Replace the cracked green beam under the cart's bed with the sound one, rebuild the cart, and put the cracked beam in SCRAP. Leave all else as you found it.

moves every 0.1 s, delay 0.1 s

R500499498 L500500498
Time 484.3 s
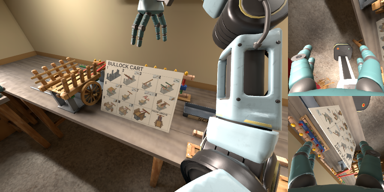C539 R505528363500600500422500437112t519434631i519566631m481566631r481434631e549509311 L389547294500600500578500563112t519566631i519434631m481434631r481566631e410515224 E461539

E510502
E534507
E567515
E599522
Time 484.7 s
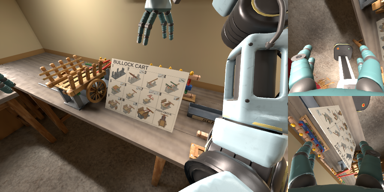C540 R515528362500600500418500443112t519434631i519566631m481566631r481434631e555509307 L394547303500600500583500556112t519566631i519434631m481434631r481566631e410515231 E465540

E622527
E630528
E621526
E596521
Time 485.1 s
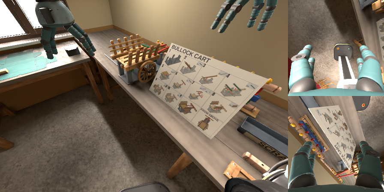C547 R579525337500600500400500490112t519434631i519566631m481566631r481434631e588506270 L444544345500600500600500509112t519566631i519434631m481434631r481566631e424512274 E494547

E560513
hold
hold
hold
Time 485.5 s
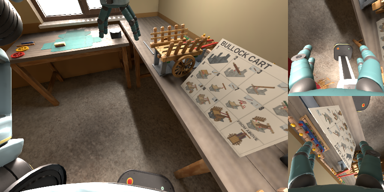C550 R605524313500600500401500517112t519434631i519566631m481566631r481434631e596505245 L477543355500600500598500483112t519566631i519434631m481434631r481566631e439511293 E510550

hold
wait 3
R499497499e500498502 L499496499e502498501
R499491499e500492502 L499491499e502492501
R499483499e500484502 L499483498e502485501
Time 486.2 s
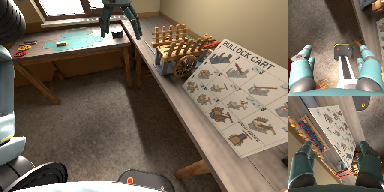C550 R606524312500600500402500518112t519434631i519566631m481566631r481434631e596505245 L478543355500600500598500482112t519566631i519434631m481434631r481566631e439511293 E510550

R499475498e498477503 L499475498e502479501
R499468498e496473505 L499468498e505476501
R499467498e496472505 L499467499e505475502
R499469499e497472504 L499470499e504474502
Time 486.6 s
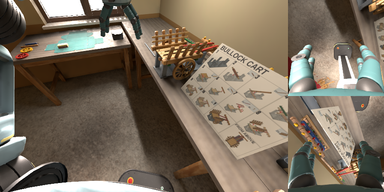C550 R606523312500600500402500518112t519434631i519566631m481566631r481434631e596505245 L478542355500600500598500482112t519566631i519434631m481434631r481566631e440510293 E510550

R499472499e499473503 L499472499e502474501
R499473499e499473502 L500473499e502474501
R499473499e500473502 L499473498e502474501
R499472499e500473502 L499473498e501474501
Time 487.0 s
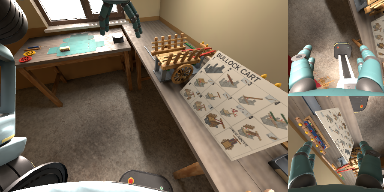C550 R606522312500600500402500518112t519434631i519566631m481566631r481434631e595504245 L478541355500600500598500482112t519566631i519434631m481434631r481566631e440511293 E510550

R499471499e499473502 L499472498e501474501
R499471499e499473502 L499472499e502474501
R499471499e499473502 L499471499e503474501
R499472498e499473502 L499472499e502474501
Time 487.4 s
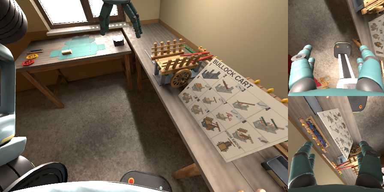C550 R606522312500600500402500518112t519434631i519566631m481566631r481434631e595504246 L478541355500600500598500482112t519566631i519434631m481434631r481566631e440511293 E510550

R499473498e500473501 L499473499e501474501
R499478498e503474499 L499478498e498474501
R499485499e503480499 L499485498e498480501
R499492499
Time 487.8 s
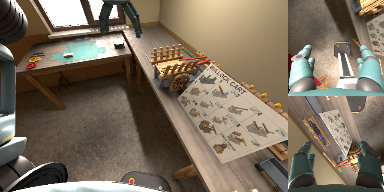C550 R606523312500600500402500518112t519434631i519566631m481566631r481434631e595505245 L478542355500600500598500482112t519566631i519434631m481434631r481566631e440511293 E510550

hold
hold
hold
R498498498t500511500i500490500m500490500r500510500 L495508491500500498500t500489500i500511500m500511500r500489500
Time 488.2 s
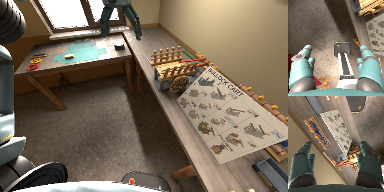C550 R606524312500600500402500518112t519434631i519566631m481566631r481434631e596505245 L478543355500600500598500482112t519566631i519434631m481434631r481566631e439511293 E510550

R498497498t500512500i500488500m500488500r500512500 L490519482500500496500t500488500i500512500m500512500r500488500
Rt500511500i500489500m500489500r500511500 L484532471499500493500t500489500i500511500m500511500r500489500
Rt500510499i500490499m500490499r500510499 L480541463498500490500t500489499i500511499m500511499r500489499e432509488
Rt500511500i500489500m500489500r500511500 L478548458497500488500t500489500i500511500m500511500r500489500e427522489
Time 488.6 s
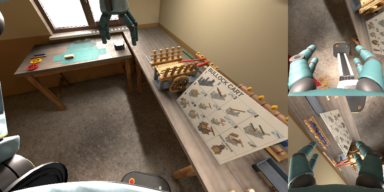C550 R606524312500600500402500518093t519446631i519555632m481555632r481445632e595505245 L476548351503600500598497482094t519555631i519445631m481445631r481555631e429509290 E510550

Rt500511500i500489500m500489500r500511500 L479550456498500488500t500488500i500511500m500511500r500489500e429531488
Rt500512500i500489500m500489500r500511500 L479550456498500488500t500488500i500512500m500512500r500488500
Rt500511500i500489500m500489500r500511500 L481548457498500489500t500488500i500511500m500511500r500488500
Rt500512500i500489500m500489500r500511500 L483541462497500490500t500488500i500511500m500511500r500488500
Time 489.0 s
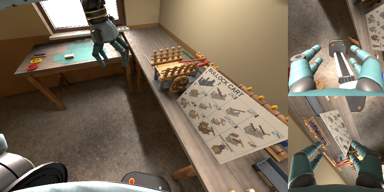C550 R606523312500600500402500518068t519459631i519543631m481543631r481457631e596505245 L470565338516599498597484482068t519541631i519457631m481457631r481543631e406517286 E510550

Rt500512500i500489500m500489500r500511500 L487533470497500492500t500488500i500512500m500512500r500488500e465533488
Rt500512500i500488500m500488500r500512500 L492520481t500488500i500512500m500512500r500488500e479524494
Rt500506500i500488500m500488500r500512500 L496510490499500498500t500495500i500512500m500512500r500488500
Rt500505500i500494500m500494500r500506500 Lt500495500i500506500m500506500r500494500
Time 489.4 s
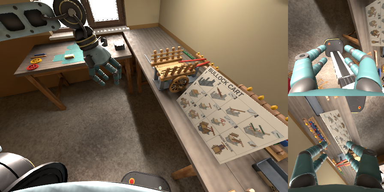C550 R606523312500600500402500518041t519474631i519531632m481531632r481469632e596505245 L465576328525597496595474483040t519526631i519470631m481470631r481529631e393528281 E510550

Rt500503500i500494500m500494500r500506500 Li500505500m500505500r500495500
Rt500504499i500495499m500495499r500505499 Lt500493499i500508498m500508498r500493498
Rt500509497i500487496m500487496r500513496 Lt500499500i500502500m500502500r500498500
Rt500501500i500499500m500499500r500502500
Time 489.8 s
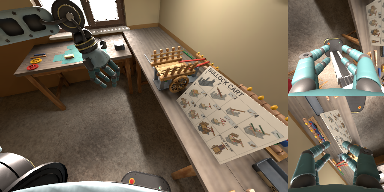C550 R606523312500600500402500518028t519479631i519523631m481523631r481477631e596505245 L465577327526597496595474483026t519520631i519478631m481478631r481521631e391529281 E510550

Rt500498501
R499499497 L499499499i500499500m500499500
hold
Ri500501500m500501500
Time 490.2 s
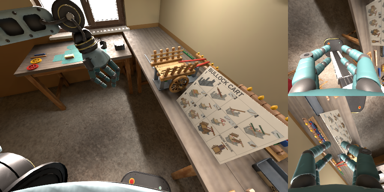C550 R606523312500600500402500518024t519480631i519520631m481520631r481481631e596505245 L465577327526597496595474483025t519521631i519479631m481479631r481521631e392529281 E510550

Rr500499500 L500499498
L500499498
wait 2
R501499498
R504498495501500500500
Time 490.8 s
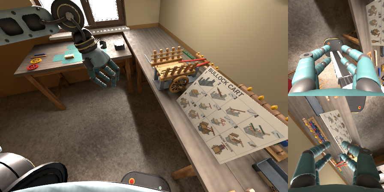C550 R606523312500600500402500518026t519479631i519521631m481521631r481479631e596505245 L465577327526597496595474483026t519521631i519479631m481479631r481521631e391529281 E510550

R509497490502500501500
R516496483504499502500
R524496474505499503500e515502474
R530498467507498505500e518504465
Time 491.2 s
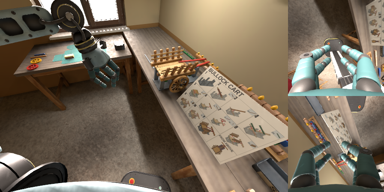C550 R609522308499600503401498517026t519479631i519521631m481521631r481479631e598505242 L465577326526597496595474483026t519521631i519479631m481479631r481521631e392529280 E510550

R534502461508496507500e521507458
R535508457510494509500e525514453
R533516456511491511500e527522449
R527526458513488513500e529532449
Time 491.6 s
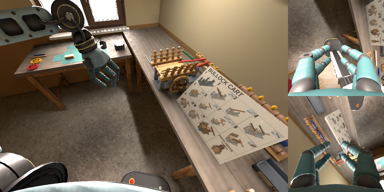C550 R620524296490599512401489512026t519479631i519521631m481521631r481479631e605507228 L465577327526597496595474483026t519521631i519479631m481479631r481521631e391529281 E510550

R517535463515483515500e530542451
R504544472517477518500e530552458
R486551484518470519500e530561469
R466554497520461520500e528568484
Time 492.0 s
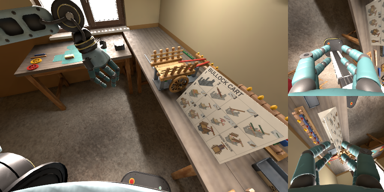C550 R625535285469592525405471489026t519479631i519521631m481521631r481479631e615520211 L465577327526597496595474483026t519521631i519479631m481479631r481521631e391529281 E510550

R450555511523454518500e526574502
R441555525527449513500e523574522
R435554539531446507500e516570539
R427550550535444501500e509559556 Le500500500
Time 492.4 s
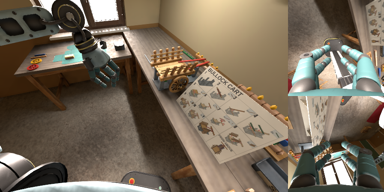C550 R610554290439576524431465436026t519479631i519521631m481521631r481479631e623544209 L465577327526597496595474483026t519521631i519479631m481479631r481521631e391529281 E510550

R416542555538441495500e502544568
R404530553539439490500e494526575
R396520545540439486500e486510579
R394514534539440483500e481494574
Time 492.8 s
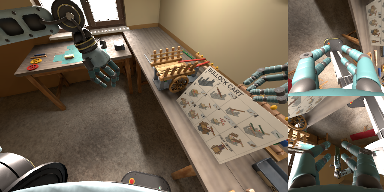C550 R582567307431572510489503401026t519479631i519521631m481521631r481479631e625560229 L465577327525597496595474483026t519521631i519479631m481479631r481521631e391529281 E510550

R399511523537441481500e476482569
R410510513535444479500e472472561 Le500500500
R423510506531449478500e470466552
R437511501528454478500e471465541
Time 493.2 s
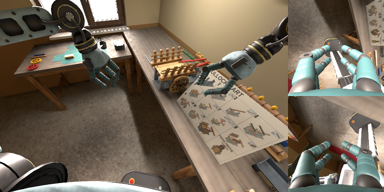C550 R550572314446584499556535425026t519479631i519521631m481521631r481479631e618557253 L465577326526597496595474483026t519521631i519479631m481479631r481521631e392529280 E510550

R451511499523460480500e472465532
R463510498519467482500e476469523
R475508498514474485500e480474516
R484506498510481489500e485482511
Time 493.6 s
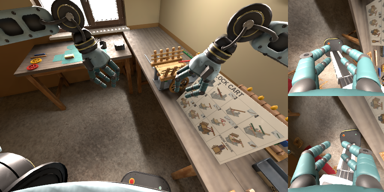C550 R534576315467594502589532468026t519479631i519521631m481521631r481479631e609545265 L465577326526597496595474483026t519521631i519479631m481479631r481521631e392529280 E510550

R491504498506488493500e491489506
hold
hold
hold
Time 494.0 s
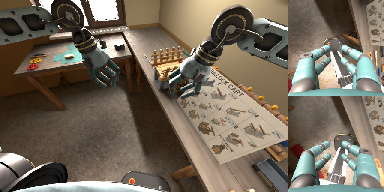C550 R531577314475597504595526483026t519479631i519521631m481521631r481479631e605540268 L465577326526597496595474483026t519521631i519479631m481479631r481521631e392529280 E510550

hold
hold
hold
R501500499
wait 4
B503503496
B507509490
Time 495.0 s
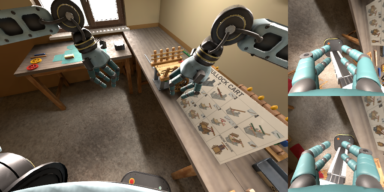C550 R531577314475597504595526483026t519479631i519521631m481521631r481479631e605540268 L465577326526597496595474483026t519521631i519479631m481479631r481521631e392529280 E510550

B511515483
B515519478
R498500501 B519524472
B523529466
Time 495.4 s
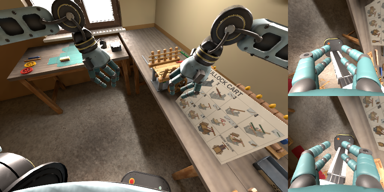C550 R531577315475597504595526483026t519479631i519521631m481521631r481479631e605540268 L465577327526597496595474483026t519521631i519479631m481479631r481521631e391529281 E510550

B527533460
B531537456
B534541452
B537544447
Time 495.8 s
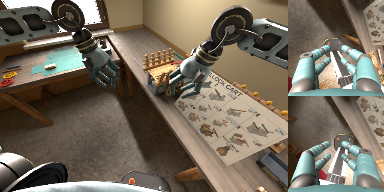C550 R531577315475597504595526483026t519479631i519521631m481521631r481479631e605540268 L465577327526597496595474483026t519521631i519479631m481479631r481521631e392529281 E510550

B539546443
B542549441
B544551438
B545553436
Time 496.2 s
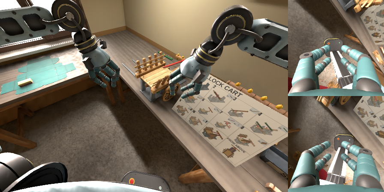C550 R531577315475597504595526483026t519479631i519521631m481521631r481479631e605540268 L465577327526597496595474483026t519521631i519479631m481479631r481521631e392529281 E510550

B546554434
B547555434
B547555433
B547555434
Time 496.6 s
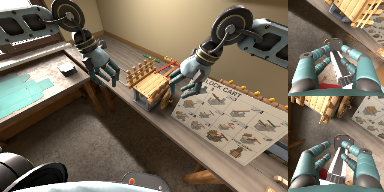C550 R531577315475597504595526483026t519479631i519521631m481521631r481479631e606540268 L465577327526597496595474483026t519521631i519479631m481479631r481521631e392529281 E510550

B546554434
B545553436
B544551438
B542549441
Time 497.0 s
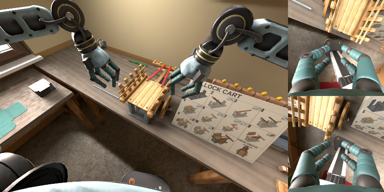C550 R531577315475597504595526483026t519479631i519521631m481521631r481479631e606540268 L465577327526597496595474483026t519521631i519479631m481479631r481521631e392529280 E510550

B539546444
B536543448
B533540452
B530537456
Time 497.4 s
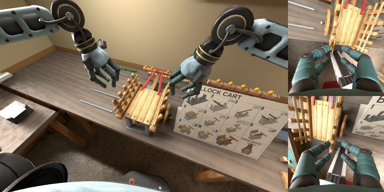C550 R531577314475597504595526483026t519479631i519521631m481521631r481479631e606540267 L465577326526597496595474483026t519521631i519479631m481479631r481521631e392529280 E510550

B527533461
B523528467
B519523473
B514518478
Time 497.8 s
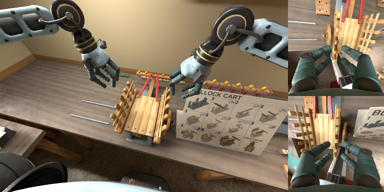C550 R531577314475597504595525483026t519479631i519521631m481521631r481479631e606540267 L465577326526596496595474483026t519521631i519479631m481479631r481521631e392529280 E510550

B510513484
B506508491
hold
hold
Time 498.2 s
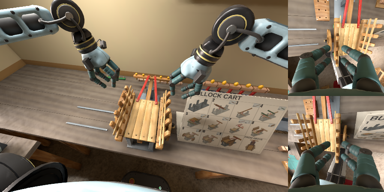C550 R531577314475597504595526483026t519479631i519521631m481521631r481479631e606540267 L465577326526597496595474483026t519521631i519479631m481479631r481521631e392529280 E510550

hold
hold
hold
hold
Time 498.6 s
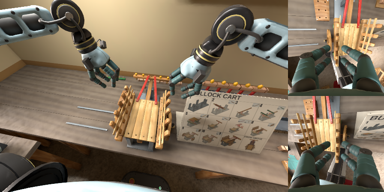C550 R531577315475597504595526483026t519479631i519521631m481521631r481479631e605540268 L465577326526597496595474483026t519521631i519479631m481479631r481521631e391529281 E510550

hold
hold
R500502498 L501501498
R498513498 L504509497
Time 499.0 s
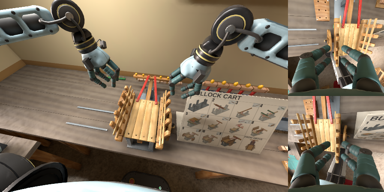C550 R531577314475597504595526483026t519479631i519521631m481521631r481479631e605540268 L465577326526597496595474483026t519521631i519479631m481479631r481521631e392529280 E510550

R496528497 L507519496
R494545496500501500500 L512533495
R492555496 L515543493
R491551497501501500500 L516547493e505514514
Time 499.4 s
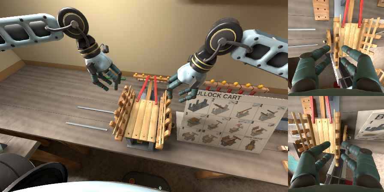C550 R530585314475597504595525482026t519479631i519521631m481521631r481479631e606543268 L467582326526597496595474483026t519521631i519479631m481479631r481521631e392530282 E510550

R492541498 L515544493
R493528498 L511535495
R496518499t500505500i500495500m500495500r500506500 L508525496
R498509499 L505517497
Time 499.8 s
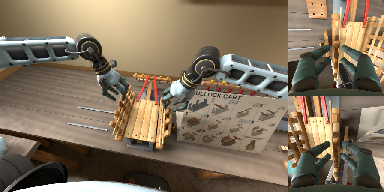C550 R527600314475597505595525482026t519479631i519521631m481521631r481479631e605549270 L472597324525597495595474483026t519521631i519479631m481479631r481521631e394534286 E510550

R499504499t500505500i500495500m500495500 L503511498
Rt500505500i500495500m500495500r500506500 L502507498
Rt500505500i500495500m500495500r500506500
Rt500506500i500495500m500495500r500506500
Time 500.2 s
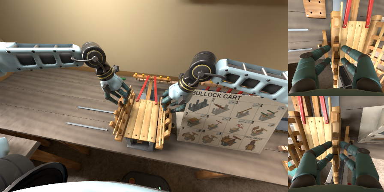C550 R526602314475597505595526482015t519485631i519516631m481516631r481485631e605550270 L473602324526597496595474483026t519521631i519479631m481479631r481521631e394535287 E510550

Rt500501500i500499500m500499500r500501500 Lt500495500i500505500m500505500r500494500
Rt500512494i500481491m500481491r500519491
Rt500523486i500465478m500465478r500534477 Lt500495500i500505500m500505500
Rt500530479i500457465m500456465r500543464 Lt500495500i500505500m500505500r500494500
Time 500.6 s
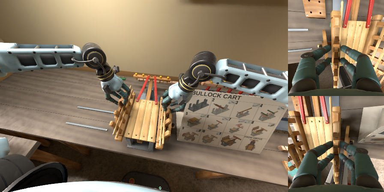C550 R526602314475597505595526482009t519488631i519513631m481514631r481488632e605550270 L473602324526597496595474483019t519517631i519482631m481482631r481517631e394535287 E510550

Rt500529481 Lt500495500i500505500m500505500r500494500
Rr500541466 Lt500495500i500505500m500505500r500494500
Ri500458466 Lt500499499i500501499m500501499r500498499
L500499499t500488494i500519491m500519491r500481490
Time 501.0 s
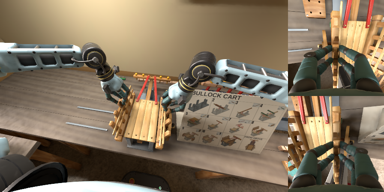C550 R526603314475597505595526482006t519490630i519512631m481513631r481490630e605550270 L473602324526597496595474483009t519512631i519486631m481486631r481512631e394535287 E510550

Lt500476486i500535478m500535478r500465477
Lt500470480i500543466m500543466r500457465
Lt500471481
Lt500472482r500459466
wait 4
L501498498
hold
hold
hold
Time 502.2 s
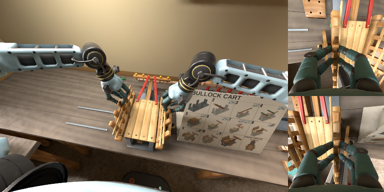C550 R526603314475597505595526482006t519490630i519512631m481513631r481490630e605550270 L473602323526597496595474483006t519510630i519488630m481487630r481510631e394535287 E510550

R500489498 L501489499
R501479498 L500479499
R501470498 L498471499
R502469497500498500500 L494470499
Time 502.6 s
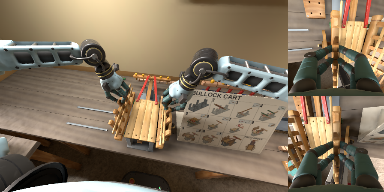C550 R526599314475597505595526482006t519490630i519512631m481513631r481490630e605549270 L473599323526597496595474483006t519510630i519488630m481487630r481510631e394534287 E510550

R505473495500495500500e499488498 L482473501
R509478493500490500500t500527482 L468479503
R514486489500485500500 L452488505
R519493486500481499500 L439496506
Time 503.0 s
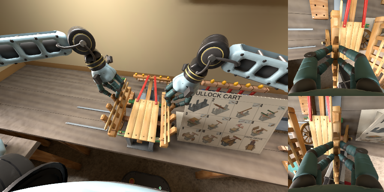C550 R528590312475597504596526489006t519490630i519512631m481513631r481490631e605545269 L466590325526596496595474483006t519510630i519488630m481487630r481510631e391534283 E510550

R522497483500478499500 L433505507
R524499482499476499500 L431513507499500501500
R524499482499475500500 L431520507
R524499483499475500500 L432526506
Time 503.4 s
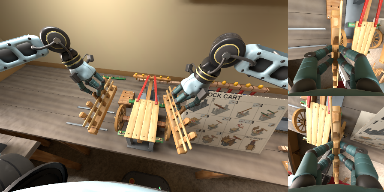C550 R535590307476597497596525513006t519490630i519512630m481512631r481490631e610546265 L445592328526596496595473483006t519510630i519488630m481487630r481510631e382544273 E510550

R524499482500474500500 L433529506
R525499482500475500500 L434530506
R525499482500475500500 L434530506
R525499482500475499500 L434531506
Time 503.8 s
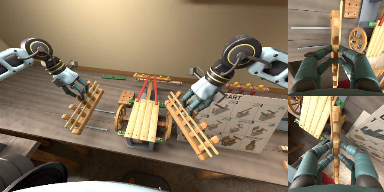C550 R543589302477597491588525540006t519490630i519512630m481512631r481490631e614548259 L423601330526596495595473483006t519510630i519488630m481487630r481510631e377553264 E510550

R524499482500475499500 L434531506t500473483m500542466
R524499482499475499500e509501486 L434530506500500502500
R524499481499475499500e508500486 L434530507
R524499481499475500500e507499486 L434530506
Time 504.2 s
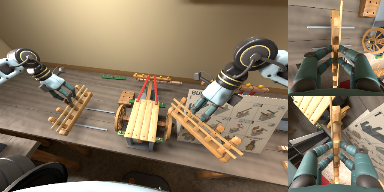C550 R551589296481597485574524563006t519490630i519512630m481512631r481490631e617550254 L402612333526596495595473483006t519510630i519488630m481488630r481510631e375557260 E510550

R525499482500475500500 L434530506
R525500482500475500500t500527483m500457464 L434530506
R523503483500476499500 L438528506
R521510484499478499500 L444527506
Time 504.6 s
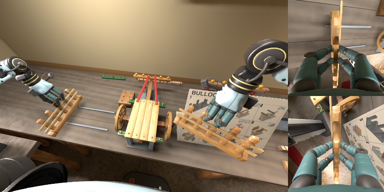C550 R559589290486597480552524582006t519490630i519512630m481512631r481490631e620550249 L380622336526596495595473483006t519510630i519488630m481488630r481510631e376556263 E510550

R520527485499480499500 L460528504
R518545486500482499500 L476530502t500479489i500534477m500535477r500466477
R516559488500485500500 L489526500t500492497i500513494m500513494r500487494
R513566489500487500500 L496519500t500501500i500499500m500499500r500501500
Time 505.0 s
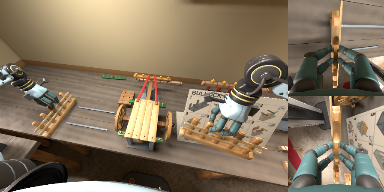C550 R565600286492597478533524591006t519490630i519512630m481512631r481490631e623553244 L368632337526596495595474483007t519511630i519488630m481487631r481510631e379556271 E510550

R512569490500489500500 L499510499500500502500t500503500i500497500m500497500r500503500
R510569491500490500500 L500504499t500505500i500495500m500495500r500505500
R508561493501493500500e498514500 Lt500508500i500493500m500493500r500509500
R505550495t500521489i500465477m500465476r500534477 Li500493500r500508500
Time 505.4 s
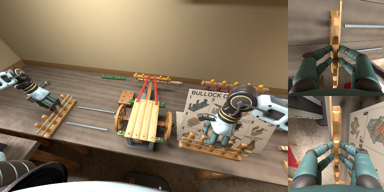C550 R569622283495597476521525595006t519490630i519512630m481512631r481490631e623560240 L367635338524597495595475483016t519515630i519483631m481483631r481514631e380557273 E510550

R503535497501498500500t500507497i500487494m500486494r500513494 Lt500504501i500496500
R501523498t500499500i500501500m500501500r500499500 Li500499500m500499500r500502500
R500512499t500497500i500503500m500503500r500497500
Rt500496500i500505500m500505500r500496500
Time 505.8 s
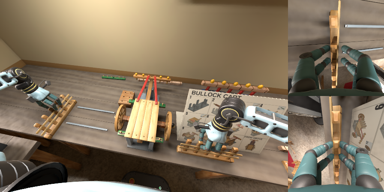C550 R570635282495597476518524595010t519487630i519514631m481514631r481488631e623563240 L367636338524597495595475483026t519521631i519478631m481478631r481521631e380557273 E510550

Rt500492500i500507500m500507500r500491500
R501500499i500507500r500492500
Rt500495501i500504500
Rm500501500r500498500
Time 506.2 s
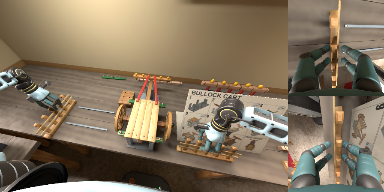C550 R570635283496597477518524595025t519480630i519521631m481521631r481480631e623564241 L367636338524597495595475483026t519521631i519479631m481478631r481521631e380557273 E510550

Ri500499500 Lt500501500
R501498499 L500497499
R501488502 L498488499
R500476504 L497477500
R495462507503504499500 L501469501
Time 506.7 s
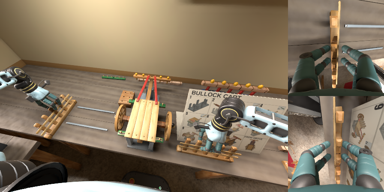C550 R570633283496597477518524595026t519479631i519521631m481521631r481479631e623564241 L366634338524597495595475483027t519521631i519479631m481478631r481521631e380557273 E510550

R489453507506507497500 L510468503500501501500t500499500m500501500r500499500
R482451505510511496500 L529473505t500496499i500505499m500506499r500494499
R476454503513514496500 L546480507501502502500t500499500i500500501m500501500r500499500
R469459501514516496500 L559485508501502503500i500501500
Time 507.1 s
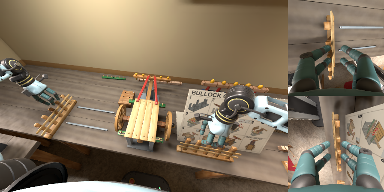C550 R566619286497599484527516595026t519479631i519521631m481521631r481479631e623560242 L371624339523597495596476482023t519519631i519480630m481481631r481519631e379555271 E510550

R462464501514517496500 L566487509501502503500
R453474501513516497500e483487539 L569488509501502503500e501498503
R444483502511515498500 L570489509501502503500e505496510
R438492502509513499500 L570490509501502503500e508493516
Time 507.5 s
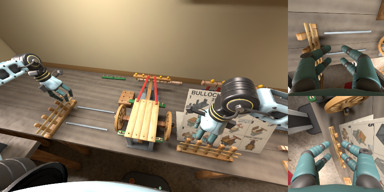C550 R553608287501600500544499590026t519479631i519521631m481521631r481479631e621556249 L392620343519598495596481480024t519520631i519480631m481480631r481519631e378554269 E510550

R438497501507512500500 L570489509501502503500e511490521
R446499500506510500500 L570489509501502502500e515487526
R458500499505507501500 L570489509501502502500e518488529
R474500499503504501500 L570489509501502503500e522488532
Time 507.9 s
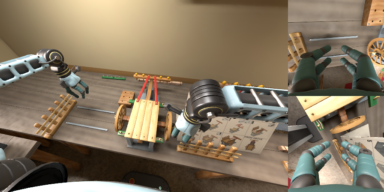C550 R534606288503600508556491583026t519479631i519521631m481521631r481479631e609553267 L415617346515599496596485477024t519520631i519480631m481480631r481520631e382552275 E510550

L570488508501502503500e526487534
L570489508501503503500e530486535
L570489509502503503500e534486535
L570490509502502503500e539488536
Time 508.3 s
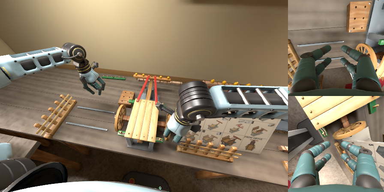C550 R529606288503599510558490581026t519479631i519521631m481521631r481479631e603553273 L437614349510599497596489475024t519520631i519480631m481480631r481520631e389547286 E510550

L570492509501502503500e544489535
L569495509501502503500e548492534
L570497509502502503500e552494532
L570499509502502502500e556497530
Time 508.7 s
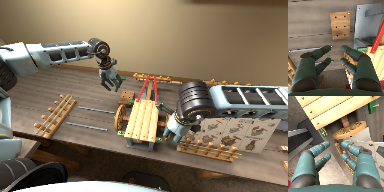C550 R528606288502599510558490581026t519479631i519521631m481521631r481479631e603553272 L460611353506600498596493472024t519520631i519480631m481480631r481520631e403543297 E510550

L570501509502502502500e559499526
L569502509502502503500e563501522
L567503509502502503500
L558502507502502502500
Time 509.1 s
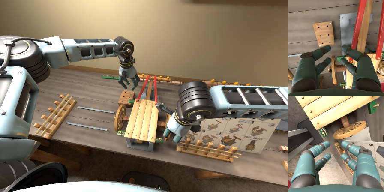C550 R528606288502599510558490581026t519479631i519521631m481521631r481479631e603553272 L482612356502600499595497470024t519520631i519480631m481480631r481520631e422542306 E510550

L545502505
L527501503501501501500
hold
hold
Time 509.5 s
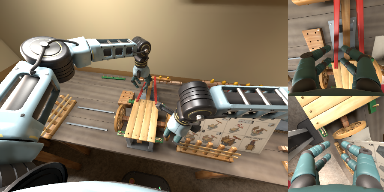C550 R528606288502599510558490581026t519479631i519521631m481521631r481479631e602553272 L496613358500600500595500468024t519520631i519480631m481480631r481520631e437544309 E510550

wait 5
L499499499
hold
hold
L498509500
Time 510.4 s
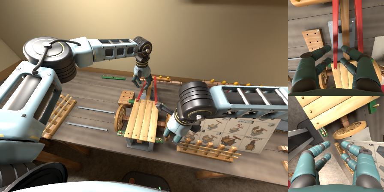C550 R528606288502599510558491581026t519479631i519521631m481521631r481479631e603553272 L497613358500600500595500468024t519520631i519480631m481480631r481520631e439544309 E510550

L497518501
L498523501
L498521500
L499516499
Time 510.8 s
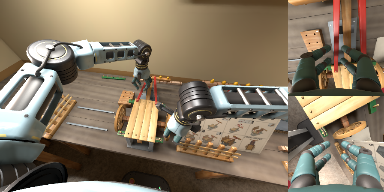C550 R528606288502599510558491581026t519479631i519521631m481521631r481479631e603553272 L496617359500600500595500468024t519520631i519480631m481480631r481520631e439546310 E510550

L499512499
hold
hold
L500501499
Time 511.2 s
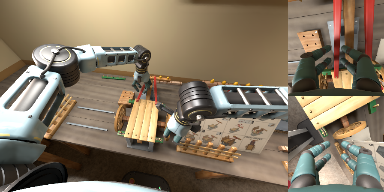C550 R528606288502599510558491581026t519479631i519521631m481521631r481479631e603553272 L496622359500600500595500468024t519520631i519480631m481480631r481520631e440549310 E510550

Lt500495500i500504500m500504500r500495500
hold
L500499498t500495500m500504500r500495500
Lt500495500i500504500m500504500r500495500
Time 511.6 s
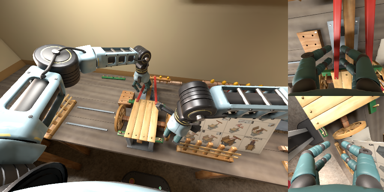C550 R528606288502599510558491581026t519479631i519521631m481521631r481479631e603553272 L496622359500600500595500468018t519517631i519483631m481482631r481517631e440549310 E510550

Lt500495500i500504500m500504500r500495500
L499499499t500499500i500504500m500504500r500499500
Li500499500m500502500
Lt500487494i500517492m500517492r500481491
Lt500475486i500533480m500532480r500465478
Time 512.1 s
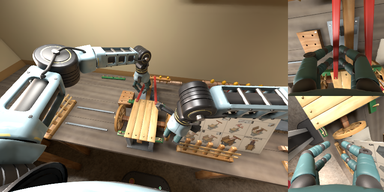C550 R528606288502599510558491581026t519479631i519521631m481521631r481479631e603553272 L496622359500600500595500468012t519514632i519486631m481486631r481514632e440549310 E510550

Lt500468479i500542467m500542467r500456465
Lt500470480i500541468
Lr500459467
Lt500471482
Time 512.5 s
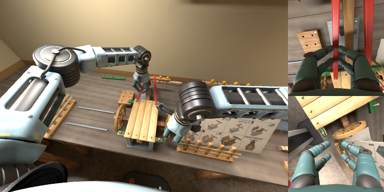C550 R528606288502599510558491581026t519479631i519521631m481521631r481479631e602553272 L496622359500600500595500468007t519511630i519488630m481488630r481511630e440549310 E510550

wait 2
Rt500503501i500500501m500499501r500501501
Rt500515502i500497503m500496502r500504502
Rt500533498i500493507m500493507r500507507
Rt500548489i500491507m500491507r500508507
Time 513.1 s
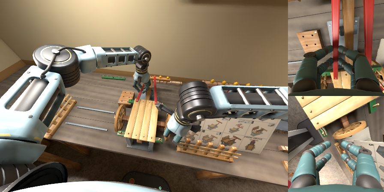C550 R528606288502599510558491581022t519483633i519521632m481520632r481480632e602553272 L496622359500600500595500468007t519511630i519488630m481488630r481511630e440549310 E510550

Rt500543484i500492505r500507505
Ri500493502m500494502r500506502
Rt500518488i500489500
Rt499505496i500491500m500497500r500503500
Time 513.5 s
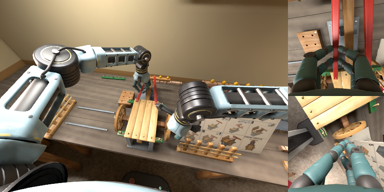C550 R528606288502599510558491581000t519520629i519530641m481513639r481487639e602553272 L496622359500600500595500468007t519511630i519488630m481488630r481511630e440549310 E510550

Rt496501497i500481495m500495495r500505495
Rt489492500i500483483m500500484r500500484
Rt487486501i500483470m500503471r500497471
Rt489486501i500489468m500505473r500496473
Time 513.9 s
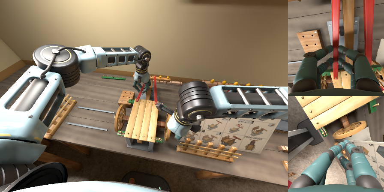C550 R528606288502599510558491581000t515515630i519525639m481507635r481492635e602553272 L496622359500600500595500468007t519511630i519488630m481488630r481511630e440549310 E510550

Ri500496479r500496482
Rt495494500i500500488m500503492r500497492
Rt497498500i500501495m500503497r500496497
Rm500501497r500498497
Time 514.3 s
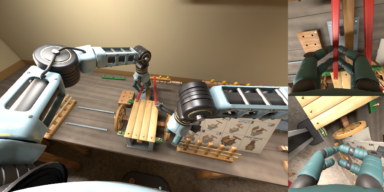C550 R528606288502599510558491581000t503502631i519514610m481512609r481488610e602553272 L496622359500600500595500468007t519511630i519488630m481488630r481511630e440549310 E510550

R497500498501498499500t499501500i500500498m500500497r500500497 L499494499
R494502497501494498500 L499485499
R490504495502489497500t499500500i500499499 L498476498
R485506493502483496500t499499501i500499499r500500499 L495471496500499500500
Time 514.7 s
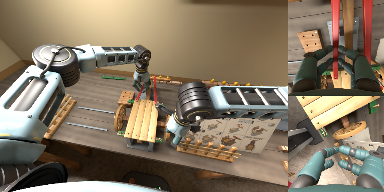C550 R528607288503599511556490582000t502501631i519514607m481513606r481487606e602553273 L496621359500600500595500468007t519511630i519488630m481488630r481511630e439548310 E510550

R483508491503479495500 L485474491
R481509490503477495500 L472480483500498500500
R481509491503477495500 L458487475500497500500t500472483i500541467m500541467
R480508490503477495500 L447494469500497500500e443486484
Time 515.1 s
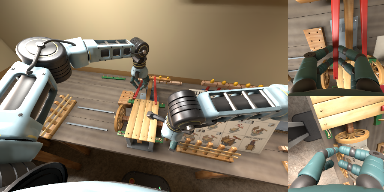C550 R523609286505599514537485592000t501500632i519513606m481512606r481487606e596553277 L492612357500600500595500469007t519511630i519488630m481488630r481511630e433543309 E510550

R480508491503477495500 L440497465499497500500
R481509490503477495500 L438500463499496500500
R481509491503477495500 L437500463499496500500
R482509491503477495500 L438501462499496501500
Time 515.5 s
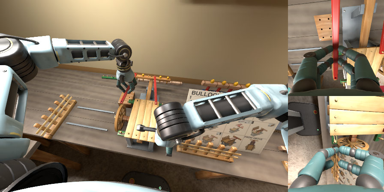C550 R517612283507598519510480597000t501500632i519513606m481512606r481487606e588553282 L474611347501600501596500473007t519511630i519488630m481488630r481511630e413539302 E510550

R482509491503477494500 L439506463499497501500
R482508490504477494500 L441516464499497501500
R482508490504477495500 L447530468499497501500
R482508490503477495500 L455543472
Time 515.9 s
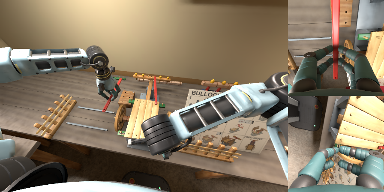C550 R511615281508597525483477596000t501500632i519513606m481512606r481487606e580553286 L454613336500600501597500477007t519511630i519488630m481488630r481511630e394542290 E510550

R485508491502479496500 L463553476499498501500
R488507493502482496500 L468559479499498501500e482530480
R492505495502488497500 L470561481
R496502497501493499500 L470562481500498500500
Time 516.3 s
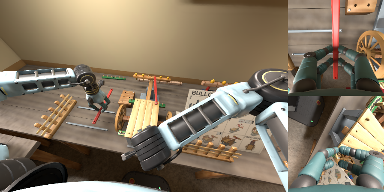C550 R505618278506595529459476588000t501500632i519513606m481512606r481487606e572553288 L440629328500600500598500479007t519511630i519488630m481488630r481511630e385551280 E510550

L474557483
R500500498500499500500 L481549487
R501500499 L489538492t500485493i500524487m500524487r500476487
L496526496t500501500i500501500m500501500r500501500
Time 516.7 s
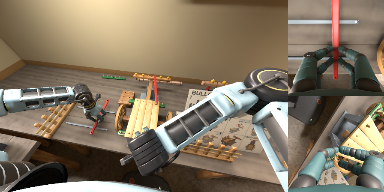C550 R504618278506595531453475585000t501500632i519513606m481512606r481487606e571552288 L432648323500600500598500481007t519511630i519488630m481488630r481511630e382558276 E510550

L499516498t500502500i500498500m500498500r500502500
L500508498t500504500i500496500m500496500r500504500
Lt500505500i500494500m500494500r500506500
Lt500506500i500494500m500494500r500507500
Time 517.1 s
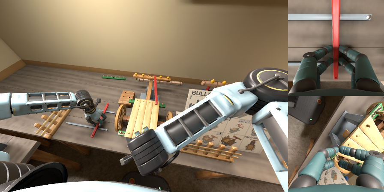C550 R504619278506595530453476585000t501500632i519513606m481512606r481487606e570552288 L430656322500600500598500481013t519514630i519485630m481485631r481514631e383559278 E510550

Li500497500m500496500r500505500
Lr500502500
Lt500501500
Lt500500501i500500501
L502499499t500500501
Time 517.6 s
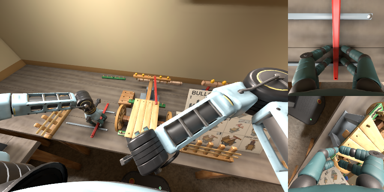C550 R504619278506595531454476585000t501500632i519513606m481512606r481487606e570552288 L430656322500600500598500481023t519520630i519480631m481480631r481520631e383559278 E510550

hold
L502499499
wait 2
L503487500
L505474501500499500500
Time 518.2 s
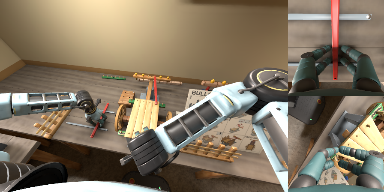C550 R504619278506595531454476585000t501500632i519513606m481512606r481487606e570552288 L430656322500600500598500481024t519520631i519480631m481480631r481520631e383559278 E510550

L513460503
L520451506
L528444510500499501500
L533440512
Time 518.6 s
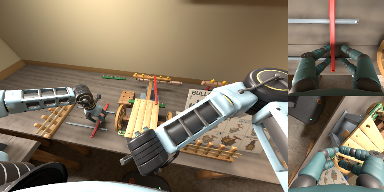C550 R504619278506595531453476585000t501500632i519513606m481512606r481487606e570552289 L434645323500600501598500482024t519520631i519480631m481480631r481520631e382557276 E510550

L535438513499498501500
L537438513499498500500
L542443514499498500500
L548450517500498500500
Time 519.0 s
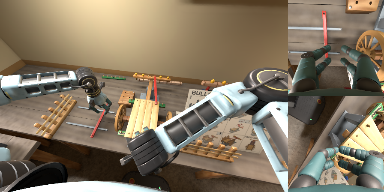C550 R504619278506595530454476585000t501500632i519513606m481512606r481487606e570552288 L444625327499600500599501484024t519520631i519480631m481480631r481520631e386553282 E510550

L556464520500497500500
L562479523500497500500
L567491524500497500500e557489542
L568498525500497499500e561492538
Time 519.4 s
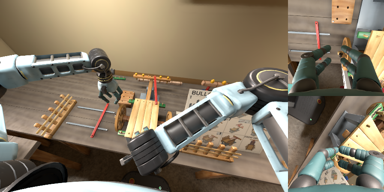C550 R504619278506595531454476585000t501500632i519513606m481512606r481487606e570552289 L461612334499600500599501487024t519520631i519480631m481480631r481520631e398547294 E510550

L569501525501497499500
L569502525501497499500
L569502525501497499500
L568502525501497499500
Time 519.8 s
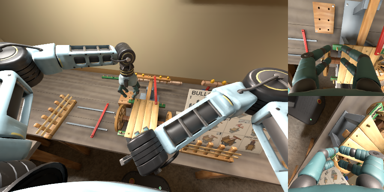C550 R504619278506595531454476585000t501500632i519513606m481512606r481487606e570552288 L483612343499600499599501490024t519520631i519480631m481480631r481520631e418545305 E510550

L568502525501496499500
L566502525
L557502521502497500500
L544502516
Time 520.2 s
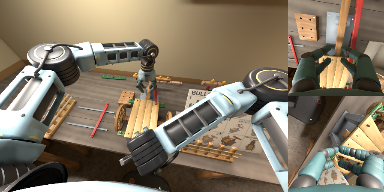C550 R504619278506595531454476585000t501500632i519513606m481512606r481487606e570552288 L505613351499600498600501494024t519520631i519480631m481480631r481520631e442548310 E510550

L527501509
hold
L503500501
hold
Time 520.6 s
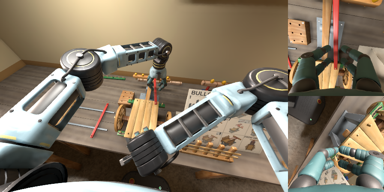C550 R503618278506595531454476585000t501500632i519513606m481512606r481487606e569552288 L516613355499600499600501496024t519520631i519480631m481480631r481520631e457551308 E510550

hold
L500500499
L499505499500500499500
L498513498
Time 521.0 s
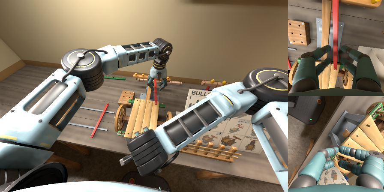C550 R504619278506595531454476585000t501500632i519513606m481512606r481487606e570552288 L517613356499600500600501496024t519520631i519480631m481480631r481520631e457551308 E510550

L497519497
L498520498500499499500
L498517498
L499514499
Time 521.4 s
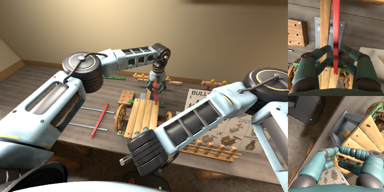C550 R504618278506595531454476585000t501500632i519513606m481512606r481487606e570552288 L516619355500600499600500496024t519520631i519480631m481480631r481520631e456553309 E510550

L499509498
hold
hold
L500500499
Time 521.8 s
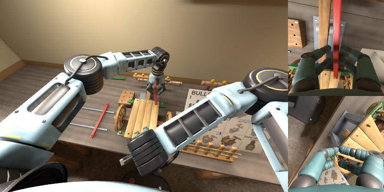C550 R504618278506595531454476585000t501500632i519513606m481512606r481487606e570552288 L516622355501600500600499496024t519520631i519480631m481480631r481520631e456555309 E510550

Lt500495500i500506500m500504500r500495500
hold
Lt500495500i500506500m500504500
Lt500494500i500506500m500504500r500495500
Lt500495500i500506500m500504500r500495500
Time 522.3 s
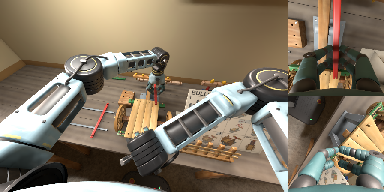C550 R504619278506595531454476585000t501500632i519513606m481512606r481487606e570552288 L516622355501600500600499496014t519515631i519485631m481483631r481516631e456555309 E510550

Lt500500499i500501499m500504500
Lt500500499i500501499m500501500r500501500
Lt500486494i500521490m500517493r500482492
Lt500474487i500537477m500532480r500466479
Lt500467480i500545464m500542468r500457466
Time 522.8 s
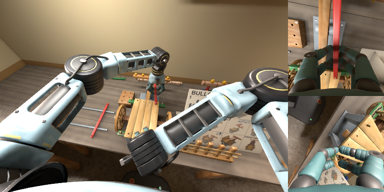C550 R504619278506595531454476585000t501500632i519513606m481512606r481487606e570552288 L516622355501600500600499496010t519513631i519487631m481487631r481513631e456555309 E510550

Lt500469480m500541468
hold
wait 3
L498499498
hold
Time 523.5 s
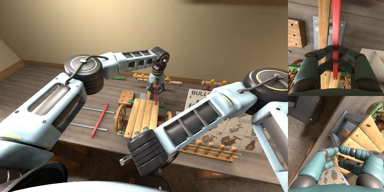C550 R504618278506595531454476585000t501500632i519513606m481512606r481487606e570552288 L516622355501600499600499496007t519511630i519488631m481488630r481511630e456555309 E510550

hold
hold
L499490498
L498481498
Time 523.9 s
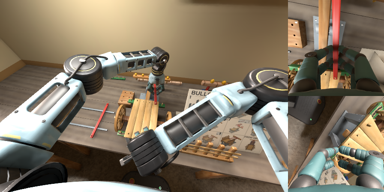C550 R504619278506595531454476585000t501500632i519513606m481512606r481487606e569552288 L516622355501600500600499496007t519511630i519488631m481488630r481511630e456555309 E510550

L497473497
L492472496500501500500
L481476491
L468483485500502500500
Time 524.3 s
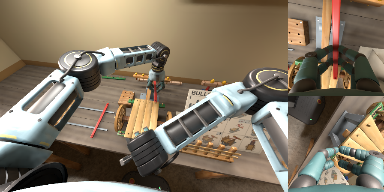C550 R504618278506595531454476585000t501500632i519513606m481512606r481487606e570552288 L515615355501600500600499496007t519511630i519488631m481488630r481511630e454552309 E510550

L454490478500502500500
L444495473500503500500
L439498471499503501500e433489491
L437499469499503501500t500471482m500541467
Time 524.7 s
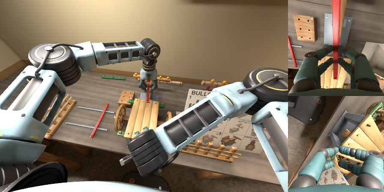C550 R504619278506595531454476585000t501500632i519513606m481512606r481487606e570552288 L503611349501600501600499494007t519511630i519488631m481488630r481511630e437547309 E510550

L437500469499503501500
L437500469499503501500
L437500469499504500500
L436500469
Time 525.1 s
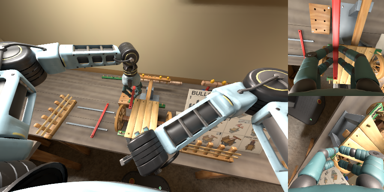C550 R504619278506595531454476585000t501500632i519513606m481512606r481487606e570552288 L482611340501600501600499490007t519511630i519488631m481488630r481511630e415545304 E510550

L436500469499504501500
L437502469
L440509471499503501500
L444520474499503501500
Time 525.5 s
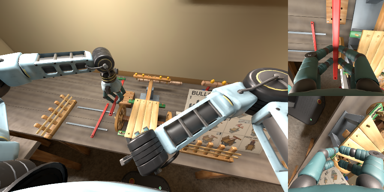C550 R504619278506595530453476585000t501500632i519513606m481512606r481487606e570552288 L461611331501600501599499486007t519511630i519488631m481488630r481511630e395547292 E510550

L453535479
L462549484499502501500
L471558488
L477563491e494514492
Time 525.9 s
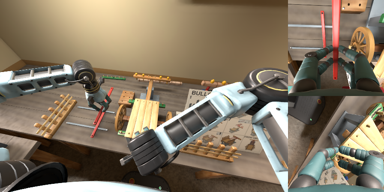C550 R504619278506595531453476585000t501500632i519513606m481512606r481487606e570553289 L445621324501600500599499484007t519511630i519488631m481488630r481511630e384553279 E510550

L485564492500501501500e500511501
L492562492e505509509
L498554493
L502544494t500477487i500537475m500534477r500467477
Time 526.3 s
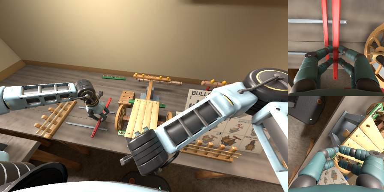C550 R504619278506595531454476585000t501500632i519513606m481512606r481487606e570552288 L438642321500600499598500483007t519511630i519488631m481488630r481511630e383557278 E510550

L502530497t500492497i500514494m500513494r500487494
L502520498t500501500i500499500m500499500r500501500
Lt500503500i500497500m500497500r500503500
L501504499t500505500i500495500m500495500r500505500
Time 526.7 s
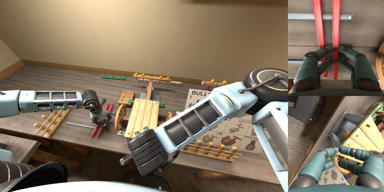C550 R504618278506595531454476585000t501500632i519513606m481512606r481487606e570552288 L439654320500600499598500482009t519512631i519487632m481486630r481512631e386560282 E510550

Lt500507500i500493499m500493500r500507500
hold
Li500497499m500498500
Li500499500
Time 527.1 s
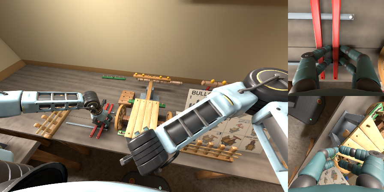C550 R504618278506595531453476585000t501500632i519513606m481512606r481487606e570552288 L439656320500600500598500482022t519519631i519480631m481480631r481518631e386560282 E510550

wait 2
L502499499
hold
Li500501500
hold
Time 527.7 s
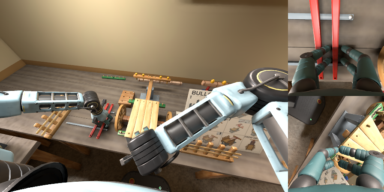C550 R504618278506595531454476585000t501500632i519513606m481512606r481487606e570552288 L439656320500600500598500482025t519520631i519479631m481480631r481520631e386560282 E510550

hold
R489502502 L500488499
R476505505 L499476499t500507500i500493500m500493500r500507500
R463507508500499500500 L499462499t500508500i500491500m500492500r500508500
R458510509 L500453499
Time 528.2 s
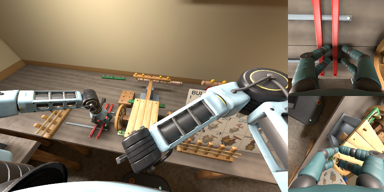C550 R499620279506595530454476585000t501500632i519513606m481512606r481487606e567553289 L439651320500600500598500482030t519523631i519477631m481477631r481523631e385560281 E510550

R465515509 L506445497499500500500i500496500r500504500
R478520507 L513438496
R490518507 L520435494
R498512508 L526435493498501501500
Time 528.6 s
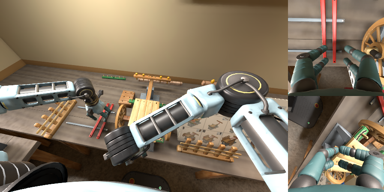C550 R489625282507595530453476585000t501500632i519513606m481512606r481487606e557556290 L441633320500600500598500483040t519528631i519472631m481472631r481528631e383556277 E510550

R501503508 L535441491e513480518
R502496507 L543450489497500501500e520477527
R502491505 L553465486497500501500
R502488502 L561480484496500501500
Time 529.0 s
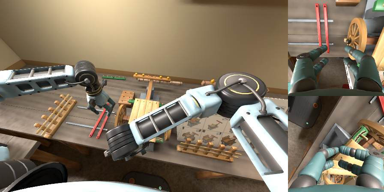C550 R488626285506595530453476585000t501500632i519513606m481512606r481487606e556557290 L452615317499600498598500482040t519528631i519472631m481472631r481528631e385551281 E510550

R501487501 L566491483496500500500
R501487500 L569498483496500500500
R501490500 L569500482496500500500e556490540
L567501482496500500500e558492535
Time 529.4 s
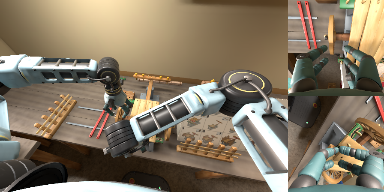C550 R488622286506595530453476585000t501500632i519513606m481512606r481487606e557555290 L473612312498600494598501482040t519528631i519472631m481472631r481528631e399546294 E510550

L558501484e551493526
L546501487498500499500
Rt500501500 L529501492
L515500495499500499500
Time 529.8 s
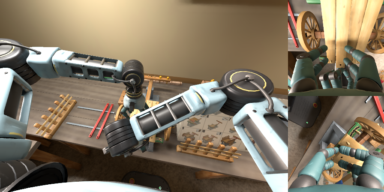C550 R488621286506595530453476585000t501500632i519513606m481512606r481487606e557554290 L490612308497600491598501482040t519528631i519472631m481472631r481528631e416543304 E510550

hold
hold
hold
hold
L501509498t500501500i500499500m500499500r500501500
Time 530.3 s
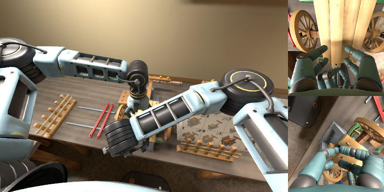C550 R488621286506595530453476585000t501501632i519513606m481512606r481487606e557554290 L493612307498599490598500482040t519528631i519472631m481472631r481528631e420543305 E510550

L501516498499500500500
L501520497
L500517498
L500514498
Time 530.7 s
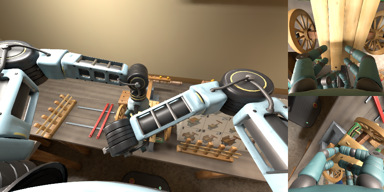C550 R488621286506595530453476585000t501501632i519513606m481512606r481487606e557554290 L493616307498599489598500482041t519529631i519471631m481471631r481529631e420545306 E510550

L500510498
Rt500499500 L500506498
L501503498
hold
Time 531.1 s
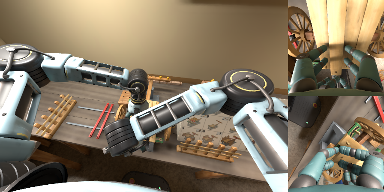C550 R488621286506595530453476585000t501501632i519513606m481512606r481487606e557554290 L493620306498599489598500482042t519529631i519471631m481471631r481529631e420547306 E510550

Lt500495500i500506500m500505500r500494500
Rt500501500 Lt500497499i500505499r500495499
Lt500486496i500521494m500521494r500479494
Lt500496500i500505500m500504500r500496500
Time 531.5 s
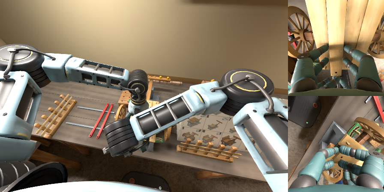C550 R488621286506595530453476585000t501500633i519513606m481512606r481487606e557554290 L493620306498599489598500482035t519526631i519474631m481474631r481526631e420547306 E510550

Lt500500501i500502500m500502500r500498500
Lt500488497i500521493m500521493r500479493
Lt500475489i500538480m500538480r500462480
Lt500469484i500544471m500544471r500455471
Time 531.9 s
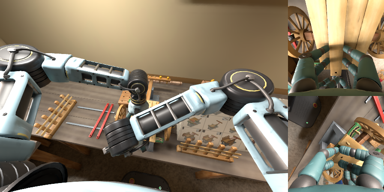C550 R488621286506595530453476585000t501500633i519513606m481512606r481487606e557554290 L493620306498599489598500482029t519523630i519478631m481478631r481523631e420547306 E510550

Lt500471485
Lt500472486i500544471
Lm500544471r500457472
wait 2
R501500490 L500497498504500499500
R505500482 L500494498508500499500
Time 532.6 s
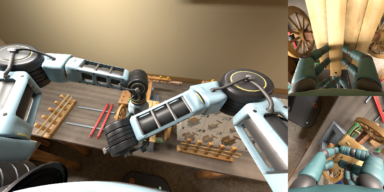C550 R488621286506595530453476585000t501501633i519513606m481512606r481487606e557554290 L493620306498599489598500482027t519521629i519478631m481479630r481522630e420547306 E510550

R520497477 L500491497509500499500
R535494478 L500490497508500499500
R543492484 L501488498506500499500
R541493489 L502487498503500500500
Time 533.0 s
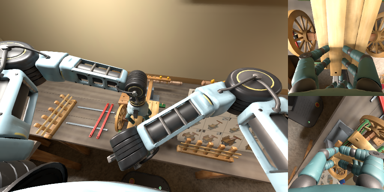C550 R495620279505595531453475585000t501501633i519513606m481512606r481487606e560553290 L493618306500600498598500482027t519521629i519478631m481479630r481522630e419545306 E510550

R528495494 L501487499
R515497497 L499487499
R505499498500500500500 L495488500
Re505505500 L489488501
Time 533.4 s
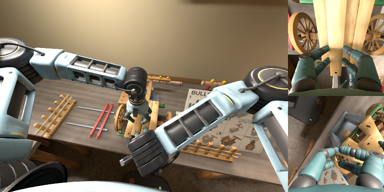C550 R504618277505595531453475585000t501501633i519513606m481512606r481487606e569551288 L493613306500600500598500482027t519521629i519478631m481479630r481522630e418543305 E510550

L476491504
L462494507
L448498511
L438499512e446507466
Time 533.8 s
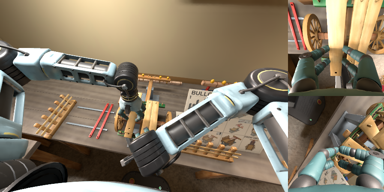C550 R504619277505595531453475585000t501501633i519513606m481512606r481487606e570552288 L484611308500600500598500482027t519521629i519478631m481479630r481522630e411542302 E510550

L433500513e444510459
L432500514e448512455
L432504514e455516454
L433509514
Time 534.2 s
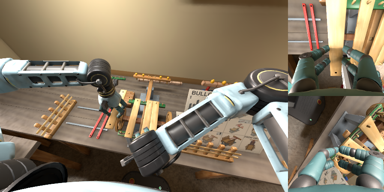C550 R504619277505595531453475585000t501501633i519513606m481512606r481487606e571553288 L463611313501600500598499482027t519521629i519478631m481479630r481522630e393546289 E510550

L435517513
L437524512
L439531512
L440534512
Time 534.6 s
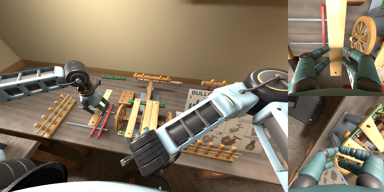C550 R504619278505595531453475585000t501501633i519513606m481512606r481487606e571553288 L441617318501600500598499482027t519521629i519478631m481479630r481522630e381552274 E510550

L440536512
L440537512
L440537512
L441537512
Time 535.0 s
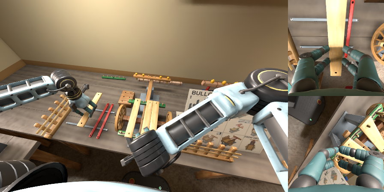C550 R504619278505595531453475585000t501501633i519513606m481512606r481487606e571553288 L422629322501600499598499482027t519521629i519478631m481479630r481522630e377557264 E510550

L441537512
L441537512
L443535512
L448533510
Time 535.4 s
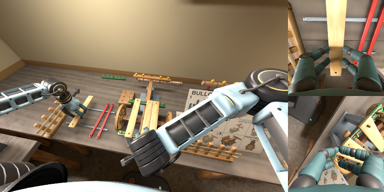C550 R504619278505595531453475585000t501501633i519513606m481512606r481487606e571553288 L403641327501600499598499482027t519521629i519478631m481479630r481522630e376559261 E510550

L461531508
L476529505t500479492i500536481m500535481r500465482
L489524502t500493498i500513496m500513496r500487496
L496518500t500501500i500499500m500499500r500501500
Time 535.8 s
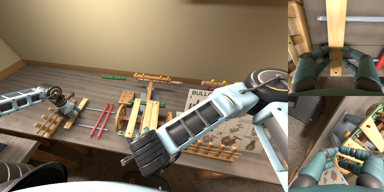C550 R504619278505595531453475585000t501501633i519513606m481512606r481487606e571553288 L391652329500600499598500482027t519522629i519478631m481478630r481522630e377560263 E510550

Lt500503500i500497500m500497500r500503500
Lt500503500i500496500m500496500r500504500
hold
hold
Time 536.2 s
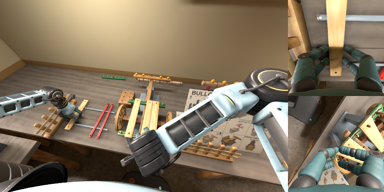C550 R504619278505595531453475585000t501501633i519513606m481512606r481487606e571553288 L390655330500600500598500482035t519526630i519474631m481474631r481526630e377560265 E510550

Lt500502500i500497500m500497500r500502500
Lt500502501
Lt500502501r500502500
R501499499 Lt500502501
R502499499
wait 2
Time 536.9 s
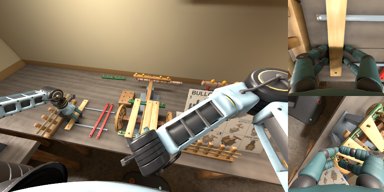C550 R504618278505595531453475585000t501501633i519513606m481512606r481487606e571553288 L390655330500600500598500482041t519529631i519471631m481472631r481528630e377560265 E510550

R501500499
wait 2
R492506503 L504488498
R484512506 L510477497t500499500i500501500m500501500
R483520507 L523467494t500499500i500500501m500500501
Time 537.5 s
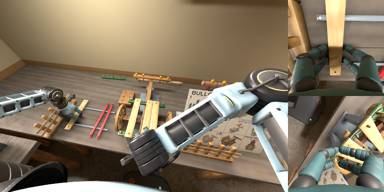C550 R503619278505595531453475585000t501501633i519513606m481512606r481487606e571553288 L391654329500600500598500482041t519529631i519471631m481471631r481529630e377560265 E510550

R488524506500500500500 L538463491499500500500t500500501
R496519507 L550461488t500501500r500500501
R501511509500500500500 L557460487498500500500
R502502508 L559460486
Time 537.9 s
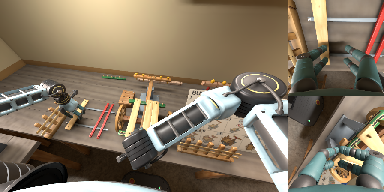C550 R499626281506595530453476585000t501501633i519513606m481512606r481487606e566556289 L403642327500600500598500482041t519529631i519471632m481471632r481529631e376559261 E510550

R502496506 L560461486498500500500i500500499m500500499
R501491504 L560461486498500500500t500499500
R501488502 L560461486497500500500
R501486501 L561461486
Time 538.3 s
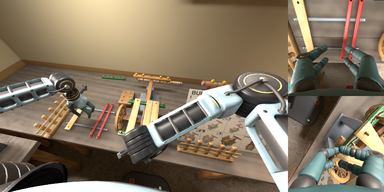C550 R500625283506595530453476585000t501500633i519513606m481512606r481487606e567556289 L422629323499600498598501482041t519529631i519472631m481472631r481529631e377558264 E510550

R501487500 L561461486
R501491500 L562464485498500500500
Rt500500499 L564467485498500500500e523478540
L566475484497500500500e532475546
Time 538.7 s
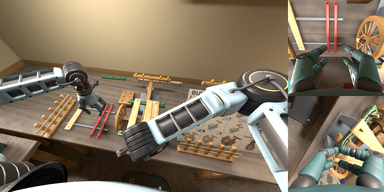C550 R500622284506595530453476585000t501500633i519513606m481512606r481487606e568554289 L441617318499600496598501482041t519528631i519471631m481471631r481529631e381555273 E510550

L568482484
R501499499 L570491484497500500500
L571496483
L572500483498500499500
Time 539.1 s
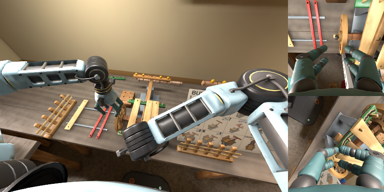C550 R499621284506595530453476585000t502500632i519513606m481512606r481487606e568553289 L463611314498600494598501482041t519528631i519471631m481471631r481529631e392548288 E510550

L572501483498500499500e560492540
L572501483498500499500e563492535
L570501483498500499500
L561501485
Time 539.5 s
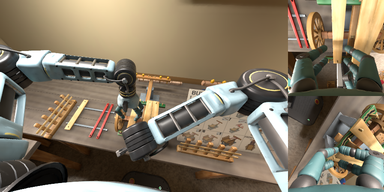C550 R499621284506595530453476585000t502500632i519513606m481512606r481487606e567553289 L486612309498600492598501481041t519528631i519471631m481471631r481529631e410545302 E510550

L549501488499500499500
L531500492
hold
hold
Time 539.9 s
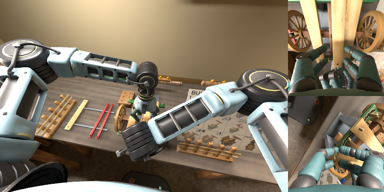C550 R499621284506595530453476585000t502500632i519513606m481512606r481487606e567553289 L501612305498600490598501481041t519528631i519471631m481471631r481529631e426544308 E510550

hold
hold
L501500499
L501505499t500501500
L501513499499499500500
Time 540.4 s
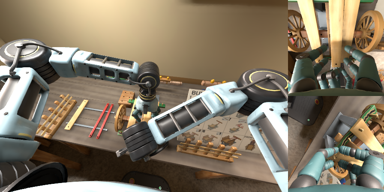C550 R499621284506595530453476585000t502500632i519513606m481512606r481487606e567553289 L501612305498600490598500481041t519528631i519471631m481471631r481529631e427544308 E510550

L500518499
L500519498499499500500
L500516498
L500513497
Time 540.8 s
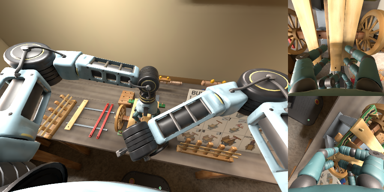C550 R499621284506595530453476585000t502500632i519513606m481512606r481487606e567553289 L502617305498599489598500482041t519529631i519471631m481471631r481529631e428547308 E510550

L500509498
hold
hold
hold
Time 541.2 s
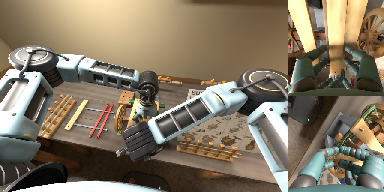C550 R499621284506595530453476585000t502500632i519513606m481512606r481487606e567553289 L501620305498599489598500483041t519529631i519471631m481471631r481529631e428549309 E510550

Lt500490500i500510500m500510500r500495500
hold
Lt500495500i500504500m500504500r500494500
Lt500501500i500499500m500499500r500494500
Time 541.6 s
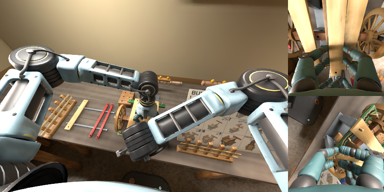C550 R499621284506595530453476585000t502500632i519513606m481512606r481487606e567553289 L501620305498599489598500482031t519524632i519477631m481477631r481525631e428549309 E510550

Lt500493498i500509498m500509498r500492498
Lt500481493i500529489m500529489r500474490
Lt500470486i500543475m500543475r500460477
Lt500468483i500546470m500546470r500456472
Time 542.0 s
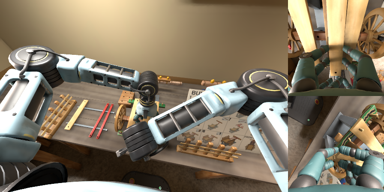C550 R499621284506595530453476585000t502500632i519513606m481512606r481487606e567553289 L501620305498599489598500482028t519522631i519478631m481478631r481522631e428549309 E510550

Lt500469485i500544472m500544472r500458474
Lt500471486i500543473m500543473r500459475
Lm500542474
Li500542474r500460476
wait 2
R501501490 L500497498504500499500
R503501483 L500494497508500499500
R513498479500502500500 L500491497510500499500
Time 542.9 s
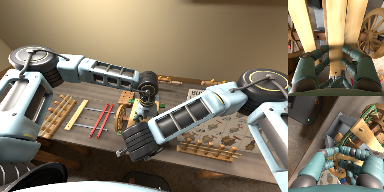C550 R499621283506595530453476585000t502500632i519513606m481512606r481487606e567553289 L501620305499599490598500482027t519521630i519478631m481478631r481522631e428549309 E510550

R523494480500504501500 L500489497508500499500
R526492488499508502500 L501488498505500500500
R523492496498513503500 L501486499
R519492503498518504500 L500486499
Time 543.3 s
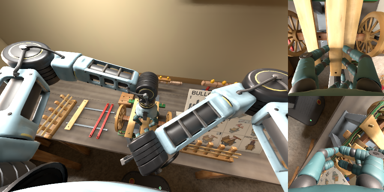C550 R505620277506595530456475587000t502500632i519513606m481512606r481487606e571553288 L502617304500600499598500482027t519521630i519478631m481478631r481522631e427546308 E510550

R517491505498521504500 L498486499
R516491506498523505500 L493487500
R516491506498523505500 L486488502
R517491506497523505500 L471492506e470497491
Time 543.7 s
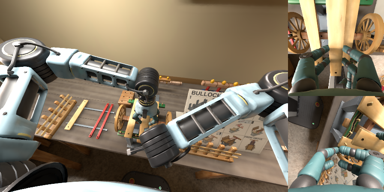C550 R511617279507596526478476594000t502500632i519513606m481512606r481487606e579553286 L501613304500600500598500482027t519521630i519478631m481478631r481522631e426544307 E510550

R517490506498523505500 L455496509e455498484
R517490506498523505500 L441499512
R517491507498523505500 L433499514500500500500
R517491507498523505500 L429500515
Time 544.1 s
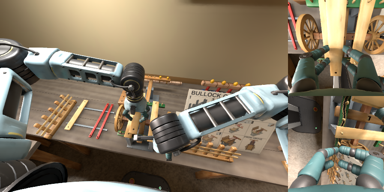C550 R516614281507597522505478597000t502500632i519513606m481512606r481487606e587553283 L488611307500600500598500482027t519521630i519478631m481478631r481522631e413543303 E510550

R517491507498523505500 L428500515
R517490506498523505500 L428502515t500472487
R518491506497523505500 L428505514
R518491506497523505500 L430514514
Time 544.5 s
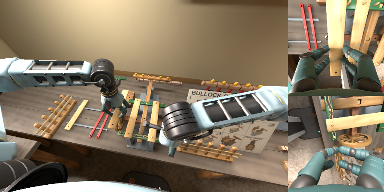C550 R522611283506598517531482593000t502500632i519513606m481512606r481487606e595553279 L465611313501600500598499482027t519521630i519478631m481478631r481522631e393547289 E510550

R518491506498523505500 L433523513
R517490507498523505500 L437533513
R517491506498522505500 L440540513
R515492505498519504500 L442544512
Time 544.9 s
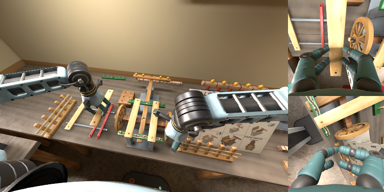C550 R528608286504599513556487582000t502500632i519513606m481512606r481487606e602553274 L443617318501600500598499482027t519521630i519478631m481478631r481522631e381554274 E510550

R512494504499515503500 L442546512
R508496502499510501500 L442547511
L442547511
L444545511
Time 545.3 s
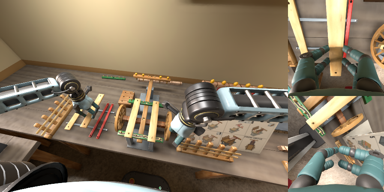C550 R532606287502599511571491570000t502500632i519513606m481512606r481487606e606553270 L424632323500600499598500482027t519521630i519478631m481478631r481522631e377558266 E510550

R500500499500500500500 L447543511
L460540508
L473536505t500479492i500534483m500534483r500468485
L487528502t500492498i500513496m500513496r500488496
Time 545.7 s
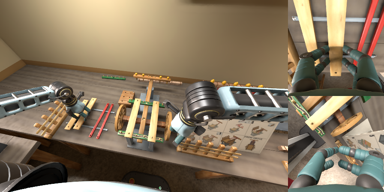C550 R532606288502599510572491569000t502500632i519513606m481512606r481487606e606553270 L407647326500600499598500482027t519521630i519478631m481478631r481522631e377559264 E510550

L495520500t500501500i500499500m500499500r500501500
L499511499t500503500i500497500m500497500r500503500
Lt500505500i500495500m500495500r500505500
Lt500506500i500494500m500494500r500506500
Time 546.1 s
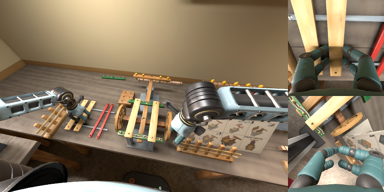C550 R532606287502599510571491569000t502500632i519513606m481512606r481487606e606553270 L404655327500600499598500482032t519524631i519476631m481476631r481524631e378560267 E510550

Lt500504500
Li500498500m500498500r500502500
hold
Rt500497502i500501503m500502503r500498503
Rt504481506i500511515m500512515r500488515
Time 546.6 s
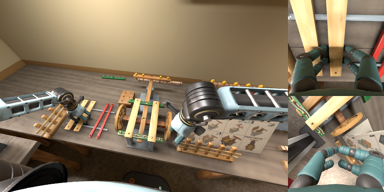C550 R532606287502599510571491569000t502500632i519513606m481512606r481487606e606553270 L404655327500600500598500482042t519529631i519471631m481471631r481529631e378561267 E510550

Rt511458506i500531525m500532525r500468525
Rt515445499i500544522m500544522r500456522
Rt512458496i500539513m500539513r500462513
Rt507471492i500524503m500524503
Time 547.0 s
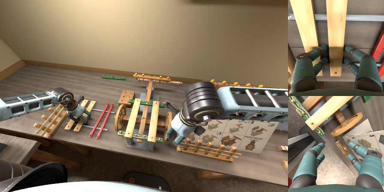C550 R532606287502599510571491569076t513454637i519546631m481546631r481454631e606553270 L404655327500600500598500482042t519529631i519471631m481471631r481529631e378561267 E510550

Ri500514499m500514499r500486499
Rt502493497
Ri500505499
R502500499500502500500t501512500i500489499m500489499r500511499 L502493499
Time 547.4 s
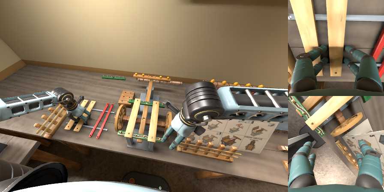C550 R532606287502599510571491569112t518434631i519564631m481564632r481436631e606553270 L404655327500600500598500482042t519529631i519471631m481471631r481529631e378561267 E510550

R504500500500507501500i500489500m500489500r500512500 L504483499
R507500500499512501500t500511500i500489500m500489500r500511500 L512471497
R510499501499517502500t500511500i500490500m500490500r500511500 L524463495
R512499501498521502500t500511500i500489500m500490500r500511500 L537458493
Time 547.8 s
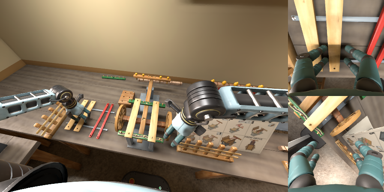C550 R533606288502600509577492563091t519447631i519554632m481554632r481447631e607553269 L406650327500600500598500482042t519529631i519471631m481471631r481529631e377560265 E510550

R513499501498523502500t500510500i500489500m500490500r500511500 L546456492
R512500501498523502500t500503500i500495500m500495500r500505500 L552456491
R512500502498524501500t500515499i500477498m500477498r500523498 L554456490
R512500502498524501500t500501500i500499500m500499500r500501500 L554456489
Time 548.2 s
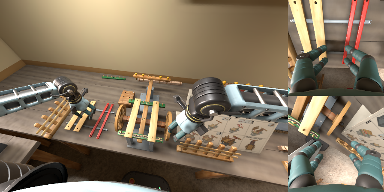C550 R537606289502600506591496542070t519457631i519543632m481544632r481457631e610554266 L420635325499600501598501482042t519529631i519471631m481471631r481529631e377559265 E510550

R512500502498524501500t500513498i500481497m500481497r500520497 L554455489
R513500501498524502500t500495500i500507500m500507500r500492500 L555456489
R513500501498523502500e506503492 L556457489e517480532
R513499501498523502500e508499489 L558462489e522477537
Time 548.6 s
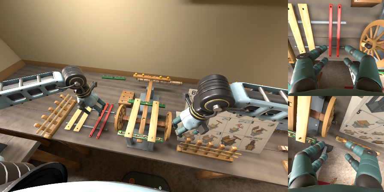C550 R541606289502600503599498515053t519464631i519533631m481533631r481468631e612555263 L438621321499600500598501482042t519529631i519471631m481471631r481529631e379557271 E510550

R512499501498523502500 L561468489e528476541
R511500501499521501500 L564477488e533480543
R509500501499518501500 L567485488500500499500e542482545
R506500501499512501500 L568494488e547485544
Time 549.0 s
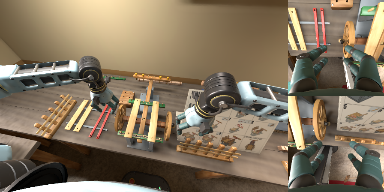C550 R544606290500600501599500490065t519459631i519540631m481541631r481459631e614555260 L458611318499600500598501482042t519529631i519471631m481471631r481529631e388549284 E510550

L567503487
R501499499500503500500 L560510488
L549515490
L534514493
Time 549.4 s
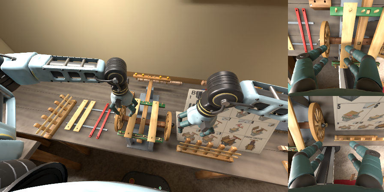C550 R545606290500600500598500482065t519459631i519541631m481541631r481459631e615555258 L479612314499600500598501482042t519529631i519471631m481471631r481529631e403545298 E510550

hold
L507504498
hold
hold
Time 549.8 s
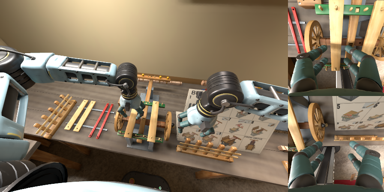C550 R545606290500600500598500481065t519459631i519541631m481541631r481459631e615554258 L485615313500600500598500482042t519529631i519471631m481471631r481529631e411546303 E510550

L500500499
hold
hold
L499500499
R499500499
hold
L499500499
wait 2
L499509500
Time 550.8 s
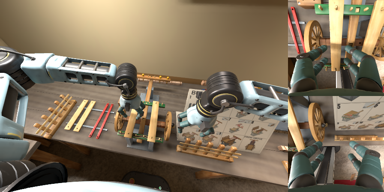C550 R545606290500600500598500481065t519459631i519541631m481541631r481459631e615555259 L485615313500600500598500482042t519529631i519471631m481471631r481529631e410546302 E510550

L499517501
L499521501
L499519500
L500515499
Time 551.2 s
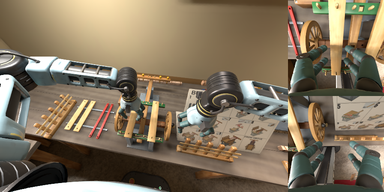C550 R545606290500600500598500481065t519459631i519541631m481541631r481459631e615555259 L485620314500600500598500482042t519529631i519471631m481471631r481529631e411548303 E510550

L500511499
L500507499
hold
hold
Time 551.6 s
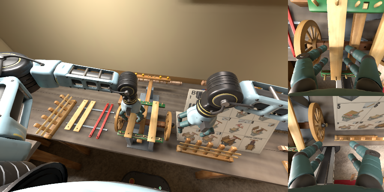C550 R545606290500600500598500481065t519459631i519541631m481541631r481459631e615555259 L485624314500600500598500482042t519529631i519471631m481471631r481529631e411550303 E510550

Lt500495500i500506500m500506500r500494500
Lt500498500i500505499m500505499r500495499
Lt500487497i500521494m500521494r500479494
Lt500496500i500505500m500505500r500495500
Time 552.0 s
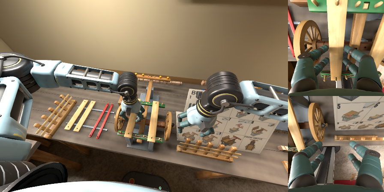C550 R545606290500600500598500481065t519459631i519541631m481541631r481459631e615555259 L485624314500600500598500482035t519526631i519475631m481475631r481525631e411550303 E510550

Lt500500501i500501500m500501500r500499500
Lt500488496i500519493m500520493r500480493
Lt500475490i500537481m500537481r500463481
Lt500469484i500545471m500545471r500454471
hold
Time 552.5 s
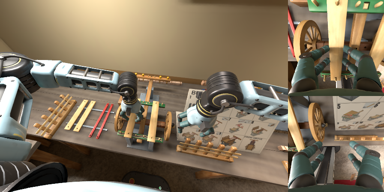C550 R545606290500600500598500481065t519459631i519541631m481541631r481459631e615555259 L485624314500600500598500482028t519523630i519478630m481478630r481522630e411550303 E510550

Lt500471486
Li500544471r500456472
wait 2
R499499499t500512500i500489500m500489500r500512500 L500490499
L500481499
Rt500501500i500499500m500499500r500502500 L499473499
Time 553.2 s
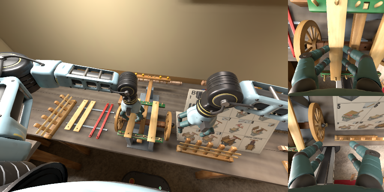C550 R545606290500600500598500481061t519462631i519539631m481539631r481461631e615555259 L485623314500600500598500482027t519522629i519479630m481478630r481522630e411550303 E510550

R499499499t500509498i500484497m500484497r500515497 L497471499e496486496
Rt500502500i500496500m500496500r500503500 L489472501
Rt500511498i500485497m500485497r500515497 L479476504
Rt500499501i500503501m500502501r500497501 L463484508
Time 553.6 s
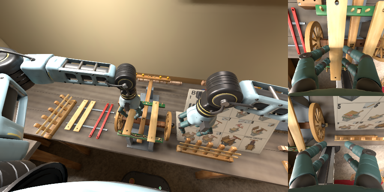C550 R545606290500600500598500481038t519472630i519526631m481527631r481474630e615554259 L484615314500600501598500482027t519522629i519479630m481478630r481522630e409546302 E510550

L449492512
Rt500496501i500506501m500506501 L439497514
L435501515
Rr500499500 L435508515
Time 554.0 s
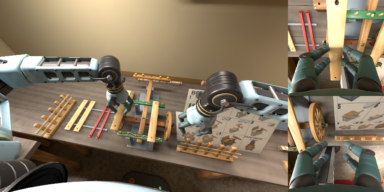C550 R545606290500600500598500481040t519472631i519528631m481527631r481472631e615555259 L470611318501600500598499482027t519522629i519479630m481478630r481522630e397547294 E510550

L437517515
L442529513
L447538512
L451546511
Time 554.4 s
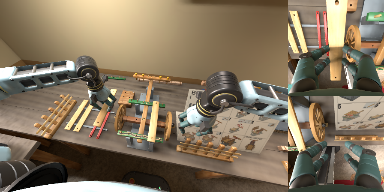C550 R545606290500600500598500481042t519471631i519529631m481529631r481471631e615555259 L449615323501600500598499482027t519522629i519479630m481478630r481522630e385552281 E510550

L454549511500500501500
L455551510e493510490
L456552510e496507493
L457551509
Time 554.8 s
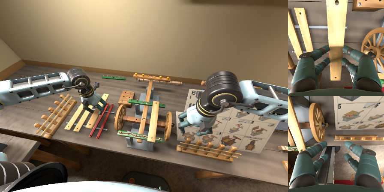C550 R545606290500600500598500481042t519471631i519529631m481529631r481471631e615555259 L434631327501600499598499482027t519522629i519479630m481478630r481522630e381556275 E510550

L460548508
L470543506
L482537503t500478491i500536480m500536480r500465481
L492528501t500492498i500513496m500514496r500487496
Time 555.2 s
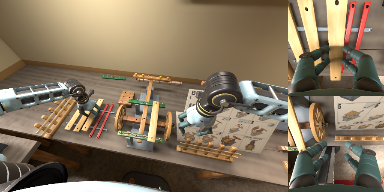C550 R545606290500600500598500481042t519471631i519529631m481529631r481471631e615555259 L421647330501600499598499482027t519522629i519479630m481478630r481522630e381559274 E510550

L497519500t500501500i500499500m500499500r500501500
L499510500t500503500i500497500m500497500r500503500
Lt500504500i500496500m500496500r500504500
hold
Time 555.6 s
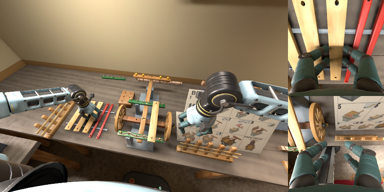C550 R545606290500600500598500481042t519471631i519529631m481529631r481471631e615555259 L419655331500600499598500482032t519524630i519476631m481476631r481524631e382561276 E510550

Lt500501500i500497500m500497500
Lt500501500r500502500
Lt500502501i500498500m500498500r500502500
Li500498500m500498500
hold
L501499499
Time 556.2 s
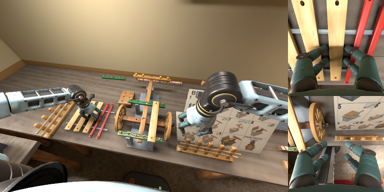C550 R545606290500600500598500481042t519471631i519529631m481529631r481471631e615555259 L419655331500600500598500482041t519529631i519472631m481471631r481528631e382561276 E510550

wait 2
R492502505 L501499499
R482505512
R468508522
R459511529
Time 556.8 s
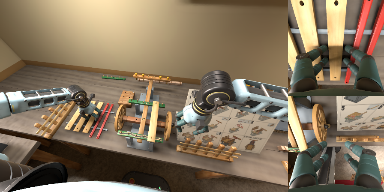C550 R542607293500600500598500481042t519471631i519529631m481529631r481471631e613555262 L419655331500600500598500482041t519529631i519471631m481471631r481528631e382561277 E510550

R453513533500500500500
R451514534
R451514534
R452513533
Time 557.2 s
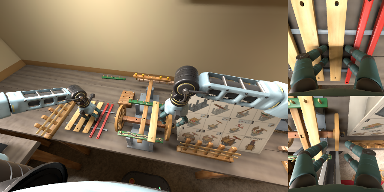C550 R527611304501600499598499481042t519471631i519529631m481529631r481471631e600557275 L419655331500600500598500482041t519529631i519471631m481471631r481528631e382561276 E510550

R459510528 L501499498
R468508522501499501500
R481505513
hold
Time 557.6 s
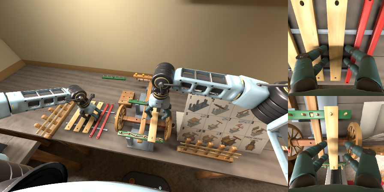C550 R514615313501600499598499482042t519471631i519529631m481529631r481471631e586559284 L419655331500600500598500482041t519529631i519471631m481471631r481528631e382561276 E510550

hold
hold
hold
hold
hold
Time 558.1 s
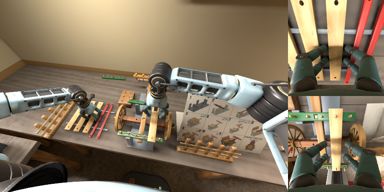C550 R512615314500600499598500482042t519471631i519529631m481529631r481471631e583559285 L419655331500600500598500482041t519529631i519471631m481471631r481528631e382561276 E510550

hold
R502499499
hold
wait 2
R501509498
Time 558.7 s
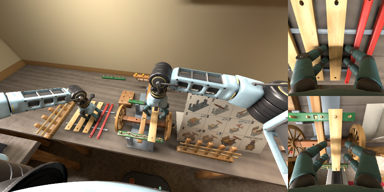C550 R513615314500600499598500482042t519471631i519529631m481529631r481471631e583559285 L419655331500600500598500482041t519529631i519471631m481471631r481528631e382561276 E510550

R501517498501500500500
R501521498
R501519499
R501515499
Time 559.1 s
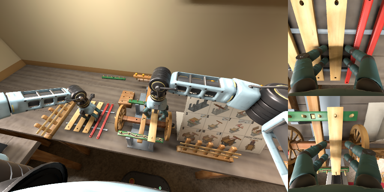C550 R513620314500600500598500482042t519471631i519529631m481529631r481471631e583561285 L419655331500600500598500482041t519529631i519471631m481471631r481528631e382561276 E510550

R501511499
R500507498
hold
hold
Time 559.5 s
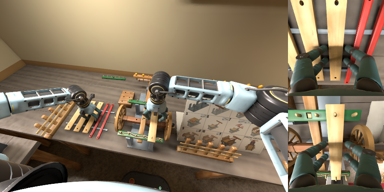C550 R513624314500600500598500482042t519471631i519529631m481529631r481471631e583563284 L419655331500600500598500482041t519529631i519471631m481471631r481528631e382561276 E510550

Rt500505500i500494500m500494500r500506500
R501499499i500490500m500489500r500510500
Rt500505500i500495500m500495500r500505500
Rt500505500i500495500m500495500r500505500
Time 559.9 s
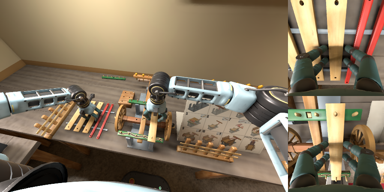C550 R513624314500600500598500482032t519475631i519524631m481524631r481476631e583563284 L419655331500600500598500482041t519529631i519471631m481471631r481528631e382561276 E510550

Rt500506498i500491497m500490497r500510497
Rt500518493i500471488m500471488r500529488
Rt500528486i500457474m500457474r500543474
Rt500530485i500456472m500455471r500545472
Rr500544472
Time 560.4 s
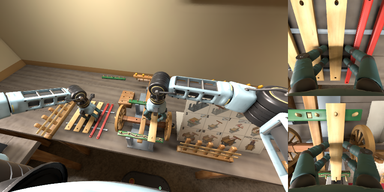C550 R513624314500600500598500482027t519479630i519522631m481522631r481478631e583563284 L419655331500600500598500482041t519529631i519471631m481471631r481528631e382561276 E510550

Ri500455471
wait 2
R501490499 L505486497500498500500t500495500i500504500m500505500r500496500
R501480499 L511472494500494500500
R501471499 L522458488500488500500i500504500
R502468498 L532450482500482500500t500500501i500501500m500501500r500499500
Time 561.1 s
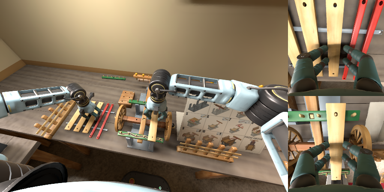C550 R513621314500600500598500482027t519479630i519522631m481522631r481479631e583562284 L421650330500600500599500486034t519524631i519474631m481475631r481525631e382560275 E510550

R505468495 L538446478500478501500t500494499i500509498m500509498r500491498
R511470491 L541444477500476501500t500498500i500502500m500502500r500498500
R525476482 L543444476499475500500t500493498i500510498m500510498r500491498
R540482472500501500500e538489480 L543445475499475500500t500502500i500498501m500498501r500502501e502494506
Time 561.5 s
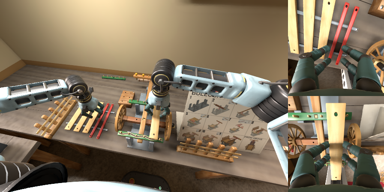C550 R515610313500600501598500482027t519479630i519522631m481522631r481479631e585557284 L433633323500600501599500510026t519521631i519479630m481479630r481521630e380558272 E510550

R551487464 L544447475499474500500i500498501
R557491460 L544452475499474500500e512483519
R560495458 L544462475499474500500e514480523
R558500458 L543474475499475500500
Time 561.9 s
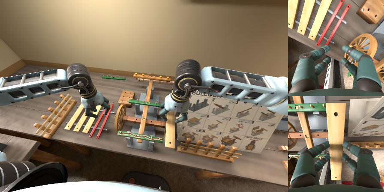C550 R530606302499600501598501481027t519479630i519522631m481522631r481479631e600554275 L447616316500600501592500539028t519522631i519478631m481478631r481522631e381555275 E510550

R550505464 L543486475499475501500
R539508471 L543493476499475500500
R524507482 L542497476500475500500
Rt500528487m500455470 L542499476500474500500
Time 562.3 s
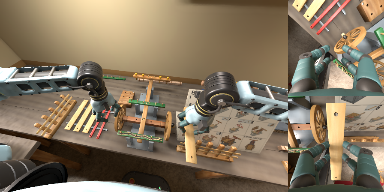C550 R546608291499600501598501481027t519479630i519522631m481522631r481479631e614555260 L461611308499600500578501563029t519523631i519478631m481478631r481522631e387549284 E510550

R504502496499500499500 L542500475500474500500e533488531
L542500476500474499500
L542500476500475499500
L542500476500475499500
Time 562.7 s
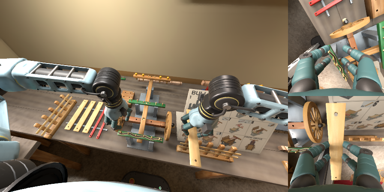C550 R548608290500600500598500481027t519479630i519522631m481522631r481479631e616556256 L475611300499600500556500583029t519523631i519478631m481478631r481522631e398546294 E510550

L542500475500475500500
L540500476500475500500
L535502479500479499500
L527507484500483499500
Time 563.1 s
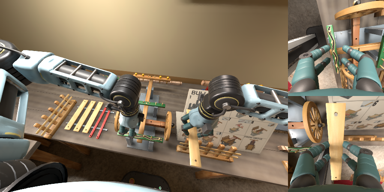C550 R548608290500600500598500481027t519479630i519522631m481522631r481479631e616556256 L488611293499600500531500595029t519523631i519478631m481478631r481522631e413543303 E510550

L517514490500489499500
L508520494
L502517497e506505503
hold
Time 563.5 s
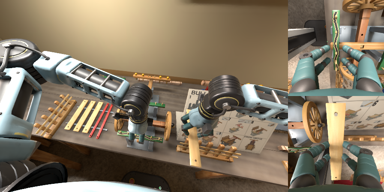C550 R548608290500600500598500481027t519479630i519522631m481522631r481479631e616556256 L494616289499600500519500598029t519523631i519478631m481478631r481522631e422544307 E510550

hold
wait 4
R499499499 L499500499
R498499499
L498500499
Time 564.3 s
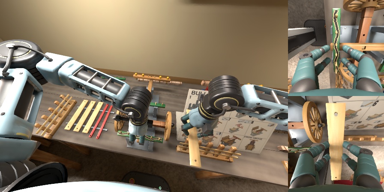C550 R548608290500600500598500481027t519479630i519522631m481522631r481479631e616556256 L494617289499600500519500598029t519523631i519478631m481478631r481522631e422545307 E510550

hold
hold
hold
L500500499
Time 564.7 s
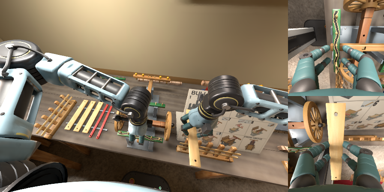C550 R547608290500600500598500481027t519479630i519522631m481522631r481479631e616556257 L494617289499600500519500598029t519523631i519478631m481478631r481522631e422545307 E510550

L500501499
L500509500
L500517500500499499500
L500521500
Rt499527487 L500519499
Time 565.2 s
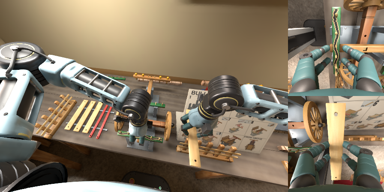C550 R547608290500600500598500481027t519479630i519522631m481522631r481479631e616556257 L494621290500600500518500598029t519523631i519478631m481478631r481522631e422546307 E510550

L500515499
L500511499500500500500
hold
L499503499
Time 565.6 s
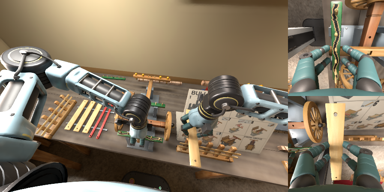C550 R547608290500600500598500481027t518479630i519522631m481522631r481479631e616556257 L494626290500600500518500598029t519523631i519478631m481478631r481522631e423549308 E510550

Ri500455469m500455469r500544471 L499501499
Lt500495500i500505500m500506500r500495500
Lt500489500i500511500m500511500r500489500
Lt500496500i500503500m500503500r500497500
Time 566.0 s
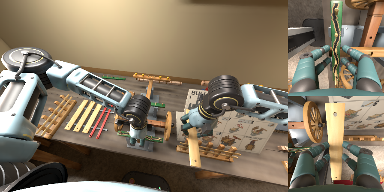C550 R547608290500600500598500481027t518478630i519521631m481522631r481479631e616556257 L494626290500600500518500598024t519520631i519480631m481480631r481520631e423549308 E510550

Rt501529486m500454468r500545470 Lt500492497i500514495m500514495r500487495
Lt500482491i500529484m500530483r500471484
Lt500472483i500542470m500542469r500459470
Lt500472483i500542469m500542468r500459470
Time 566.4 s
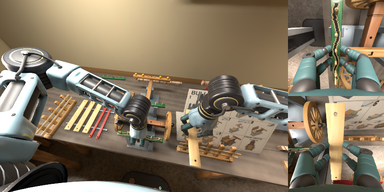C550 R547608290500600500598500481027t519478630i519521631m481521631r481478631e616556257 L494626290500600500518500598014t519515630i519485630m481485630r481515630e423549308 E510550

Lt500473484
Lt500474485
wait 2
L500491499
L500483499
L500477499
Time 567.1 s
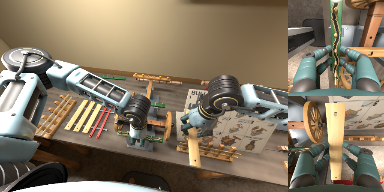C550 R547608290500600500598500481027t519478630i519521631m481521631r481478631e616556257 L494626290500600500518500598013t519514629i519485630m481485630r481514629e423549308 E510550

L499475499
L498474500
L497474502
L493477508
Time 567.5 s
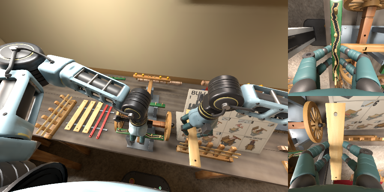C550 R547608290500600500598500481027t519478630i519521631m481521631r481478631e616556257 L494618290500600500518500598013t519514629i519485630m481485630r481514630e422546307 E510550

L486481515
Rt499528487i500455469 L475487528
L465493539
L458497547499500500500e459504479
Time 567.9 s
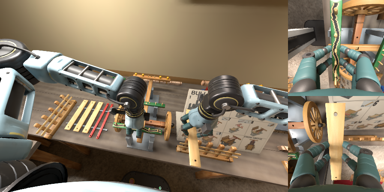C550 R547608290500600500598500481027t519478630i519521631m481521631r481478631e616556257 L490611294500600500518500598013t519514629i519485630m481485630r481514629e415543304 E510550

L455499551
L454500553
R500500499 L454500553
L453500553
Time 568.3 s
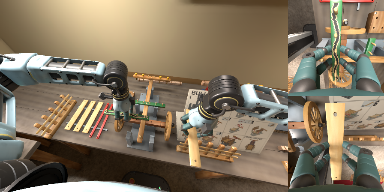C550 R547608290500600500598500481027t518478630i519521631m481521631r481479631e616556257 L477611311501600498518501598013t519514629i519485630m481485630r481514629e402545297 E510550

L453500553
L453500553
L454501553
L455506553
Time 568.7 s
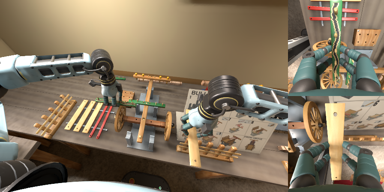C550 R547608290500600500598500481027t518478630i519521631m481521631r481479631e616556257 L462611328501600498518502598013t519514629i519485630m481485630r481514629e395548292 E510550

L456514551e502503502
L459526547
L462537543501500501500
L466546539
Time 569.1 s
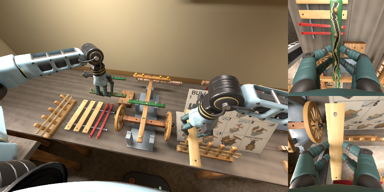C550 R547608290500600500598500481027t518478630i519521631m481521631r481479631e616556257 L447614346501600498518502598013t519514629i519485630m481485630r481514629e395549292 E510550

L469551536
L470554534
L471554533
L472553533501501500500
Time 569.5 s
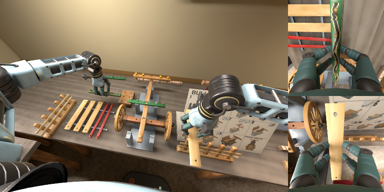C550 R547608289500600500598500481027t518478630i519521631m481521631r481479631e616555256 L437630358501600497518503598013t519514629i519485630m481485630r481514629e399555296 E510550

L474551531
L480546523
L487540514502500501500t500480490i500534478m500534478r500468480
L494530506t500493497i500513495m500513495r500488495
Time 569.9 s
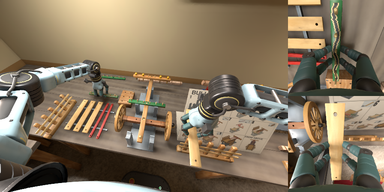C550 R547608289500600500598500481027t518478630i519521631m481521631r481479631e616555256 L428647369501600496519503598013t519514629i519485630m481485630r481514629e408564301 E510550

L499521502t500501500i500499500m500499500r500501500
L500512500t500503500i500497500m500497500r500503500
Lt500503500i500496500m500496500r500503500
hold
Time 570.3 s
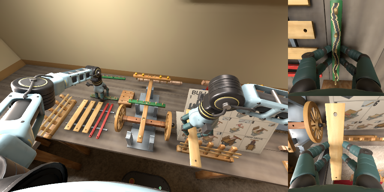C550 R547608289500600500598500481027t518478630i519521631m481521631r481479631e616555256 L426655370501600498518502598018t519517629i519483630m481483631r481517630e412569303 E510550

hold
L501499498t500502501i500497500m500497500r500503500
Lt500503501m500497500r500504501
Lt500503501i500497500
Lt500503501m500498500
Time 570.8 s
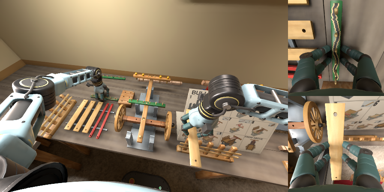C550 R547608289500600500598500481027t518478630i519521631m481521631r481479631e616555256 L426656370500600498519502598025t519520630i519479630m481479631r481520630e412570302 E510550

Li500499501r500502501
hold
hold
L501499499r500501500
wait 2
L500489498
L500477498
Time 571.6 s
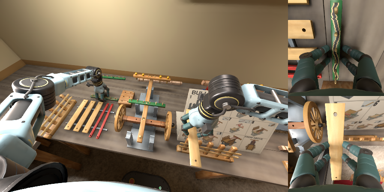C550 R547608289500600500598500481027t518478630i519521631m481521631r481479631e616556256 L427656371500600498518502598029t519523631i519477631m481477631r481523631e412570303 E510550

L500465498
Rt501528488m499454467r499545470 L500457498
L496451496500498500500
L489447492500495500500t500503500i500497499m500497500r500503500
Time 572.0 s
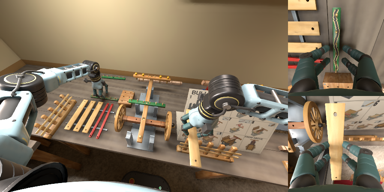C550 R547608289500600500598500481027t519478630i519521631m481521631r481478631e616556256 L426644370500600498518501598029t519523631i519477631m481477631r481523631e408564301 E510550

L474455483499489500500e471475482
R500499499 L459466474499483500500i500497500
L447477466500479500500
L441483462500476500500
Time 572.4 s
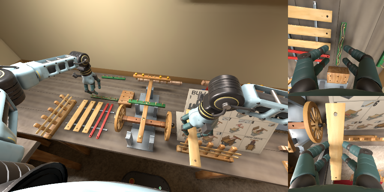C550 R547608289500600500598500481027t519478630i519521631m481521631r481478631e616556256 L417631365500600499505501600035t519526631i519475631m481474631r481526631e399557296 E510550

L438485461500475500500
L438486461500474500500
L438486461500474501500
L440487462500475501500
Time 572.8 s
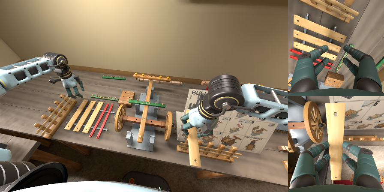C550 R547608290500600500598500481027t519478630i519521631m481521631r481478631e617556257 L397626353501600500477500597036t519526631i519474631m481474631r481526631e385555281 E510550

L448488467500479501500
L459491473499483500500
L475494483
hold
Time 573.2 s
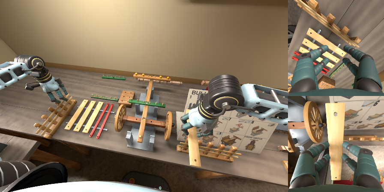C550 R548608290500600500598500481027t519478630i519521631m481521631r481478631e617556257 L381622343500600500455500589036t519526631i519474631m481474631r481526631e378556268 E510550

L497498497500498501500
hold
hold
hold
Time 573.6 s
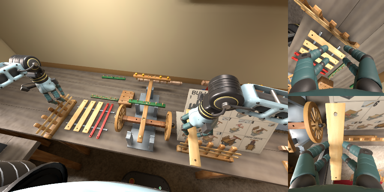C550 R548608290500600500598500481027t519478630i519521631m481521631r481478631e616556257 L379622342500600500453500588036t519526631i519474631m481474631r481526631e377556266 E510550

B500502497
B501507488
B502515475
B503523461
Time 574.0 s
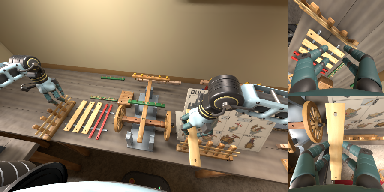C550 R547608290500600500598500481027t519478630i519521631m481521631r481478631e616556258 L378622342500600500453500588036t519526631i519474631m481474631r481526631e377556265 E510550

B504530450
B506536441
B507540433
B507543428
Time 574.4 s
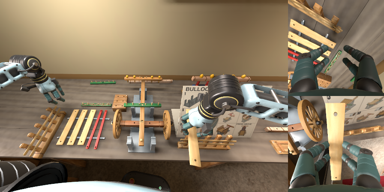C550 R547608290500600500598500481027t519478630i519521631m481521631r481478631e617556260 L379622342500600500453500588036t519526631i519474631m481474631r481526631e378556263 E510550

B507544426
B508544426
B508542428
B507539433
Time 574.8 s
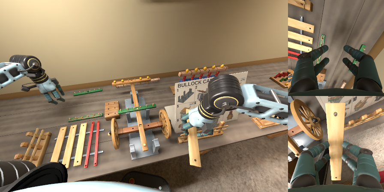C550 R548608290500600500598500481027t519478630i519521631m481521631r481478631e618556260 L379622342500600500453500588036t519526631i519474631m481474631r481526631e379556263 E510550

B505535441
B504530451
B503523462
B502515474
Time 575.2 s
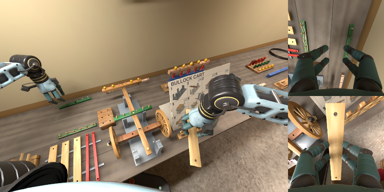C550 R548608290500600500598500481027t519478630i519521631m481521631r481478631e618556258 L379622342500600500453500588036t519526631i519474631m481474631r481526631e378556264 E510550

B501507487
hold
hold
Rt499527489
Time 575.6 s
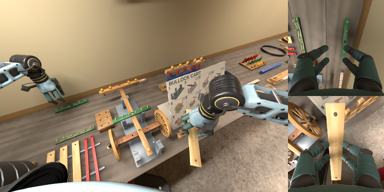C550 R548608290500600500598500481027t519478630i519521631m481521631r481478631e617556256 L379622342500600500453500588036t519526631i519474631m481474631r481526631e377556266 E510550

hold
hold
hold
Rm500455468r500545470
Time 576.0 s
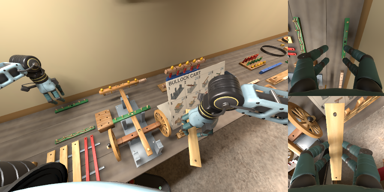C550 R548608290500600500598500481027t518478630i519521630m481521631r481478631e617556257 L379622342500600500453500588036t519526631i519474631m481474631r481526631e377556266 E510550

hold
hold
hold
L500513502t500503500i500498500m500497500r500503500
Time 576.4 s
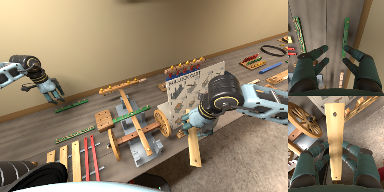C550 R547608290500600500598500481027t518478630i519521630m481521631r481478631e616556257 L379622342500600500453500588036t519526631i519474631m481474631r481526631e377556266 E510550

L499527506t500515500i500486500m500485500r500514500
L497545510t500518500i500482500m500482500r500518500
L496556512501501500500
L496554512m500492500
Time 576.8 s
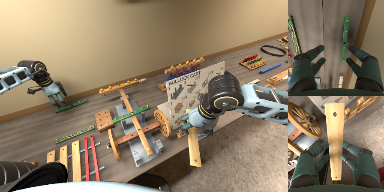C550 R547608290500600500598500481027t518478630i519521630m481521631r481478631e616556257 L378632345500600499453501588063t519540631i519461631m481461631r481539631e379557270 E510550

L497545510
L498528505
hold
hold
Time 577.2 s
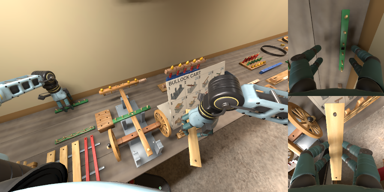C550 R548608290500600500598500481027t518478630i519521630m481521631r481478631e617556256 L377646348500600500453500588072t519544631i519456631m481456631r481544631e383560277 E510550

hold
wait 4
L501499500
hold
hold
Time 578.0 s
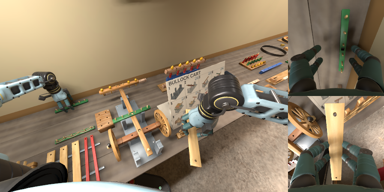C550 R547608290500600500598500481027t518478630i519521630m481521631r481478631e616556257 L377646348500600500453500588072t519544631i519456631m481456631r481544631e383561277 E510550

hold
L502508498
L502517498
L502521498
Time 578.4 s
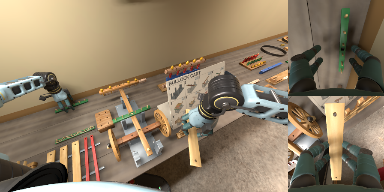C550 R547608290500600500598500481027t518478630i519521630m481521631r481478631e616556257 L377648348500600500454500589072t519544631i519456631m481456631r481544631e383561278 E510550

L501519498
L501515498
L500511499
L501507498
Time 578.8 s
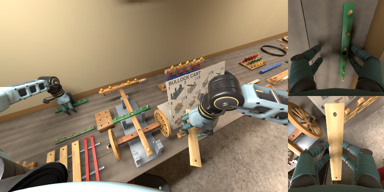C550 R547608290500600500598500481027t518478630i519521630m481521631r481478631e616556257 L377654348500600500453500589072t519544631i519456631m481456631r481544631e385563280 E510550

L501503499
hold
Lt500494500i500506500m500506500r500494500
Lt500488500i500512500m500512500r500488500
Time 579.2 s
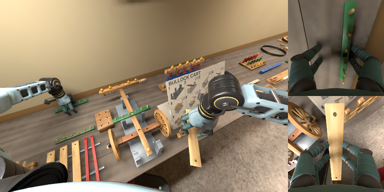C550 R547608290500600500598500481027t518478630i519521630m481521631r481478631e616556257 L377656348500600500453500588072t519544631i519456631m481456631r481544631e385564281 E510550

Lt500488500m500512500r500488500
Lt500488500i500512500m500512500r500488500
Lt500488500i500512500m500512500r500488500
Lt500488500i500512500m500512500r500488500
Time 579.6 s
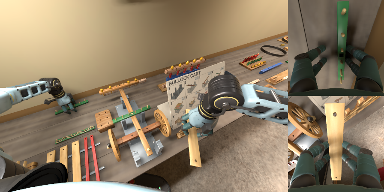C550 R547608290500600500598500481027t518478630i519521630m481521631r481478631e616556257 L377656348500600500453500589045t519530631i519469631m481469631r481531631e385564281 E510550

Lt500488500i500513500m500512500r500488500
Rt501527489i499456470m499455468r499545470 Lt500488500i500513500m500513500r500488500
Lt500495498i500509497m500509497r500491497
Lt500483492i500527487m500527487r500473487
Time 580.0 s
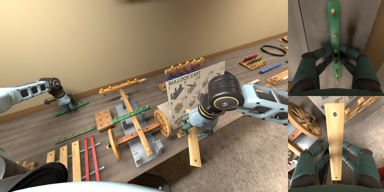C550 R547608290500600500598500481027t519478630i519521630m481521631r481478631e616556257 L377656348500600500453500589017t519516631i519482632m481483631r481518631e385564281 E510550

Lt500473484i500540473m500539474r500461474
Lt500470482i500543469m500541470r500458470
hold
Lt500472484i500542469
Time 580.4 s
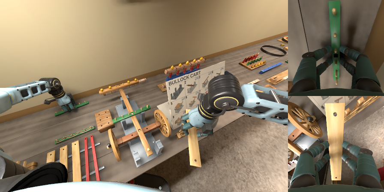C550 R547608290500600500598500481027t519478630i519521630m481521631r481478631e616556257 L377656348500600500453500589013t519514629i519485630m481486630r481515630e385564281 E510550

Lm500541470
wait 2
L501488498
L502476496
L503459494
L504446490
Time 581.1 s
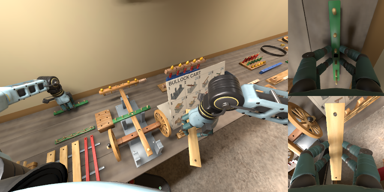C550 R547608290500600500598500481027t519478630i519521630m481521631r481478631e616556256 L378652347500600500453500589013t519514629i519485630m481486630r481515630e384563279 E510550

L505436488
L507432486
L513432484499502500500
L522436481499503500500
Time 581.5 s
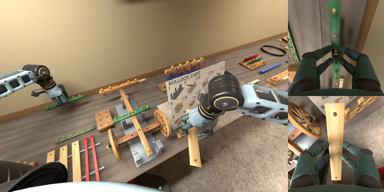C550 R548608290500600500598500481027t519478630i519521630m481521631r481478631e617556257 L379631344500600501454499589013t519514629i519485630m481486630r481515630e379558270 E510550

L535446477499505500500
L546458473499507500500
L556473470499510500500
L562484469499511499500
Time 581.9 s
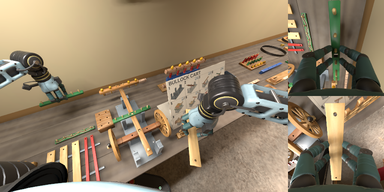C550 R548608290500600500598500481027t519478630i519521630m481521631r481478631e616556257 L391615337499600501459499591013t519514629i519485630m481486630r481515630e376557262 E510550

L565492468499511499500
L567495468498511499500
L567497468498512499500
L567497468498512499500
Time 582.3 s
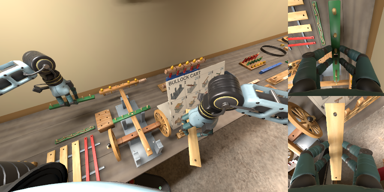C550 R547608290500600500598500481027t519478630i519521630m481521631r481478631e616556257 L411612327499600501471499596013t519514629i519485630m481486630r481515630e375557259 E510550

L567498468499512499500
L567497468499511499500
L567497468499511498500
L567497468499511498500
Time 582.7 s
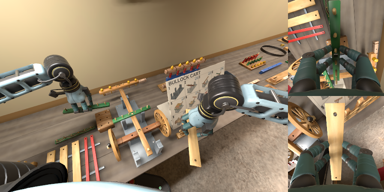C550 R547608290500600500598500481027t519478630i519521630m481521631r481478631e616556257 L433611318499600500483500599013t519514629i519485630m481486630r481515630e377556265 E510550

L567498468499512499500e522484541
L567498468499512499500e528479547
L566497468498512499500
L566497467498511499500
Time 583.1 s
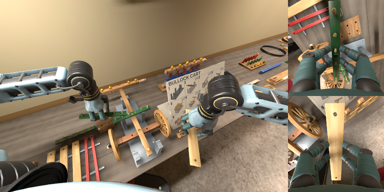C550 R547608290500600500598500481027t519478630i519521630m481521631r481478631e616556257 L455610308500600500496500600013t519514629i519485630m481486630r481515630e383553277 E510550

L566497467499511499500
L566498468499511499500
L566498468499512499500e564486545
L565497469499511499500
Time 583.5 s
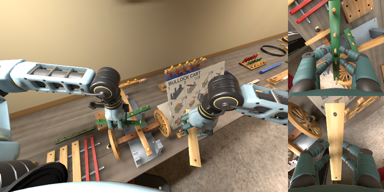C550 R547608290500600500598500481027t519478630i519521630m481521631r481478631e616556257 L476609298500600499509501600013t519514629i519485630m481486630r481515630e398547294 E510550

L556498472499510499500
L544498477499508499500
L527499485
hold
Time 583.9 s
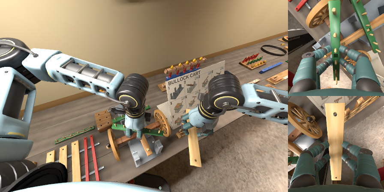C550 R547608290500600500598500481027t519478630i519521630m481521631r481478631e616555257 L493608290499600499520501598013t519514629i519485630m481486630r481515630e418543305 E510550

L504500496
L501500498
hold
L500499499500500499500
hold
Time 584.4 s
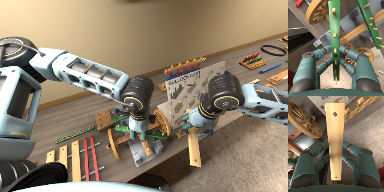C550 R547608290500600500598500481027t519478630i519521630m481521631r481478631e616555257 L496608288500600498521502598013t519514629i519485630m481486630r481515630e422543306 E510550

hold
hold
Lt499473485i500542468m500541469
hold
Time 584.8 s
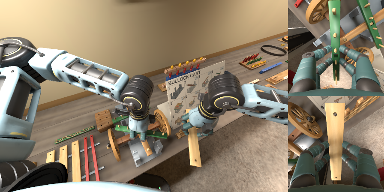C550 R547608290500600500598500481027t519478630i519521630m481521631r481478631e616555257 L496608288501600498521502598013t519514629i519485630m481486630r481515630e421543306 E510550

L498501499
hold
hold
hold
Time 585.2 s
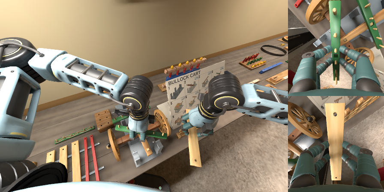C550 R547608290500600500598500481027t519478630i519521630m481521631r481478631e616555257 L495608288501600498521502598013t518514629i519485630m481486630r481515630e421543306 E510550

hold
B500498503
B499493512
B499485526
L501499499 B498477539
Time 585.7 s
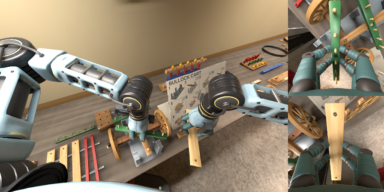C550 R548608290500600500598500481027t519478630i519521630m481521631r481478631e617555256 L495608288501600498521502598013t518514629i519485630m481486630r481515630e422543306 E510550

B498470550
B498465560
B499460568
B498457572
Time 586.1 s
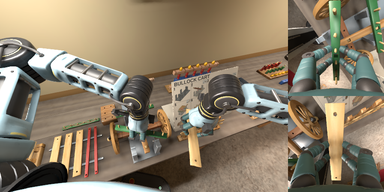C550 R547608290500600500598500481027t519478630i519521630m481521631r481478631e616555257 L495608289501600498521502598013t518514629i519485630m481486630r481515630e421543306 E510550

B498456574
B499457574
B499459572
B498462566
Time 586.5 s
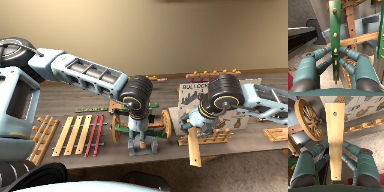C550 R547608290500600500598500481027t519478630i519521630m481521631r481478631e616556257 L495608289501600498521502598013t518514629i519485630m481486630r481515630e421543307 E510550

B498466558
B499472548
B499479537
B499486524
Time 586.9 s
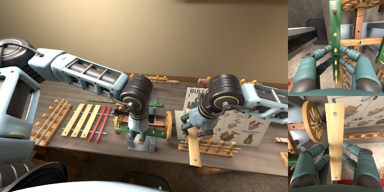C550 R547608290500600500598500481027t519478630i519521630m481521631r481478631e615556257 L495608289501600498521502598013t518514629i519485630m481486630r481515630e420543307 E510550

hold
L498500499500500500500
hold
hold
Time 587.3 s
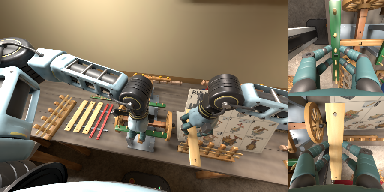C550 R547608290500600500598500481027t519478630i519521630m481521631r481478631e615555257 L495608289501600498521502598013t518514629i519485630m481486630r481515630e420543306 E510550

hold
hold
L500508499
L500517499500499500500
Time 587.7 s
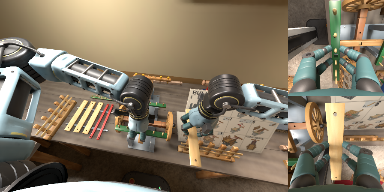C550 R547608290500600500598500481027t519478630i519521630m481521631r481478631e616555257 L495608289501600498521502598013t518514629i519485630m481486630r481515630e421543306 E510550

L499526499
L500529499
L500528499
L500524499
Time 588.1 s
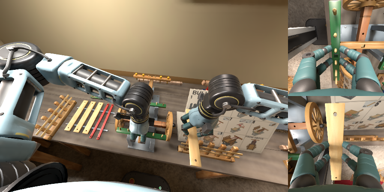C550 R547608290500600500598500481027t519478630i519521630m481521631r481478631e616555257 L495616289501600498520502598013t518514629i519485630m481486630r481515630e422546307 E510550

L499515499
L499507499
L499502499
hold
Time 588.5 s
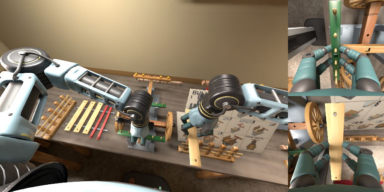C550 R547608290500600500598500481027t519478630i519521630m481521631r481478631e616555257 L495622289501600498520502598013t518514629i519485630m481486630r481515630e423550308 E510550

Lt501473485m499541468
hold
L499500499
L499502499501499499500
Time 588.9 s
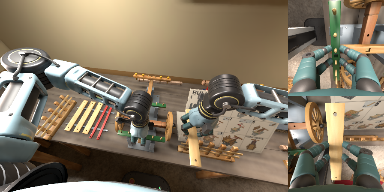C550 R547608290500600500598500481027t519478630i519521630m481521631r481478631e616555257 L495622289501600498520502598013t519514629i519485630m481486630r481515630e423550308 E510550

L499503499
L499505499
L499505500500500500500
L499506500
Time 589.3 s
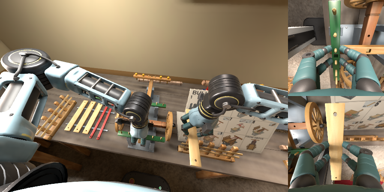C550 R547608290500600500598500481027t519478630i519521630m481521631r481478631e616555257 L495623289502600499519501598013t519514629i519485630m481486630r481515630e423550308 E510550

L500506499
L500506499
L500505499t500486494i500525487m500524487r500476488
Lt500499500i500499500m500501500r500501500
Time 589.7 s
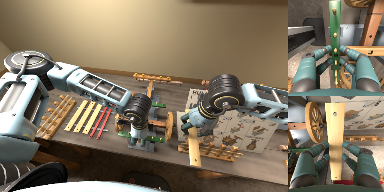C550 R547608290500600500598500481027t519478630i519521630m481521631r481478631e616555257 L495625289501600498519501598013t519514629i519485630m481486630r481515630e423551308 E510550

Lt500502500i500498500m500498500r500502500
Lt500504500i500496500m500496500r500504500
hold
L499500499
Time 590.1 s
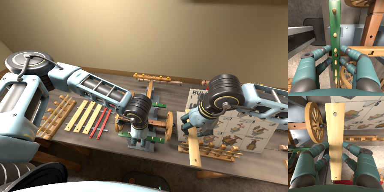C550 R547608290500600500598500481027t519478630i519521630m481521631r481478631e616555257 L495626289501600498519501598020t519517630i519481630m481482630r481518630e423552308 E510550

Lt500502500i500498500m500498500r500502500
Lt500503501m500497501r500502501
Li500498501r500503501
Lt500503501
Lm500498500
Li500499500
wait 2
L500486499
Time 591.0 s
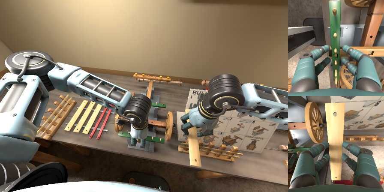C550 R547608290500600500598500481027t519478630i519521630m481521631r481478631e616555257 L495626289501600498519501598029t519522631i519478631m481478631r481522631e423552308 E510550

L499472499t499500500
L496458501500501500500
L491452502500504500500
L479459507500509500500
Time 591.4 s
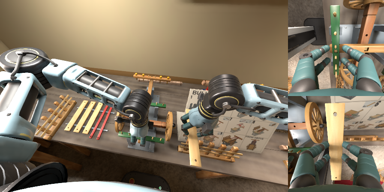C550 R547608290500600500598500481027t519478630i519521630m481521631r481478631e616555257 L495619289501600498520501598029t518522631i519477631m481477631r481522631e422548307 E510550

R498499500 L467472513500514500500e461490482
R489500506 L455484518500519500500e450497475
R478501513 L448492521501522500500
R465502522500499500500 L444496522501524501500
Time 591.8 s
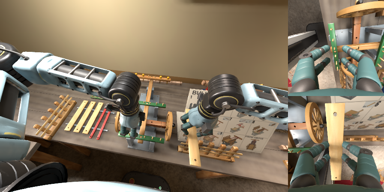C550 R547608290500600500598500481027t519478630i519521630m481521631r481478631e615556258 L486608293502600499532501595029t518522631i519477631m481477631r481522631e410545302 E510550

R455503529 L442497523501525501500
R449503534 L442497522501525501500
R446504535t499527490r500545469 L442497522501525501500
R447504535500499501500 L443498522501524501500
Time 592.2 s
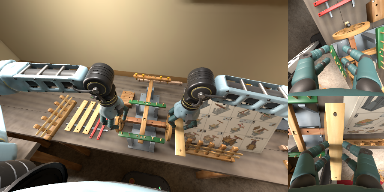C550 R534609299500600500598499482027t519478630i519521630m481521631r481478631e605556271 L468607301501600499557500582029t518522631i519477631m481477631r481522631e392548289 E510550

R450504533 L445498521501523501500
R459507527i500457471m500456470 L452498518501520501500
R470512519t500526490i500458472m500457471r500544471 L463498514501516501500
R483519510t500525490i500458473m500458472r500543472 L477499508501511501500
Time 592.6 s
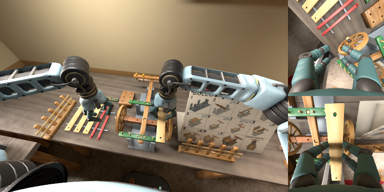C550 R518611310500600498599499483027t518478631i519521630m481521631r481478631e589557282 L451606308501600500576499565029t518522631i519477631m481477631r481522631e381552275 E510550

R494523504i500459474r500542473
R499518501t500524490m500458473 L497499501500502501500
Rt500524491i500460475
Rr500542474
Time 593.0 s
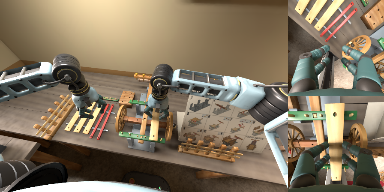C550 R514617313500600499599500483027t518478631i519521630m481521631r481478631e584560284 L445606310501600500582499557029t518522631i519477631m481477631r481522631e379553270 E510550

hold
hold
hold
hold
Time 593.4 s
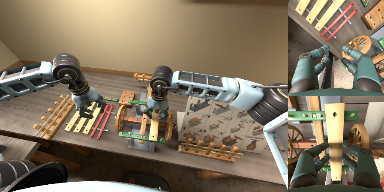C550 R513618313500600499599500483027t518478631i519521630m481521631r481478631e584561284 L444606310500600500582500557029t518522631i519477631m481477631r481522631e379553271 E510550

Rm500459474r500541474
R502500498 L503499498
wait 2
R502499499
hold
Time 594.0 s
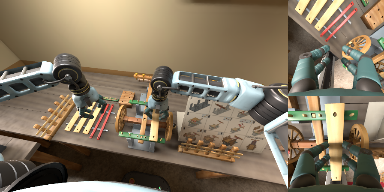C550 R514618313500600499599500483027t518478631i519521630m481521631r481478631e585561284 L445606310500600500582500557029t518522631i519477631m481477631r481522631e379553271 E510550

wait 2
R500500499
R500501499501501500500
R500502500
R501503499
R501505499
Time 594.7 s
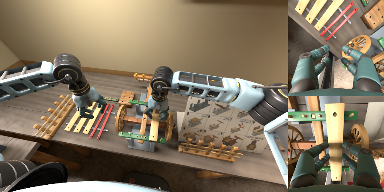C550 R514619313500600500598500482027t518478631i519521630m481521631r481478631e585561284 L445606310500600500582500557029t518522631i519477631m481477631r481522631e379553271 E510550

R501505499
R501506499
R501506499
R501506499
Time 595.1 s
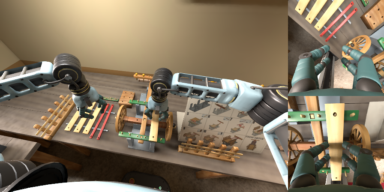C550 R514620313500600500598500482027t518478631i519521630m481521631r481478631e584562284 L445606310500600500582500557029t518522631i519477631m481477631r481522631e379553271 E510550

R501506499
R501506499
R500506499
Rt500513496i500478491m500477490r500524490
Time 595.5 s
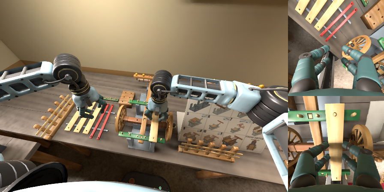C550 R514623314500600500598500482027t518478631i519521630m481521631r481478631e584562284 L445606310500600500582500557029t518522631i519477631m481477631r481522631e379553271 E510550

R501502499t500501500i500500499m500500501r500499500
Rt500498500i500502500m500502500r500498500
Rt500496500i500504500m500504500r500496500
Rt500495500i500504500m500505499r500496500
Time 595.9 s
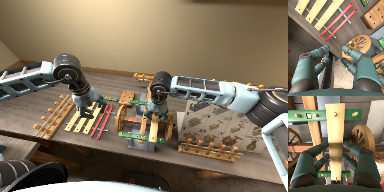C550 R514624314500600500598500482031t518476631i519523631m481523631r481476631e584563284 L445606310500600500582500557029t518522631i519477631m481477631r481522631e379553271 E510550

Rt500495500i500505500m500505500r500496500
Rt500498500i500503500m500503500
Rr500499500
hold
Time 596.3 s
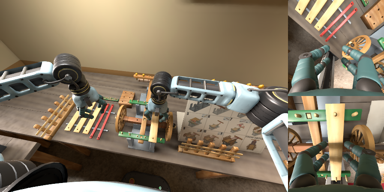C550 R514624314500600500598500482041t518471631i519528631m481528631r481472631e584563284 L445606310500600500582500557029t518522631i519477631m481477631r481522631e379553271 E510550

hold
R500488498 L491506505500504500500t500507500i500494500m500494500r500507500
R501477498 L480515511500509500500
R503467498500498500500 L466525518500514500500
R505465496500496500500t500505500i500496500m500495500r500505500 L457532522501518500500
R511472494499492501500 L451536526501521500500
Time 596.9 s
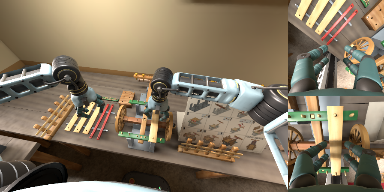C550 R514618313500600500598500483041t518471631i519528631m481528631r481472631e585561284 L440610314501600499586500550040t518529631i519472631m481472631r481528631e378555268 E510550

R517482491499488502500t500505500i500496500r500505500 L448538527501522501500
R523492489498483503500t500504500i500496500m500496500r500504500 L448538528501523501500
R528497487498479503500t500503499i500496499m500496499r500504499 L448538528501523501500
R530499486497477503500t500510497i500485496m500485496r500515496 L447538528502523501500
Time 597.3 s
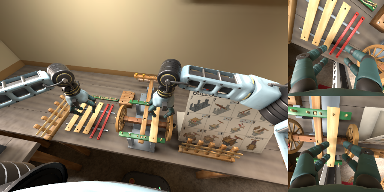C550 R519611311498600500600502495031t518477631i519524631m481523631r481477631e590558282 L424622323501600499596500528042t518529631i519471631m481471631r481529631e377557263 E510550

R531499485497477503500t500503499i500496499m500496499r500505499 L447538528502523501500
R531500485497477503500t500508498i500489497m500489497r500512497 L447538528502522501500
R531500485497477503500t500496502i500506502m500506502r500493502 L449537527501522501500
R531500486497476503500r500493502 L456532524501519501500
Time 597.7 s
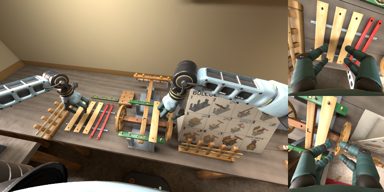C550 R528610307495600496598506521016t518484629i519515629m481515629r481486629e600559275 L406635332500600499600500503042t518529631i519471631m481471631r481529631e377558265 E510550

R531500486497476503500t500494502e515502486 L465524519502515501500e507501517
R531500485497476503500e522500478 L479514512502509501500
R532500485497477503500e520499478 L489505506
R532501485497477504500e521498476
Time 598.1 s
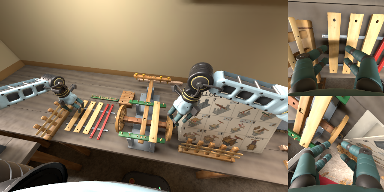C550 R538610302493599491588510546025t518479631i519521630m481520631r481480631e608559268 L393644339500600499599500484042t518529631i519471631m481471631r481529631e379559270 E510550

R532503485497477504500e519501476
R531506485497477503500
R531508485497476503500
R531510485497476503500
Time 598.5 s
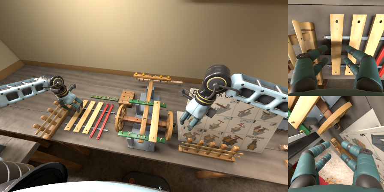C550 R548610298492599486573516567026t518479631i519521631m481520631r481479631e614558260 L392644340500600500599500483042t518529631i519471631m481471631r481529631e379559270 E510550

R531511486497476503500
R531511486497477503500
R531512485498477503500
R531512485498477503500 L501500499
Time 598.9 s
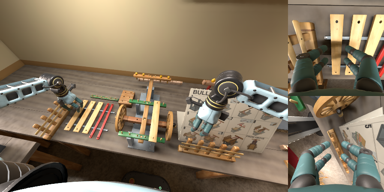C550 R558614293493598481551520584026t518479631i519521631m481520631r481479631e619560252 L392643340500600500599500483042t518529631i519471631m481471631r481529631e379559270 E510550

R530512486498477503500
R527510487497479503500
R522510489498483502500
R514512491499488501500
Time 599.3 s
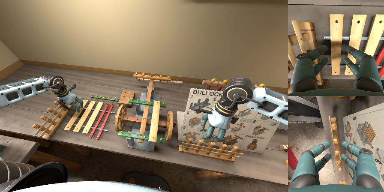C550 R568618289494597477527524593026t518479631i519521631m481520631r481479631e622561245 L392644340500600500599501483042t518529631i519471631m481471631r481529631e379559270 E510550

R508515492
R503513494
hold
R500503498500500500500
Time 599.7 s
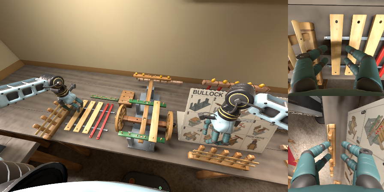C550 R571622286496597475517525595026t518479631i519521631m481520631r481479631e623562241 L392644340500600500599501483042t518529631i519471631m481471631r481529631e379559270 E510550

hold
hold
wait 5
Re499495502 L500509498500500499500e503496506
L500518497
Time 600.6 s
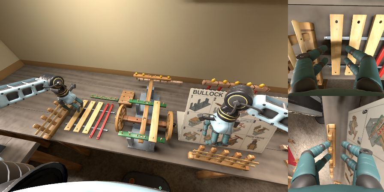C550 R571623286496597475517525595026t518479631i519521631m481520631r481479631e623562241 L392644340500600500599501483042t518529631i519471631m481471631r481529631e379559270 E510550

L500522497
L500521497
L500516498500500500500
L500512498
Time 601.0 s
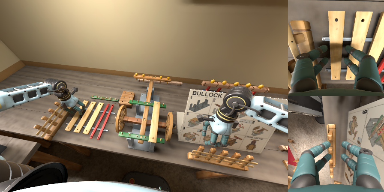C550 R571625286496597475517525595026t518479631i519521631m481520631r481479631e623562242 L392652340500600500599500483042t518529631i519471631m481471631r481529631e380560273 E510550

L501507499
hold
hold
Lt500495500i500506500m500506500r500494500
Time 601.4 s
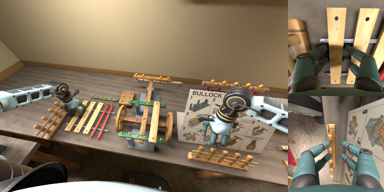C550 R571625286496597475517525595026t518479631i519521631m481520631r481479631e623562242 L392655339500600500599499483042t518529631i519471631m481471631r481529631e381561274 E510550

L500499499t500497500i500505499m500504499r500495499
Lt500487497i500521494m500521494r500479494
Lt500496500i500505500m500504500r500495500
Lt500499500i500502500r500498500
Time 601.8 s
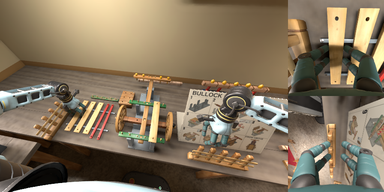C550 R571625286496597475517525595026t518479631i519521631m481520631r481479631e623562242 L392655339500600500599500483031t518524630i519477630m481477630r481523630e381561274 E510550

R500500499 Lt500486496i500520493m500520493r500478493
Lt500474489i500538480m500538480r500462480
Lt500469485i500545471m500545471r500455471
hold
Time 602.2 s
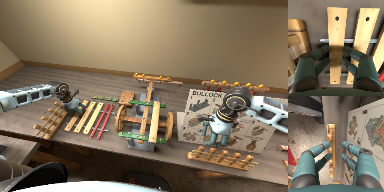C550 R571625286496597475517525595026t518479631i519521631m481520631r481479631e623562242 L392655339500600500599500483027t518522630i519479631m481478630r481522631e381561274 E510550

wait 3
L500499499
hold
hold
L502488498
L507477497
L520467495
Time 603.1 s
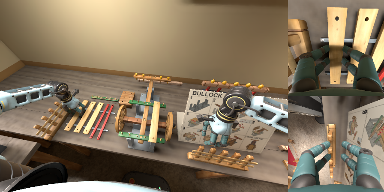C550 R571625286496597475517525595026t518479631i519521631m481520631r481479631e623562242 L393653339500600500599500483027t518522630i519479631m481478630r481521630e381561274 E510550

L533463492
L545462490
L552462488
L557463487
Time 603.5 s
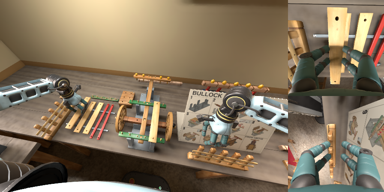C550 R571625286496597475517525595026t518479631i519521631m481520631r481479631e623562242 L403642337500600500599500483027t518522630i519479631m481478630r481521630e379559270 E510550

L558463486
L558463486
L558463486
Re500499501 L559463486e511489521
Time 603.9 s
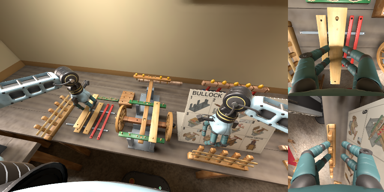C550 R571625286496597475517525595026t518479631i519521631m481520631r481479631e623562242 L422630333500600501599500483027t518522630i519479631m481478630r481521630e379557271 E510550

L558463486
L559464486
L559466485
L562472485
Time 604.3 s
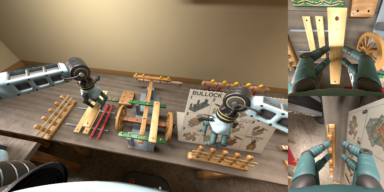C550 R571625286496597475517525595026t518479631i519521631m481520631r481479631e623562242 L441618329500600501599500483027t518522630i519479631m481478630r481521630e383554278 E510550

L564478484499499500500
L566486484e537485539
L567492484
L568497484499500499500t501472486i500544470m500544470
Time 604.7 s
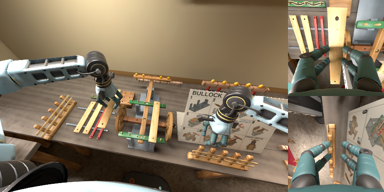C550 R571625286496597475517525595026t518479631i519521631m481520631r481479631e623562242 L462611324499600500599501484027t518522630i519479631m481478630r481521630e392549289 E510550

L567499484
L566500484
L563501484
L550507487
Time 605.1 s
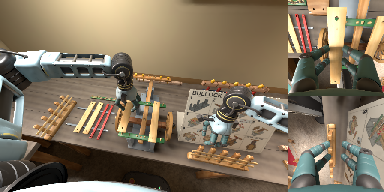C550 R571625286496597475517525595026t518479631i519521631m481520631r481479631e623562242 L483610319499600499599501484027t519522630i519479630m481478630r481521630e408546301 E510550

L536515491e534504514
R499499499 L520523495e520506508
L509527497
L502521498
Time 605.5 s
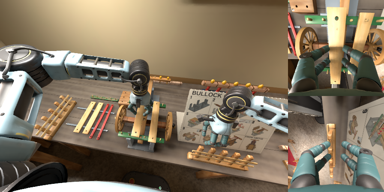C550 R571625286496597475517525595026t518479631i519521631m481520631r481479631e622562242 L495615316499600499599500484027t519522630i519479630m481478630r481521630e420547307 E510550

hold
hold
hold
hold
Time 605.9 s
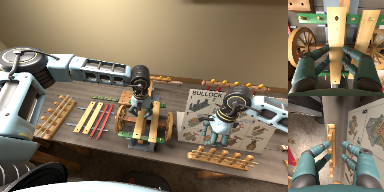C550 R571624286496597475517525595026t518479631i519521631m481520631r481479631e622562242 L496619316500600499599500484027t519522630i519479630m481478630r481521630e421549307 E510550

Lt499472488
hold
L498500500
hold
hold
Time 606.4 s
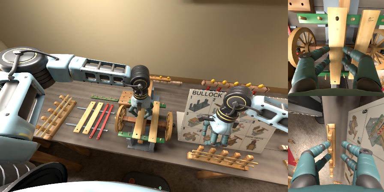C550 R571624286496597475517525595026t518479631i519521631m481520631r481479631e622562242 L496620316500600499599500484027t518522630i519479630m481478630r481521630e421549307 E510550

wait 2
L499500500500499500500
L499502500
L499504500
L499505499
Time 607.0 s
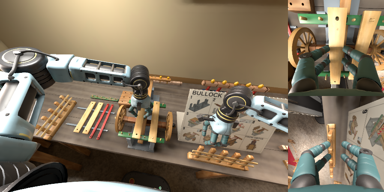C550 R571624286496597475517525595026t518479631i519521631m481520631r481479631e622562242 L495620317500600499599500484027t518522630i519479630m481478630r481521630e421549307 E510550

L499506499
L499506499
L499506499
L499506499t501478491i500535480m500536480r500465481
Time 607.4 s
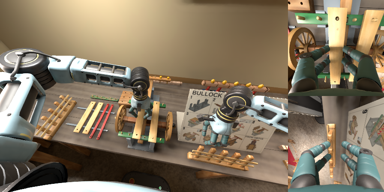C550 R571624286496597475517525595026t518479631i519521631m481520631r481479631e622562242 L495622317500600499599500485027t518522630i519479630m481478630r481521630e421550307 E510550

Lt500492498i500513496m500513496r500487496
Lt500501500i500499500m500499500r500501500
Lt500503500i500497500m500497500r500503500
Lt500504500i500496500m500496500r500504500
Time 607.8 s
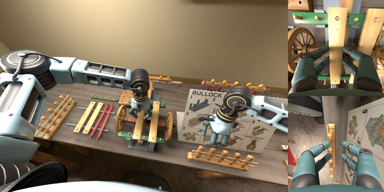C550 R571624286496597475517525595026t518479631i519521631m481520631r481479631e622562242 L495623317500600499599500484029t518523630i519478631m481477631r481523631e421551307 E510550

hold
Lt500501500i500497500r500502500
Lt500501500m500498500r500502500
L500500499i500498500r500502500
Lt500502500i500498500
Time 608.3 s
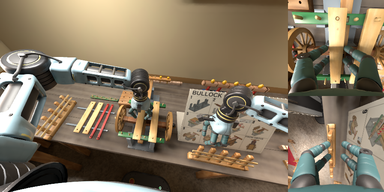C550 R571624286496597475517525595026t518479631i519521631m481520631r481479631e622562242 L495623317500600499599500485038t518527630i519473631m481473631r481527631e421551307 E510550

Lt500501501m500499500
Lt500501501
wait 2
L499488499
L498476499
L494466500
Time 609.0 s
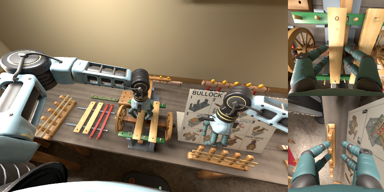C550 R571624286496597475517525595026t518479631i519521631m481520631r481479631e622562242 L495623317500600499599500485041t518529631i519472631m481472631r481528631e421550307 E510550

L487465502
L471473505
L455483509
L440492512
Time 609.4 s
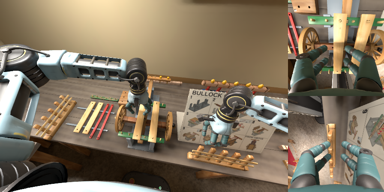C550 R571624286496597475517525595026t518479631i519521631m481520631r481479631e622562242 L492612317500600499599499485041t518529631i519472631m481472631r481528631e416546305 E510550

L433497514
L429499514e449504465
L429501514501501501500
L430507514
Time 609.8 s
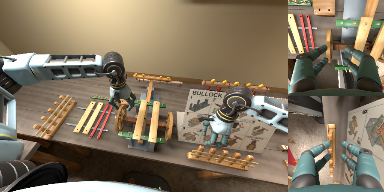C550 R571624286496597475517525595026t518479631i519521631m481520631r481479631e623562241 L472610322501600499599499485041t518529631i519472631m481472631r481528631e400548296 E510550

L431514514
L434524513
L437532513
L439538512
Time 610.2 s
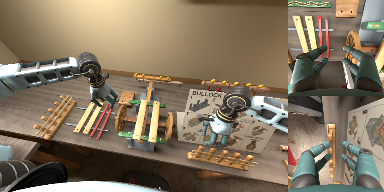C550 R571624286496597475517525595026t518479631i519521631m481520631r481479631e623562242 L449614327501600500599499484041t518529631i519472631m481472631r481528631e387551283 E510550

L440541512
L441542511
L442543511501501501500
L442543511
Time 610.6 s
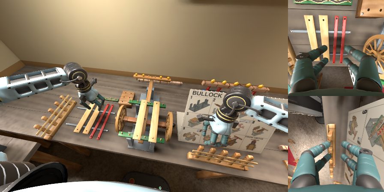C550 R571624286496597475517525595026t518479631i519521631m481520631r481479631e623562242 L430627332501600500599499484041t518529631i519472631m481472631r481528631e381556275 E510550

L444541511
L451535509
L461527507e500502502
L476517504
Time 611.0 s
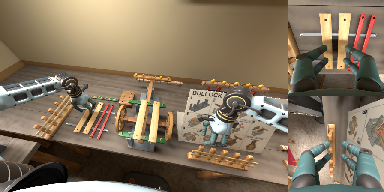C550 R571624286496597475517525595026t518479631i519521631m481520631r481479631e623562242 L412641336501600500599499483041t518529631i519472631m481472631r481528631e379559271 E510550

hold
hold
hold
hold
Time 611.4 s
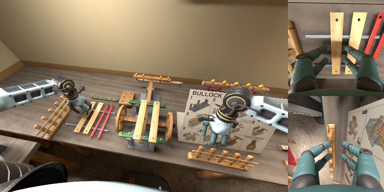C550 R571625286496597475517525595026t518479631i519521631m481520631r481479631e623562242 L406645337500600500599500483041t518529631i519472631m481472631r481528631e380559272 E510550

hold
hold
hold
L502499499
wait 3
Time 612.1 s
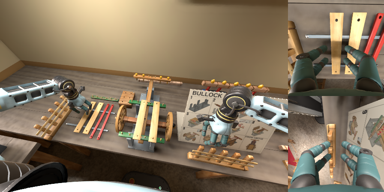C550 R571625286496597475517525595026t518479631i519521631m481520631r481479631e623562242 L406645337500600500599500483041t518529631i519472631m481472631r481528631e380559272 E510550

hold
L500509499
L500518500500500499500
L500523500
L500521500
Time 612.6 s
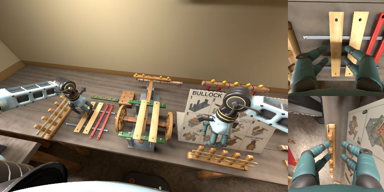C550 R571625286496597475517525595026t518479631i519521631m481520631r481479631e623562242 L406649337500600500599500483041t518529631i519472631m481472631r481528631e380559273 E510550

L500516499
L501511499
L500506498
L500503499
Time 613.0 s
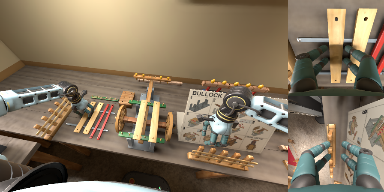C550 R571625286496597475517525595026t518479631i519521631m481520631r481479631e623562242 L406654337501600500598499483041t518529631i519472631m481472631r481528631e381561275 E510550

hold
Lt500494500i500505500m500505500r500495500
Lt500497500i500504500m500504500
Lt500486496i500521494m500521494r500479494
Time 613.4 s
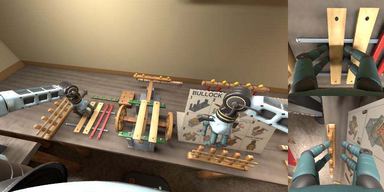C550 R571625286496597475517525595026t518479631i519521631m481520631r481479631e623562242 L406655337501600500599499483036t518526631i519473631m481474631r481526631e382561275 E510550

Lt500495500i500504500m500504500r500496500
Lt500497500i500503500m500504500r500496500
Lt500485495i500522492m500523492r500477491
Lt500473488i500539479m500540479r500460478
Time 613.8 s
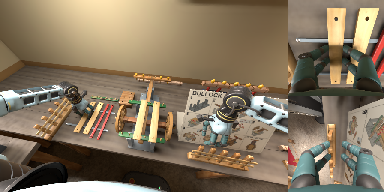C550 R571625286496597475517525595026t518479631i519521631m481520631r481479631e623562242 L406655337501600500598499483031t518523631i519476631m481476631r481523631e382561275 E510550

Lt500469484i500545471m500545471r500455471
hold
Lm500545470
hold
Lt501471485
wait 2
L503488498
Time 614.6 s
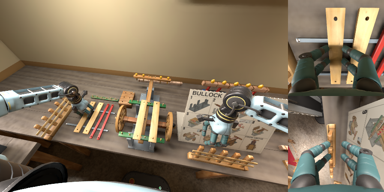C550 R571625286496597475517525595026t518479631i519521631m481520631r481479631e623562242 L406655337501600500598499483027t519521630i519478630m481478631r481521630e382561275 E510550

L508475497
L520464495
L533458492
L544455489
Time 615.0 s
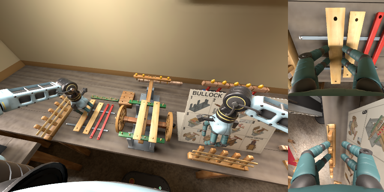C550 R571625286496597475517525595026t518479631i519521631m481520631r481479631e623562242 L410647336501600501598499483027t519520630i519477630m481478631r481521630e380560273 E510550

L551454488501500500500
L555454487t499472486
L556454487
L556454487501500500500e511487518
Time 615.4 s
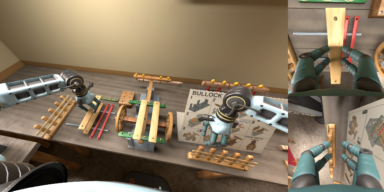C550 R571625286496597475517525595026t518479631i519521631m481520631r481479631e623562242 L426632333500600502599500483027t518521630i519478630m481478631r481521630e380558273 E510550

L557454486e513486522
L558457486e518483527
L560461485500500499500e522483530
L563470485
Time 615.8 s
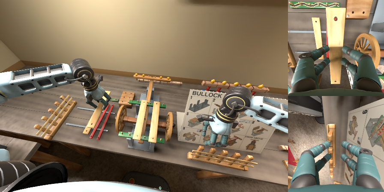C550 R571625286496597475517525595026t518479631i519521631m481520631r481479631e623562242 L445618329500600503599500483027t518521630i519478630m481478631r481521630e384553279 E510550

L567479484501500499500
L570489483
L571494483
L571498482501501499500e553490538
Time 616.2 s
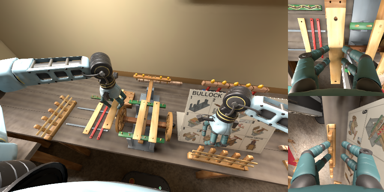C550 R571625286496597475517525595026t518479631i519521631m481520631r481479631e623562242 L467611324500600504599500483027t518521630i519478630m481478631r481521630e394549291 E510550

L572499482
L571500482502500499500
L569501483
L558504485
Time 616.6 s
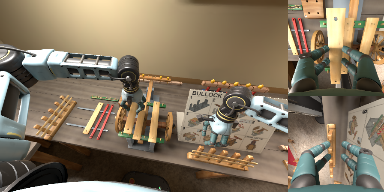C550 R571625286496597475517525595026t518479631i519521631m481520631r481479631e622562242 L490611318500600505598501483027t518521630i519478630m481478631r481521630e412545303 E510550

L545508489501500499500
L527516493
L513522496
L504519498
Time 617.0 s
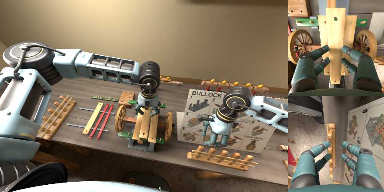C550 R571625286496597475517525595026t518479631i519521631m481520631r481479631e622562242 L504614315500600506598501483027t518521630i519478630m481478631r481521630e427546308 E510550

hold
hold
hold
hold
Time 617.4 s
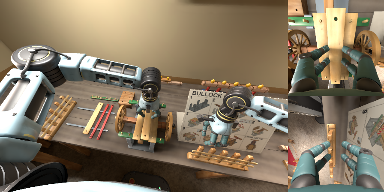C550 R571625286496597475517525595026t518479631i519521631m481520631r481479631e622562242 L505618315501600506598500483027t518521630i519478630m481478631r481521630e429548309 E510550

hold
hold
L498499499
L497500499t501473487i500545470m500545469
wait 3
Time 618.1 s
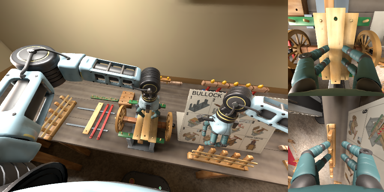C550 R571625286496597475517525595026t518479631i519521631m481520631r481479631e622562242 L504618315501600506598500483027t519521630i519478630m481478631r481521630e429549309 E510550

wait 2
L499500499500501499500
L499501499
L499503499
L499505499
L499506499
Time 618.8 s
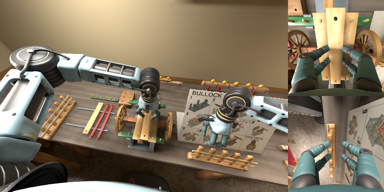C550 R571625286496597475517525595026t518479631i519521631m481520631r481479631e622562242 L504619315502600506598499482027t519521630i519478630m481478631r481521630e428549309 E510550

L499505499t500486495i500526489m500526488r500475489
Lt500499500i500499500m500499500r500499500
Lt500502500i500498500m500498500r500502500
Lt500504500i500496500m500496500r500504500
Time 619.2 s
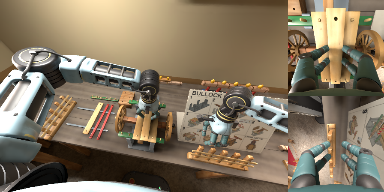C550 R571625286496597475517525595026t518479631i519521631m481520631r481479631e622562242 L504620315502600506598499482029t519522630i519477631m481477631r481522630e428550309 E510550

hold
hold
Lt500502500i500499500m500498500r500503500
Li500499500
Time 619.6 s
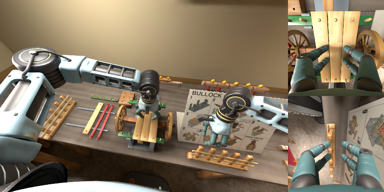C550 R571625286496597475517525595026t518479631i519521631m481520631r481479631e622562242 L504620315502600506598499482037t519526630i519473631m481473631r481526631e428550309 E510550

Lt500502501
Lt500502501i500499500
hold
Lr500501500
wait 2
L499489499
L497478500
L488472502
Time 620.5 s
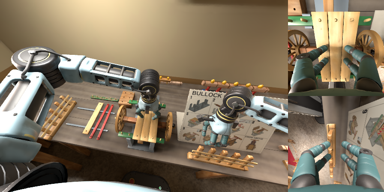C550 R571625286496597475517525595026t518479631i519521631m481520631r481479631e622562242 L504619315502600506598499482040t519528631i519472631m481472631r481528631e428549309 E510550

L477474504t500501500i500499500m500499500e477488493
L461482508499500500500e463491488
L447491511e454497483
L438497513498500500500e446501477
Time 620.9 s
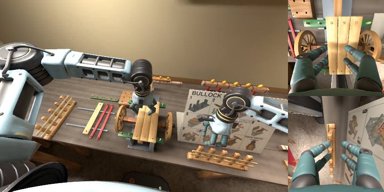C550 R571625286496597475517525595026t518479631i519521631m481520631r481479631e622562242 L496611317502600506598499482041t519529631i519472631m481472631r481528631e421546307 E510550

L434499514
L433500514498500501500
L433501513
L434503514498500501500
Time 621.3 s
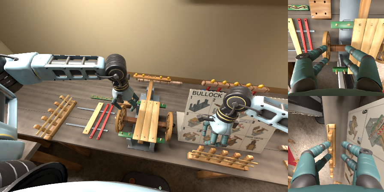C550 R571624286496597475517525595026t518479631i519521631m481520631r481479631e623562242 L475611322502600504598498482041t519529631i519471631m481471631r481528631e403546298 E510550

L434506514
L436515513
L439524512499499502500
L444535511
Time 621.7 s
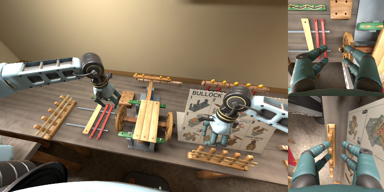C550 R571624286496597475517525595026t518479631i519521631m481520631r481479631e623562242 L454614327502600503598498482041t519529631i519471631m481471631r481528631e389550287 E510550

L449542511499500502500
L452547510499500501500
L454548509
L454548509e494509491
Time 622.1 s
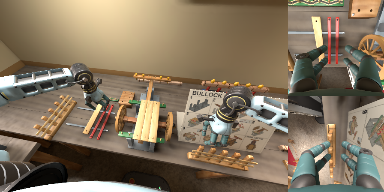C550 R571624286496597475517525595026t518479631i519521631m481520631r481479631e623562242 L437627331501600501598499482041t519529631i519471631m481471631r481528631e383555279 E510550

L456546508500500501500e497506495
L462539507
L470530505500500501500
L482518503
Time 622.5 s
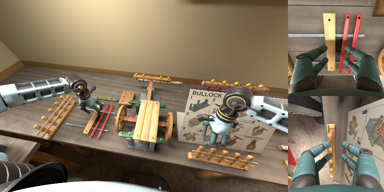C550 R571625286496597475517525595026t518479631i519521631m481520631r481479631e623562242 L424642334501600500598499482041t519529631i519471631m481471631r481528631e382558276 E510550

L491509501
hold
hold
hold
hold
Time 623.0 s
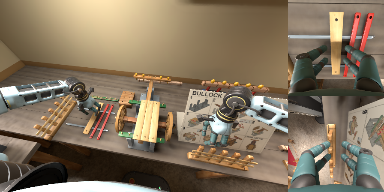C550 R571625286496597475517525595026t518479631i519521631m481520631r481479631e623562242 L420646335500600500598500482041t519529631i519471631m481471631r481528631e382559276 E510550

hold
L501499499
L502499499
hold
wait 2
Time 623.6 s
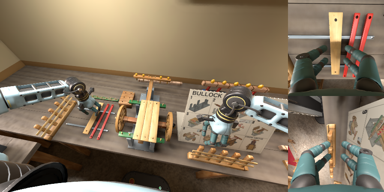C550 R571625286496597475517525595026t518479631i519521631m481520631r481479631e623562242 L421646335500600500598500482041t519529631i519471631m481471631r481528631e382559276 E510550

hold
L500508499
L499517500
L499521500
L499519500
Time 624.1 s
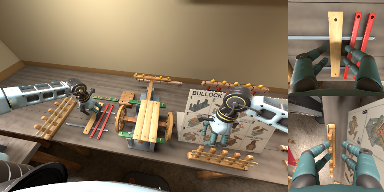C550 R571625286496597475517525595026t518479631i519521631m481520631r481479631e623562242 L420649335500600500598500482041t519529631i519471631m481471631r481528631e382559277 E510550

L500515499
L500511499
L500507499
hold
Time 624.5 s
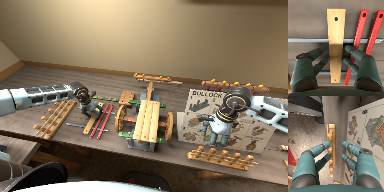C550 R571625286496597475517525595026t518479631i519521631m481520631r481479631e623562242 L420654335500600500598500482041t519529631i519471631m481471631r481528631e384561279 E510550

hold
Lt500494500i500505500m500505500r500495500
Lt500497500i500504500r500496500
Lt500486496i500521494m500521494r500480494
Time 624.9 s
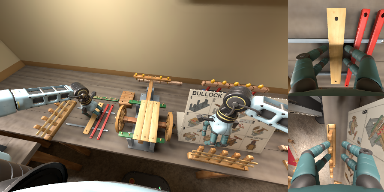C550 R571625286496597475517525595026t518479631i519521631m481520631r481479631e623562242 L420655335500600500598500482037t519526631i519473631m481473631r481526631e384561279 E510550

L500499499t500495500i500504500m500504500r500496500
Lt500498500i500503500m500504500r500496500
Lt500486496i500522493m500523492r500477492
Lt500474488i500539479m500540478r500461479
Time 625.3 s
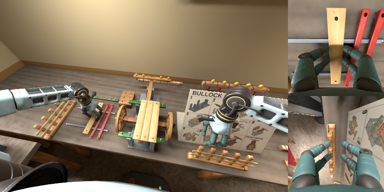C550 R571625286496597475517525595026t518479631i519521631m481520631r481479631e623562242 L420655335500600500598500482031t519523631i519477631m481477631r481523631e384561279 E510550

Lt500469484i500544471m500545470r500455471
Lm500544471
hold
Lr500457472
Lt499471486
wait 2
L502488498
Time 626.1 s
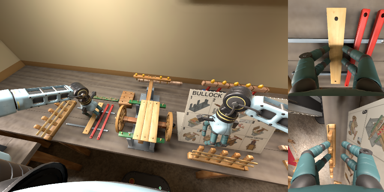C550 R571625286496597475517525595026t518479631i519521631m481520631r481479631e623562242 L420655335500600500598500482027t518521630i519478630m481478631r481521630e384561279 E510550

L505476497
L515463495
L525455493
L535451491
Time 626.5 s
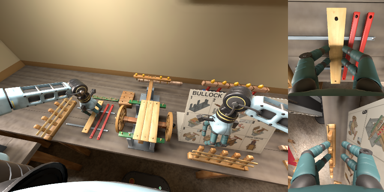C550 R571625286496597475517525595026t518479631i519521631m481520631r481479631e623562242 L423647334500600500598500482027t518521630i519478630m481478631r481521630e383560277 E510550

L541448490
L544447489499500500500
Re500499501 L545447488e510484515
L546448488
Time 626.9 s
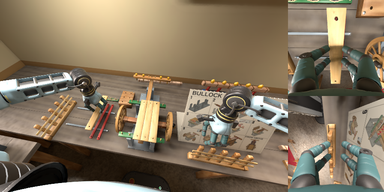C550 R571625286496597475517525595026t518479631i519521631m481520631r481479631e623562242 L436630331500600501598500482027t518521630i519478630m481478631r481521630e383557278 E510550

L548450487
L553458486
L559467485
L564479483499500500500
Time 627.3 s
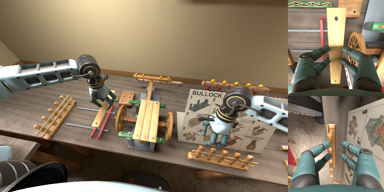C550 R571624286496597475517525595026t518479631i519521631m481520631r481479631e623561242 L452614327500600500598500483027t518521630i519478630m481478631r481521630e387551284 E510550

L567489483
L567496482e548490537
L564500483e549491533
L554503485
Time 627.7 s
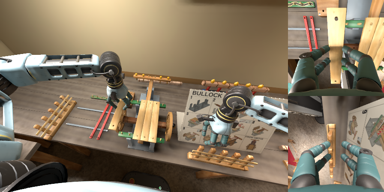C550 R571625286496597475517525595026t518479631i519521631m481520631r481479631e623562242 L474611322499600500598501482027t518521630i519478630m481478631r481521630e400547296 E510550

L541508488
L525516492
L512522496
L503518498
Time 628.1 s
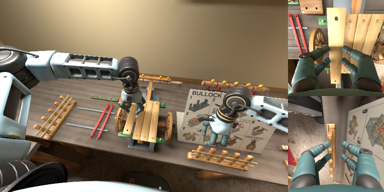C550 R571625286496597475517525595026t518479631i519521631m481520631r481479631e622561242 L487614318500600499598500483027t518521630i519478630m481478631r481521630e412546303 E510550

hold
hold
hold
L499500499
hold
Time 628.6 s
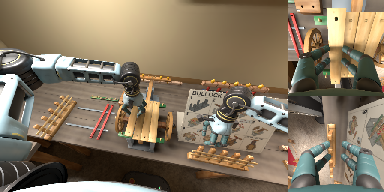C550 R571625286496597475517525595026t518479631i519521631m481520631r481479631e623561242 L487618318500600499598500483027t518521630i519478630m481478631r481521630e413548304 E510550

hold
Lt501472487m499544470r499457472
L498500499
hold
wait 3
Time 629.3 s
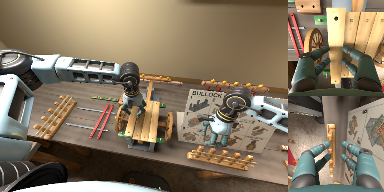C550 R571625286496597475517525595026t518479631i519521631m481520631r481479631e623561242 L487618318500600499598500482027t519521630i519478630m481479631r481522630e413549304 E510550

L499500499
L499501499500501500500
L499503498
L499504498
L499504499
L499504499
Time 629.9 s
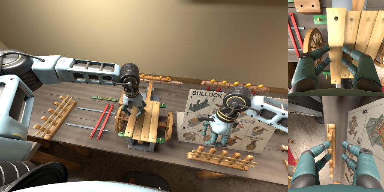C550 R571625286496597475517525595026t518479631i519521631m481520631r481479631e623561242 L487619318500600499598500482027t519521630i519478630m481479631r481522630e413549304 E510550

L500504499
L500504499t499478491i500535480m500536480r500465481
L499503499t500492498i500513496m500513496r500487496
Lt500501500i500499500m500499500r500501500
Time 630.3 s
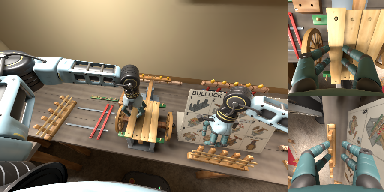C550 R571625286496597475517525595026t518479631i519521631m481520631r481479631e622561242 L487620318500600499598500482027t519522630i519478630m481478630r481522630e413550304 E510550

L499500499t500503500i500497500m500497500r500503500
Lt500504500i500496500m500496500r500504500
Lr500502500
Lt500501500
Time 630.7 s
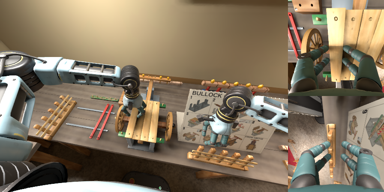C550 R571625286496597475517525595026t518479631i519521631m481520631r481479631e623561242 L487621318500600499598500482035t519525630i519474631m481475631r481526631e413550304 E510550

Lt500501500i500498500m500498500r500502500
Lt500502500m500498500
Lt500502500
Lt500502501
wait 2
L499488499
L497477499
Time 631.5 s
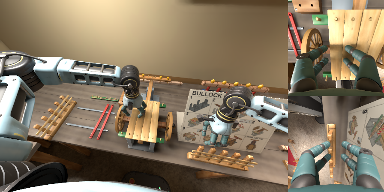C550 R571625286496597475517525595026t518479631i519521631m481520631r481479631e623561242 L487621318500600499598500482040t519529631i519472631m481472631r481528631e413550304 E510550

L487471499
L474474499t499495500i500504500m500504500r500496500
L457482500
L443491500500499500500t500495500i500504500m500504500
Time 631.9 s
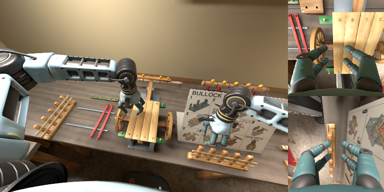C550 R571625286496597475517525595026t518479631i519521631m481520631r481479631e622561242 L483613318500600500598500482039t519528631i519473631m481472631r481527631e409547302 E510550

L434498500t500495500i500504500m500504500r500496500e449504461
Re499504501 L430503500i500504500m500504500
L434515500t500499500i500501500m500501500r500499500
L440528500500500501500t500494498i500509498m500509498r500492498
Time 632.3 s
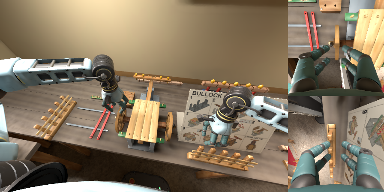C550 R571625286496597475517525595026t518479631i519521631m481520631r481479631e623562242 L464611319501600500598499482028t519521631i519478631m481477631r481522630e393548290 E510550

L451544500t500499500i500502500m500502500r500498500
L461555499t500494498i500508498m500508498r500493498
L470562499t500502501i500498501m500498501r500502501
L476563499501500501500
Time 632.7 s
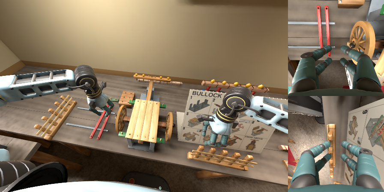C550 R571625286496597475517525595026t518479631i519521631m481520631r481479631e623563242 L447624319501600500598499482020t519518630i519482630m481482630r481518630e383554279 E510550

L482556499
L488545498
L493528498
hold
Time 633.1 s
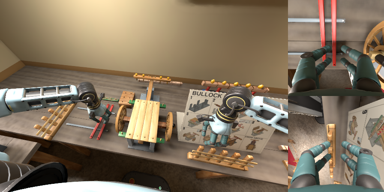C550 R571625286496597475517525595026t518479631i519521631m481520631r481479631e623563242 L440642319500600500598500482023t519520631i519481631m481481631r481520631e383559278 E510550

hold
hold
hold
hold
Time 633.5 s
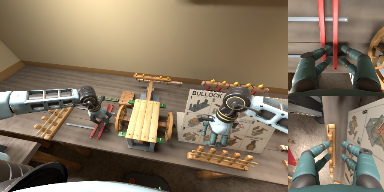C550 R571625286496597475517525595026t518479631i519521631m481520631r481479631e623563242 L439646319500600500598500482023t519520631i519480631m481480631r481520631e383560278 E510550

hold
L501499499
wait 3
L499509500
L498518501
L498523501e506504509
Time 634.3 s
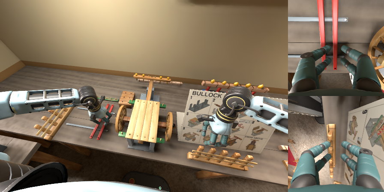C550 R571625286496597475517525595026t518479631i519521631m481520631r481479631e623563242 L440646319500600500598500482023t519520631i519480631m481480631r481520631e383560278 E510550

L499521500e506502509
L500516499
L500511499
L500507499
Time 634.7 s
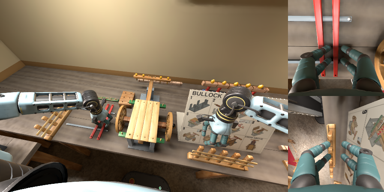C550 R571625286496597475517525595026t518479631i519521631m481520631r481479631e623563242 L439654320500600500598500482023t519520631i519480631m481480631r481520631e385561281 E510550

hold
hold
Lt500495500i500504500m500505500r500496500
hold
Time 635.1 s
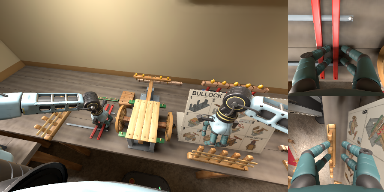C550 R571625286496597475517525595026t518479631i519521631m481520631r481479631e623563242 L439655320500600500598500482023t519520631i519480631m481480631r481520631e385562281 E510550

Lt500495500i500504500
Lt500495500i500504500m500505500r500496500
Lt500495500i500504500m500505500r500496500
Lt500495500i500504500
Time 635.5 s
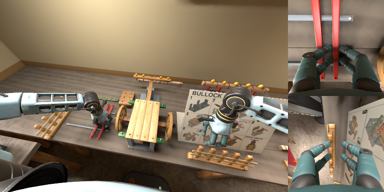C550 R571625286496597475517525595026t518479631i519521631m481520631r481479631e623563242 L439655320500600500598500482013t519514631i519485631m481485631r481516631e385562281 E510550

Lt500499500i500501500m500501500r500501500
Lt500488494i500518492m500518492r500483493
Lt500476486i500534479m500534478r500467480
Lt500469479i500543465m500542465r500458467
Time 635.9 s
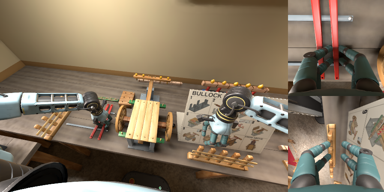C550 R571625286496597475517525595026t518479631i519521631m481520631r481479631e623563242 L439655320500600500598500482010t519512631i519486631m481488631r481514631e385562281 E510550

L500499499t500471480i500543466r500459468
Lt500472481m500541466r500460469
hold
Lt500472482
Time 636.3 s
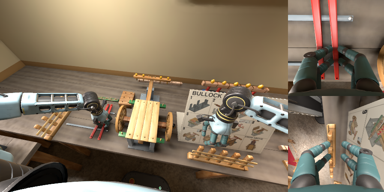C550 R571625286496597475517525595026t518479631i519521631m481520631r481479631e623563242 L439655320500600500598500482007t519510630i519487631m481489630r481512630e385562281 E510550

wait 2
L499488499
L499474500
L500458503500499500500
L502447505
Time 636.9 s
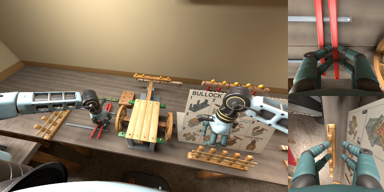C550 R571625286496597475517525595026t518479631i519521631m481520631r481479631e623563242 L439651320500600500598500482007t519510630i519487631m481489630r481512630e384561280 E510550

L510440508
L518436509
L526435510
L531437511499499500500e514480520
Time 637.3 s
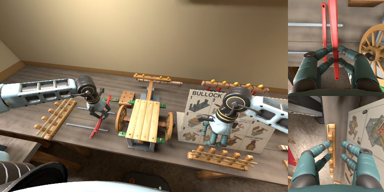C550 R571625286496597475517525595026t518479631i519521631m481520631r481479631e623563242 L443631323500600501599500483007t519510630i519487631m481489630r481512630e383557278 E510550

L540444514
L548454518
L556469522500498500500
L562483526500498500500
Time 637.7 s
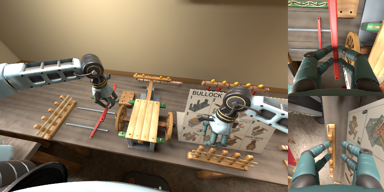C550 R571625286496597475517525595026t518479631i519521631m481520631r481479631e623563242 L456613328500600500599500484007t519510630i519487631m481489630r481512630e389550287 E510550

L565493528500498500500
L566498529500498500500
L566499529e564496533
L566499529501498499500
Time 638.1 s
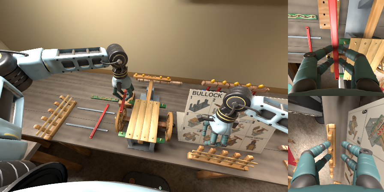C550 R571625286496597475517525595026t518479631i519521631m481520631r481479631e623563241 L476611337499600499599501487007t519510630i519487631m481489630r481512630e407547301 E510550

L566500529501498499500
L566500529501498499500
L565500529501498499500t500473483i500543465
L562501528502498499500
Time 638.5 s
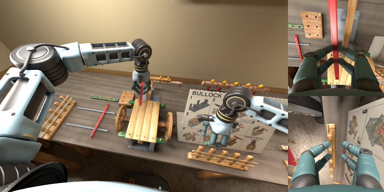C550 R571625286496597475517525595026t518479631i519521631m481520631r481479631e622563241 L498610347499600498599501489007t519510630i519487631m481489630r481512630e430547309 E510550

L552504524
L540509518
L523516510501499499500
L510523505
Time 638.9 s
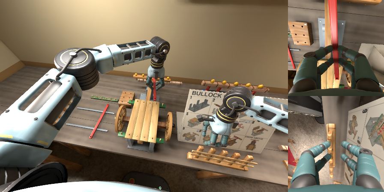C550 R571625286496597475517525595026t518479631i519521631m481520631r481479631e622563241 L515612355499600498600500490007t519510630i519487631m481489630r481512630e452551309 E510550

L502519502
hold
L498504499
L499501499501500500500
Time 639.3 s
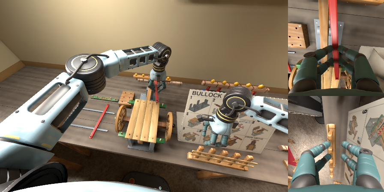C550 R571625286496597475517525595026t518479631i519521631m481520631r481479631e622563241 L517618356500600499600500491007t519510630i519487631m481489630r481512630e458554308 E510550

hold
hold
L498500498
L498502497501500500500
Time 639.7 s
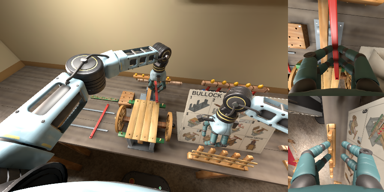C550 R571625286496597475517525595026t518479631i519521631m481520631r481479631e622563241 L517618356500600499600500491007t519510630i519487631m481489630r481512630e457555308 E510550

L498504497
L499505498
L499506499
L499506499
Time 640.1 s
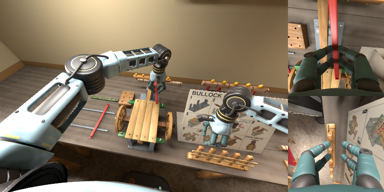C550 R571625286496597475517525595026t518479631i519521631m481520631r481479631e622563241 L517619356500600500600500491007t519510630i519487631m481489630r481512630e457555309 E510550

L498507499
L498507499
L499505499t500486493i500525486m500525486r500477488
Lt500501500i500501500m500499500r500499500
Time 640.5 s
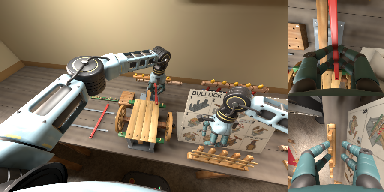C550 R571625286496597475517525595026t518479631i519521631m481520631r481479631e622563241 L517622356500600500600500491007t519510630i519487630m481489630r481512630e457556308 E510550

Lt500502500i500498500m500498500r500502500
Lt500503500i500496500m500496500r500504500
Lt500506500i500495500m500494500r500505500
Lt500507501i500495500m500494500r500506501
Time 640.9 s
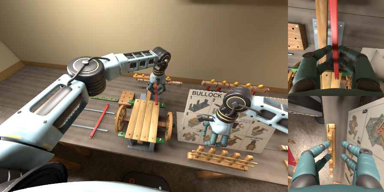C550 R571625286496597475517525595026t518479631i519521631m481520631r481479631e622563241 L517622356500600500600500491014t519513630i519483631m481485631r481515630e457557308 E510550

Lt500505501i500498500m500496500r500503501
hold
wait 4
L497500498
hold
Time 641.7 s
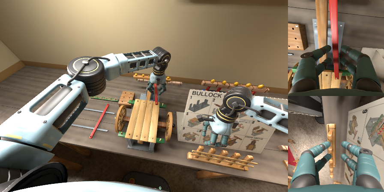C550 R571625286496597475517525595026t518479631i519521631m481520631r481479631e622563241 L517622356500600500600500491023t519519631i519480631m481481631r481519631e457556308 E510550

L497499498
hold
hold
hold
L498488499
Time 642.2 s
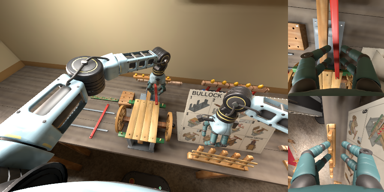C550 R571625286496597475517525595026t518479631i519521631m481520631r481479631e622563241 L517622355500600500600500491023t519519631i519480631m481481631r481519631e456556309 E510550

L497478499
L492470496500501500500
L484470492t500501500i500499500r500501500
L469477486
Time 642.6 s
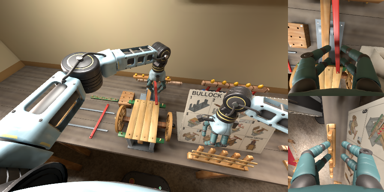C550 R571625286496597475517525595026t518479631i519521631m481520631r481479631e622563241 L515616355500600500600500491023t519519631i519480631m481481631r481519631e455554309 E510550

L454486481500501500500
L443494477499502500500
L437498475499502500500e433491494
L435500473499502500500
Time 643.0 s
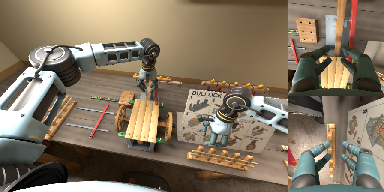C550 R571625286496597475517525595026t518479631i519521631m481520631r481479631e622563241 L501611349500600501599500489024t519520631i519480631m481481631r481520631e438549310 E510550

L435500473
L435500472499502501500
L435500473
L435500473499502500500
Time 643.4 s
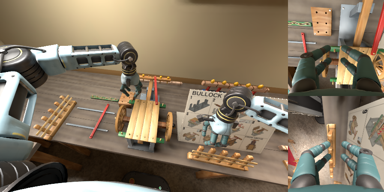C550 R571625286496597475517525595026t518479631i519521631m481520631r481479631e623563241 L480611341500600501599500487024t519520631i519480631m481481631r481520631e416547305 E510550

L435502473499502500500
L436507474
L439515474499502501500
L445528477
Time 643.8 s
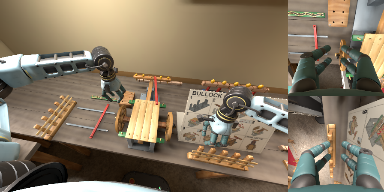C550 R571625286496597475517525595026t518479631i519521631m481520631r481479631e623563241 L460612333501600501599500485024t519520631i519480631m481481631r481520631e397548294 E510550

L451540479
L457549482499501501500
L461553483499501500500
L463554484
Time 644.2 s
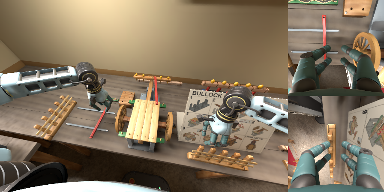C550 R571625286496597475517525595026t518479631i519521631m481520631r481479631e623563242 L444625327500600501599500484024t519520631i519480631m481481631r481520631e385554282 E510550

L465552484500501500500e488511480
L470545486e492508485
L477535489e495505490
L485521493
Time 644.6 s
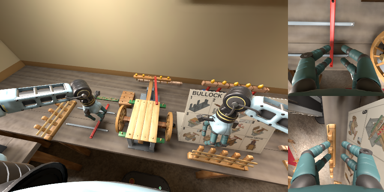C550 R571625286496597475517525595026t518479631i519521631m481520631r481479631e623563242 L433642323500600500599500483024t519520631i519480631m481481631r481520631e381558275 E510550

hold
L497503498500501500500
hold
hold
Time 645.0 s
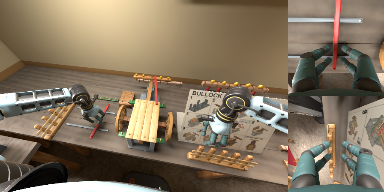C550 R571625286496597475517525595026t518479631i519521631m481520631r481479631e623563242 L430646321500600500598500482024t519520631i519480631m481481631r481520631e380559273 E510550

hold
L500509499501502500500
L499518499501504500500
L499522499
L499520500500503500500
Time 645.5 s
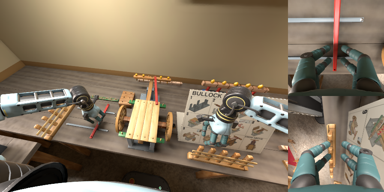C550 R571625286496597475517525595026t518479631i519521631m481520631r481479631e623563242 L430648321500600500598500480024t519520631i519480631m481481631r481520631e380560273 E510550

L500516499
L500512499
L500507499
hold
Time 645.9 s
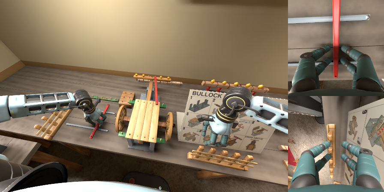C550 R571625286496597475517525595026t518479631i519521631m481520631r481479631e623563242 L430655321500600500597500478024t519520631i519480631m481481631r481520631e382561276 E510550

hold
Lt500495500i500505500m500505500r500495500
hold
Lt500495500i500505500r500495500
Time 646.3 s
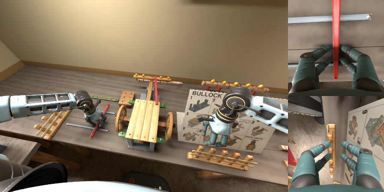C550 R571625286496597475517525595026t518479631i519521631m481520631r481479631e623563242 L430655322500600500597500477023t519519631i519480631m481481631r481520631e382561276 E510550

Lt500495500i500505500m500505500r500495500
Lt500495500i500505500m500505500r500495500
Lt500495500i500505500m500505500r500495500
Lt500494497i500509496m500509496r500490496
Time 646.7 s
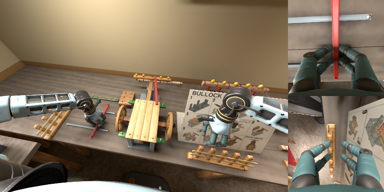C550 R571625286496597475517525595026t518479631i519521631m481520631r481479631e623563242 L430655322500600500597500477011t519513632i519486631m481486631r481514632e382561276 E510550

Lt500482491i500527485m500527485r500473485
Lt500473482i500540470m500540470r500460470
Lt500471481i500542466m500542466r500458466
hold
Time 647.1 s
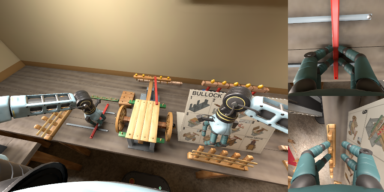C550 R571625286496597475517525595026t518479631i519521631m481520631r481479631e623563242 L430655322500600500597500477007t519511630i519487631m481488631r481511631e382561276 E510550

Li500542466
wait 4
L501499499
hold
hold
L501500500
hold
hold
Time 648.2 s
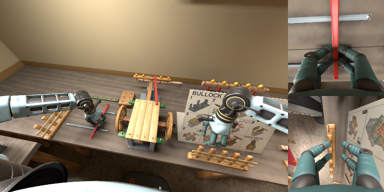C550 R571625286496597475517525595026t518479631i519521631m481520631r481479631e623563242 L430655322500600500597500477007t519510630i519487631m481488631r481511630e382561276 E510550

hold
L501488499
L504476501
L512462505
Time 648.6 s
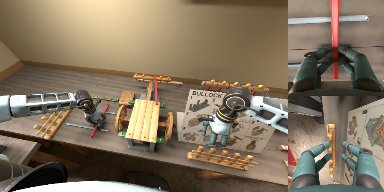C550 R571625286496597475517525595026t518479631i519521631m481520631r481479631e623563242 L430654322500600500597500478007t519510630i519487631m481488631r481511630e382561276 E510550

L520454510t499473483m500542466
L527448514500501501500
Re500499501 L532445517500502501500e513484521
L535444518
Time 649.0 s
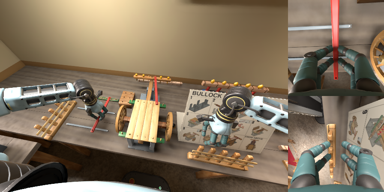C550 R571625286496597475517525595026t518479631i519521631m481520631r481479631e623563242 L437639325500600500597500477007t518510630i519488631m481488631r481511630e382559277 E510550

L536443519500502500500
L538445519
L541449521499502500500
L547460524499502500500
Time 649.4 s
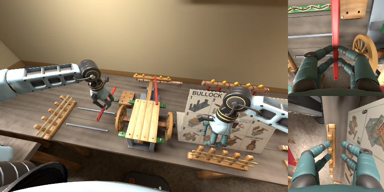C550 R571625286496597475517525595026t518479631i519521631m481520631r481479631e623562242 L449620332499600500597501475007t518510630i519488631m481488631r481511630e388553285 E510550

L553471528499503500500
L558483531e552488539
L560492533500503500500e558492537
L561497533e562496533
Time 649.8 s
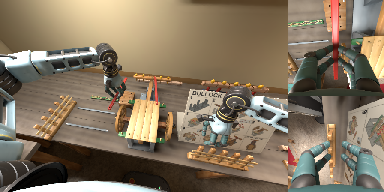C550 R571625286496597475517525595026t518479631i519521631m481520631r481479631e623562242 L466611341499600499596501472007t518510630i519488631m481488631r481511630e401548297 E510550

L561500533501503499500
L560500532501503499500
L557501531
L547504525502502499500
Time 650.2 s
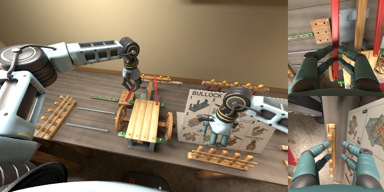C550 R571625286496597475517525595026t518479631i519521631m481520631r481479631e622562241 L486611352499600498595500469007t518510630i519488631m481488631r481511630e422547307 E510550

L535510519
L520518511502501500500
L508523506
L501519502
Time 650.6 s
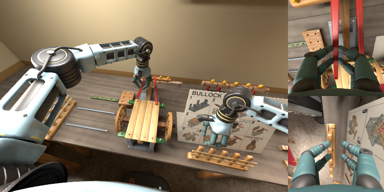C550 R571625286496597475517525595026t518479631i519521631m481520631r481479631e622562241 L497614358499600498595501468007t518510630i519488631m481488631r481511630e438550310 E510550

hold
L498504499t500474484i500542465m500542465
hold
hold
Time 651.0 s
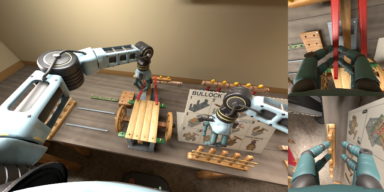C550 R571625286496597475517525595026t518479631i519521631m481520631r481479631e622562241 L498618359499600499595501468007t518511630i519488630m481488631r481511630e440553310 E510550

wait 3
L498500499
hold
hold
L498500499499500499500
L497501499
L497502499
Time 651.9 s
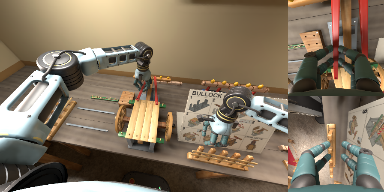C550 R571625286496597475517525595026t518479631i519521631m481520631r481479631e622562241 L497618359499600499595501468007t518511630i519488630m481488631r481511630e439553310 E510550

L498504499
L499505499
L499506499
L499506499
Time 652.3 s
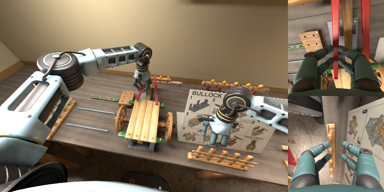C550 R571625286496597475517525595026t518479631i519521631m481520631r481479631e622562241 L497620359500600498595500468007t518511630i519488630m481488631r481511630e439554310 E510550

L499507499
L499506499t500486493i500525486m500525486r500476487
Lt500499500i500499500m500499500r500499500
Lt500502500i500498500m500498500r500502500
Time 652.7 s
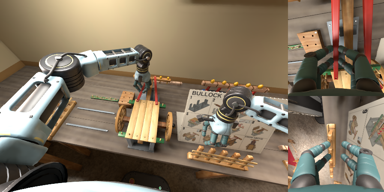C550 R571625286496597475517525595026t518479631i519521631m481520631r481479631e622562241 L497622359500600498595500468007t518511630i519488630m481488630r481512631e440555310 E510550

Lt500504500i500496500m500496500r500504500
Lt500505500i500496500m500495500r500506500
Lt500506500i500495500m500495500r500506500
Lt500504501i500497500r500504500
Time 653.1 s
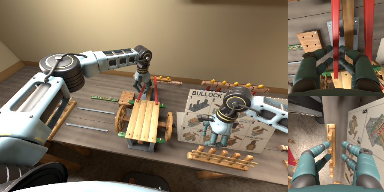C550 R571625286496597475517525595026t518479631i519521631m481520631r481479631e622562241 L497622359500600498595500468016t518515630i519484631m481484631r481516631e440555310 E510550

hold
hold
hold
R510496493 L499488499
R521493487499501500500 L497476499
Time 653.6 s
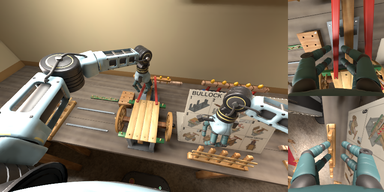C550 R571625286496597475517525595026t518479631i519521631m481520631r481479631e622562241 L497622359500600498595500468022t518520631i519481631m481480631r481520631e439555310 E510550

R530491482499502501500 L491468497500500499500
R531492481 L482468495500499499500t500502500i500498500m500499500r500501500
R523499484500502500500 L466477493499499498500
R512508489 L450488491499498497500t500501500r500501500
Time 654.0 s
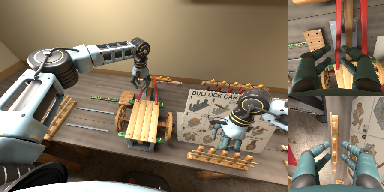C550 R580622281494597475518526595026t518479631i519521631m481520631r481479631e624560232 L493613358500600499595499468024t518520631i519480631m481480631r481520631e436551310 E510550

R503509494 L438495490499498496500m500499500
R500506497 L432499488499498496500e439499481
L430500487498498496500e441499476
L430501486498498497500
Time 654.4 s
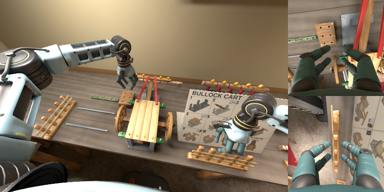C550 R583625278494596474519526595026t518479631i519521631m481520631r481479631e626560228 L475611355505600498595495470026t518521631i519479631m481479631r481521631e418549306 E510550

L430502486498497497500
L430504486499497497500
L430506486499498497500
L430507487499498497500
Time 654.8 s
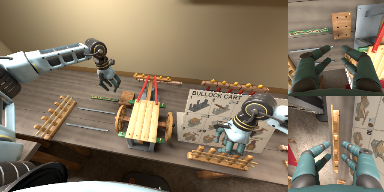C550 R583625278494597474519526595026t518479631i519521631m481520631r481479631e625560228 L452612352509600497596490473026t518521631i519479631m481479631r481521631e399550296 E510550

R499499499 L431508487499498496500
L431507487499498496500
L432507486499498497500
L432507486499498497500
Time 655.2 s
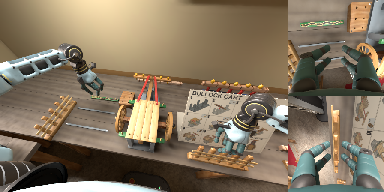C550 R583625278495597474520526595026t518479631i519521631m481520631r481479631e626560228 L429614348514599497596486475026t518521631i519479631m481479631r481521631e387553284 E510550

L432507487499498497500
L431507487499498497500
L432507487499498497500
L432508487499497497500
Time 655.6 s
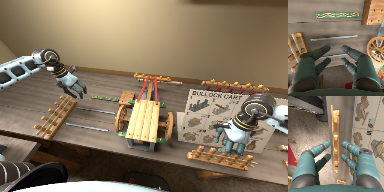C550 R583625279495597474520526595026t518479631i519521631m481520631r481479631e626560228 L407617344518598496596481478026t518521631i519479631m481479631r481521631e380556273 E510550

L432507487499497497500
L432507487499497497500
L432507486499498497500
L434506487500498497500
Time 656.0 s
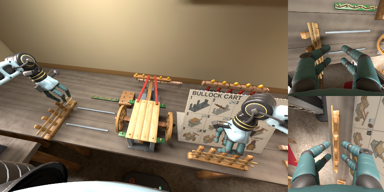C550 R583625279495597474520526595026t518479631i519521631m481520631r481479631e626560228 L384619340523597495595477481026t518521631i519479631m481479631r481521631e377557267 E510550

L441506488500498498500
L453506491
L471510493500499500500
L487513496
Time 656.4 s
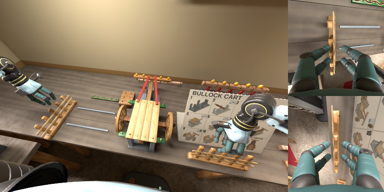C550 R583625279495597475520526595026t518479631i519521631m481520631r481479631e626560228 L366622337526596496595473483026t518521631i519479631m481479631r481521631e378558268 E510550

L497512497
L501506499500500500500
hold
hold
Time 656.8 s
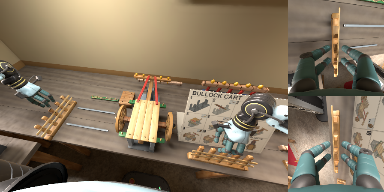C550 R583625279495597474520526595026t518479631i519521631m481520631r481479631e626560228 L364625336526596495595473483026t518521631i519479631m481479631r481521631e378558269 E510550

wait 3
L502499499
L503499499
hold
hold
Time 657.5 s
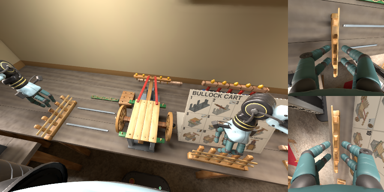C550 R583625279495597474520526595026t518479631i519521631m481520631r481479631e626560228 L364625336526596495595473483026t518521631i519479631m481479631r481521631e378558269 E510550

hold
R501511496 L502509499
R501521493 L503519499500500501500
R500526492 L504524499
R500524492 L505522498
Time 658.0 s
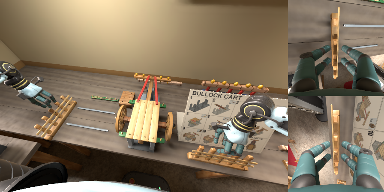C550 R583628278495597474519526595026t518479631i519521631m481520631r481479631e626561228 L365628336526596495595474483026t518521631i519479631m481479631r481521631e378559269 E510550

R499519494 L504517498
R500514495 L504513498
R500509496
L502503499
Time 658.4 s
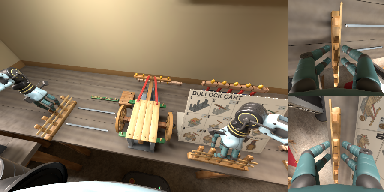C550 R583635276495596474520526594026t518479631i519521631m481520631r481479631e626562228 L366635336525597495595474483026t518521631i519479631m481479631r481521631e379560270 E510550

hold
Rt500506499i500496500m500496500r500505500 Lt500495500i500504500m500505500r500495500
Rt500506499
R500499499t500505500m500496500 Lt500495500i500504500m500505500r500495500
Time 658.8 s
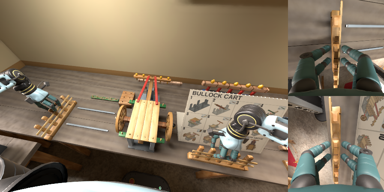C550 R583636276495597474519526595025t518480631i519521631m481520631r481480631e626562228 L366636336525597495595474483024t518520631i519480631m481480631r481520631e379560270 E510550

Rt500504500i500496500m500496500r500505500 Lt500495500i500504500m500505500r500495500
Rt500504500i500496500m500496500r500505500 Lt500495500i500504500m500505500r500495500
Rt500505500m500496500 Lt500495500i500504500m500505500r500495500
Rt500504500i500496500m500496500r500505500 Lt500499500i500504500m500501500r500495500
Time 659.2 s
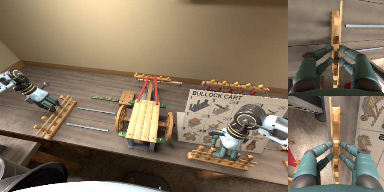C550 R583636276495597474520526595013t518486631i519516631m481515631r481486631e626562228 L366636336525597495595474483013t518514631i519484631m481486631r481514631e379560270 E510550

Rt501500500i500501500m500499500r500501500 Lt500498499i500501500m500502499r500498499
Rt500511494i500483492m500482491r500518491 Lt500487494i500518492m500520491r500481491
Rt500523487i500467479m500466478r500533478 Lt500475486i500534479m500536477r500466477
Rt500530480i500458467m500457465r500542465 Lt500469479i500543466m500544465r500457465
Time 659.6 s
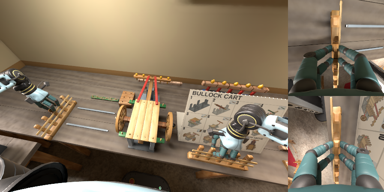C550 R583636276495597474519526595008t519489630i519514630m481513631r481489631e626562228 L366636336525597495595474483008t518511631i519487631m481487631r481511631e379560270 E510550

Ri500459468m500458467r500541466 Lt500470480i500542467r500458466
Rt500527482i500459469r500541467 Lt500471481
hold
Rt500527483
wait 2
R500488499 L502487498
R499475500500501500500 L506476498
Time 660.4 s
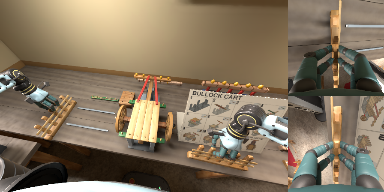C550 R583636276495597474520526595006t519490629i519513630m481512630r481490630e626562228 L366636336525597495595474483006t519510630i519487630m481488631r481510630e379560270 E510550

R494461504500505500500 L518468496
R488452507500510500500 L531465495
R482445512500515500500 L545466493
R478440515499518500500 L554467492
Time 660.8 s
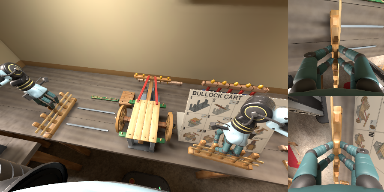C550 R580623278493597475526526593006t519490629i519513630m481512630r481490630e626561227 L373626335525597496595475483006t519510630i519487630m481488631r481510630e377558265 E510550

R475438517499520500500 L560469492
R474438517499521500500e495487527 L563470492e498497492
R472442517500523500500 L564470492
R471448518500524500500 L564470491t500472482
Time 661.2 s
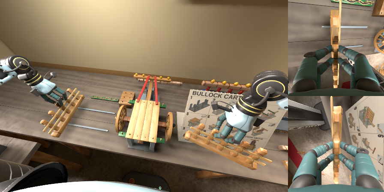C550 R572603283488597477546526585006t519490629i519513630m481512630r481490630e625558234 L392616333524597496595475483006t519510630i519487630m481488631r481510630e375557259 E510550

R470461518500524501500 L564469490
R470474519500524501500 L564470491
R469487519500524501500 L564470491500501499500
R469494519500525500500 L564470491
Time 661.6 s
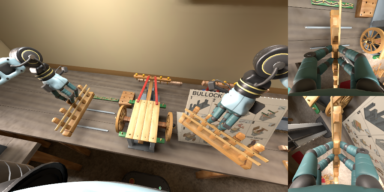C550 R561591290482597482568526569006t519490629i519513630m481512630r481490630e622554244 L412607331524597496595475483006t519510630i519487630m481488631r481510630e375556259 E510550

R469498519500525500500 L564470491
R469499519500525500500 L564470491
R469500519500525501500e488494521 L564471491499501499500e514491531
R470500519500525501500e486493522 L565473491
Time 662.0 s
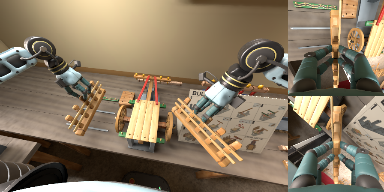C550 R551590297478597487584526547006t519490629i519513630m481512630r481490630e619553252 L433597328524597496595475483006t519510630i519487630m481488631r481510630e377555266 E510550

R470500519501525501500 L566477491
R470500519501525500500 L567482491
R469500519501525500500 L568488490
R469500520500524500500 L566494490
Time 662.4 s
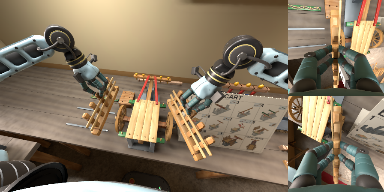C550 R540589304475597494594526521006t519490629i519513630m481512630r481490630e614550259 L454590325524597496595475482006t519510630i519487630m481488631r481510630e383551277 E510550

R469499519501524501500 L556499491
R471500518501523501500 L544504493
R475501515501520501500 L527512495
R481505511501515500500 L514518497t500473483i500542466m500543465
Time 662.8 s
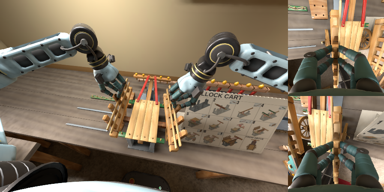C550 R530590311474597501596526496006t519490629i519513630m481512630r481490630e608549267 L472590323524597496595475482006t519510630i519487630m481488631r481510630e391549288 E510550

R488513506500509500500 L505516498
R494519502500505500500
R498517500
hold
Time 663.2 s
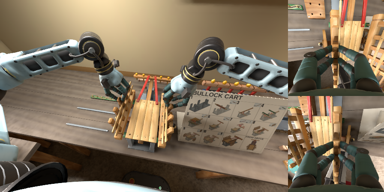C550 R526594313475597503595526485006t519490629i519513630m481512630r481490630e605549270 L474595323525597495595475482006t519510630i519488630m481488631r481510630e393550290 E510550

hold
hold
Rt500526484
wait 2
R501499499 L500499499
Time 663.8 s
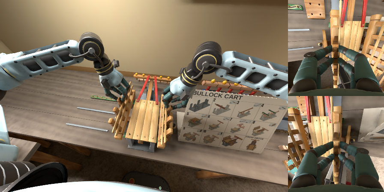C550 R526596313475597504595526485006t519490629i519513630m481512630r481490630e605550270 L474595323525597495595474482006t519510630i519488630m481488631r481510630e393550290 E510550

R502500499500500501500 L500501499499500500500
R503501500 L500503498498501500500
R502503500500499501500 L501505498
R502504499 L501506498
R501505499 L501506499
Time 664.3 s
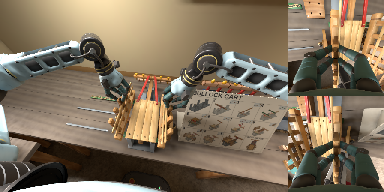C550 R527596314474596504595527485006t519490629i519513630m481512630r481490630e605551270 L474596323525597494595474482006t519510630i519488630m481488631r481510630e393551290 E510550

R501506498 L500506499e501499501
R500506498 L500506499
R500507498 L500506498
R500507499 L500506498
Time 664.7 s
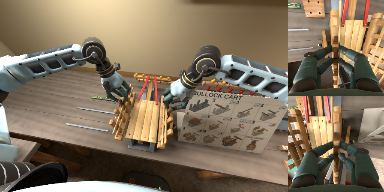C550 R527599314474596503595527485006t519490629i519513630m481512630r481490630e605552270 L474599323525597493595474482006t519510630i519488630m481488631r481510630e393552290 E510550

R501506499 L500506499
R501506499 L500506499
R501506498t500520489i501467478m501466477r501533477 L500507499t500479489i500534477m500535476r500466477
Rt500507497i500487495m500487494r500513494 Lt500493497i500513494m500514494r500487494
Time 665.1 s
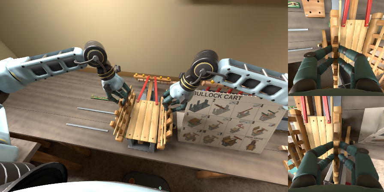C550 R527602314474596504595527485006t519490629i519513630m481512630r481490630e606553270 L474601323525597493595474482006t519510630i519488630m481488631r481510630e393552290 E510550

Rt500499500i500501500m500501500r500499500 Lt500501500i500499500m500499500r500501500
R500500499t500497500i500503500m500503500r500497500 Lt500503500i500497500m500497500r500503500
Rt500496500i500505500m500505500r500496500 Lt500504500i500495500m500495500r500504500
Rt500493500i500507500m500506500r500492500 Lt500508500i500493500m500493500r500508500
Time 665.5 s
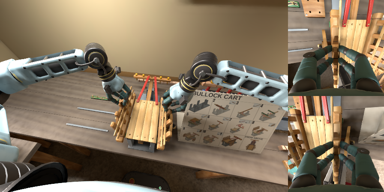C550 R527603314473596504595527485011t519488630i519515630m481515631r481487631e606554270 L474603323525597494595474482011t519513630i519485631m481486631r481513631e393553290 E510550

Rt500493501i500506501
Ri500502501 Li500497501m500497500r500505500
Lt500502501
hold
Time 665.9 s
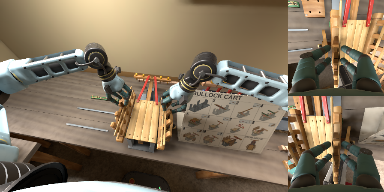C550 R527603314473596503595527485025t519480631i519521631m481520631r481480631e606554270 L474603323525597493595474482025t519520630i519479631m481479631r481520631e393553290 E510550

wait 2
R503489498 L497486500
R506478497 L493474501500499501500
R511464494 L488469504500496502500
R514454490500501500500 L484473507500492503500t500502500i500498500m500498500r500502500
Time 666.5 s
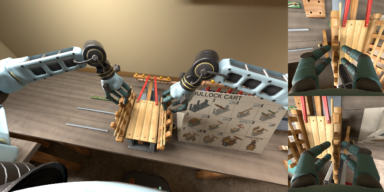C550 R528600314473596504595527485024t519480631i519520631m481521631r481479631e606553269 L473599323525597494595474482026t519521631i519479631m481480631r481521631e393552290 E510550

R516449484500502499500 L480483513500486504500
R516450480 L478493517499482505500
R514458480500502499500 L475500520499479506500
R511468483 L474504521499477507500
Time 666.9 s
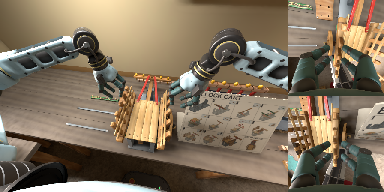C550 R532585310474596505595527484024t519480631i519520631m481521631r481479631e609547265 L467593327522597496597478495029t519523631i519478632m481478631r481522631e391550289 E510550

R507480488 L474505522499476508500
L474505522499476508500
L474505522499476508500
L473505522499476508500e503495502
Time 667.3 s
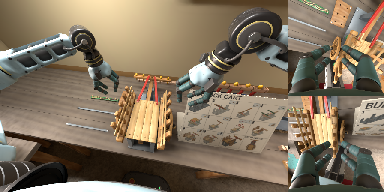C550 R535577306474597505595526483024t519480631i519520631m481521631r481479631e611544263 L458594335515599499597486521029t519523631i519477632m481478631r481523631e391550288 E510550

Re499497500 L473505522499476508500e504496503
L473506522499476507500
L474510522499476507500
L476515523499476506500
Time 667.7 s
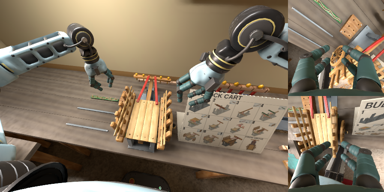C550 R535576305474597505595526483024t519480631i519520631m481521631r481479631e611543262 L449596343506600500588494547029t519523631i519477632m481478631r481523631e392549289 E510550

L477523524500476505500
L478530524500475504500
L478537524501475502500
L479542523501475501500
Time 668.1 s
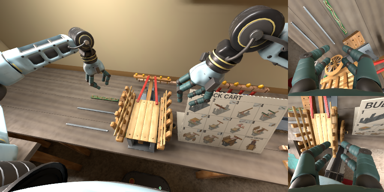C550 R535576305474597505595526483024t519480631i519520631m481521631r481479631e611543262 L441603351501600500572499570029t519523631i519477632m481478631r481523631e393550291 E510550

L480546524501475501500
L481548524501475501500
L481549524501475500500
L482550524501475500500
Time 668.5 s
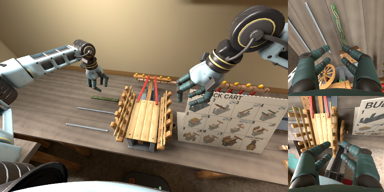C550 R535576305474597505595526483024t519480631i519520631m481521631r481479631e611543262 L434617359500600499549501587029t519523631i519477632m481478631r481523631e396555293 E510550

L483553522501477500500
L485556520501480500500
L489552513502486500500
L494544507
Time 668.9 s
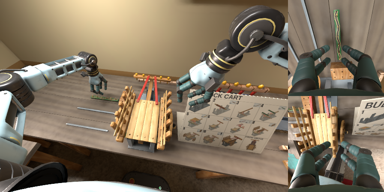C550 R535576305474597505595526483024t519480631i519520631m481521631r481479631e611543262 L429635367500600499524501597029t519523631i519477632m481478631r481523631e402562298 E510550

L498528502
L500514499501499501500
Le505499504
hold
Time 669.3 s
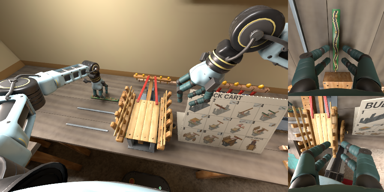C550 R535576305474597505595526483024t519480631i519520631m481521631r481479631e611543262 L427646369500600500517500598030t519523631i519477632m481478631r481523631e405567299 E510550

hold
hold
hold
L501509499500500499500
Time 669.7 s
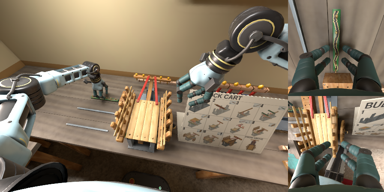C550 R535576305474597505595526483024t519480631i519520631m481521631r481479631e611543262 L427647369499600500517500599030t519523631i519477632m481478631r481523631e406566299 E510550

L501518499
L501523499500501499500
L501521499
L501516499
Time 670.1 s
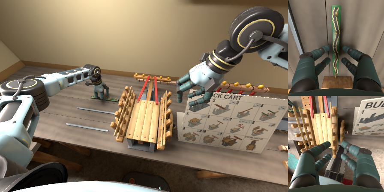C550 R535576305474597505595526483024t519480631i519520631m481521631r481479631e611543262 L427652369500600500517500598030t519523631i519477632m481478631r481523631e407569300 E510550

L500512498
hold
L500503498
hold
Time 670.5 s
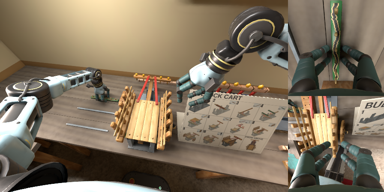C550 R535576305474597505595526483024t519480631i519520631m481521631r481479631e611543262 L427656369500600500518500598030t519523631i519477632m481478631r481523631e409571300 E510550

Lt500493500i500507500m500506500r500494500
Lt500493498i500509497m500509498r500492498
Lt500481492i500528487m500527488r500473488
Lt500472484i500541473m500541473r500459474
Lt500471483i500542470m500542470r500458470
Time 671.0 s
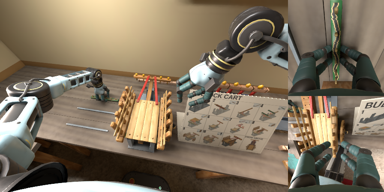C550 R535576305474597505595526483024t519480631i519520631m481521631r481479631e611543262 L427657369500600500518500598015t519516630i519484630m481485630r481516630e409571300 E510550

Lt500472484r500459471
hold
hold
L500489499t500473485
L500477499
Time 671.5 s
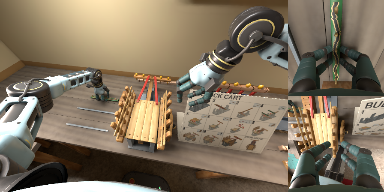C550 R535576305474597505595526483024t519480631i519520631m481521631r481479631e611543262 L427657369500600500518500598013t519514629i519485629m481486630r481515629e409571300 E510550

L500461499
L500448498
L500438498
L501433498
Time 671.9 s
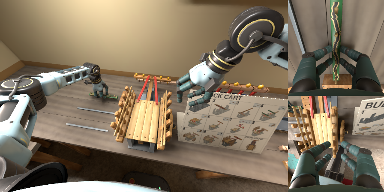C550 R535576305474597505595526483024t519480631i519520631m481521631r481479631e611543262 L427646369500600501518499598013t519514629i519485629m481486630r481515629e405566299 E510550

L501430499
L501429499
L503429498
L507430497
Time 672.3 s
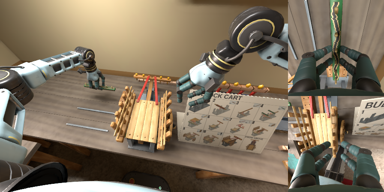C550 R535576305474597505595526483024t519480631i519520631m481521631r481479631e611543262 L427624369500600501518499598013t519514629i519485629m481486630r481515629e401558297 E510550

L515432495
L523435493
L534440492
L543447490e519477509
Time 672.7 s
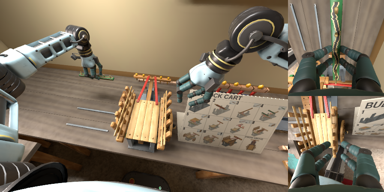C550 R535576305474597505595526483024t519480631i519520631m481521631r481479631e611543262 L431602368500600501518499598013t519514629i519485629m481486630r481515629e401550297 E510550

L552457488499500499500
L558466486
L562474485
L565481485
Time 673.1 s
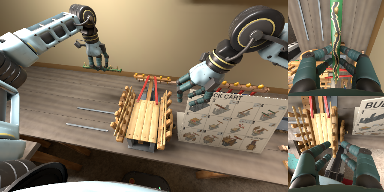C550 R535576305474597505595526483024t519480631i519520631m481521631r481479631e611543262 L446586365501600500518500598013t519514629i519485629m481486629r481515629e407543300 E510550

L566486485
L564489485
L555491487500501499500
L543493489
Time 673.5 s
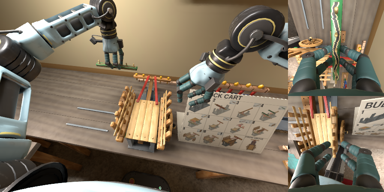C550 R535576305474597505595526483024t519480631i519520631m481521631r481479631e611543262 L468581361501600500518500598013t519514629i519485629m481486629r481515629e417540304 E510550

L527496492
hold
hold
hold
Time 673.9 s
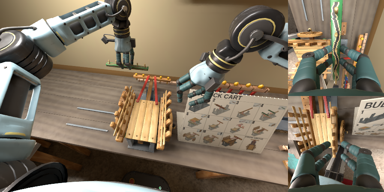C550 R535576305474597505595526483024t519480631i519520631m481521631r481479631e611543262 L479579358501600500519500598013t519514629i519485629m481486629r481515629e423539306 E510550

hold
hold
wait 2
L498499499
hold
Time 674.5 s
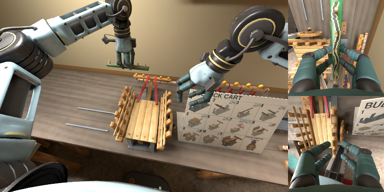C550 R535576305474597505595526483024t519480631i519520631m481521631r481479631e611543262 L479579358502600500519500598013t519514629i519485629m481486629r481515629e424539306 E510550

hold
hold
hold
B500499500
B500496500
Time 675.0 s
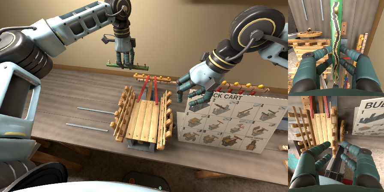C550 R535576305474597505595526483024t519480631i519520631m481521631r481479631e611543262 L479579358502600500519500598013t519514629i519485629m481486629r481515629e424539306 E510550

B500491500
B500486500
B500482500
B500477500
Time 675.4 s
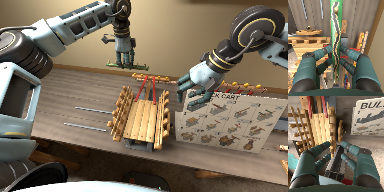C550 R535576305475597505595526483024t519480631i519520631m481521631r481479631e611543262 L479579358502600500519500598013t519514629i519485629m481486629r481515629e423539306 E510550

B499473500
B499469500
B499465500
L501499498 B500460500
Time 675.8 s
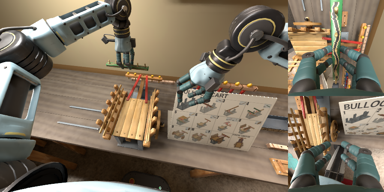C550 R535576305475597505595526483024t519480631i519520631m481521631r481479631e609543262 L479579358502600500519500598013t519514629i519485629m481486629r481515629e422539306 E510550

B500456499
B499453499
B499450500
B499447500
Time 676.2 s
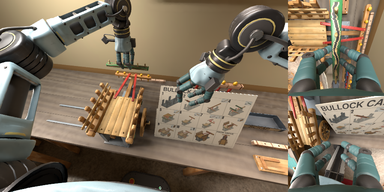C550 R535576305474597505595526483024t519480631i519520631m481521631r481479631e608543262 L479580358502600500519500598013t519514629i519485629m481486629r481515629e421539306 E510550

B499444500
B499441500
B499438500
B499436500
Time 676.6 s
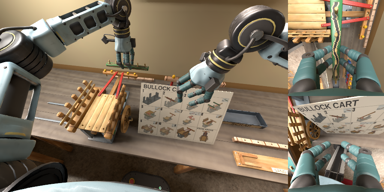C550 R535576305475597505595526483024t519480631i519520631m481521631r481479631e608543263 L479579358502600500519500598013t519514629i519485629m481486629r481515629e421539306 E510550

B499434500
B499433500
B499432499
B499431499
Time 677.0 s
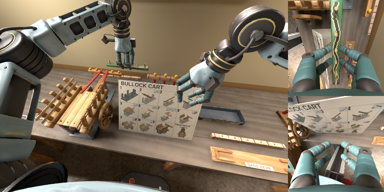C550 R535576305474597505595526483024t519480631i519520631m481521631r481479631e607543263 L479579358502600500519500598013t519514629i519485629m481486629r481515629e420539307 E510550

B499430500
Lt500474486m500541469r500459470 B499430500
B499430500
B499430500
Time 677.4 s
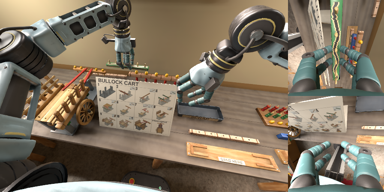C550 R535576305474597505595526483024t519480631i519520631m481521631r481479631e607543263 L479579358502600500519500598013t519515629i519486629m481486629r481515629e420539306 E510550

B499431500
B499432499
B499433499
B499434500
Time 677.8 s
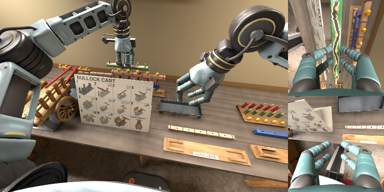C550 R535576305474597505595526483024t519480631i519520631m481521631r481479631e607543263 L479579358502600500519500598013t519515629i519486629m481486629r481515629e420539306 E510550

B499436500
B499439500
B500441500
B500443500
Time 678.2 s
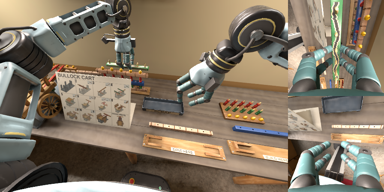C550 R535576305474597505595526483024t519480631i519520631m481521631r481479631e607543263 L479579358501600500519500598013t519515629i519486629m481486629r481515629e420539307 E510550

B499446500
B499450500
B499454500
B499457500
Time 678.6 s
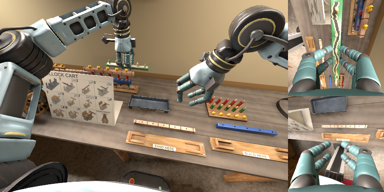C550 R535576305474596505595526483024t519480631i519520631m481521631r481479631e608543262 L479579358501600500519500598013t519515629i519486629m481486629r481515629e420539306 E510550

B499460500
B500464500
B500469499
B500473499
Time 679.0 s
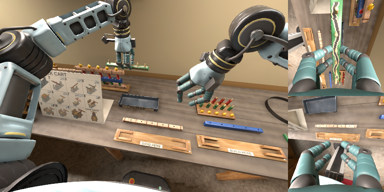C550 R535576305474597505595526483024t519480631i519520631m481521631r481479631e609543262 L479579358501600500519500598013t519515629i519486629m481486629r481515629e421539306 E510550

B499477500
B500482501
L498499498500500500500 B500487500
B500491500
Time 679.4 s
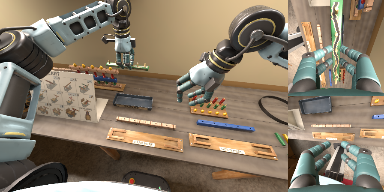C550 R535576305474596505595526483024t519480631i519520631m481521631r481479631e609543262 L479579358501600500519500598013t519515629i519486629m481486629r481515629e422539306 E510550

hold
hold
hold
hold
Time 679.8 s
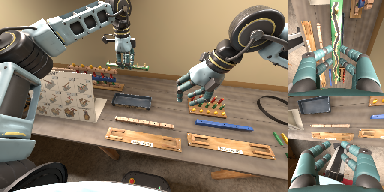C550 R535576305474597505595526483024t519480631i519520631m481521631r481479631e611543262 L479579358501600500519500598013t519515629i519486629m481486629r481515629e423539306 E510550

hold
hold
L501513499
L501529500
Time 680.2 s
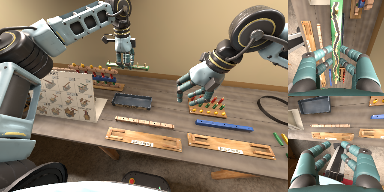C550 R535576305474597505595526483024t519480631i519520631m481521631r481479631e611543262 L479579358501600500519500598013t519515629i519486629m481486629r481515629e424539306 E510550

L501548501
L501560502500499500500
L502568502
L502571502
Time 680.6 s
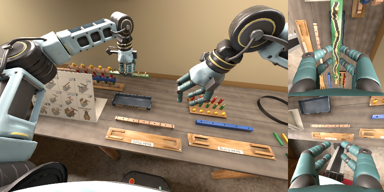C550 R535576305474597505595526483024t519480631i519520631m481521631r481479631e611543262 L479595359501600499518500598013t519515629i519486629m481486629r481515629e423545307 E510550

L502572501
L502572501500499500500
L502572501
L503570502
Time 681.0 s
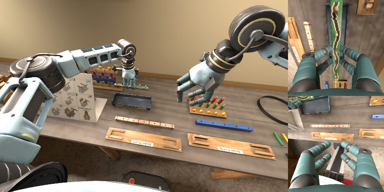C550 R535576305474597505595526483024t519480631i519520631m481521631r481479631e611543262 L480619360501600499517501598013t519515629i519486629m481486629r481515629e423555308 E510550

L502560501501499499500
L502547501
L500529500
hold
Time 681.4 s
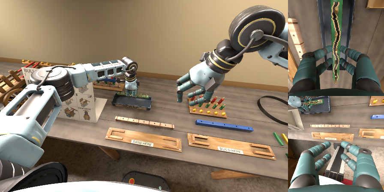C550 R535576305474597505595526483024t519480631i519520631m481521631r481479631e611543262 L481638361502600499516501599013t519515629i519486629m481486629r481515629e427564308 E510550

hold
L500500499
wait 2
L500508499
L500517498500500501500
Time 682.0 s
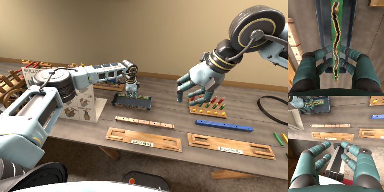C550 R535576305474597505595526483024t519480631i519520631m481521631r481479631e611543262 L481641361502600499516500599013t519515629i519486629m481486629r481515629e428566308 E510550

L499525498
L499527498
L499525498
L500522498t500480491i500533480m500534478r500467479
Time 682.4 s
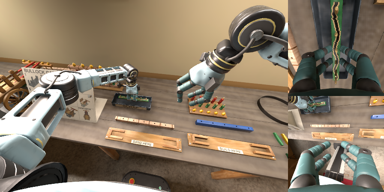C550 R535576305474597505595526483024t519480631i519520631m481521631r481479631e611543262 L481648361501600499516501599013t519515629i519486629m481486629r481515629e430569308 E510550

L500517499t500493498i500512495m500513495r500487495
L500513499t500501500i500499500m500499500r500501500
L499508499t500503500i500497500m500497500r500503500
Lt500504500i500496500m500496500r500504500
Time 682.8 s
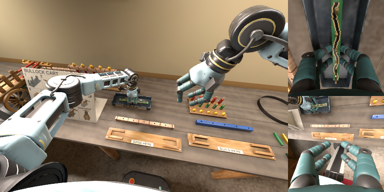C550 R535576305474597505595526483024t519480631i519520631m481521631r481479631e611543262 L481654361501600499516501599016t518516630i519484630m481484630r481516630e432573308 E510550

hold
Lt500501500m500497500
Lt500502500i500497500m500497500r500502500
L500499499
Rt500487500i500513500m500513500r500488500 L500493499
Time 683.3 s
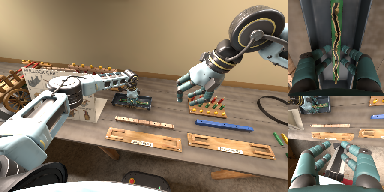C550 R535576305474597505595526483024t519480631i519520631m481521631r481479631e611543262 L481655361501600499516501599023t519520630i519480630m481480630r481520630e432573308 E510550

Rt500482500i500518500m500517500r500483500 L500481499
Rt500485500 L500469498t500501501i500499501r500501501
Rm500509500 L499461497t500502501i500499501m500498501r500502501
Rr500496500 L498455493t500502501i500498501r500502501e485476501
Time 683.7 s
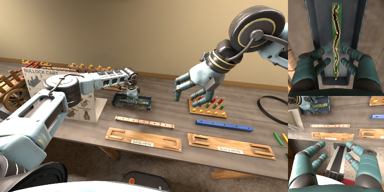C550 R535576305474597505595526483053t519465631i519534631m481534631r481466631e611543262 L481651360501600499516500599027t519521630i519478630m481478630r481521630e430571308 E510550

L497449486t500502501r500502501e481472500
L496443479t500513500i500487500m500487500r500513500
L495439473t500515500i500485500m500485500r500515500
L495436469r500513500
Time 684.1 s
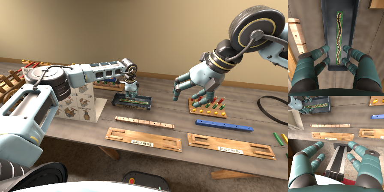C550 R535576305474597505595526483059t519462631i519538631m481538631r481463631e611543262 L480635357501600500516500599035t518526631i519475631m481475631r481525631e423562308 E510550

L495435468i500493500
L495440471
L496450475
L497465482
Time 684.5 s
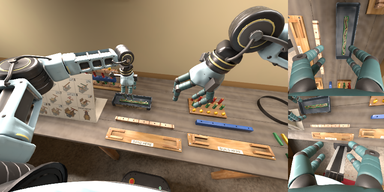C550 R535576305474597505595526483059t519462631i519538631m481538631r481463631e611543262 L479614348501600500516499599059t518538631i519463631m481463631r481537631e415553305 E510550

L498480489
hold
hold
hold
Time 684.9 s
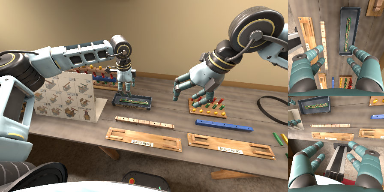C550 R535576305474597505595526483059t519462631i519538631m481538631r481463631e611543262 L478606343501600500516500599059t518538631i519462631m481462631r481538631e412550304 E510550

hold
hold
hold
hold
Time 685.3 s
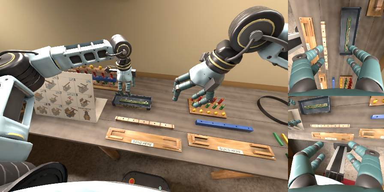C550 R535576305474597505595526483059t519462631i519538631m481538631r481463631e611543262 L478606343501600499516500599059t518538631i519462631m481462631r481538631e412550304 E510550

hold
hold
L500499499
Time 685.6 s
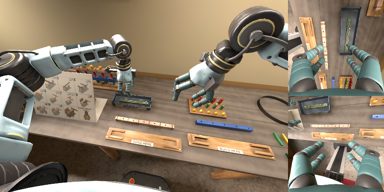C550 R535576305474597505595526483059t519462631i519538631m481538631r481463631e611543262 L478606343501600499516500599059t518538631i519462631m481462631r481538631e412550304 E510550

done
